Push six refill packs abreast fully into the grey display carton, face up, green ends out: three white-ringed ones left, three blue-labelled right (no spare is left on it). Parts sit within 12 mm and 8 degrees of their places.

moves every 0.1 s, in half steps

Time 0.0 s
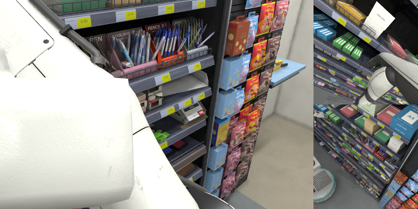C528 R414560359500600500439500579136t521485675i530648677m506649678r482650673l460647646e506552282

hold
B499498500
B498493501
R502498501 B495487501
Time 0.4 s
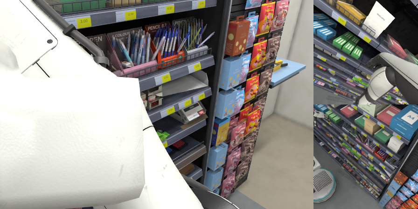C528 R415560359500600500439500579136t521485675i530648677m506649678r482650673l460647646e507552283

R505498503 B492480502
B490473503
B488467503
B486462504
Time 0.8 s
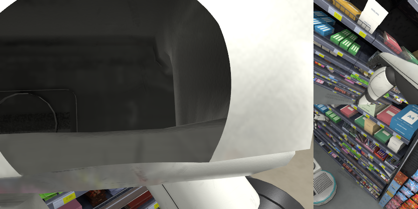C528 R428560363500600500439500579136t521485675i530648677m506649678r482650673l460647646e519552286

B483456504
B482451505
B480446505
B479443506
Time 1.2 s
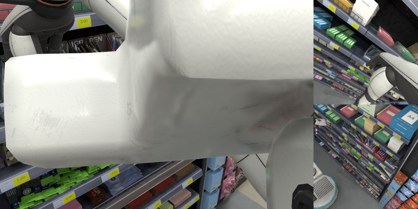C528 R449560369500600500437500578136t521485675i530648677m506649678r482650673l460647646e540552293

B478440506
B477437506
R502500501 B476434506
B475433507
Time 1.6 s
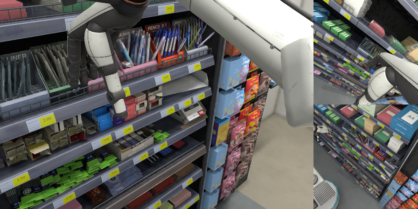C528 R476560377500600500436500577136t521485675i530648677m506649678r482650673l460647646e568552303

B475433507
B475433507
B475434507
B476435506
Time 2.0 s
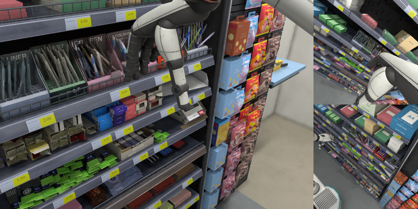C528 R504560385500600500434500575136t521485675i530648677m506649678r482650673l460647646e597552314

B477437506
B478439506
B479443506
B480446505
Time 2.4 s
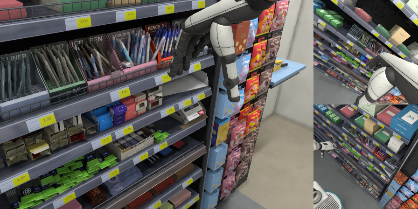C528 R529560394500600500433500574136t521484675i530648677m506649678r482650673l460647646e624552324

B481450505
B483456505
B486462504
B488467503
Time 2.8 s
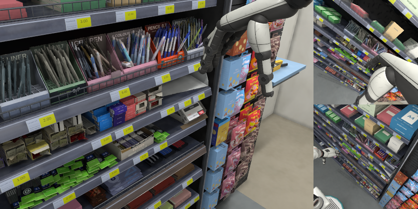C528 R546560400500600500432500573136t521484675i530648677m506649678r482650673l460647646e644552332

B490473503
B492479502
B495486501
B497493501
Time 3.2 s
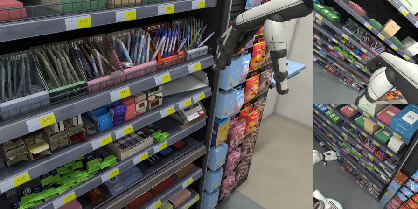C528 R554560403500600500432500573136t521484675i530648677m506649678r482650673l460647646e653552336

hold
hold
hold
hold
hold
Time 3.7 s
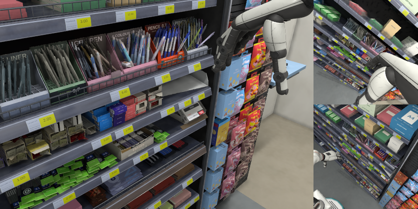C528 R554560403500600500431500573136t521484675i530648677m506649678r482650673l460647646e654552336

R501500502
R500500508500502500500
R501502518502504499500
R501504531506506500500
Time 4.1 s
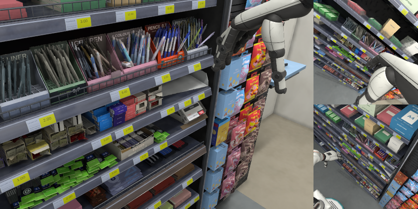C528 R554560406500600501433499574136t521484675i530648677m506649678r482650673l460647646e653551336

R500508544509510502500
R500510556511512501500
R501510566511514501500
R501512577513516500500
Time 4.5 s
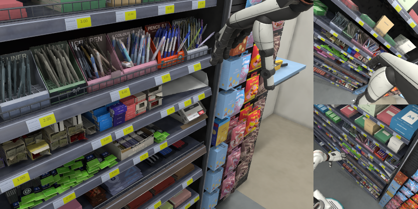C528 R553562419500600508440493580136t521484675i530648677m506649678r482650673l460647646e651551337

R506512586517518501500
R509512595519518501500
R511512603521520500500
R515514610523520502500
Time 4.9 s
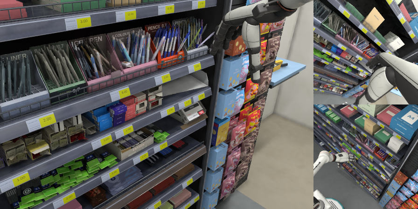C528 R555565441502598521452482586136t521484675i530649677m506649678r482650673l460647646e646550339

R518516613525518501500
R523514616526516503500
R525516616526516503500
R530516616528514502500
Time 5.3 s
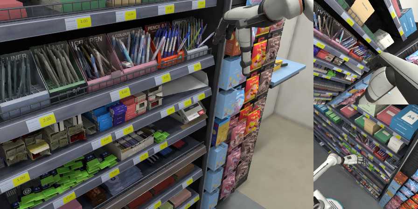C528 R560568467504593537464467587136t521484675i530649677m506649678r482650673l460647646e641549342

R532518616527512500500
R532522609525508501500
R533526605525506501500
R533530601525502501500
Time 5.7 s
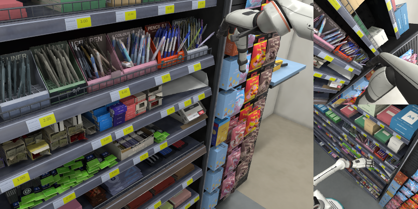C528 R567573492506585552469453582136t521484675i530649677m506649678r482650673l460647646e636549348

R534534594521500502500
R533540584518496503500
R532544576516494504500
R532550568513492502500
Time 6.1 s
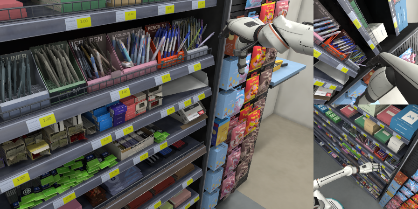C528 R573582511503579561467443575136t521484675i530649677m506649678r482650673l460647646e633549354

R532556559509490504500
R531562549506488505500
R530566539503486503500
R530568531499486504500
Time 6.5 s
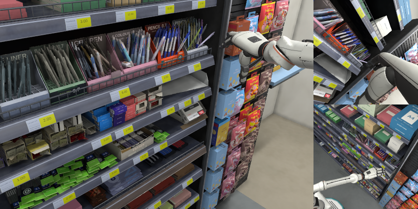C528 R579597522495577563461440570136t521484675i530649677m506649678r482650673l460647646e631550362

R529568521495486506500
R529566513493486506500
R526568505492486507500
R525568499490486507500
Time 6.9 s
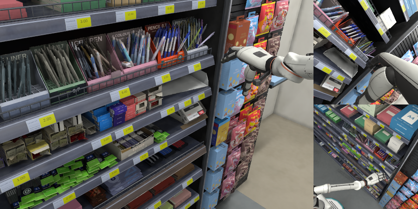C528 R584612524485580558456442569136t521484675i530649677m506649678r482650673l460647646e632552368

R523564493490488507500
R522560489490490507500
R521552486490490507500
R518548484489490505500
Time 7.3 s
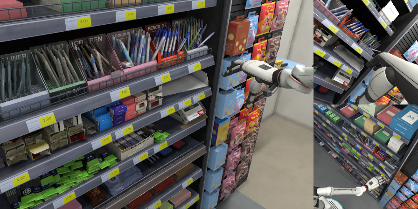C528 R588625522476583550453445569136t521484675i530649677m506649678r482650673l460647646e633553373

R516542483489492505500
R512534484491494505500
R511528486492494502500
R507520490494496502500
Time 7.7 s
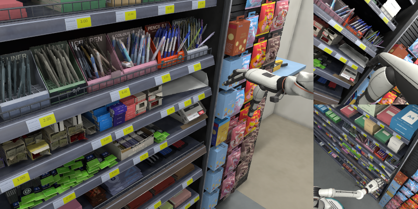C528 R590633519471585543451448570136t521484675i530649677m506649678r482650673l460647646e634554376

R506512492496498501500
R503504495498498501500
hold
hold
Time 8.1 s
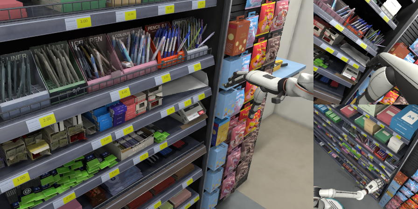C528 R591634518470586542451449570136t521484675i530649677m506649678r482650673l460647646e635554377

hold
hold
hold
R501496496
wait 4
Ri501500500r500491501l500499501
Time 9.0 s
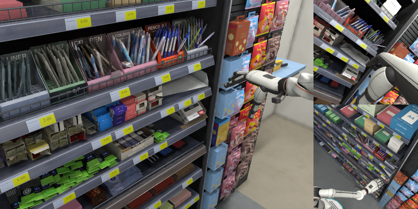C528 R591634518470586542451449570136t521484675i530649677m506649678r482650673l460647646e635554376

Ri502500500m502500500r500454496l502475509
Ri503500500m503500500r502414462l507431500
Rr503424433l510412463
Ri502500500r503461430l507441435
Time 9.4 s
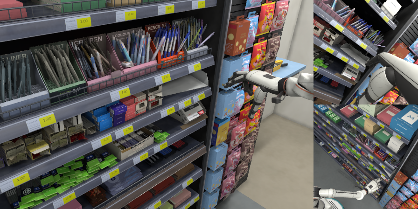C528 R591634518470586542451449570136t521484675i533648677m508649678r484559620l469561629e635554376

Rr501492460l502480443
Rr501499487l500500473
Rr500500497l501500496
R494502493i500497501r500500498l501500497
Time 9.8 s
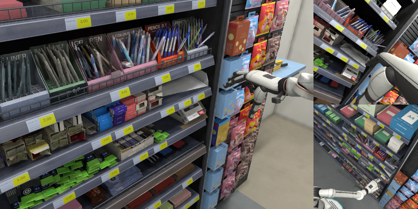C528 R591634518470586542451449570136t521484675i534648677m509649678r486557596l470555588e635554376

R480510487t500506502i500494502m500497501r500500497l501501497
R460520478500498500500t500502501i500497501m500498500r500500499
R441530469499496498500t500503501i500498501r500500499
R429536462499494498500t500510503i500495501m500494500r500501497l500500497
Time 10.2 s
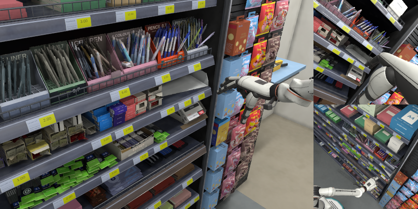C528 R580640513470586541449449569136t522488676i534644679m509647678r486557593l470556585e633554376

R423540458498494499500t500501501i500501500m501500500r500500501l500499500
R421542458498494499500m500499500r500500501l500500501
R421544458498494501500
R421544458500492500500
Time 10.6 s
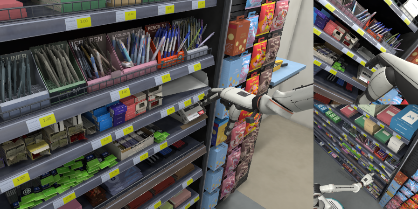C528 R563649504469587538446451568134t521489677i534643679m509645678r486557594l470556585e629554376

R421544458499492498500
R421544456498494499500
R421542458498494501500
R424540460500494500500
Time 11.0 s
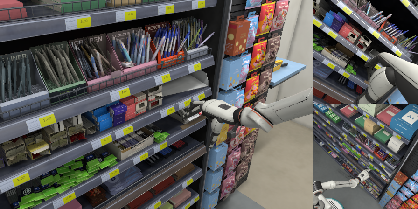C528 R545659495469588536442452566135t521488676i534643679m509645678r486557594l469556585e623556378

R429538462500494500500
R441532467498494501500
R458522477498496501500
R475512484
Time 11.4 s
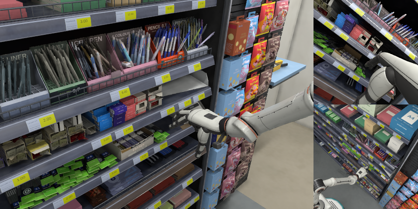C528 R533666488468588534439453564135t521488676i534643679m509645678r486557594l469556585e617558381

hold
hold
R502498499
hold
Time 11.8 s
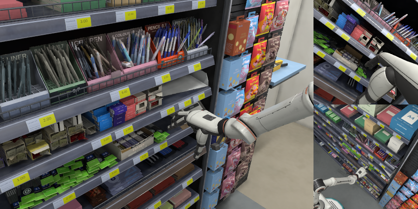C528 R533667488468588534439453564135t521488676i534643679m509645678r486557594l469556585e617558381

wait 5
R504496499
hold
hold
hold
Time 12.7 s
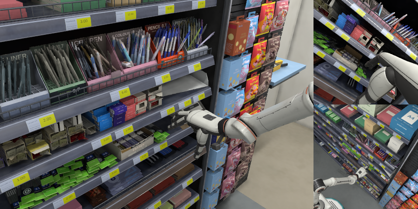C528 R533666488468588534439453564135t521488676i534643679m509645678r486557594l469556585e617558381

R495512506503500503500
R487528514508498506500
R476550524511498509500
R466564535514500513500
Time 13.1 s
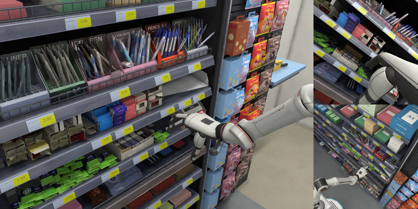C528 R529672491464585538441448561135t521488676i534643679m509645678r486557594l469556585e613562387

R456564544512500513500
R452550549512500511500
R450530550509500508500
R450516550
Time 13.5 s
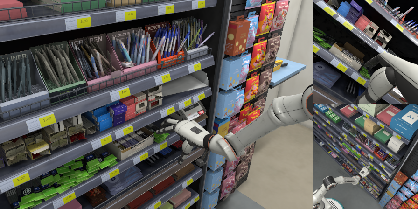C528 R519683502458579544444439557135t521488676i534643679m509645678r486557594l469556585e604575401

R449506552
R450504552
R458508543
R468510532
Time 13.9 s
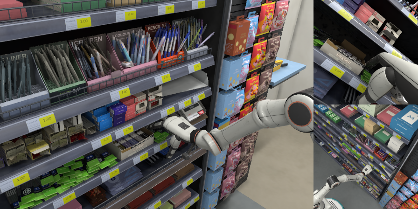C528 R508686513458579543445439557135t521488676i534643679m509645678r486557594l469556585e598584407

R484514515
R495514504
R501510498i500502499
hold
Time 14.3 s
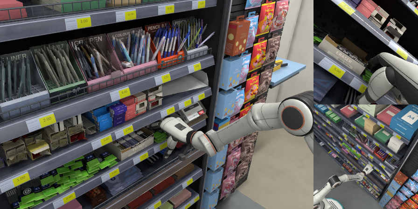C528 R506688516457578545445438556136t521488676i534645678m509646678r486557594l469556585e596588409

Ri500502499
Ri500504498m501499500
Ri500505498
R505502494
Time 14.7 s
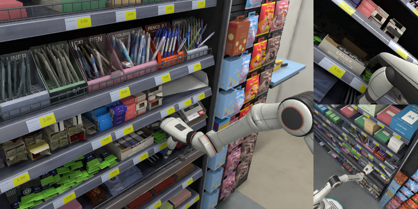C528 R506688516457578545446438556136t521488676i533645678m509646678r486557594l469556585e596588409

R508500491i501505497
R511498488i501505497
R511498488i501507496m500498500
R512500490i501509496
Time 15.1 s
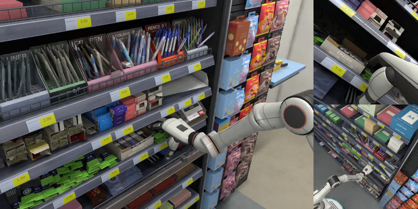C528 R508688514457578545445438556136t521488676i534649677m509646678r486557594l469556585e597586408

R510500491i500503498
R509498489i499496502m499498500
R509498489i499493503
R512498490
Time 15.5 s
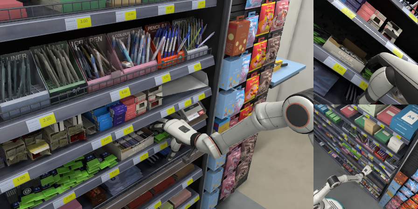C528 R510688512457579545445438556136t521488676i534647677m509645677r486557594l469556585e598584407

R510498491m500498501
R510500491
R509500489
R512500490
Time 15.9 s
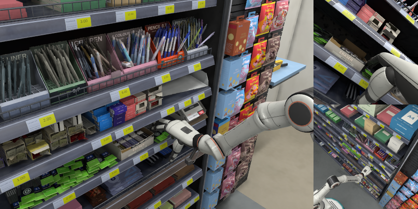C528 R512688510457579545445438556136t521488676i533646678m509645678r486557594l469556585e599583407

R510500491i500499501
R510500491
R509498489
R510498491
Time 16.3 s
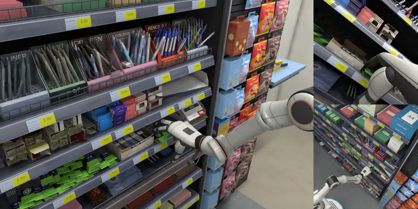C528 R514688508457578545445438556136t521488676i533646678m509645678r486557594l469556585e600582406

R510498491i500498500
R507494494
R503488497
R503486497
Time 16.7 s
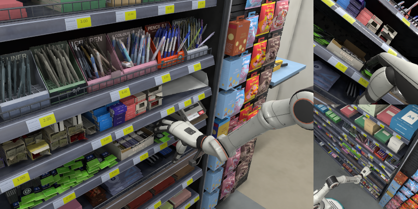C528 R515687507457579544445438557134t521488676i533644678m509644678r486557594l469556585e601580405

R503484497i500501500m500501500
hold
hold
hold
hold
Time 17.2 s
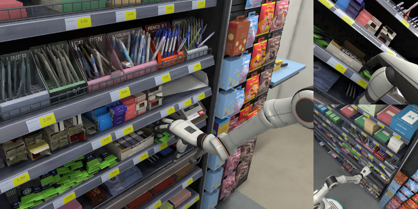C528 R515685507457579544445439557135t521488676i533645678m509645678r486557594l469556585e601579404

R507492494512500511500t500504500i500497500m500498499
R509488489521500521500t500509500i500491500m500493499
R513488488526500526500t500513500i500488500m500489500
R511488488529500527500t500512500i500489500m500487500
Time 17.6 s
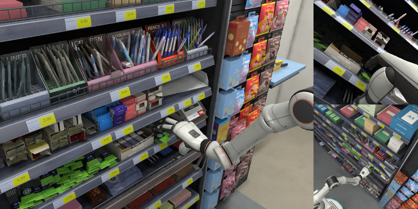C528 R516682506448567554454425548118t522497677i533635678m509638678r486557594l469556585e600582406

R510492491529500527500t500512500i500489500m500487500
R508492491527500528500t500513500i500489500m500488500
R505496494527500530500t500513500i500489500m500488500
R501502498529500529500t500511500i500489500m500488500
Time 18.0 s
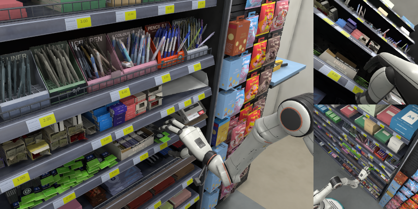C528 R517679505437543565470410531087t522513677i533621678m509622678r486557594l469556585e597592413

R498508501529498527500t500510500i500489500m500488500
R498506501529498527500t500509500i500488500m500488500
R498506501526500524500t500509500i500488500m500488500
R498504499520500517500t500509500i500488500m500488500
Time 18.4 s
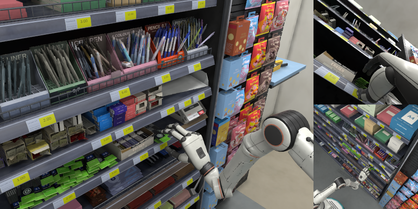C528 R517680505431517571488401512060t522525677i533606678m509606678r486557594l469556585e593609420

R498500499512500511500t500509500i500487500m500488500
R500498500504500505500t500509500i500487500m500488500
Rt500510500i500487500m500488500
Rt500510500i500494500m500489500
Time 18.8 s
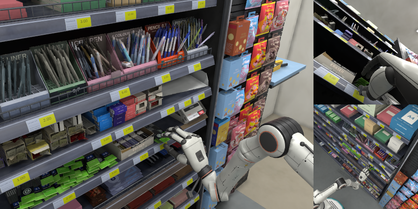C528 R516680505431510571493401507033t522536677i533590678m509590678r486557594l469556585e592614421

Rt500511500i500494500m500495500
Rt500500499i500498500m500499500
Rt500507498i500492498m500496498r500500498l501500498
Rt499502500i500498500m500499500r500500501l501500500
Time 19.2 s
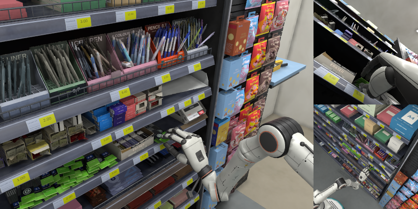C528 R516680505431511571493401507019t522544676i533584678m509585678r486557593l470556585e592614421

Rr500500501
R501498498t500502501i500498501m500497501r500500501
Rt500504500i500494500
Rt500505500i500494500m500495500
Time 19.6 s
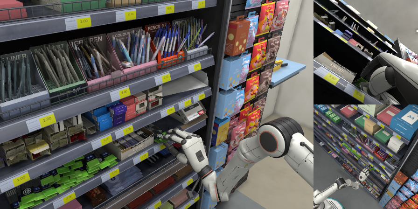C528 R516680505431511571493401508011t521548677i534580679m509581678r486557594l470556585e591614421

Rt500505500i500493500m500495500
Rt500504500m500495500
Rt500504500m500495500
Rt500505500
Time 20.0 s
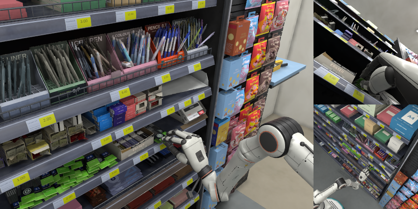C528 R516680505431511571493401508000t521553677i534574679m509575678r486557594l470556585e591614421

Rt500502499i500496499m500499499l500500499
Rt500505498i499494498m500498498r500500497l500500497
Rt501509496i498493497m500496497r500500496l501500496
Rr500500496l501501496
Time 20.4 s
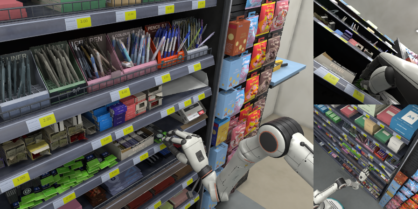C528 R516680505431510571493401507000t521554676i534572678m509575678r486557591l470556582e591614421

Rt501510497i499495498r500500496l501501496
Rr500500496l501501496
R503492497r500501496
R505480494r500501496l500501497
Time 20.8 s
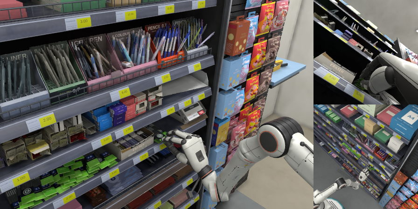C528 R516679505431511571493401508000t521555676i534572678m509574677r486557586l470557578e592614420

R515466485
R530458468497500497500r499501496l500501497
R547456453494500493500
R554458443491500492500m500496498r499501497l500501497
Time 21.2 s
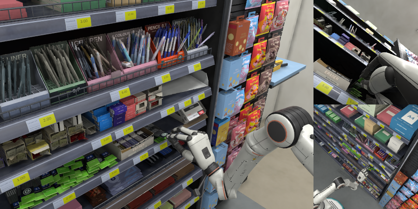C528 R522672499431514571490401510000t521555676i534572678m509575677r486558582l470558574e595601417

R557460440489500491500
R559454439488500489500r500502498
R559446439488498487500
R553440447485500485500
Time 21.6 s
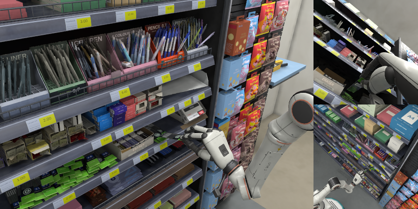C528 R535663486433526570482403519000t521555676i534572678m509575677r486560580l469559572e604581408

R546434458485504485500t502509497r500502499
R529426477485506485500
R516420497485510485500
R509414510483514486500
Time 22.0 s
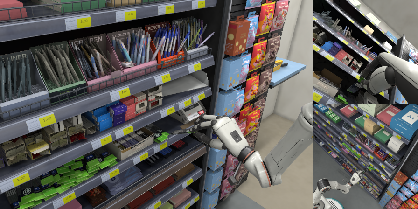C528 R542648481440541569473409531000t522555676i534572678m509575677r486561579l469559572e616561387

R506410515483516486500
R504402520483516486500
R502402520482516487500
R498404523482516489500
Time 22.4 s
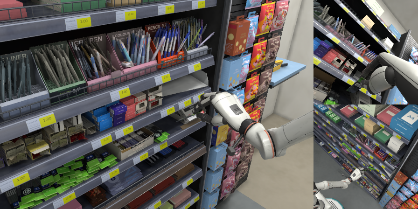C528 R544630485453555569469417546000t522555676i534572678m509575677r486561579l469559572e626551364

R493410527485512490500
R489424528490508493500
R488444524494504495500
R490466517
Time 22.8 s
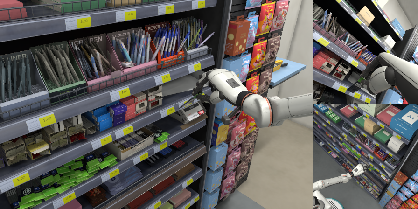C528 R542614491461564566467423555000t522555676i534572678m509575677r486561579l469559572e631550356

R496484507
hold
hold
R500504500506500505500
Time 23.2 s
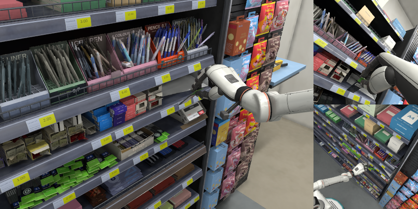C528 R542613492461564566467423555000t522555676i534572678m509575677r486561579l469559572e631550356

R498510501512500507500
R498520499520502513500
R498524499528502517500
R498530499530502518500
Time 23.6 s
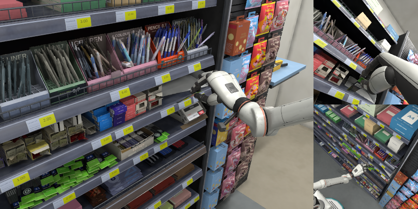C528 R541615492457551575475414544000t522555676i534572678m509575677r486561579l469559572e627551362

R494532502533500520500
R488534510535500519500
R483536521532500518500
R470534546528500517500
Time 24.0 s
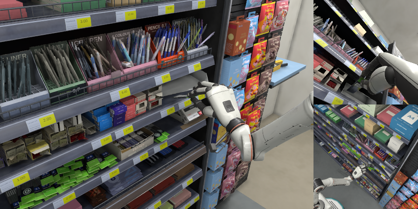C528 R538621495452525584487403522000t522555676i534572678m509575677r486561579l469559572e614558380

R459536568523500514500
R455538575520500511500
R461540567517500510500
R472552541
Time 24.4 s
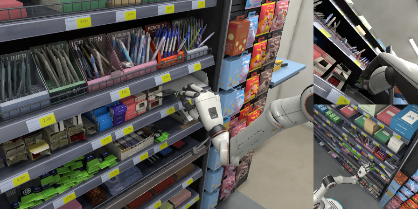C528 R529628510450508586496400507000t522555676i534572678m509575677r486561579l469559572e602576401

R485560515
R494550502
R499536502
R501518502
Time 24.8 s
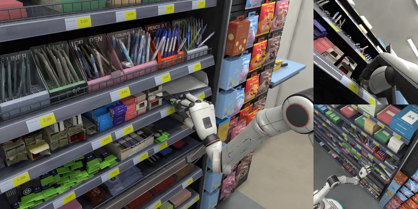C528 R526639512450507586497400506000t522555676i534572678m509574677r486561579l469559572e597585407

hold
hold
Rt502507498i498495498m499497499
Rt501502500i499498500m500499500
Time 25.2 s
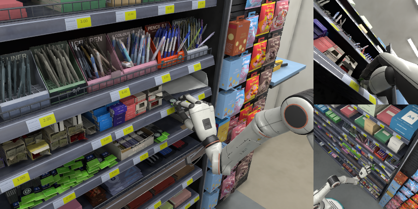C528 R526640512450507586497400506000t522555676i534572678m509574677r486561579l469559572e597585407

R501500498498500499500t500499500i500501500m500501500
R502500499493500496500t500499500i500501500
R500496500483500492500t500499500i501505501m500502500
R500492500475500486500t500498500i500503500m500503500
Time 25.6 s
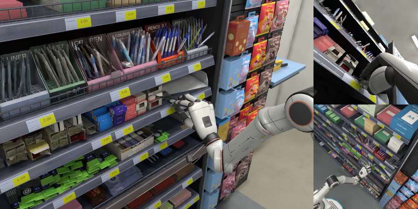C528 R526641513451516585492401515002t522553676i535576679m509576677r486561579l469559572e598582405

R502490499470500482500t500494499i500507499m500508500r500499502l500499502
R502488499467500480500t500489500i500515501m500513500l501496504
R502488499465500479500t500484500i499513499m500516500r500497509l501498507
R505492494465500479500t500482501i499516500m500517501r500498506l501499505
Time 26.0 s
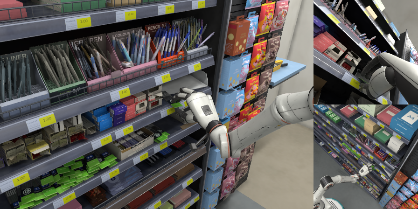C528 R526641513455543578479410538030t522539676i534589678m509592677r486558585l469556578e605570395

R520498475467500480500t500482500i499518499m500518500r500496506l501500503
R536506452468500482500t500482500i500521500m500518500r500498505l500500502
R545510441470500482500t500482500i500520500m500517500l500500502
R543512442470500482500t500482500i500518500m500517500l500500502
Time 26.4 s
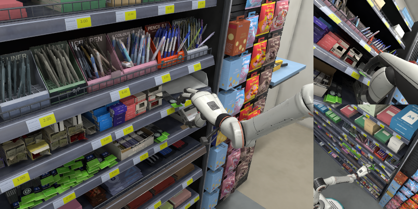C528 R534644502462565566467424557077t521516677i533614678m509614678r486556591l469556581e614559382

R537514448470500484500t500482500i500517500m500517500r500501502l501500502
R533514455470500484500t500482500i500517500m500517500r500501502l501500502
R519516474477502486500t500485501i500517500m500517500l500500503
R505514490485504490500t500484499i500513500m500517500l500500502
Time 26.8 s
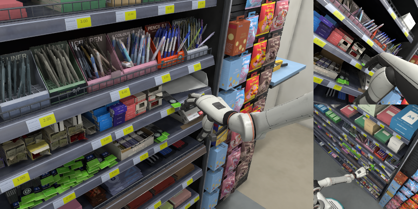C528 R540649494471580552461440570123t521493677i533637678m509637678r486557593l469556584e620554372

R497510497490504495500t500491499
Rt500497499i500506500
hold
hold
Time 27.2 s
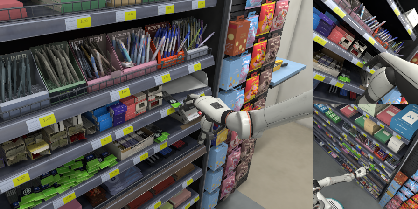C528 R539650494473582550461443572136t521488676i534646678m509645678r486557593l470556584e620554371

R497498511
R490496524
R484496532
R480494537
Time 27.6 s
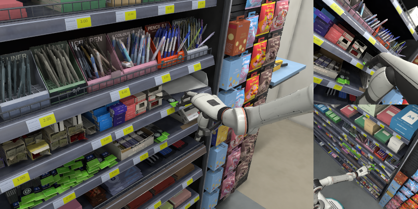C528 R537649499473582550461443572136t521488676i534645678m509645678r486557593l470556584e618555375

R478494538
R480496537
R480496537
R481496537
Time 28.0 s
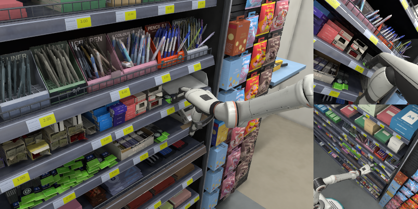C528 R531649508473582550461443572136t521488676i534645678m509645678r486557593l470556584e614559381

R490496522
hold
R501496498
hold
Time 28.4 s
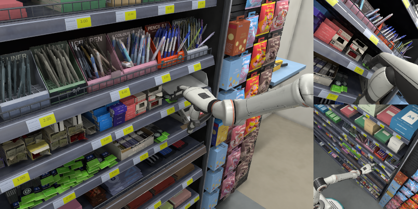C528 R530649510473582550461443572136t521488676i534645678m509645678r486557593l470556584e613560383

hold
hold
R501504498
R501508498
hold
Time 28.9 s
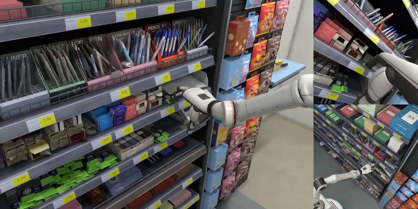C528 R530650510473582551461443572136t521488676i534646678m509646678r486557593l470556584e613560383

Ri500499500
R502502499m499499500
Ri500498500
hold
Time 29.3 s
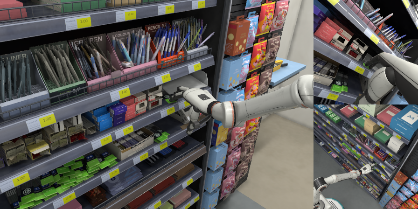C528 R530650510472582551461442572136t521488676i534646677m509646677r486557593l470556584e613560383

R502496499
R500492500i500498501m500499501
R496492509
R490494522
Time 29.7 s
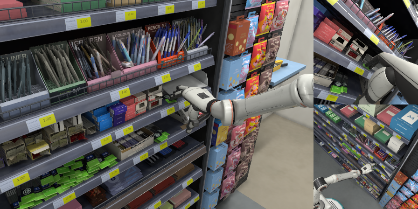C528 R529649511473582550461443572135t521488676i533644678m509645678r486557593l470556584e612560384

R482498532
R480496537i500501500
R481496535
R484496530m500500499
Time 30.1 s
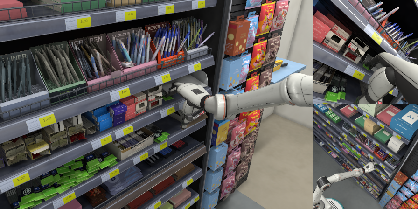C528 R525649519473582550461443572136t521488676i534646678m509645678r486557593l470556584e609564389

R486496525
R487496520
R490496515
R493498512
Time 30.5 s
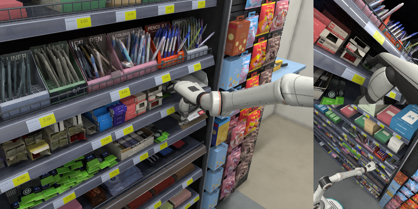C528 R522648524473582550461443572136t521488676i534646678m509645677r486557593l470556584e607567393

R496498507i500499500
Rm500500501
hold
hold
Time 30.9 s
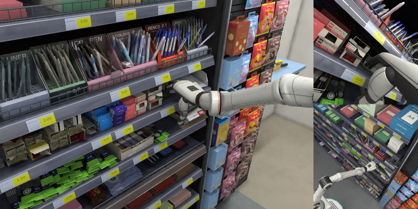C528 R522648525473582550461443572136t521488676i534645678m509645678r486557593l470556584e607568393

R511492482m501501500
R522488460
R535486436
R547490418
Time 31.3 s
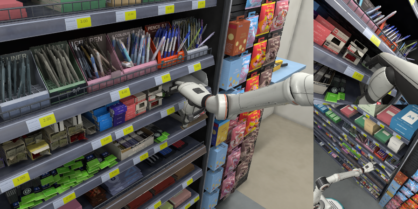C528 R527646514472582551461442572136t521488676i533645678m510646678r486557593l470556584e610563387

R552494408m499499500
R552500408498498499500
R547528424495492497500
R541558447490484495500
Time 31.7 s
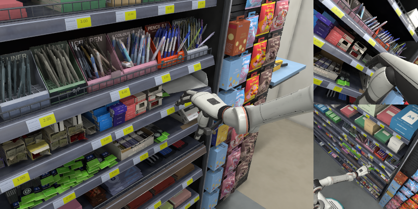C528 R537650497471582549458443571136t521488676i534645678m509645678r486557593l470556584e619555374

R529582479485480492500
R519588501485480492500
R510574507488482493500
R507548504493488496500
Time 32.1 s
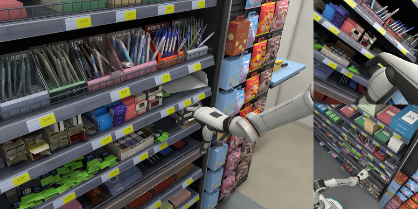C528 R541667496470588538445452569135t521488676i534645678m509645678r486557593l470556584e618558382

R504520501
R502504499498498499500
hold
R502498499500500500500
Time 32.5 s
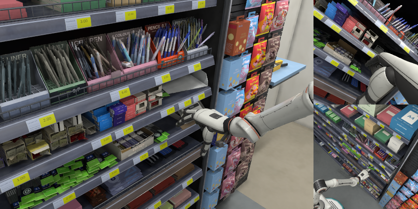C528 R541669496470588536444453568135t521488676i534645678m509645678r486557593l470556584e618559384

R501498498
hold
R499498498
R490508501503498503500
R478522502506494505500
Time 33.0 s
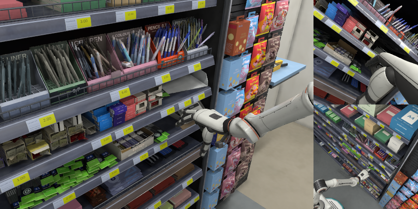C528 R540669496469588537444452568135t521488676i534645678m509645678r486557593l470556584e617560385

R457542504509490508500
R442554507511486509500
R434554517511486509500
R435544527509490510500
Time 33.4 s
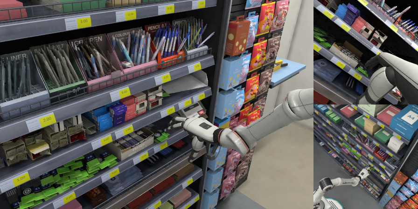C528 R528680499461583539441445559135t521488676i534645678m509645678r486557593l470556584e610569396

R438532537506494507500
R444520543503496503500
R452512543
R461510536
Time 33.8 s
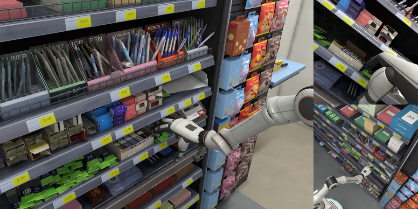C528 R515686508458582539440442556135t521488676i534645678m509645678r486557593l470556584e602579405

R477512521
R493514506
R505510496
R510502493
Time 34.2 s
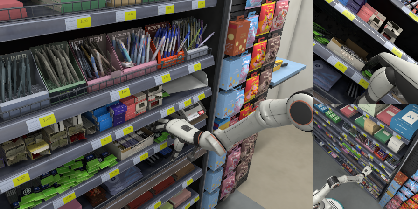C528 R512688510457581540441442555136t521488676i534645678m509645678r486557593l470556584e600583407

R512500492
R512500490
R512498490
R512498490m501499500
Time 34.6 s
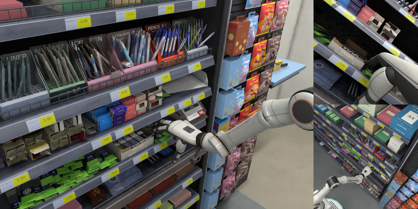C528 R514688508457581540441441555136t521488676i534645678m509646678r486557593l470556584e601581407

R510500491
R510498491
R507492494
R503488497m500499500
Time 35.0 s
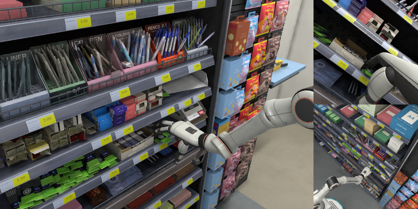C528 R516688507457581540441441555136t521488676i534645678m510645678r486557593l470556584e602580406

R502484499
R503486497m499500500
R503490497
hold
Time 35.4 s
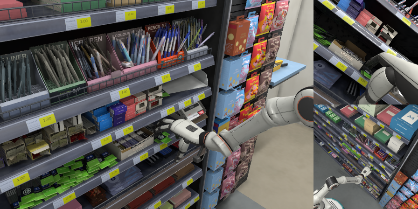C528 R516686507457581540441442555135t521488676i534645678m509645678r486557593l470556584e603579405

hold
hold
R505496494509500510500t500507500i500494500m500494500
R508492491518500520500t500513500i500489500m500489500
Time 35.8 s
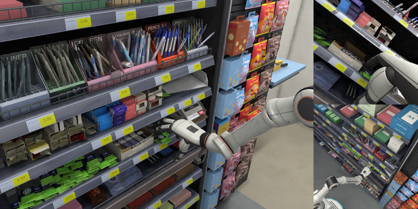C528 R517685506454577543444436553127t521492677i533640678m509641678r486557593l470556584e603579405

R512492490524502524500t500513500i500489500m500488500
R510492493524502526500t500512500i500489500m500488500
R510494491524500526500t500513500i500489500m500488500
R510494491524500526500t500514500i500489500m500488500
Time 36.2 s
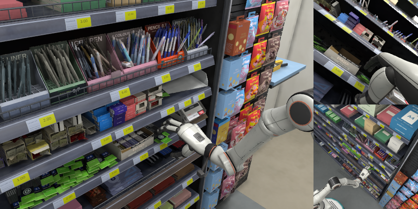C528 R518682505441558556458419540094t521510676i533625678m509625678r486557593l470556584e601585409

R507496494524500526500t500512500i500489500m500488500
R503500497524500524500t500511500i500489500m500488500
R501504498524500524500t500510500i500489500m500488500
R500504500524500526500t500509500i500488500m500488500
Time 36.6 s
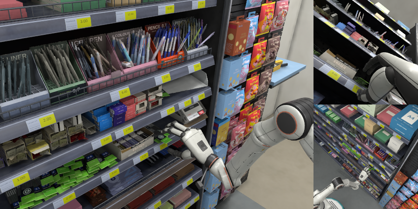C528 R518681505433536565474407525066t521524676i533611678m508610678r486557593l470556584e598596416

R498506501524500526500t500509500i500488500m500488500
R498506501524500526500t500509500i500487500m500488500
R499506498521502521500t500509500i500487500m501488500
R499506498517502516500t500509500i500487500m501488500
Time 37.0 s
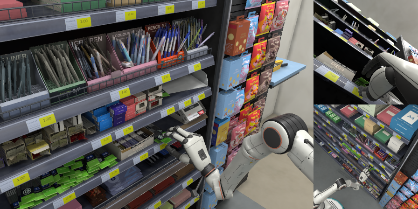C528 R518681506429514569490401510039t521534677i533595678m509594678r486557593l470556584e594611421

Rt500510500i500487500m500488500
R500500500503500503500t500510500i500494500m500495500
Rt500510500i500495500m500495500
Rt500501499i500497499m500498499
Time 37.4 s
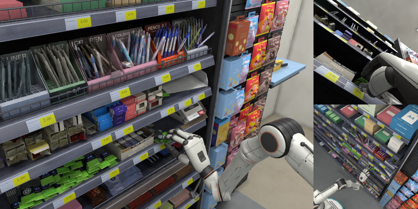C528 R518681506429511570492401507017t522546677i534585679m509585678r486557593l470556584e593616422

R501498498t500504499i500495499m500494499r499501497l501500498
Rt500503500m500496500r500500501l501500500
Rt500502501i500496501m500496501r500500501
Rt500503501i500496501m500496501
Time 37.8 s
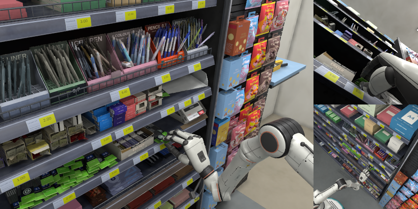C528 R518681506429511570492401507011t522548677i534580678m509580678r486557594l470556584e593616422

Rt500504500i500495500m500495500
Rt500506500i500494500m500494500
Rt500506500i500495500
Rt500505500
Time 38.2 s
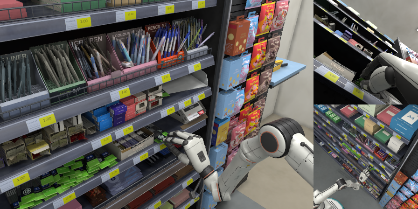C528 R518681506429511570492401507000t522554677i534574679m509575679r486557594l470556584e593616422

Rt500502499i500497499m500498499
Rt500505498i499496498m499496498r500500499l500500499
Rt500509497i498494498m499494497r500500496l500500496
Rt501511497l501500496
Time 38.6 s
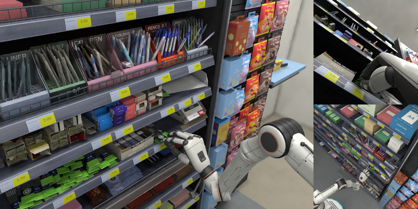C528 R518681506429511570492401507000t521554677i534573678m509573678r486557591l470556582e593616422

Ri499494498r500500496l501501496
Rr500500496l501501496
R502494499r500500496
R505482496m500495497r499501496l500501497
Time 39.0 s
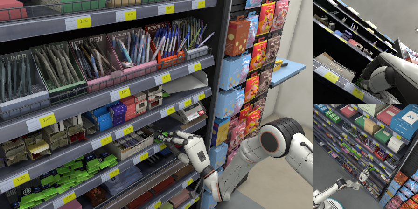C528 R518680506429511570492401507000t521554677i534572678m509573678r487557586l470557577e593615422

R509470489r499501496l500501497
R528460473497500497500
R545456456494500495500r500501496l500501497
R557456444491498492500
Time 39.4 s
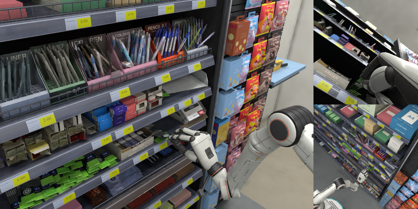C528 R525673499429515569490401511000t521554677i534572678m509573678r486558582l469559574e596604419

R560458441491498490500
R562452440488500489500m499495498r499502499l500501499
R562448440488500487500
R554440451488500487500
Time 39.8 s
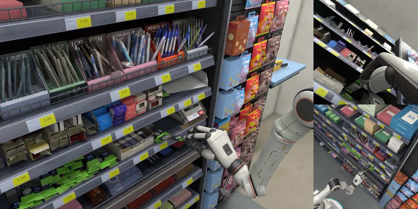C528 R538663486432527568480404519000t521554677i534572678m509573678r485560580l469560573e606583410

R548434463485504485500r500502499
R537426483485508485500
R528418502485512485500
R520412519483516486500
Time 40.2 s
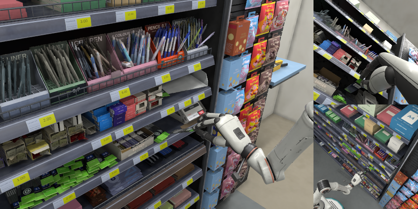C528 R546648484440542568473409532000t521554677i534572678m509573678r486561579l469560572e617563391

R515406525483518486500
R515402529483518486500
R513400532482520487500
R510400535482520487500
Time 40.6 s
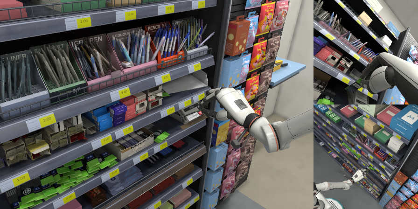C528 R549628491455557569469418548000t521554677i534572678m509573678r486561579l469560572e626552367

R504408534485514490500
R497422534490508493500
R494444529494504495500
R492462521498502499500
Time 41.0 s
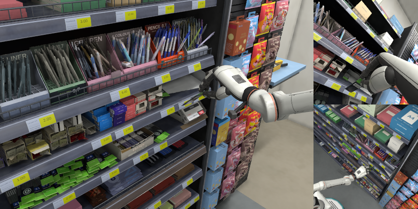C528 R549614498461564566468423556000t521554677i534572678m509573678r486561579l469560572e630550359

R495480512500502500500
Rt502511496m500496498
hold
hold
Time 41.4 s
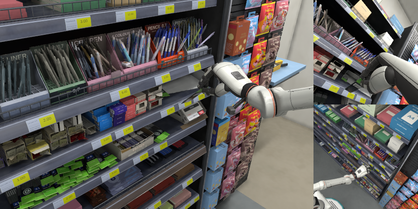C528 R549613499462564566468423556000t522554676i534572678m509573678r486561579l469560572e630550359

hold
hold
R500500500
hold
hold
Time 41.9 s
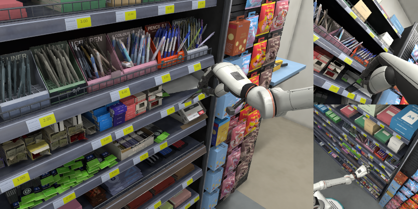C528 R548613499462564566468423556000t522554676i534572678m509573678r486561579l469560572e630550359

hold
R499502496505502503500
R496508493510504505500
R493516492517506510500
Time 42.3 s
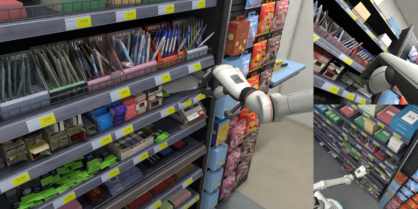C528 R548614498461559570472420552000t522554676i534572678m509573678r486561579l469560572e629550360

R493520490525508514500
R490526488527510515500
R490528488529512514500
R488528489531512512500
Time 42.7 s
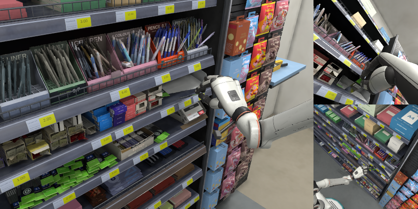C528 R546618497462539584484408536000t522554676i534572678m509573678r486561579l469560572e623553368

R486528494531510512500
R478530517531508512500
R469532544528506511500
R465534564524502510500
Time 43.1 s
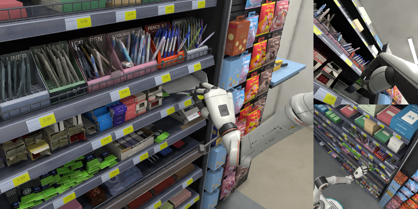C528 R540624503465518592493402517000t522554676i534572678m509573678r486561579l469560572e609562385

R465530573519500507500
R471534567514500506500
R476540553512500505500
R484550530
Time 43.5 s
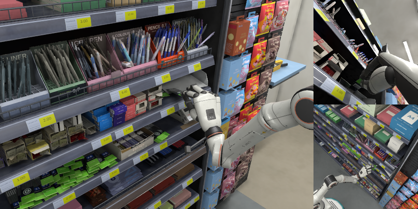C528 R534632516464508593497400507000t522554676i534572678m509573678r486561579l469560572e599578402

R492554509502500501500
R499544498
R501530498
R502516499
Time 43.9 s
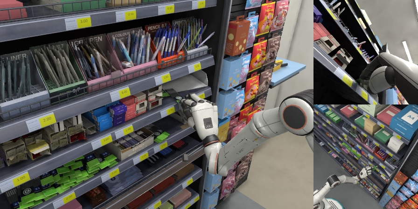C528 R533641517464507593498400506000t522554676i534572678m509573678r486561579l469560572e596585407

hold
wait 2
Rt501506498i499497499m500498499
R502500499t499500500i500499500m500499500
R502500499498500499500t500499500i500501500m500501500
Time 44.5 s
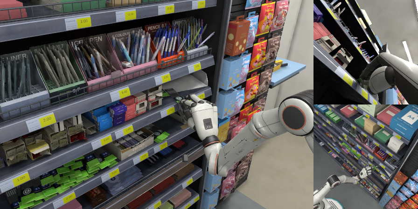C528 R533641517464507593498400507000t522553677i534572678m509573678r486561579l469560572e596586407

R502500499493500498500t500499500i500502500m500502500
R502496499484500494500t500499500i500503500m500503500
R500492500472500489500t500498500i500503500m500503500
R502488499467500487500t500492500i501513500m500511500r500497504l501497503
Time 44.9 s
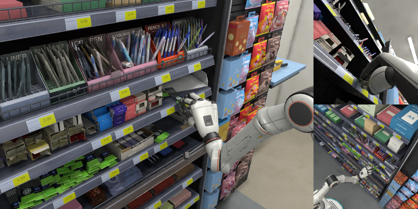C528 R533641518465520592493402518003t521551677i534576678m509576678r486561579l469560572e598580403

R501490498465500485500t500487500i500521501m500516500r500496505l500498504
R502490499463500486500t500484500i499518500m500519500r500499507l501497508
R503490495463500486500t500483500i499516500m500518501r500499505l501499505
R516498475465496485500t500482500i499515499m500517500
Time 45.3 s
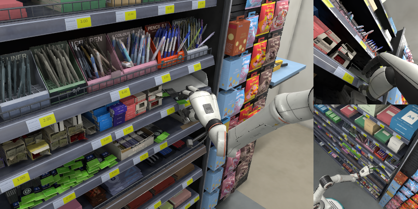C528 R533642517468546583484411543041t521534677i534597679m509597678r486558587l469556580e605568392

R527506450467494487500t500482500i500517500m500517500r500500503l500500502
R537510439467494487500t500482500i500517500m500517500r500500503l500500502
R535512440467494487500t500482500i500517500m500518500r500500503l500500502
R530514445467494487500t500482500i500517500m500517500r500500503l501500502
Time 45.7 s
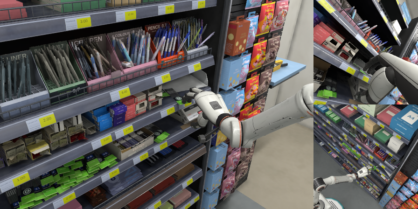C528 R540645505471568567473426562086t521511677i534619679m509619678r486558590l469556582e615558379

R526516453469496488500t500482500i500517500m500517500r500500503l501500502
R517516472476500488500t500484500i500517500m500517500
R503514489483502492500t500486499i500513500m500515500l500499502
R497508497491502496500t500493499i500509499
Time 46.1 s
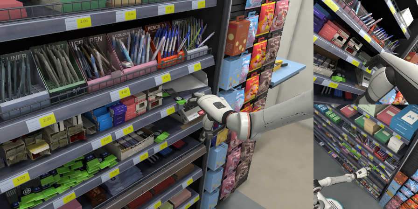C528 R543650497476581554467441574131t521489676i534642679m509641678r486558593l470556584e619554373

Rt500498500
R502498499
Rl501500500
R501498502
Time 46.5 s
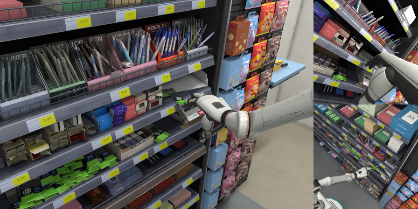C528 R543650497477582553467442575136t521488676i534645678m509645678r486558593l469555585e619554373

R496498514
R489498528
R484498538
R484496538
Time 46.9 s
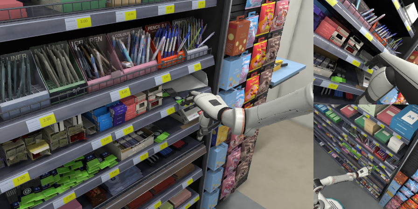C528 R540650503477582553467443575136t521488676i534645678m509645678r486558593l470555585e617556377

R487494533500500500500
R488492531
R487494529
R486496529
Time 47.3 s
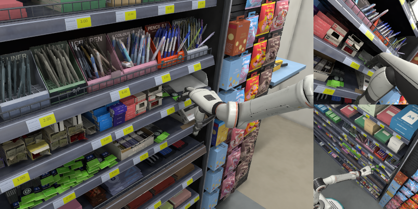C528 R537650510477582552467443575136t521488676i534645678m509645678r486558593l470555585e614559382

R487496527
R490496524
R496498514
hold
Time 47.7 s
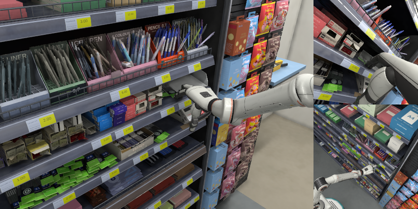C528 R534650516477582552467443575136t521488676i534645678m509645678r486558593l470555585e612561385

hold
hold
R499502498
R501508498
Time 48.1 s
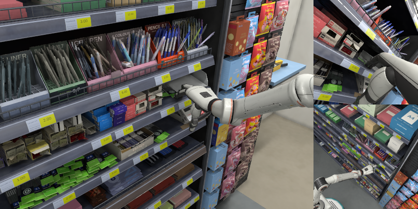C528 R534650516477582552467443575136t521488676i534646678m509645678r486558593l470555585e612561385

hold
hold
Ri500498501
hold
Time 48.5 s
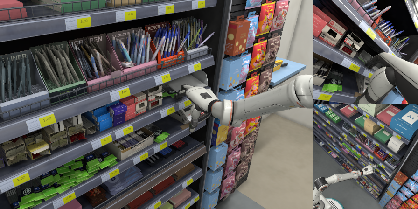C528 R534650515477581553467442574136t521488676i534646678m509646678r486558593l470555585e612561386

hold
R502498499m499498500
R501494502
R495494512i500498500
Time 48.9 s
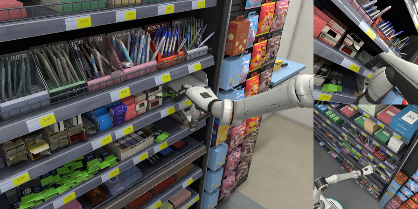C528 R534650516477582553467442575136t521488676i534645678m509645678r486558593l470555585e612561386

R490496524
R483498536m500501500
R481498543
R482496539m501501500
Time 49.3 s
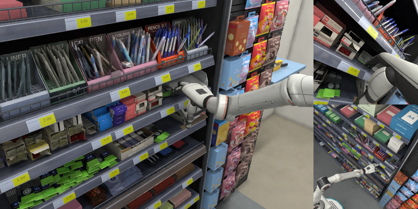C528 R531650523477582552467443575136t521488676i534644678m508645678r486558593l470555585e609565391

R484494532i499500500
R489494526
R492496521i500501500
R492498517
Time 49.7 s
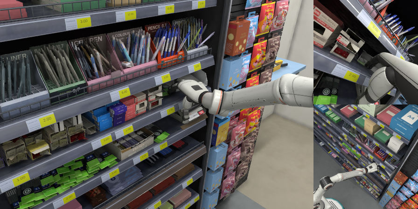C528 R528649530477582552467443575136t521488676i533645678m509645678r486558593l470555585e607569395

R494498514
R496498507
hold
hold
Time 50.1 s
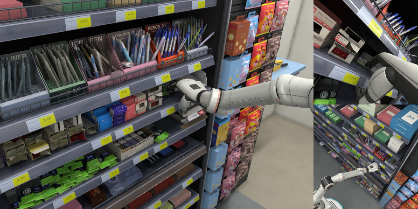C528 R526649532477582552467443575136t521488676i534646678m509646678r486558593l470555585e606570396

hold
R507492488
R510488476
R505486461
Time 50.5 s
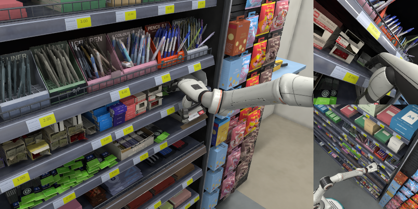C528 R527648528477582553467442575136t521488676i534645678m509646678r486558593l470555585e607568394

R499492452
R491496446
R486500446
R484508459
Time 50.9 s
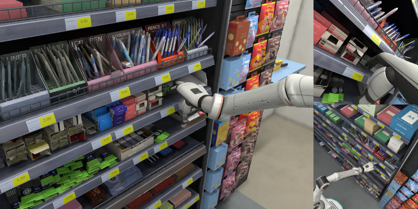C528 R525647517477582553467442575136t521488676i534645678m509646678r486558593l470555585e608564388

R484514480
R484510509
R483502528
R485498535
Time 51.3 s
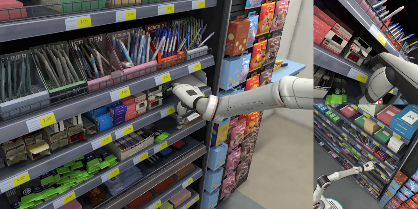C528 R521650520477582552467443575136t521488676i534645678m509646678r486558593l470555585e605566390

R487494533
R489494526
R491496519
R491498519
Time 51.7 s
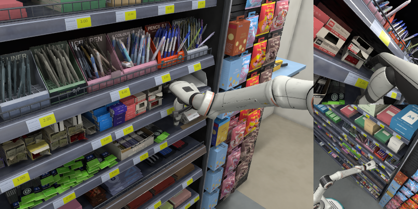C528 R518649526477582552467443575136t521488676i534645678m509646678r486558593l470555585e603569394

R492498517
R496498509
hold
hold
hold
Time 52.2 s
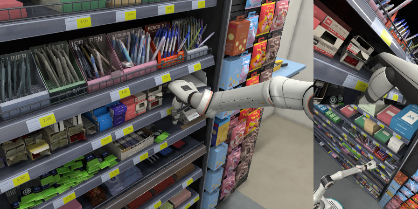C528 R517649528477582552467443575136t521488676i534645678m509646678r486558593l470555585e602571395

R510492483
R518488461
R529486435
R537492419
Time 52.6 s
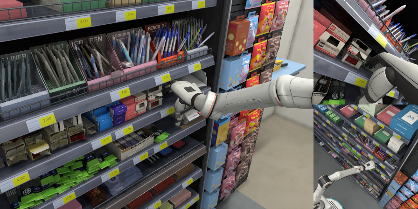C528 R521647520476582553467442575136t521488676i534645678m509646678r486558593l470555585e605566390

R540494407
R543496404
R547500405498498499500
R546510414495496497500
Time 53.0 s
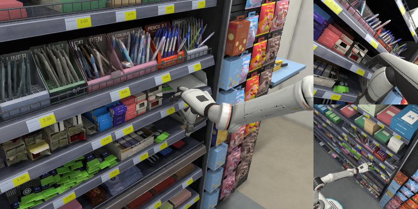C528 R530646500476581554467441574136t521488676i534645678m509646678r486558593l470555585e614557376

R539532447493490496500
R533550484490482495500
R532562503488480495500
R528562511491480496500
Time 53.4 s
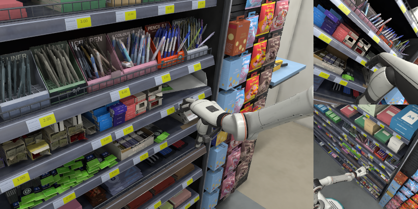C528 R537656494473584547457446573136t521488676i534645678m509646678r486558593l470555585e618555375

R525562514491480496500
R521556515491482496500
R518544511493486496500
R512528507497490497500
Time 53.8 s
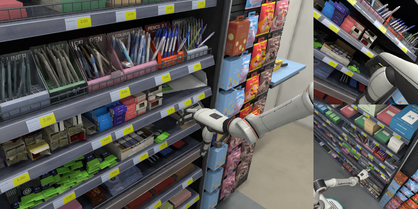C528 R541669496471588538446453569136t521488676i534645678m509646678r486558593l470555585e617559384

R507510502
hold
R501498498500500500500
hold
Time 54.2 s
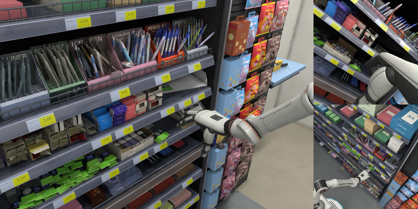C528 R542671497471588537444453568136t521488676i534645678m509646678r486558593l470555585e617560385

hold
hold
R492506502501496502500
R481518506503492503500
R467536509506486507500
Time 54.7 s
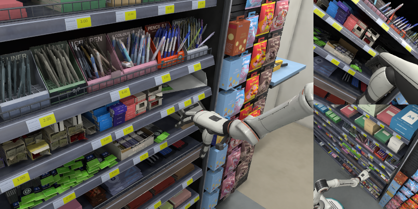C528 R540673497469588536443452566136t521488676i534645678m509646678r486558593l470555585e616562388

R456546515509482510500
R448550523509482510500
R444542529509484510500
R444530535506488507500
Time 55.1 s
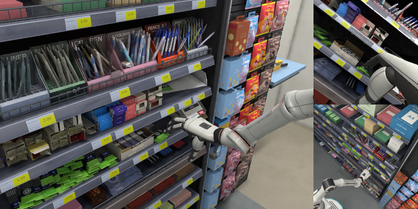C528 R528683503459583537438445555136t521488676i534645678m509646678r486558593l470555585e610572401

R447518538504494505500
R447510540
R451508539
R458506535
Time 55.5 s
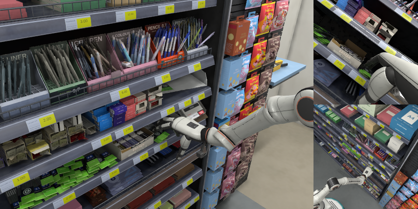C528 R516687511456582536437443553136t521488676i534645678m509646678r486558593l470555585e604582408

R469508528
R483510513
R495512504
R503508495
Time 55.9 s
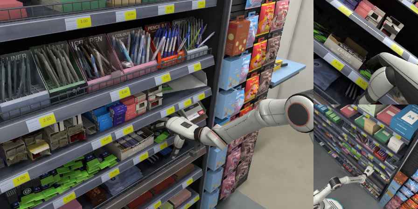C528 R512689515456582537437443553136t521488676i534645678m509646678r486558593l470555585e601587411

R508500491
R510498491
R510500491m499499500
R509500489
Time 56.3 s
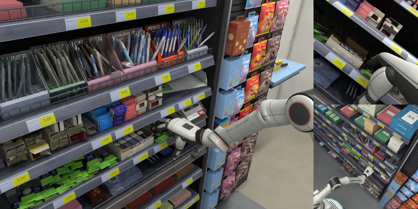C528 R513690514456582537438442553136t521488676i534646678m509646678r486558593l470555585e602586410

R509498489
R510498491
R510498491i500499500
R509498489
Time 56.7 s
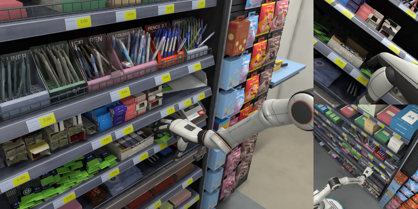C528 R515690512456582537438442553136t521488676i534646678m509646678r486558593l470555585e603584410

R509500489i500499500m501498500
R508500491i500499501m501499501
R508498491
R509498489i500498501
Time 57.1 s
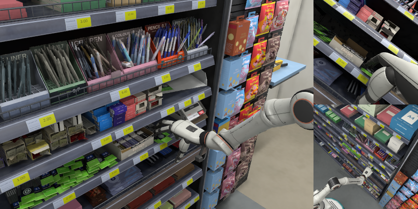C528 R517690510456582537438442553136t521488676i534646678m509646678r486558593l470555585e603583409

R510498491
R507494494m500498500
R503488497
R501484498m500499500
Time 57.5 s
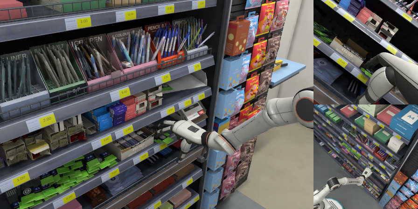C528 R518689509456582537438442553135t521488676i534644679m509644678r486558593l470555585e604581408

R503486497i500501499m500501499
R503492497
Rm500501500
hold
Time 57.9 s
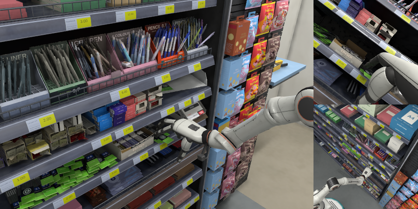C528 R519687508456582537438443553133t521488676i533639680m509645678r486558593l470555585e605580407

hold
R505494494509500510500t500507500i500502498m500493500
R508490491518500520500t500513501i500497498m500488500
R512492490522502525500t500513500i501497498m500488500
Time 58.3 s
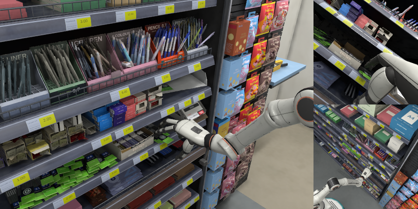C528 R519685508449574544443433547117t521497677i533636680m509636678r486558593l470555585e605581408

R510492491522502527500t500512500m500488500
R508494491522500527500t500511500i501495499m500488500
R508494491523500529500t500512500i500489500m500488500
R507498494523500529500t500511500i500489500m500488500
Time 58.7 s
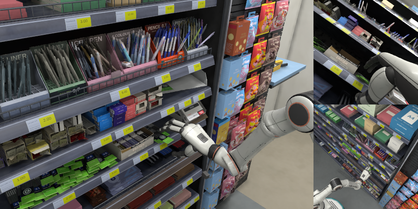C528 R520683507436554555459416535091t521512677i534627678m509621678r486558593l470555585e603588413

R505500496523500529500t500510500i500489500m500488500
R502502499522500527500t500509500i500489500m500488500
R500506500524500526500t500509500i500489500m500488500
R500508500525500528500t500509500i500488500m500488500
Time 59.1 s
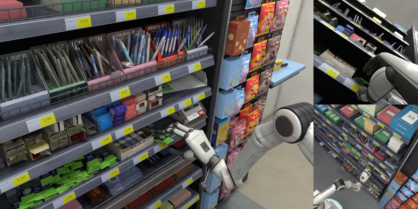C528 R520682507428530562477405520065t521524677i534613678m509606678r486558593l470555585e600601420

R500508500522500527500t500509500i500488500m500488500
R499506498519500524500t500509500i500487500m500488500
R498504499516502518500t500510500i500487500m500487500
Rt500510500i500487500m500487500
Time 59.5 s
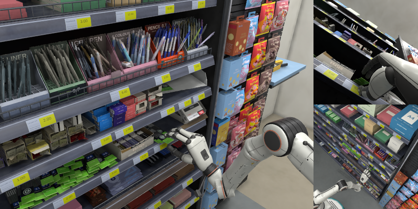C528 R520682508425511566491401508037t521535677i534597678m509590678r486558593l470555585e597616424

R499500498503500503500t500511500i500487500m500494500
Rt500511500i500493500m500496500
R502498499t500506500i500493500
Rt500505500
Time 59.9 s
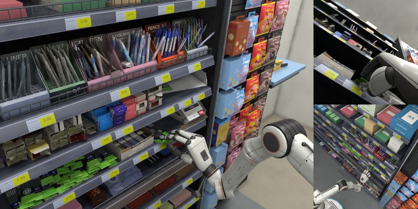C528 R520682508425511566492401507017t521546677i534585679m509584678r486558593l470555585e596618424

Rt500502499i499497499m500498499l500500499
Rt500507498i499496498m500497498r500500497l500501497
R502496499t500502500i500500499m499500500r500499500l500501500
Ri500501501m500501501l500500501
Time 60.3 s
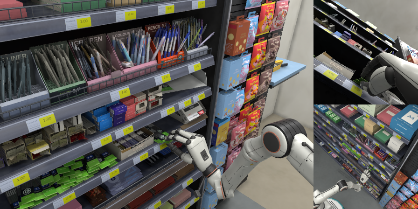C528 R520682508425511566492401507011t522551676i533582677m509583677r486557592l470556584e596618424

Rr500500502
R499498498
hold
Rt500506500i500494500m500494500
hold
Rt500506500i500493500m500494500
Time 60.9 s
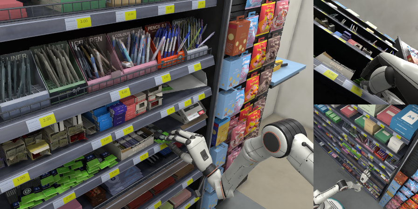C528 R520682508425511566492401507004t521554677i533579679m509579678r486557594l470556585e596617424

Rt500505500i500494500m500494500
R502496499t500501499i500498499m500499499
Rt500504498i500498498m500498498r500500499l501500499
Rt501509497i499497498m499497498r500500496l501500496
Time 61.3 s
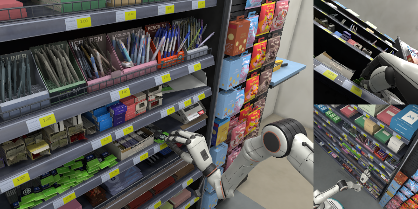C528 R520682508425511566492401507000t521555677i534576678m509576678r486557594l470556585e596617424

Rt501510497i499496499m499496498
Rr500500496l501501496
Ri499495498m500495498r500500496l501501496
Rr500500496
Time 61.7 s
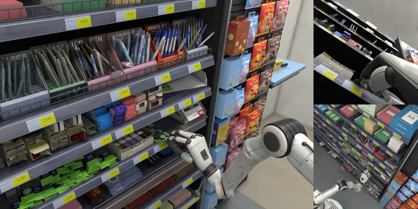C528 R520682508425511566492401507000t522557676i533576678m509576678r486557588l470556579e596617424

R503490495r500501496l500501497
R506476492r500501496l500501497
R520462482498500499500
R540458466494500495500r499501496l500501497
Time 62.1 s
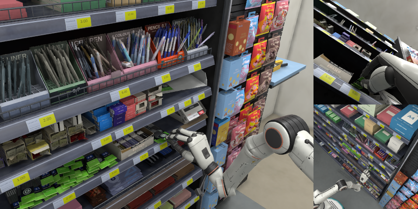C528 R522678506425511566491401508000t522557676i534575678m509576678r487558583l470558575e597612423

R556456450493500492500
R564456442493498490500
R566454441490498488500r500502498l500501498
R566448441488498487500
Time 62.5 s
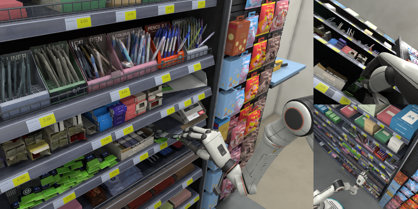C528 R535669494427521565484402514000t522557676i534576678m509576678r486559581l469559573e606592417

R562440449487502485500
R555432461485506485500r499502499
R543428475485508485500
R530422497485516485500
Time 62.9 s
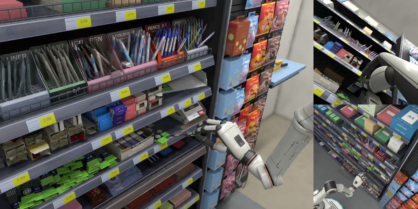C528 R547656486432536565475407525000t522557676i534576678m509576678r486561579l469559572e617570401

R521414517485522485500
R515408525485524485500
R515402529485528485500
R515400529483530486500
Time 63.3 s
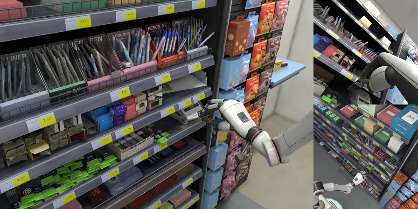C528 R551638492449550570471413540000t522557676i534576678m509576678r485561579l469559572e624555377

R513398532482530489500
R506402536483524490500
R497410538485516492500
R494430535490510495500
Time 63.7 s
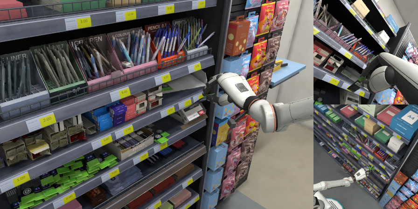C528 R554619499465562570473422556000t522557676i534576678m509576678r485561579l469559572e629550360

R491452528
R493474519499502498500
hold
hold
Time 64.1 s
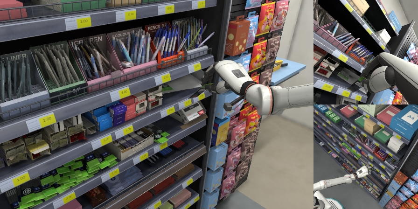C528 R552612503468565569472424559000t522557676i534576678m509576678r485561579l469559572e630550360

hold
hold
hold
hold
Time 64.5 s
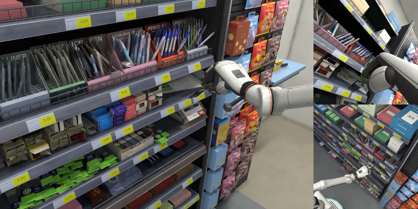C528 R552612503468564569473424558000t522557676i534576678m509576678r485561579l469559572e629550360

R502500499
hold
hold
hold
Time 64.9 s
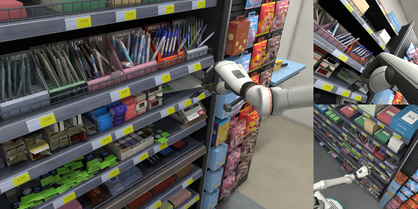C528 R552613504468564569473423558000t522557676i534576678m509576678r485561579l469559572e629550360

R501504498507500504500
R500510500512502507500
R498522501522502510500
R498528501529502513500
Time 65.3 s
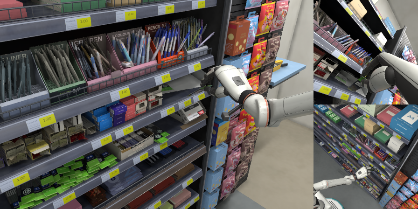C528 R552615504465554577478416549000t522557676i534576678m509576678r485561579l469559572e627551364

R498534501534502515500
R497534505535502515500
R493536512535504515500
R486538525534502515500
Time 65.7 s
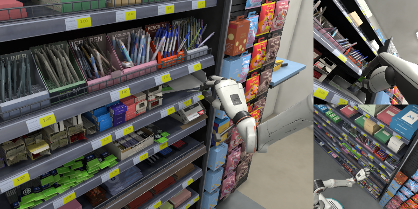C528 R551621507462528588489404526000t522557676i534576678m509576678r485561579l469559572e618557380

R475538551529500514500
R467536574524500512500
R463536581521502508500
R469538572517500508500
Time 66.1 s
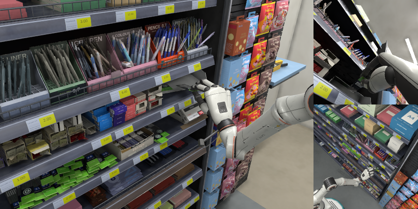C528 R543628522461510592496401509000t522557676i534576678m509576678r485561579l469559572e607574402

R478550546509500504500
R489558520
R495550506502500501500
R499536502
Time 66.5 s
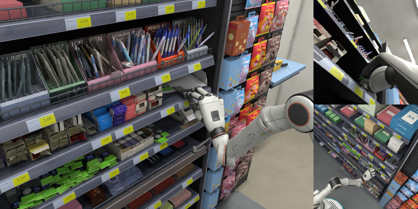C528 R540639527461507592497400506000t522557676i534576678m509576678r485561579l469559572e602587411

R501518502
R502504499
hold
hold
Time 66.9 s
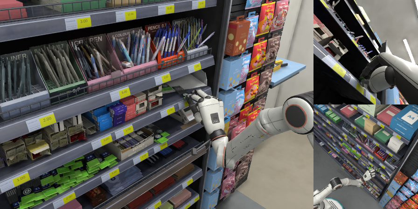C528 R540641527461506592498400506000t522557676i534576678m509576678r485561579l469559572e601589413

R501498498498500499500t501507498i499497499m500496498
R501500498t500502499i500499499m500499499
R502500499498500499500t500499500i500501500m500501500
R500500500493500498500t500499500i500501500m500502500
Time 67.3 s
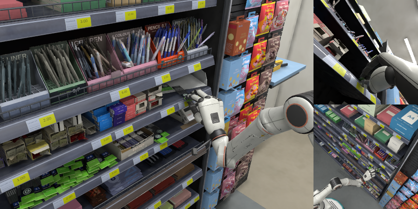C528 R540642528461509592496400508000t521556676i534577678m509577678r485561579l469559572e601588412

R500494500484500494500t500498500i500502500m500502500
R501492498474500489500t500498500i500503500m500503500
R502490499467500487500t500494500i500506500m500506500r500499502l500499502
R502490499465500485500t500489500i500511500m500511500
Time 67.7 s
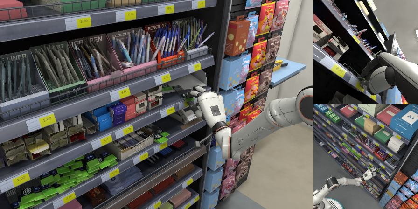C528 R540642528462529588489404527009t521551676i534581678m509582678r486560580l468559573e605579406

R500488500464500483500t500485500i500515500m500515500r500497509l501497507
R502490493464500483500t500482500i500517500m500517500r500498506l501498504
R515498466465500485500t500482500i500518500m500517500r501497506l501498508
R529506442466498485500t500482500i500518500m500517500r500498505
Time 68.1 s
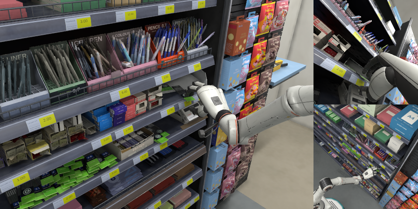C528 R542643523467555577479417551052t521530676i534603678m509603678r486557588l469556580e611567394

R534510430466498485500t500482500i500517500m500517500l501499506
R534512430467498487500t500482500i500517500m500518500r500500503
R531514435469498486500t500482500i500517500m500518500r500501502
R526514447471500486500t500482500i500517500m500517500r500501502
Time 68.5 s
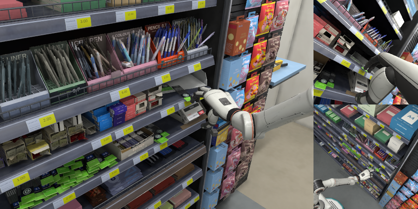C528 R550647508473574561470433568097t521507677i534626678m509626678r486557592l470555585e619557380

R513516467476502488500t500482500i500517500m499517500
R502514487481502493500t501487500i500517500m499517500
R499510496t500490500i500511500
hold
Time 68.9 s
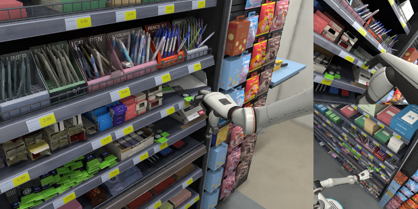C528 R550651505477582553468442575134t521489676i534645678m509645678r486557593l470555585e620555376

hold
hold
R497498511
R492498523
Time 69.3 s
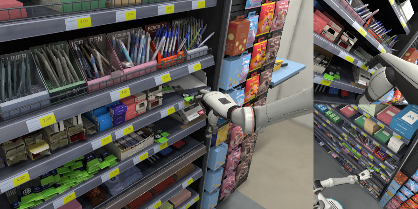C528 R550650506477582553468442575136t521488676i534645678m509645678r486557593l470555585e620555376

R486498531498502499500
R483494536
R483492536
R486494537502500501500
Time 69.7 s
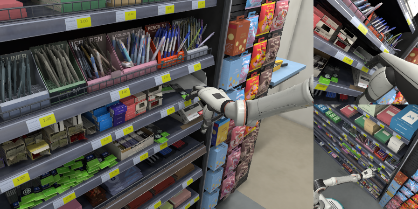C528 R546650514478583552468444576136t521488676i534645678m509645678r486557593l470555585e617558382

R484494538
R481496537
R481496537
R481498535
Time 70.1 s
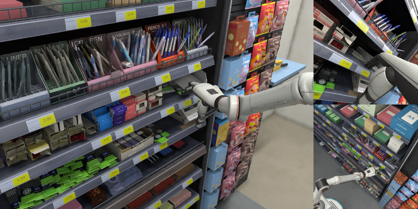C528 R542650523478582552468443576136t521488676i534645678m509645678r486557593l470555585e614562388

R481498537
R481498535
R482496532
R484494530
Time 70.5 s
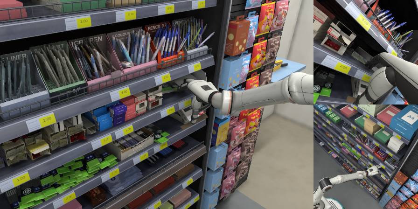C528 R537649531478582552468443576136t521488676i534645678m509645678r486557593l470555585e611566394

R486494525
R489496520
R490498517
R492498517
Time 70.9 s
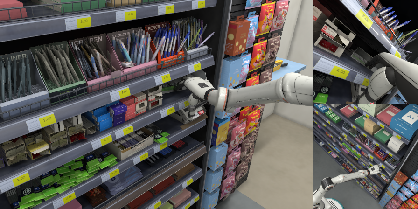C528 R535649536478582553468443576136t521488676i534645678m509646678r486557593l470555585e609570397

R497498511
hold
hold
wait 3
R501496498
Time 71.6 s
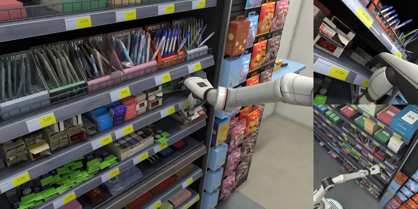C528 R534649537478582553468443576136t521488676i534645678m509646678r486557593l470555585e609571398

hold
hold
hold
R509492481
R517488460
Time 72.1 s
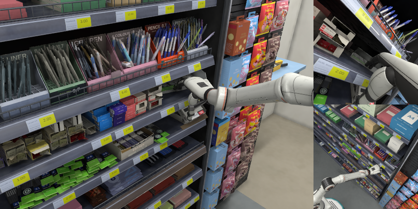C528 R535649536478582553468443576136t521488676i534645678m509646678r486557593l470555585e609569397

R527486434
R536492415
R541494405
R538496401
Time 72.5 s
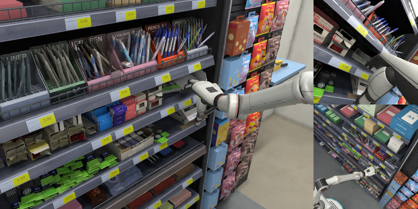C528 R542646519477581554469441575136t521488676i534645678m509646678r486557593l470555585e615560385

R523504400497498497500
R503514403495496497500
R473526414493492498500
R447536424493490496500
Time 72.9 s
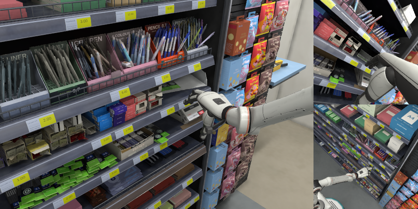C528 R542649498476582552466443575136t521488676i534645678m509646678r486557593l470555585e619554373

R434542432493490496500
R430542431493490496500
R431540433493490498500
R431538433493490498500
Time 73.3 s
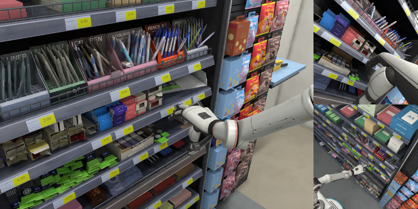C528 R527658483475585547459447575136t521488676i534645678m509646678r486557593l470555585e614555372

R431540433493488498500
R431536435495488497500
R436536437495490497500
R442532442496490499500
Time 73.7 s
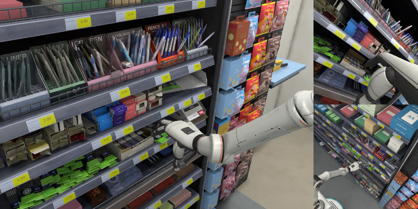C528 R512667469474587541452451573136t521488676i534645678m509646678r486557593l470555585e607558372

R456524456496492499500
R471516471
R487506485498498501500
hold
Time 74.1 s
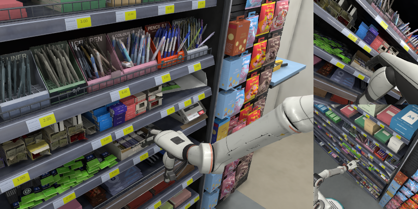C528 R504672462474588539450453572136t521488676i534645678m509646678r486557593l470555585e603559372

hold
hold
R502498499
hold
R499500498
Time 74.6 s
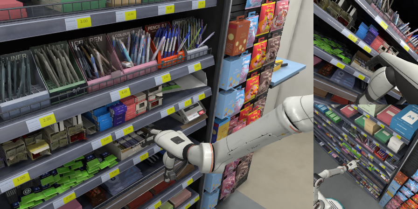C528 R504672462473588539449453572136t521488676i534645678m509646678r486557593l470555585e603559372

R488504493502502501500
R469512488503508503500
R444522479505514503500
R423532472507518504500
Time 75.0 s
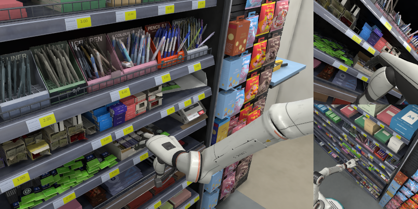C528 R495675459474587543456450575136t521488676i534645678m508646678r486557593l470555585e596562372

R411536467512522505500
R406538469512522505500
R408534483509518504500
R416528506507514502500
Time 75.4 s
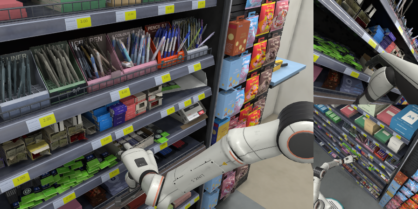C528 R475683455479583552469444577136t521488676i534645678m508646678r486557593l470555585e576576371

R429518529
R440510544502502501500
R449502554
R450504556
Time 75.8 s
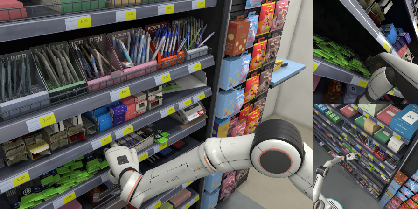C528 R461686464481583553471444577136t521488676i534645678m508646678r486557593l470555585e567590375

R455504553
R462506542
R479510527
R495514510
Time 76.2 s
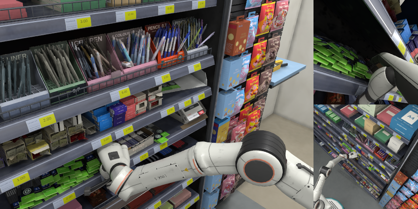C528 R454689472481583553471444577136t521488676i534645678m508646678r486557593l470555585e562600379

R506508498
R510502493
R512500492m501498500
R512500490i500498501
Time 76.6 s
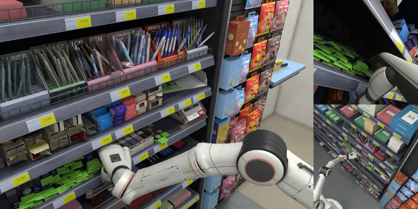C528 R456690470480582554471442576136t521488676i534647677m509646678r486557593l470555585e562599379

R514498490
R512498490
R512498492i499497501
R512500490m500498500
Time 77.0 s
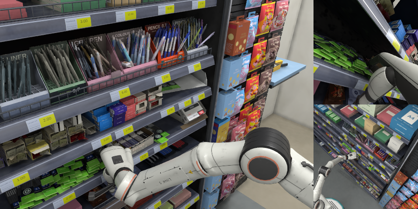C528 R457690468480582554471442576136t521488676i534646678m509646678r486557593l470555585e563597378

R514500490
R512498490i500497500
R512498490m500498501
R512500490
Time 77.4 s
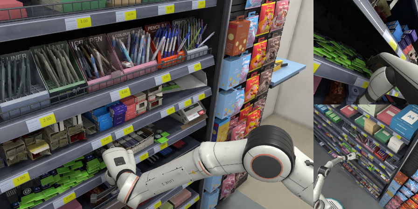C528 R459690466480582554471442576135t521488676i534645678m509645678r486557593l470555585e564595377

R512500490m499499501
R512500490
R511498488
R511500488i500498501
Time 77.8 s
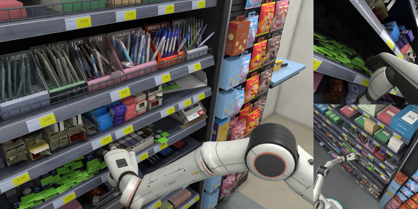C528 R461690464480582554471442576136t521488676i534645678m509645678r486557593l470555585e565593376

R512500490m500498500
R512500490
R511500488
R510498491
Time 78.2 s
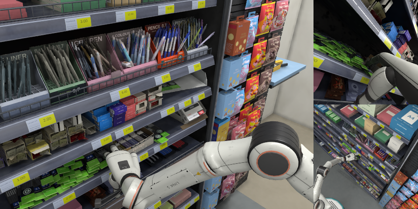C528 R463690461480582554471442576136t521488676i534645678m509645678r486557593l470555585e566591375

R512492497500494500500
R513486502500486500500m500498500
R519484507498476501500m500500499
R523484508498470501500i500501500m500501500
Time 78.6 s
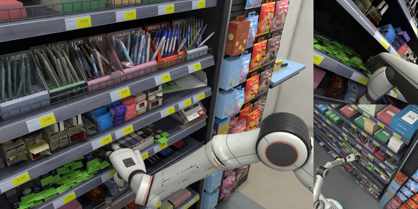C528 R466688462473582551461442572134t521488676i534643678m509644678r486557593l470555585e570586376

R523492506498476501500i500502500m500502500
R515494502498486501500
hold
R504496501
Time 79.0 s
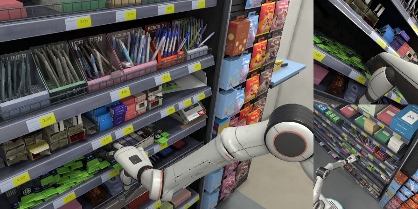C528 R468687462469582548455443568136t521488676i534645678m509645678r486557593l470555585e574582378

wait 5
R502496501
hold
hold
hold
R508496498510496507500t500506500i500496500m500495500
R513492496523492516500t500511500i500491500m500489500
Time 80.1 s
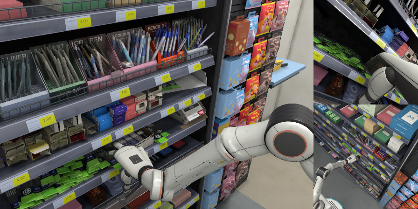C528 R468686462466580550455440566133t521490677i534644679m509644678r486557593l470555585e574582378

R515492494528492519500t500512500i500490499m500488500
R512492492527492521500t500511500i500491499m500488500
R513494494527492521500t500512500i500489500m500488500
R512494497528492523500t500512500i500487500m500488500
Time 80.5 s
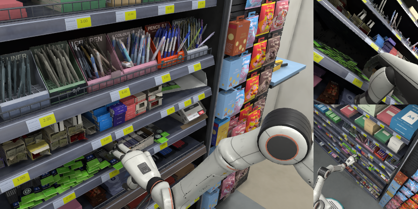C528 R470684462453562562462422549102t521505677i533630678m509628678r486557593l470555585e572586381

R510496497528492523500t500511500i500487500m500488500
R508500500528492523500t500510500i500488500m500488500
R507504504528492523500t500509500i500488500m500488500
R506506505528492523500t500509500i500488500m500488500
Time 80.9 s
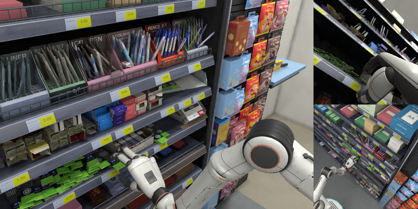C528 R471682462440540570474408530073t521519677i533613678m509612678r486557593l470555585e567598386

R504506505528492523500t500509500i500488500m500488500
R506506505526492524500t500509500i500488500m500488500
R506506505521492521500t500510500i500488500m500488500
R503504503515494516500t500510500i500488500m500488500
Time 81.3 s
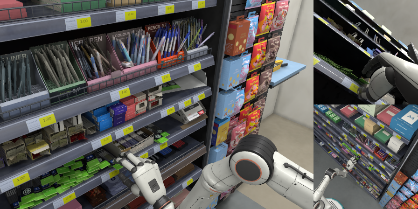C528 R471682463431517571488401512046t521530677i534598678m509597678r486557593l470555585e563613392

R503500503509498510500t500511500i500488500m500488500
Rt500511500i500493500m500495500
Rt500511500i500494500m500494500
Rt500501499i500498499m500498499
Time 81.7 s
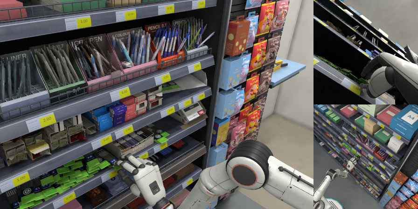C528 R471682463430511571492401508022t521543677i534586678m509587678r486557593l470555585e563617393

Rt500504499i500495499m500494499r500500498l500501498
Rt500504500i500496500m500496500r500500501l501500500
Rt500503501m500496501r500500501
Rt500504500i500496500m500496500
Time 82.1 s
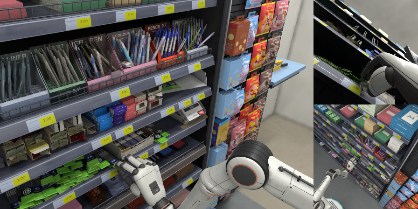C528 R471682463430511571492401508012t521548677i534581678m509581678r486557594l470555585e563617393

Rt500505500i500495500m500495500
Rt500506500i500495500m500495500
Rt500505500i500495500m500495500
Rt500505500i500496500
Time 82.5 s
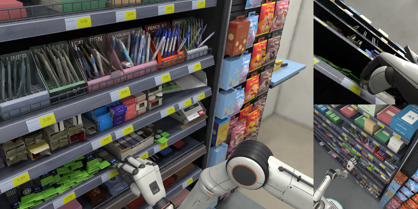C528 R471682463430511571492401508001t522553677i534576678m509575678r486557594l470555585e563617393

Rt500505500
Rt500504499i499499499m500499499r500500499l500500499
Rt500507497i499497498m500496498r500501497l500501497
Rt501510496i499496498m500495497r500500496l501500496
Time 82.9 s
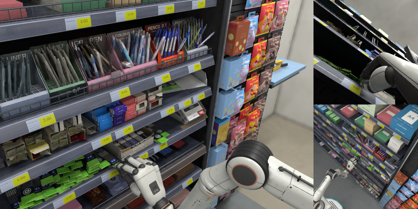C528 R471682463430511571492401508000t521555677i533575678m509574678r486557593l470556584e563617393

Rr500500496l501501496
Ri499495498m499495497r500500496l501501496
Rm499495498r500500496l501501496
Ri499495499r500501496l500501497
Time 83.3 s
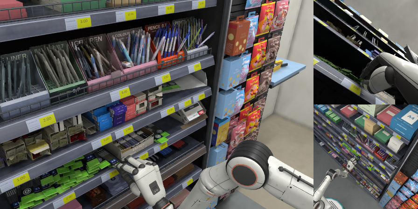C528 R471682463430511571492401508000t522555676i534574677m509574678r486557587l470557578e563617393

Ri499496499r500501496l500501497
Rr499501496l500501497
R504494499
R505482496r499501497l500501497
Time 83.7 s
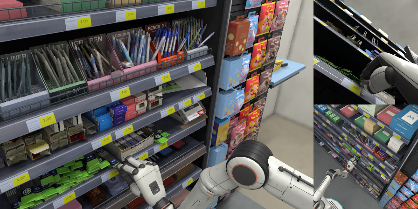C528 R471682463430511571492401508000t522555676i534574678m509574678r486558582l470558575e563617393

R512468490
R530460473498500499500
R547456455494500495500r500502499l500501499
R559456443491500492500
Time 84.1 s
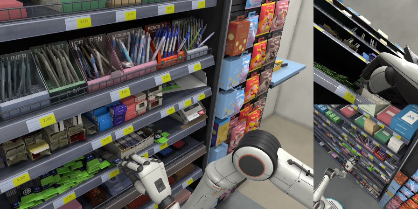C528 R477675457430514570490401510000t522555676i534574678m509574678r486559580l469559573e565605390

R563456438491500490500
R563452438488500489500
R564446440486500487500
R568442455485502485500
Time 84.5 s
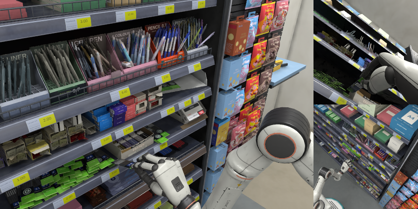C528 R490665444432526568482403519000t522555676i534574678m509574678r486560580l469560572e574584381

R572440475485504485500
R572442510488508489500
R569446545491510490500
R566452564491512492500
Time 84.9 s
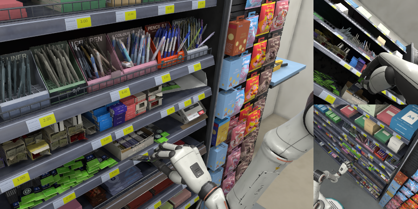C528 R506654445438538569474408528000t522555676i534574678m509574678r486560580l469560572e592565374

R566452568492512494500
R565452567492512494500
R565452567492512494500
R565450567492512494500
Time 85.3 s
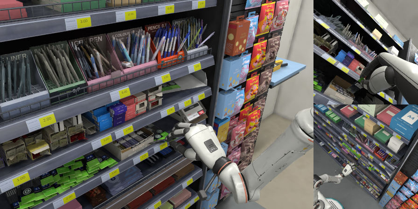C528 R520645460446545571472411536000t522555676i534574678m509574678r486560580l469560572e608557371

R566452568492512494500
R565452567493512496500
R563450567493514496500
R563452567492514494500
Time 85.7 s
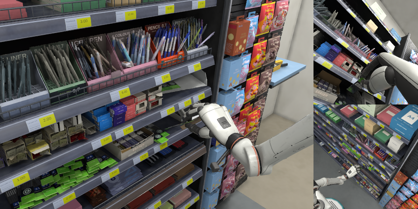C528 R534635475454552572472415544000t522555676i534574678m509574678r486560580l469560572e621552366

R566452568492512494500
R566452568493512496500
R563452567493514496500
R557450569493512496500
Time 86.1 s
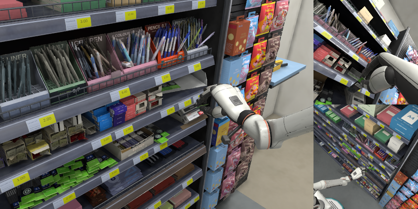C528 R548626491463558572473419552000t522555676i534574678m509574678r486560580l469560572e628551361

R554450570493510496500
R545452570493508498500
R532456566496504499500
R519464553498502499500
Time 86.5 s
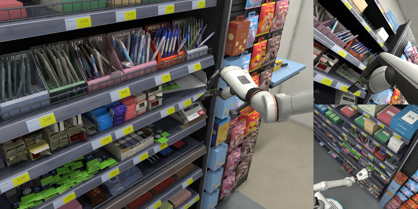C528 R558616506468564570473423558000t522555676i534574678m508574678r486560580l469560572e630551362

R513474538
R506486519500500500500
R502494506
hold
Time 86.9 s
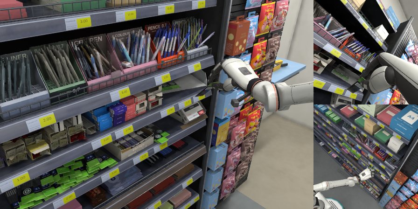C528 R560613511468565569473424559000t522555676i534574678m509574678r486560580l469560572e629551364

hold
hold
hold
hold
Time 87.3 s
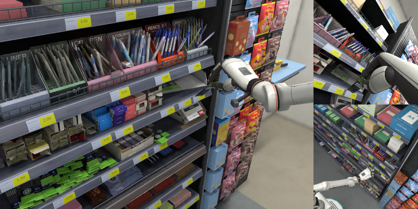C528 R560613511468564570473424559000t522555676i534574678m509574678r486560580l469560572e629551364

hold
R499500496
hold
hold
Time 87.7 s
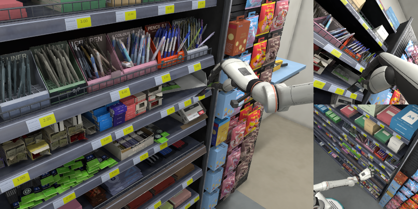C528 R560613511468564570473423558000t522555676i534574678m509574678r486560580l469560572e629551364

hold
R500504500505502503500
R500510500512502507500
R500520500522500510500
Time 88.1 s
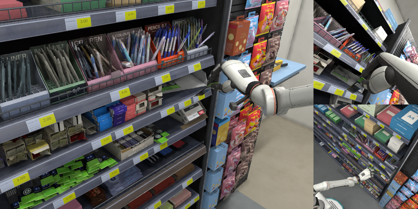C528 R559614511467561572475420555000t522555676i534574678m509574678r486560580l469560572e629551365

R501526502529502513500
R499532502533502513500
R497534505535502515500
R493536512534502515500
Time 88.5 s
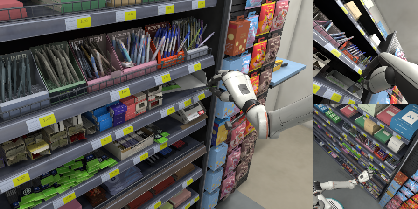C528 R559619512463539585484408535000t522555676i534574678m508574678r486560580l469560572e623556378

R488536522534500515500
R477536544531500514500
R471538565526500511500
R467542572521500508500
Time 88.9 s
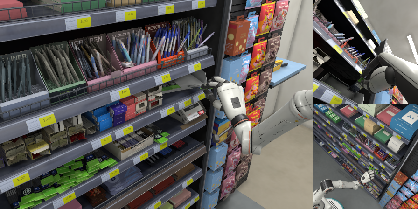C528 R554625522461516591494401515000t522555676i534574678m509574678r486560580l469560572e613570400

R469546565517500508500
R475550549510500505500
R482554532505500503500
R490546517
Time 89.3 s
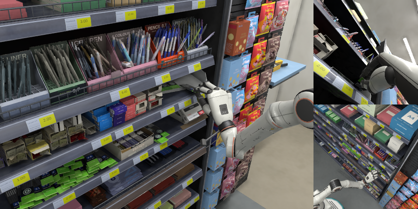C528 R549636534461507592497400506000t522555676i534574678m509574678r486560580l469560572e607586414

R496536507
R499518502
hold
hold
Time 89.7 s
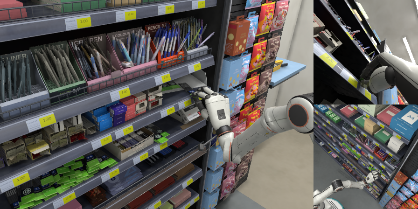C528 R548641535461506592498400506000t522555676i534574678m509574678r486560580l469560572e606591416

hold
Rt500505499i499497499m500497499
R499500498498500499500t500501500i500499500m500499500
Rt500499500i500501500m500501500
R501498498493500498500t500499500i500502500m500502500
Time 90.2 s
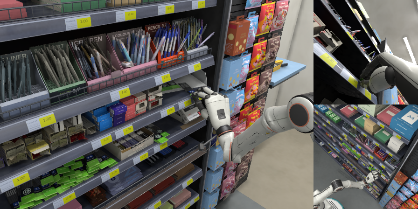C528 R548641535461508592497400507000t521554677i534574678m509574678r486560580l469560572e606590416

R502496499483500492500t500498500i500503500m500503500
R500494500474500489500t500497500i500503500m500503500
R500492500467500487500t500490500i500510500m500511500r500498503l500499502
R500490500465500485500t500483499i500515500m500514499r500499505l501497507
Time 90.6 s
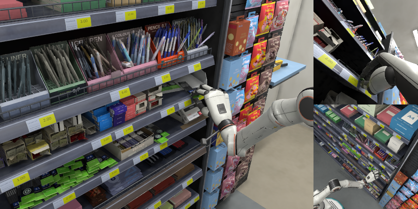C528 R548642536462526589490403524007t521551676i534580678m509580678r486560580l469559573e609581409

R500488500464500483500t500479500i500516500m500517500r500499505l501498505
R505490494464500483500t500482500i500517500m500517500r500499509l501498507
R516496468465500485500t500484500i500517500m500517500l500500504
R531504441467498487500t500485500i500518500m500517500r500499507l500500502
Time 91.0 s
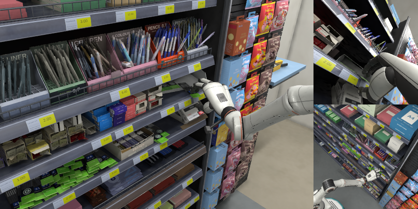C528 R549643533466553578479415548053t521528676i534602678m509602678r486558590l469556581e614569398

R538508429467498487500t500484500i500518500m500517500r500500503l501500502
R539512433466498485500t500483500i500517500m500517500r500500502l501500502
R532514439468498484500t500482500i500517500m500518500
R526514447471500486500t500482500i500517500m500518500l500499502
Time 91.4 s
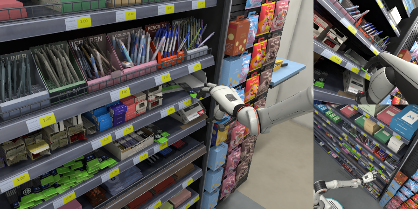C528 R557647518472573563470431566096t521507676i534625678m509624678r486557594l470557583e621558384

R515514466476502490500t501487501i500516500m500517500
R504514486481504493500t500486500i500515500m500515500
R499510498t500492500
R498502499l501500500
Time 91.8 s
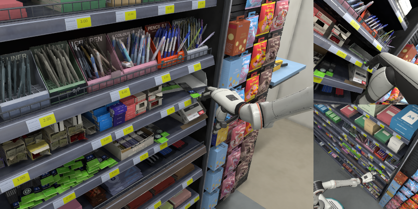C528 R559651513478582553468442575136t521488676i534645678m509644678r486557594l469556584e622556380

hold
R501496498500500500500
hold
R500498500
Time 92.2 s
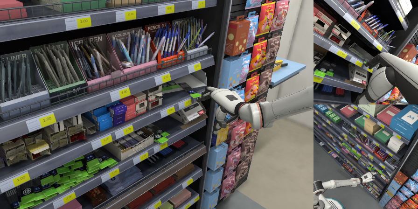C528 R559650513478582553468443575136t521487676i534645678m509645678r486557594l470556584e622556379

R497498511
R492498523
R486496531
R483494536
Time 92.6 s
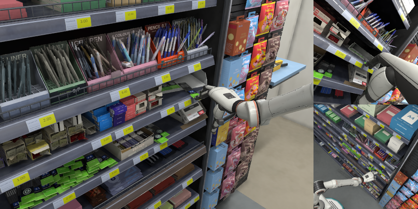C528 R557650517478582553468443576136t521487676i534645678m509645678r486557594l470556584e621558383

R482494539
R482494539
R480494539
R480496539
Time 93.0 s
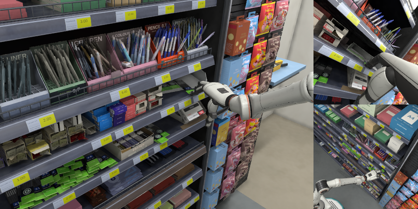C528 R552650527478582552468443576136t521487676i534645678m509645678r486557594l470556584e618562389

R482498539
R481498537
R483496534
R484496532
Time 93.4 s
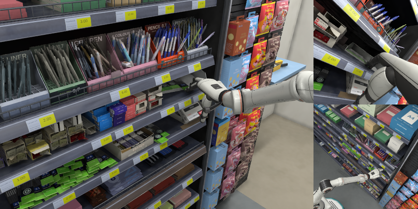C528 R548649535478582552468443576136t521487676i534645678m509645678r486557594l470556584e615566395

R488496524
R491496519
R492496517
R494496514
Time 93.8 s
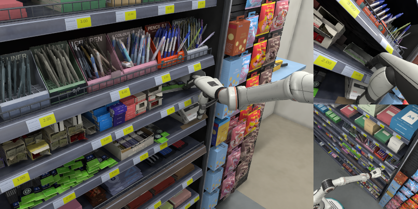C528 R545649540478582553468443576136t521487676i534645678m509645678r486557594l470556584e613569399

R496498507
hold
hold
Ri500500499
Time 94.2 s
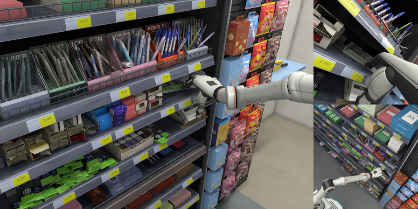C528 R545649541478582553468443575136t521487676i534645678m509645678r486557594l470556584e613570400

R503498495
R510492483i500502498
R517488464i500504498
R526488438i500505497
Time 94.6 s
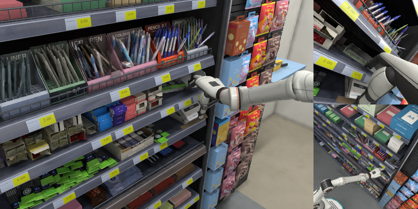C528 R547648536477582553468442575134t521487676i533640680m509645678r486557594l470556584e614567397

R533490420i500505498
R536492410
R533496407
R514504404498498499500
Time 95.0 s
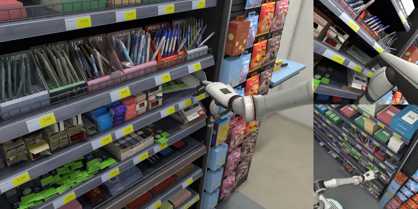C528 R554647517477581554469441575134t521487676i533639680m509645678r486557594l470556584e620558383

R488514408495494497500
R458524419493492496500
R440530428493492496500
R430534431493492498500
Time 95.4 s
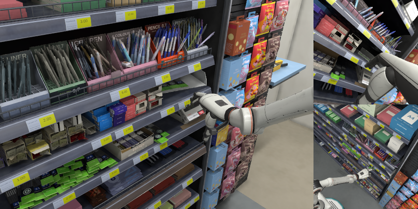C528 R544653499476583550464445575134t521487676i533639680m509645678r486557594l470556584e620555375

R431532433495492497500
R431532435495490497500
R431532435495490497500
R433532434496490499500
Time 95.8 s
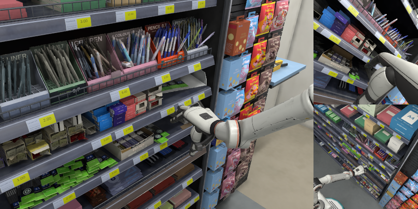C528 R529660485475585546458448574134t521487676i533639680m509645678r486557594l470556584e615556373

R433530434496490499500
R434530436493492498500
R434530436493492498500
R436530437496490499500
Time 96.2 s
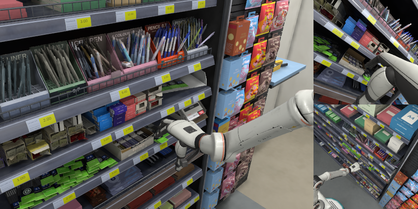C528 R514667470474588541453452574134t521487676i533639680m509645678r486557594l470556584e609557372

R442526444498492499500
R456520456498494499500
R473512470
R488504487498496501500
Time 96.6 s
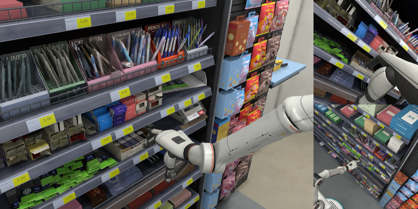C528 R505672462474588539449453572134t521487676i533639680m509645678r486557594l470556584e603559372

hold
hold
hold
hold
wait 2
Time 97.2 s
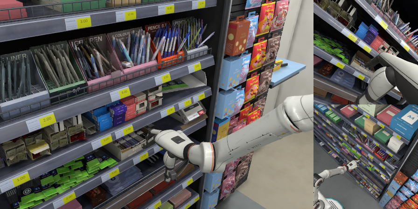C528 R505672462473588538449453572134t521487676i533639680m509645678r486557594l470556584e603559372

R504498499
hold
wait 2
R490504495501504502500
R474512489503506503500
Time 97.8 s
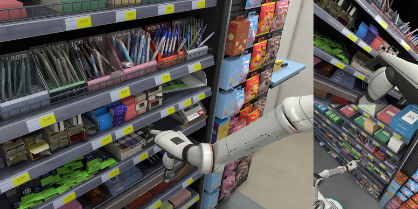C528 R503673462473588539451453573134t521487676i533639680m509645678r486557594l470556584e602560372

R449524483507510504500
R433534478507512504500
R419540471509514504500
R415540473510516505500
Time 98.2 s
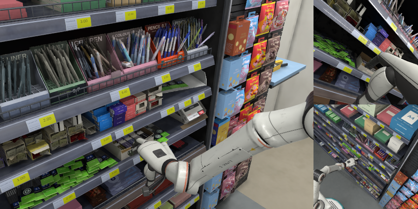C528 R488680457474585546459447574134t521487676i533639680m509645678r486557594l470556584e589567373

R417538487510514505500
R420530504507510504500
R430520524
R440510536502502501500
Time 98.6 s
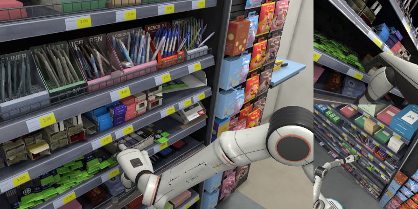C528 R471686460477583551465444575133t521487676i533639680m509645678r486557594l470556584e573581374

R447504547
R449504546
R456506542
R464508535
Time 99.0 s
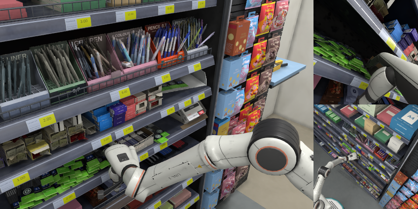C528 R460689469477583551466444575133t521487676i533639680m509645678r486557594l470556584e567591378

R481510522
R498512507
R508508498i501509497
R511506495i501509497
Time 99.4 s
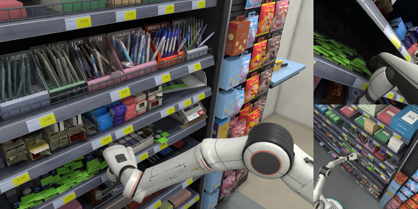C528 R458691470476582552466443574136t521487676i533644678m509645678r486557594l470556584e565595380

R512502492i501508497
R514500492
R512498492
R512498492
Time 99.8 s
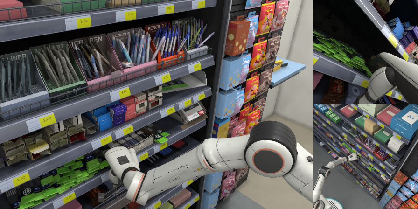C528 R460691468476582552466442574136t521487676i534646678m509645678r486557594l470556584e566594379

R512498490i501505497
R514498490i501506497
R512498490i501508496
R512498492i501509495
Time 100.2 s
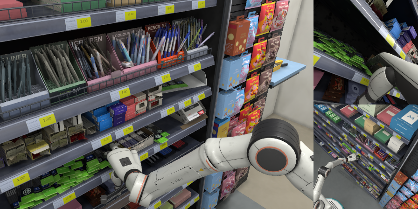C528 R463691466476582552466443574136t521488676i534648677m509645678r486557594l470556584e567592378

R512498492i501510495
R512496490i500498500
R512496490i499492503
R512498490i499490504
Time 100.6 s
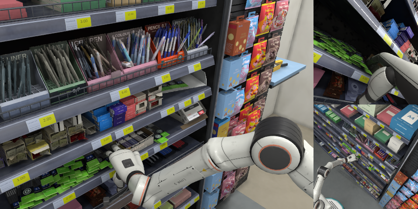C528 R465691464476582552466443574136t521488676i534648676m509645678r486557594l470556584e568590377

R510496491
R512498490
R512498490i500499501
R512498492i500499501
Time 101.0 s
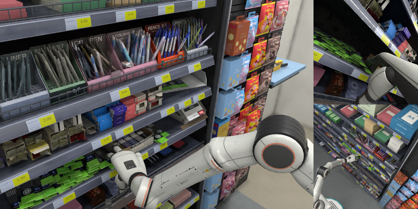C528 R467691462476582552466443574136t521488676i534646678m509645678r486557594l470556584e569588376

R512498492
R512498492500498500500
R512492497500494500500i499498501
R511486503500488500500
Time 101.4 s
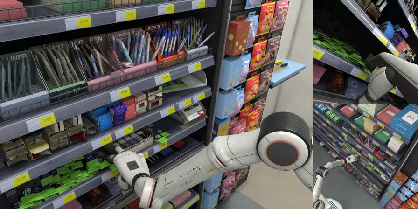C528 R469690461474582552463442573136t521488676i533645678m509645678r486557594l470556584e570586376

R517484508500478500500
R524488510498470501500
R523492506498474501500i501503499
R516494504499484502500
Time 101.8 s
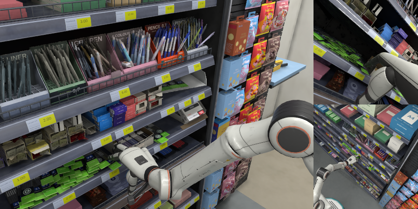C528 R472688462466582546450443565135t521488676i533642679m509645678r486557594l470556584e577580380

R508496500
Ri500503499
R502498499500500500500
hold
R501498502
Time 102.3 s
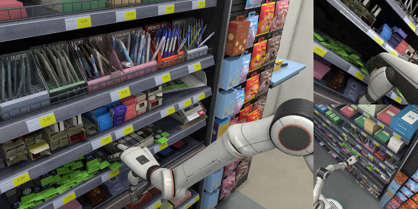C528 R472688462465582545450443565135t521488676i533642679m509645678r486557594l470556584e578580380

R493498512500496500500
R485498521500494500500
R481502528500492500500
R479504527500492500500
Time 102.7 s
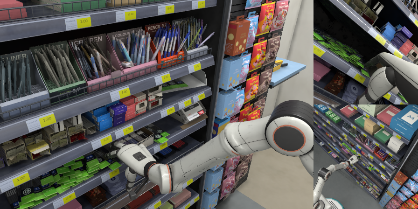C528 R468689467463582544446443562135t521488676i533642679m509645678r486557594l470556584e577582383

R489512518
R499512504501498502500
R507508496i500504499
R510504493i501504499
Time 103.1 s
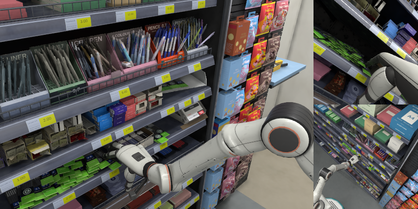C528 R468691468462582543446442561136t521488676i533646678m509645678r486557594l470556584e576584385

R510502491
R510498491i500499500
R510498493
R510500493i500500499
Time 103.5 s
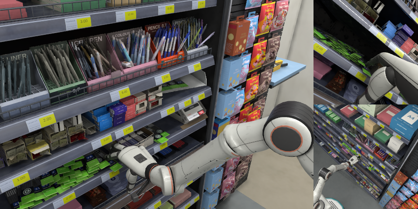C528 R469691466462582543446442561136t521487676i533644678m509645678r486557594l470556584e576583384

R510500491i500503498
R510500491i501504498
R509494495i501506497
R506488498i501508496
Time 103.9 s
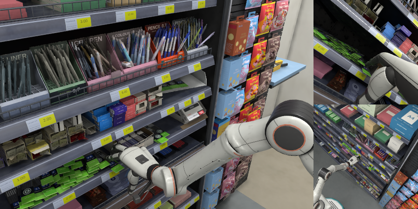C528 R471690465462582543446442561136t521487676i534644678m509645678r486557594l470556584e577582383

R504484499i501509496
R504484499i500502499
R504490499i500499500
hold
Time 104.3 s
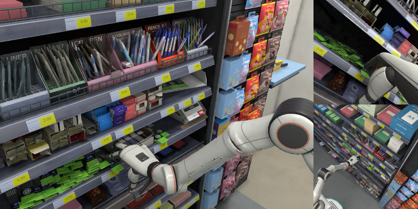C528 R471689464462582543446443561134t521487676i533641679m509645678r486557594l470556584e578580383

hold
hold
R505494496509498510500t500507500i500502498m500495499
R506490492520496519500t500512500i500497498m500490499
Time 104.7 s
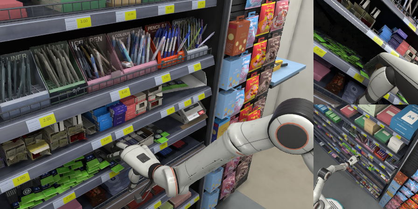C528 R471688464458578547448437558126t521492677i533637680m509642678r486557594l470556584e578581383

R507492490525496522500t500512500i500497498m500488500
R505492490526496524500t500512500m500487501
R505494490526494526500t500513500i501494499m500487501
R504494491526494526500t500513500i500489500m500488500
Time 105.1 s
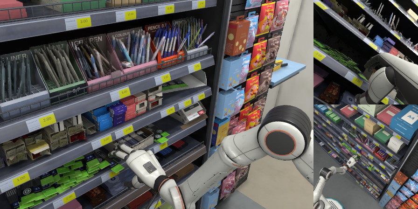C528 R471685463444559558459419542099t521509677i534632678m509626678r486557594l470556584e574586385

R502498493524494524500t500512500i500488500m500488500
R503500495524494524500t500511500i500489500m500488500
R501502498524494526500t500510500i500489500m500488500
R498504499525496528500t500509500i500488500m500488500
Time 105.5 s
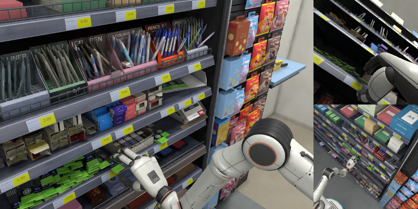C528 R471683462433537564474407525070t521522677i533616678m509610678r486557594l470556584e569598390

R498508499524496526500t500508500i500488500m500487500
R498508499524494524500t500508500i500488500m500487500
R499506498521494523500t500509500i500488500m500487500
R499504498516496518500t500509500i500488500m500487500
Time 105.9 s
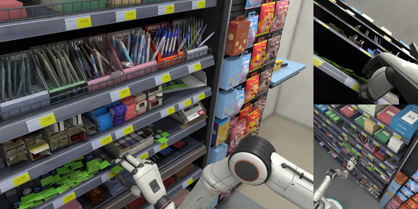C528 R470684462426514566489401509043t521532677i533601678m509594678r486557594l470556584e564614394

R500500500509498510500t500510500i500487500m500488500
Rt500510500i500487500m500494500
R502498499501500502500t500511500i500489500m500496500
R504500499t500509500
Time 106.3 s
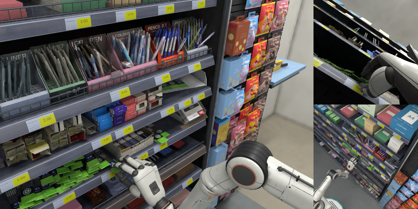C528 R469684462425510566492401507019t521545677i534585678m509585679r486557594l470556584e564619395

Rt500504500
Rt500504500i500496500m500497500
Rt500505500i500494500m500494500
Rt500505500i500494500
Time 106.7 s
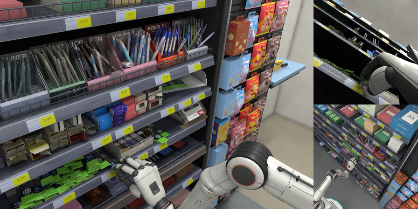C528 R469684462425510566492401507007t522551677i534580679m509580679r486557594l470556584e564619395

Rt500505500i500493500m500494500
Rt500505500i500494500m500494500
Rt500505499i500496499m500496499
Rt500502499i500497499
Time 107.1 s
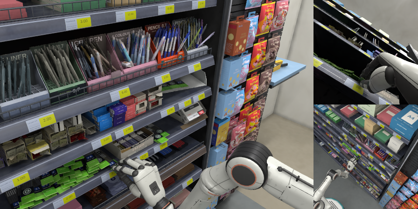C528 R469684462425510566492401507000t522554677i534575679m509575679r486557594l470556584e564619395

R502496499t500505498i499496498m500498498r500500499l500500499
Rt501509497i498495498m500496498r500500496l500500496
Rt501511497i498494498m500495498l501500496
Rr500500496l501501496
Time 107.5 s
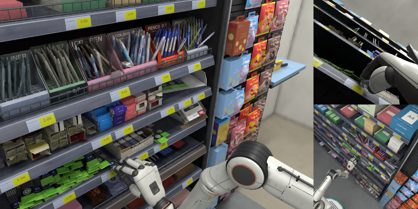C528 R469684462425510566492401507000t522555676i533574678m509574678r486557590l470556581e564619395

Ri499495498r500500496l501501496
Rr500500496
R504496499r500501496l500501497
R509488495501500502500r500501496l500501497
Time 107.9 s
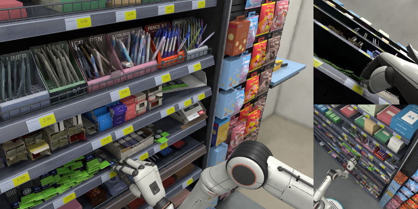C528 R470683462425510566492401507000t522556677i534574678m509574678r486558585l470557576e564619395

R517480487503500503500
R527478478r499501496l500501497
R537480469500500500500
R545478462498500499500
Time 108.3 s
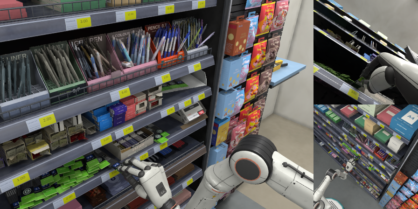C528 R476679456425510566493400506000t522556676i534574678m509574678r486558581l469559573e565613394

R550472456497500497500m499495497r500502498l500501499
R555460453494500493500
R560450447491500490500
R557442452487500485500
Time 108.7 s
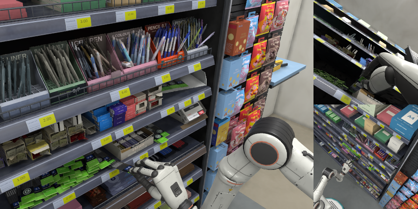C528 R488671446426519565486402512000t521556676i534574678m509574678r486560580l469560572e569597389

R554438455485502484500
R559438473485504484500
R568436497485506484500
R572438527486508487500
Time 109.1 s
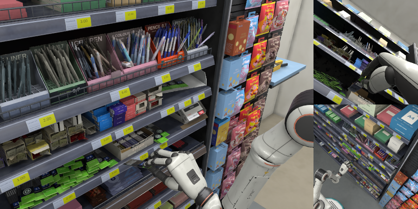C528 R501659442432535564475406524000t521556676i534574678m509574678r486560580l469560572e584573379

R573446552491510490500
R571450567493512492500
R569452572492514494500
R568452570492514494500
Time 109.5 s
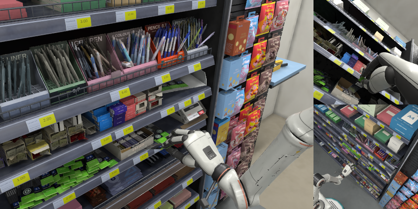C528 R517649457440543567472410532000t521556676i534574678m509574678r486560580l469560572e602561376

R568452570494514493500
R571452571494514493500
R571454571493514496500
R568452570493514496500
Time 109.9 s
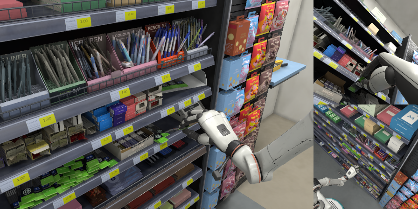C528 R532640473448549570471413540000t521556676i534574678m509574678r486560580l469560572e616555371

R568452570492516494500
R568452570492516494500
R569450572493514496500
R569450572493514496500
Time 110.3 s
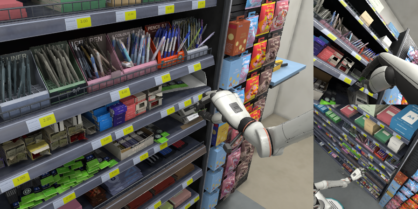C528 R547630489458556571472417548000t521556676i534574678m509574678r486560580l469560572e625552365

R568452570493514496500
R564452571493514496500
R560452572493514496500
R555452574494510495500
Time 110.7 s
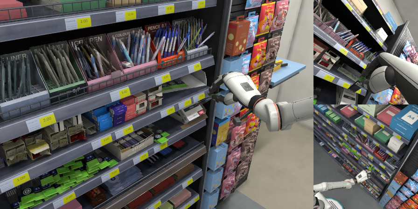C528 R562621505466562571474421556000t521556676i534574678m509574678r486560580l469560572e629551363

R542454573495506497500
R530460566496504499500
R520468548
R513478530500502500500
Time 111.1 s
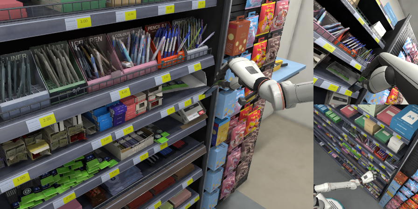C528 R568613517469565570474424559000t521556676i534574678m509574678r486560580l469560572e630551367

R503490512
hold
hold
hold
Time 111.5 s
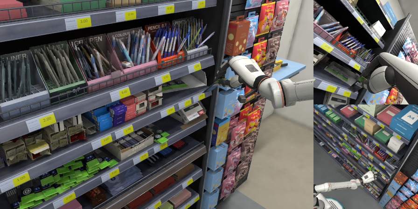C528 R568613518469564570474424559000t521556676i534574678m509574678r486560580l469560572e630552368

hold
hold
R499498498
R497498497
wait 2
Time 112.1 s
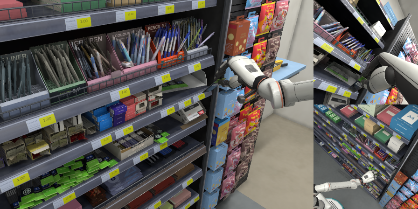C528 R568613518469564570474423559000t521556676i534574678m509574678r486560580l469560572e630552368

hold
R502504499507498502500
R502510501514498506500
R503522503520498511500
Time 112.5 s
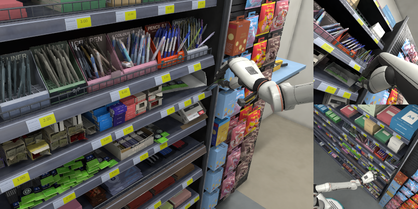C528 R568614519467560573475420555000t521556676i534574678m509574678r486560580l469560572e629552370

R504528505527498513500
R504532507531498514500
R505534509534496515500
R502534514534496517500
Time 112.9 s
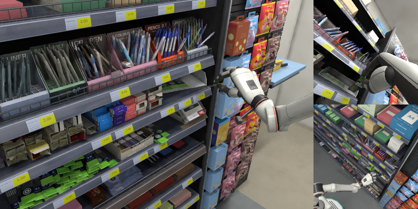C528 R568619521461539583483408535000t521556676i534574678m509574678r486560580l469560572e626557383

R495536524534498517500
R482538545532498516500
R470540563529498514500
R467544566522500510500
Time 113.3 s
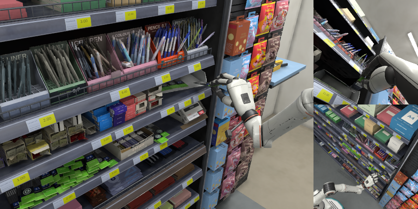C528 R564625531456515589494401513000t521556676i534574678m509574678r486560580l469560572e619573405

R469548559515500508500
R474548547
R480552537
R488544522
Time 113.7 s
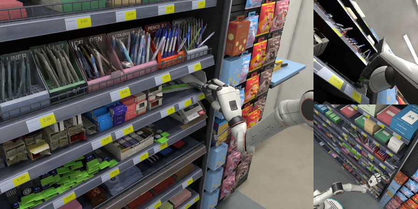C528 R558636542455507589497400507000t521556676i534574678m509574678r486560580l469560572e614589418

R495534510
R499518502m500496498r499501499
hold
hold
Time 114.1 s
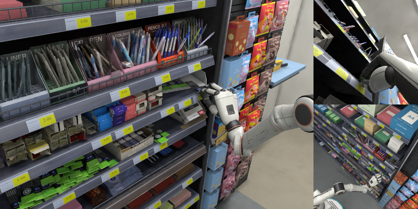C528 R557641544456507589497400507000t521556677i534574678m509574678r485561579l469560572e613593421

Rt501508498i499496499m500497499
R499500498499500498500t500503499i500498499m500499499
R499500498498500499500t500499500i500501500m500501500
R501500498495500497500t500499500
R501496498485500492500t500498500i500502500m500502500
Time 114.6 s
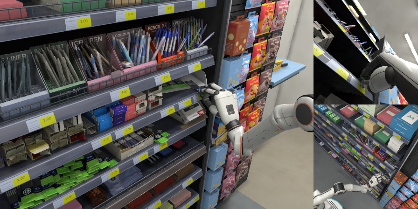C528 R557642544456509589496400509000t521554677i534576678m509576678r485561579l469560572e613592420

R502492499473500487500t500498500i500502500m500502500
R500488500468500484500t500495500i500507500m500506500r500499501l500499501
R499490498466500483500t500490500i501513501m500511500r500498506l501497504
R499490498463500481500t500486500i500517500m500515500r500498505l502496506
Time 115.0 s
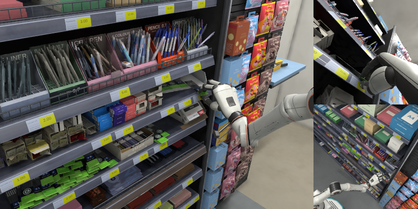C528 R557642544458533585486405529012t521549677i534583679m509582678r486559581l468558574e616580412

R503490495463500481500t500483500i499517500m500517500r500498509l501498507
R516496470466500483500t500482500i499516499m500518500
R531504441468502484500t500482500i500516500m500518500r500500505l500500503
R538508429468502484500t500482500i500517500m500517500r500500503l501500502
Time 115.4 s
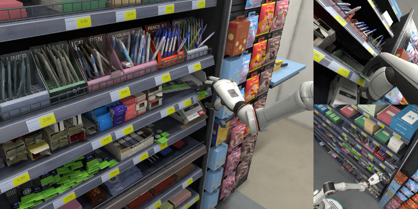C528 R560643537464558573475418552056t521527677i534605678m509605678r486557590l469556581e620568399

R536512429468502484500t500482500i500517500m500517500r500500503l501500502
R532514437468502484500t500482500i500517500m500517500r500500503l501500503
R526514447469502486500t500482500i500517500m500517500r500500502
R515514466476502488500t500483500i500517500m500517500
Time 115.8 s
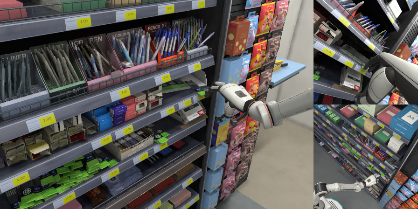C528 R568648523472576559468435569101t521504677i534627679m509627678r486558593l470556584e625559386

R504516486483502490500t501486500i500514500m500517500
R497510497490502495500t500489499i500512499m500513499
hold
Rm500503500
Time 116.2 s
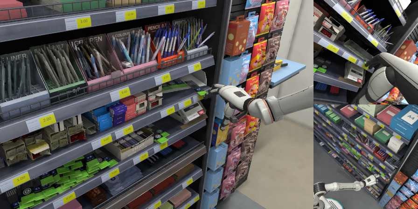C528 R568651521476582552466443575135t521488676i534644678m509645678r486557594l470556584e625558384

Ri500501500
hold
hold
R496498509
R492498521
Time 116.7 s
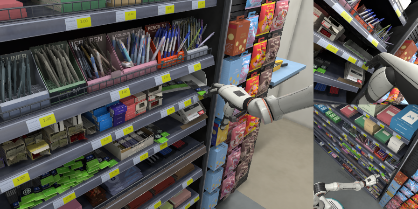C528 R567650523476582552466443575136t521488676i534645678m509646678r486557594l470556584e624558385

R486496529
R483494534
R481492535
R481494535
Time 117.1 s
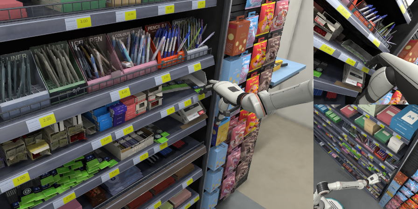C528 R563650531477582552466443575136t521488676i534645678m509646678r486557594l470556584e622561390

R481494535
R481496535
R480496533
R480496533
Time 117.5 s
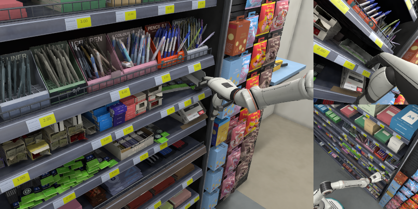C528 R559649539476582552466443575136t521488676i534645678m509646678r486557594l470556584e620565396

R482496532
R484494530
R486494525
R489496520
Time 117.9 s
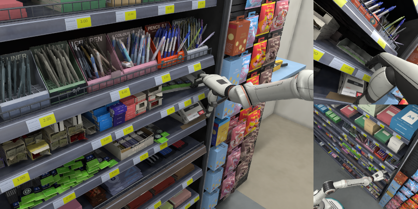C528 R555649545477582552466443575136t521488676i534645678m509646678r486557594l470556584e617570401

R492498515
R493498512
R498498507
hold
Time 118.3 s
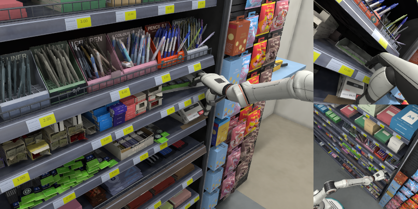C528 R554649548476582552466443575136t521488676i534645678m509646678r486557594l470556584e616572403

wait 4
R501496498
hold
hold
hold
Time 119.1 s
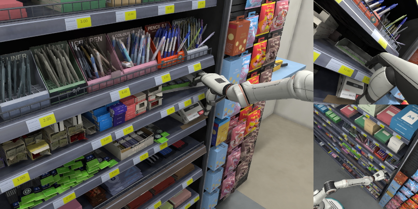C528 R554649548476582552466443575136t521488676i534645678m509646678r486557594l470556584e616572403

R508492483
R518488461
R528486438
R535490421
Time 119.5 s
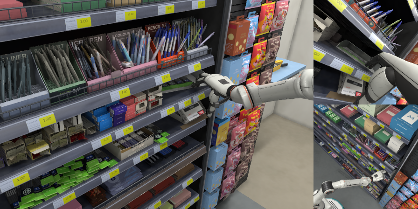C528 R557647540476582553466442574136t521488676i534645678m509646678r486557594l470556584e619566397

R538494410
R533496405
R504506405496498499500
R472516410495496497500
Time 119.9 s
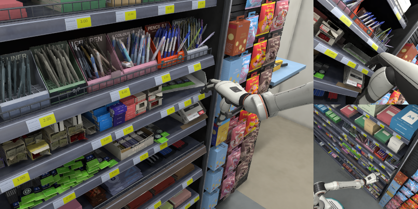C528 R563647521476581553466442574136t521488676i534645678m509646678r486557594l470556584e623557383

R446526420494494495500
R433526428493492498500
R427528429493492498500
R430526431495494497500
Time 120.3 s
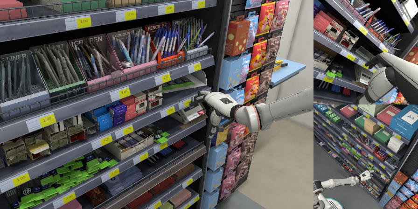C528 R550653504475583549462445574136t521488676i534645678m509646678r486557594l470556584e621556377

R429526433495494497500
R429528433496492499500
R431528433496492499500
R432528432496492499500
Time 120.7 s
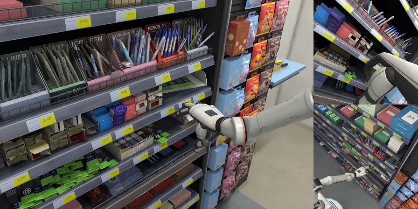C528 R534659489474585546458448574136t521488676i534645678m509646678r486557594l470556584e616556374

R431526433496492499500
R428526431495494497500
R431526433495494497500
R431526435496492499500
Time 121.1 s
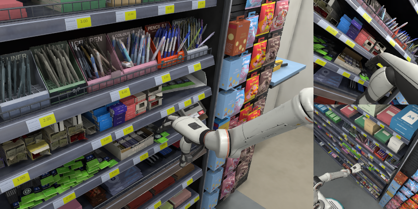C528 R518666474474587542453451574136t521488676i534645678m509646678r486557594l470556584e610557373

R436524437498492499500
R442522442498494499500
R456516455498496499500
R471510471498496501500
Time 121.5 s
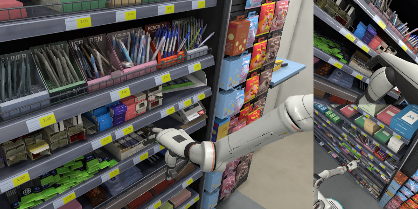C528 R505671462474588539450453572136t521488676i534645678m509646678r486557594l470556584e603559371

R488502487
hold
R502496499
hold
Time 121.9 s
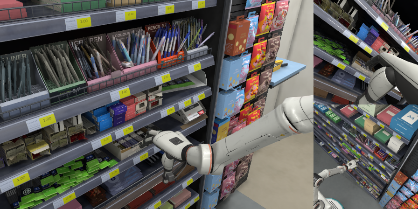C528 R503672460473588539449453572136t521488676i534645678m509646678r486557594l470556584e602559371

hold
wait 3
R504498501
hold
hold
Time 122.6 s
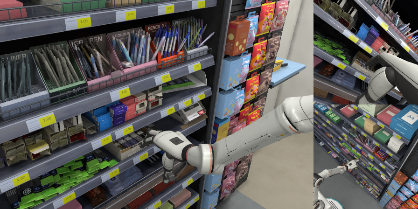C528 R503672461473588539449453572136t521488676i534645678m509646678r486557594l470556584e603559372

hold
R490504495501502502500
R474514489502506501500
R451528483507508502500
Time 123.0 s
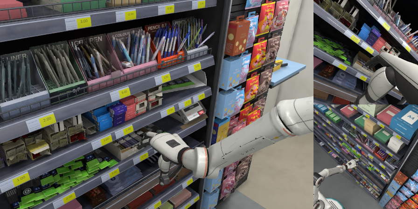C528 R499674459473587540452452573136t521488676i534645678m509646678r486557594l470556584e600561372

R433538478507512504500
R422544475510514505500
R418546476510514505500
R420542490509512504500
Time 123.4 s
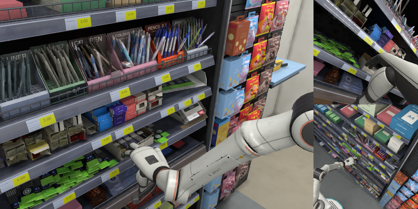C528 R482684455475584548461446574136t521488676i534645678m509646678r486557594l470556584e583571373

R423532508507510504500
R433520528
R443512540
R450506550502500501500
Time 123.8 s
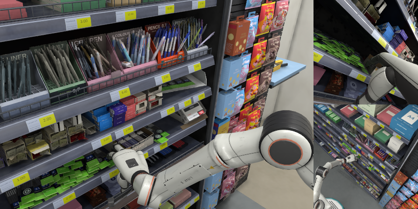C528 R467689462476583551464444574136t521488676i534645678m509646678r486557594l470556584e571584375

R454504549
R462506540
R472508531
R487512518
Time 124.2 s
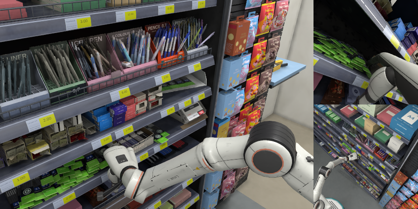C528 R459691469477582552464443574136t521488676i534645678m509646678r486557594l470556584e566594379

R500512506
R511508495
R518502489m500499500
R520500484
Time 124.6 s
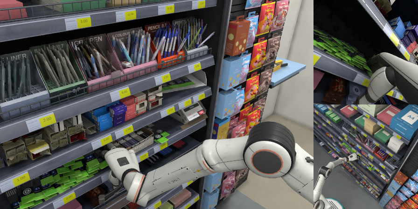C528 R460693468476582552465442574136t521488676i534647677m509647678r486557594l470556584e566594379

R524500481i499498501
R524500481498500501500
R522500481i499497501m499498500
R522498481m499497500
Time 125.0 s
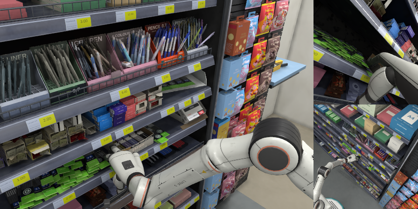C528 R465693464475581552465442574136t521488676i533646678m509646678r486557594l470556584e567591378

R520498484i500497501
R517492493499494498500
R513486502499486498500
R517482510498476501500
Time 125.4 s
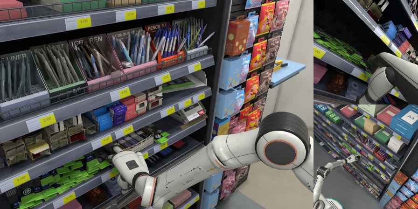C528 R467691463472582550459442571135t521488676i533643679m508644678r486557594l470556584e570587377

R524486510498470501500i500501499m501501500
R523492506498476501500
R513494502498486501500
R506494500
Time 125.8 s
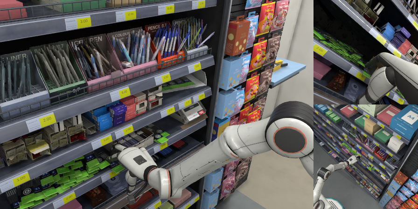C528 R470690463465582545449443564133t521488676i533639680m509645678r486557594l470556584e576582381

hold
hold
hold
R506494498511498509500t500507500i501503498m500494500
R508492493522496519500t500513500i501497498m500488500
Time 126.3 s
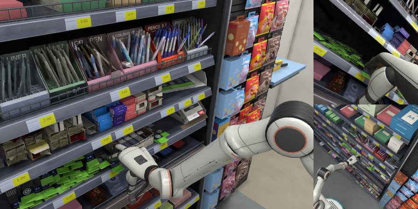C528 R471689464463580547450440562130t521489676i533638680m509644678r486557594l470556584e576582381

R509494489525494522500t500513500i501497498m500488500
R507492490525494522500t500512500m500488500
R508492491528496523500t500513500i500495499m500488500
R506492492528496525500t500513500i500489500m500488500
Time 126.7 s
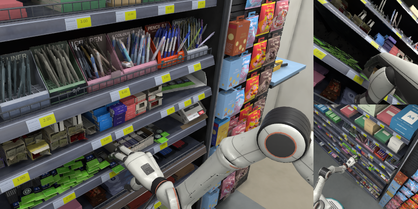C528 R472686462449562560460421547102t521507677i534634678m509627678r486557594l470556584e572587383

R505498494526496524500t500512500i500489500m500488500
R503500497526496524500t500510500i500489500m500488500
R502502499528496525500t500510500i500489500m500488500
R502504499528494525500t500509500i500489500m500488500
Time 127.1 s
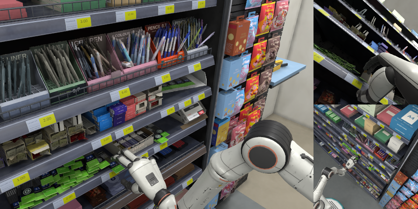C528 R471685462438539568473408529073t521521676i534618678m509611678r486557594l470556584e567600387

R500506500526494526500t500509500i500488500m500488500
R500504500526496524500t500508500i500488500m500488500
R500504500523496521500t500509500i500487500m500488500
R501504502517498516500t500509500i500487500m500488500
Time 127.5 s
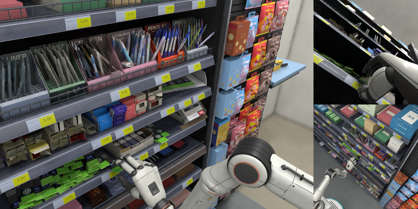C528 R471685462431516570488401511047t521531677i534603678m509596678r486557594l470556584e563615392

R501502502509498510500t500509500i500487500m500488500
Rt500510500i500487500m500495500
Rt500510500i500493500m500495500
Rt500509500i500493500m500498500
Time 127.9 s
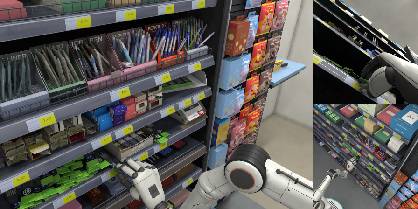C528 R470685462430510570493401507022t521543677i534587679m509586678r486557594l470556584e562620393

Rt500501499i500497499m500496499
Rt500501500i500497500m500499500
Rt500504500i500494500m500495500
Rt500503500i500495500
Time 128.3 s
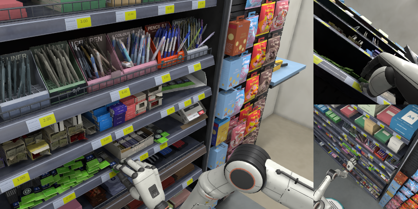C528 R470685462430511570492401507014t521547677i534583679m509582678r486557594l470556584e562620393

R502496499t500505500i500493499m500495500
Rt500504500i500494500m500495500
Rm500495500
Rt500504500i500496500m500496500
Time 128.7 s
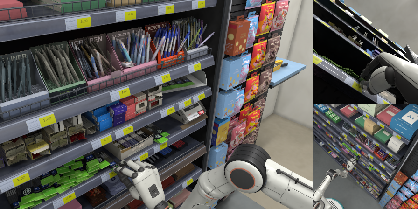C528 R470685462430511570492401507001t522553677i534575679m509575678r486557594l470556584e562620393

Rt500504500
Rt500502499i499498499m500499499
Rt500505498i498496498m499497498r500500498l500500498
Rt501509497i498494498m499495497r500500496l501500496
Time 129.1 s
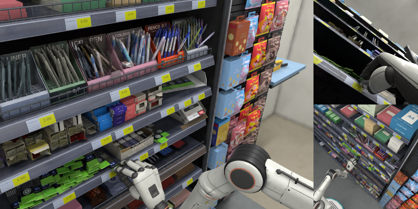C528 R470685462430510570493401507000t521554676i534574678m509574678r486557593l470556584e562620393

Rr500500496l501501496
Rr500500496l501501496
Rr500500496l501501497
R506492498r500501496l501501497
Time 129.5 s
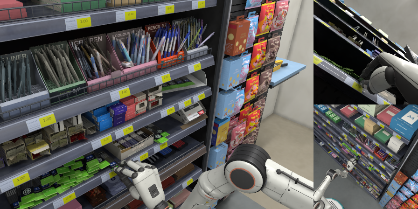C528 R470685462430510570493401507000t521555676i534573678m509574677r486557588l470557579e562620393

R512484492502500501500r500501496l500501497
R520478482503500503500
R530480473t501509497r500501496l500501497
R536480465
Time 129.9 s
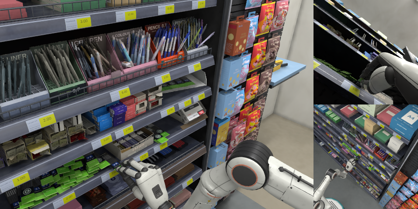C528 R474682458430509570494400506000t521555676i534573678m509574677r486558584l469558575e563615392

R541480461498502499500r500501496l500501497
R545472456495502497500
R550462448494500493500r499502498
R551450448490500488500
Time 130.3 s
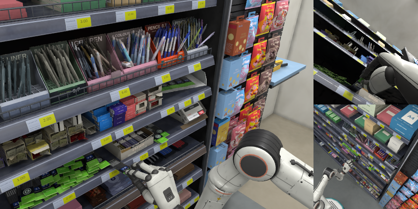C528 R484676448430514570490401510000t521555676i534573678m509574677r486559580l469559572e565603387

R552440450485500485500
R554434457483500484500
R560434478483504484500
R566436499483506486500
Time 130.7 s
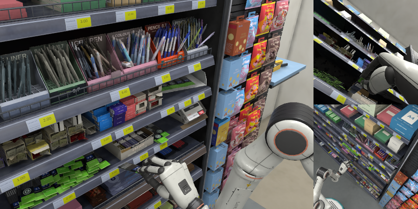C528 R496664440433530568479405522000t521555676i534573678m509574677r486560580l469559572e577579378

R569446530488506489500
R568454555491508492500
R568458568494508493500
R568458570494508495500
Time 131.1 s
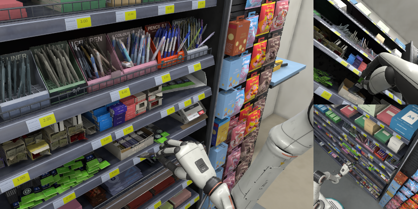C528 R510655450440540569473408530000t521555676i534573678m509574677r486560580l469559572e595565376

R568458570494510495500
R568458568493510496500
R567456566493510496500
R568456568494510495500
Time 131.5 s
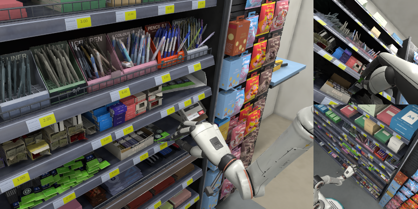C528 R525646465445546570472411536000t521555676i534573678m509574677r486560580l469559572e610557374

R568458568494510495500
R568458568494510495500
R568458568494510495500
R565458567493510496500
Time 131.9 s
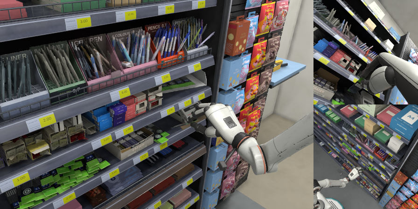C528 R540638481452551571471414542000t521555676i534573678m509574677r486560580l469559572e621553370

R565458567493510496500
R568458568494510495500
R568458568494510495500
R566456568493510498500
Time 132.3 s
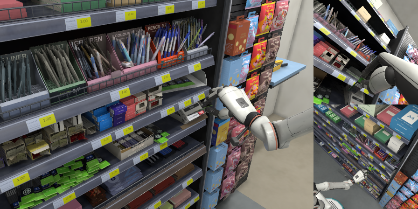C528 R555630496458556571471417549000t521555676i534573678m509574677r486560580l469559572e627552367

R565458567493510498500
R563458567494510495500t500508497r500501499
R559458568495508497500
R551458568495506497500
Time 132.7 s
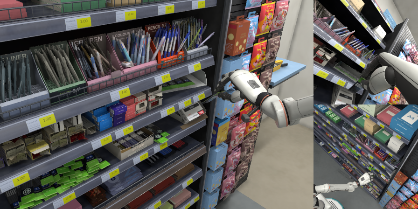C528 R569621511464561570472421555000t521555676i533573678m509574677r486561579l469559572e630552368

R541460569495504497500
R531464564
R522472548498502501500
R513478532
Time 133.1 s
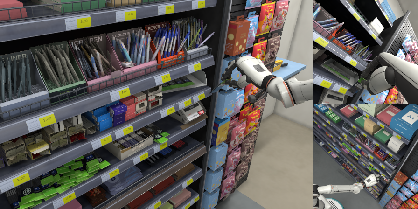C528 R577614525466565569472424558000t521555676i533573678m509574677r486561579l469559572e631553373

R506488513
R501496502
hold
hold
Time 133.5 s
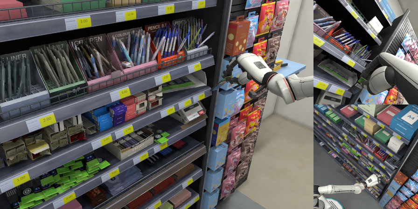C528 R577613527466564569473423558000t521555676i533573678m509574677r486561579l469559572e631553374

hold
hold
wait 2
R499498496
hold
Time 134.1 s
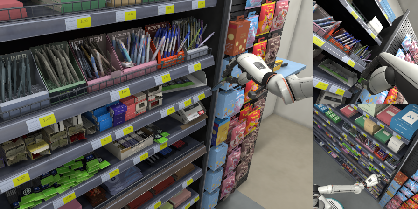C528 R577613527466564569473423558000t521555676i533573678m509574677r486561579l469559572e631553374

R499498496
hold
hold
R499504498505500503500
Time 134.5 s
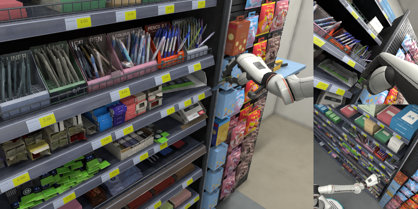C528 R577613527466564569473423558000t521555676i533573678m509574677r486561579l469559572e631553374

R499510498512498505500
R500520500521498508500
R500526500529498514500
R498532501532496518500
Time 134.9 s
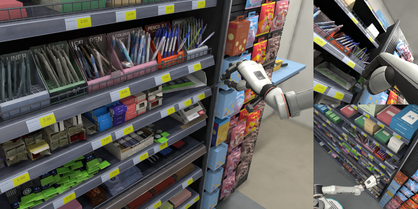C528 R576617527461548578479412543000t521555676i533573678m509574677r486561579l469559572e630555380

R499534502534496517500
R494536508534496517500
R489536518534496517500
R478538540532496516500
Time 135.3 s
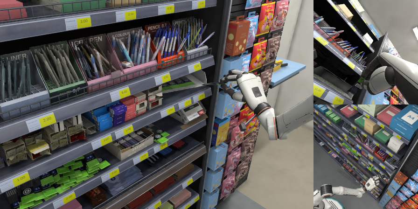C528 R574623531454523586489403520000t521555676i533573678m509574677r486561579l469559572e626565398

R469540559527498515500
R469544565520500513500
R476546561515500508500
R481546549
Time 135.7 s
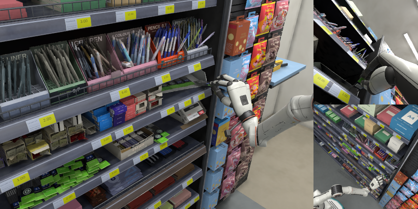C528 R568632545453508588496400507000t521555676i533573678m509574677r486561579l469559572e621585417

R483548542
R487542527
R493534512
R497518503
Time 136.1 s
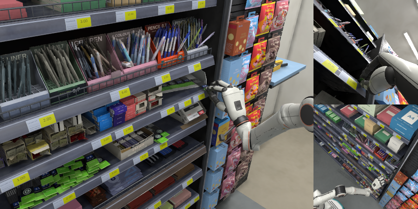C528 R566641551453507588496400506000t521554676i533573678m509573677r486561579l469559572e619596424

hold
R499498498
R499498498500500500500
Rt500507498m500497499
Rt500503499i500498499m500499499
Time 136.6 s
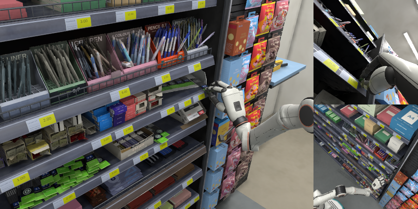C528 R565641551453507588496400506000t521554676i533573678m509573677r486561579l469559572e618597424

R501500498t500499500i500501500m500501500
R501500498498500499500t500499500
R501500498495500497500t500499500i500502500m500502500
R499496498488500493500t500498500i500502500m500503500
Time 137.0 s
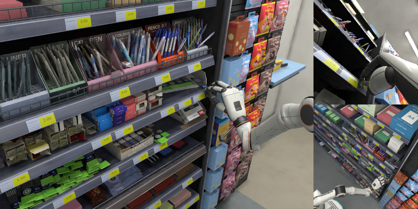C528 R566642551453511587495401509002t521552676i534575678m509575677r486561579l469559572e618596424

R500492500476500488500t500496500i500506500m500505500r500500501l500500501
R499488498468500484500t500490500i501515500m500512501r500499502l500499502
R501488498465500481500t500485501i499515499m500517501r500497509l501497508
R499490498465500479500t501482500i499517499m500519500r500498506l501498505
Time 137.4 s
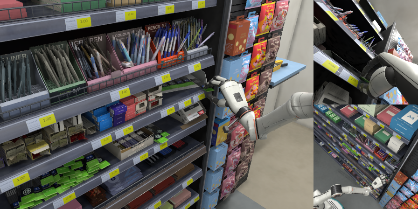C528 R565642551455535582483407531029t521540677i533590678m509590678r486559585l469557577e621584416

R501490498465500481500t501481500i500518500m500518500r500496506l501498508
R511496474468502482500t500482500i501519501m500518500r500498505l501499506
R524502445468504482500t500482500i500519500m500518500
R531508427468504482500t500482500i500518500m500517500r500500503
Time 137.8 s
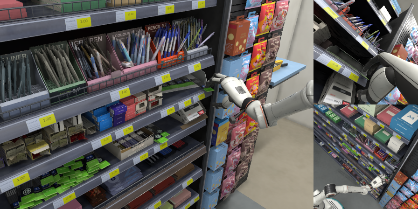C528 R569644543463559571473420553076t521517677i534614678m509614678r486556591l470555584e624571405

R531510427468504482500t500482500i500517500m500517500r500501502
R528514431468504484500t500482500i500517500m500517500r500501502
R522514439471504486500t500482500i500517500m500517500
R514516461475504486500t501486500i500516500m500517500
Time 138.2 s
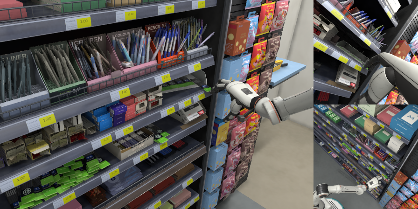C528 R575648529472577557467436570122t521493677i534637678m509636678r486557593l470555584e627561390

R503514482480504489500t500490499i500508501m500512500
R497510497t500497500i500505500
R498502499
hold
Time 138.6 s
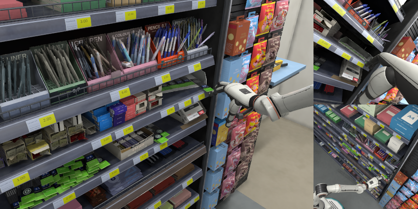C528 R575651528476582552466442574136t521487676i534644678m509645678r486557593l470555584e626560388

R501496498500500500500
hold
hold
R496498507
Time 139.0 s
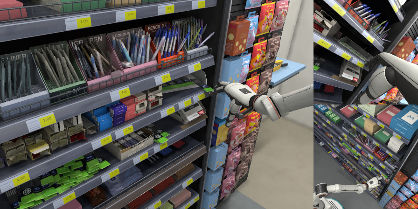C528 R575650528476582552466443574136t521488676i534645678m509645678r486557593l470555584e626560388

R491498519500502500500
R484496532
R482492539500500500500
R481492541
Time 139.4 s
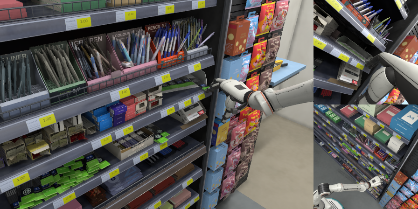C528 R571650536477582552466443575136t521488676i534645678m509645678r486557593l470555584e625562393

R480494539
R478496540
R480496539
R481496537
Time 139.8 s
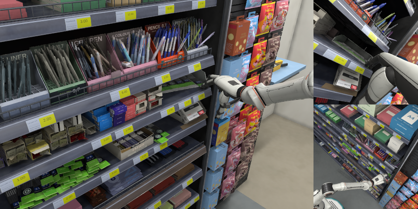C528 R567649545477582552466443575136t521488676i534645678m509645678r486557593l470555584e622567399

R485496534
R487496527
R490496522
R492496517
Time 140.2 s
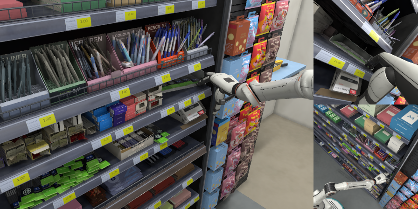C528 R564649551477582552466443575136t521488676i534645678m509645678r486557593l470555584e620571404

R493496512
R496496507
hold
hold
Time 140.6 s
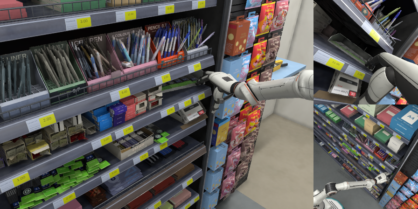C528 R563649552476582552466443575136t521488676i534645678m509645678r486557593l470555584e620573406

R501498498500498500500
R502496499
R502496506500496500500
R500498508
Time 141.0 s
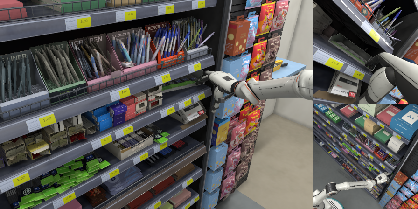C528 R563649553476582552464443574136t521488676i534645678m509645678r486557593l470555584e620573406

R499498511500498500500
R498496509
R499498504500498500500
hold
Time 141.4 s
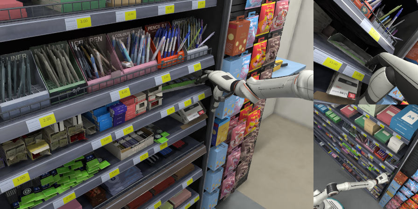C528 R563649555475582551463443574136t521488676i534645678m509645678r486557593l470555584e620575408

hold
hold
R509492481
R518488461501500502500
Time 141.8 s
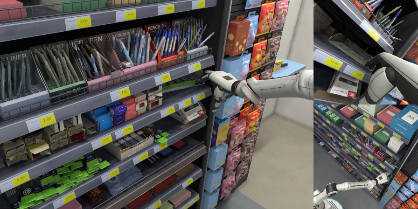C528 R564648553475582551463443574136t521488676i534645678m509645678r486557593l470555584e620574407

R530484437
R537490420
R543490412
R550486413498498499500
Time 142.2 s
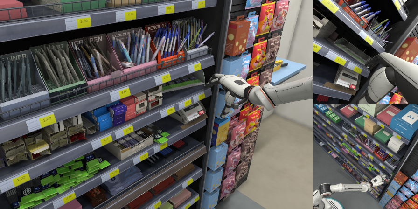C528 R572646537474581552464442573136t521488676i534645678m509645678r486557593l470555584e625564395

R556470428495492497500
R561454445493488498500
R563446465493486498500
R558444477493486496500
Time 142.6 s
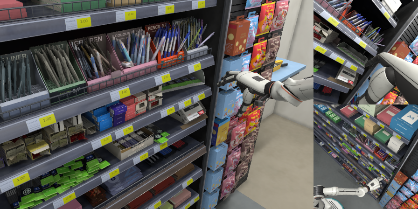C528 R585636526471583548457444571136t521488676i534645678m509645678r486557593l470555584e632557383

R550450486493488496500
R536464489493490498500
R521480494
R509492495
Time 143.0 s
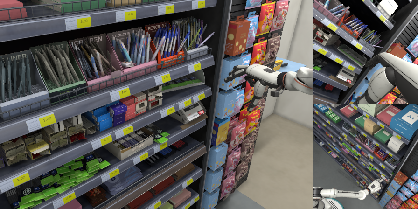C528 R592630524470585544453447570136t521488676i534645678m509645678r486557593l470555584e635555380

hold
hold
hold
hold
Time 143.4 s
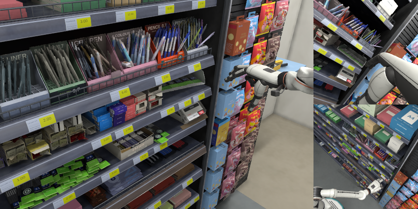C528 R592630524470585544453447570136t521488676i534645678m509645678r486557593l470555584e635555380

R499498498
hold
hold
hold
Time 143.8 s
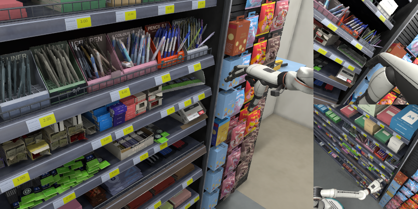C528 R592630524470585544453447570136t521488676i534645678m509645678r486557593l470555584e635555380

done
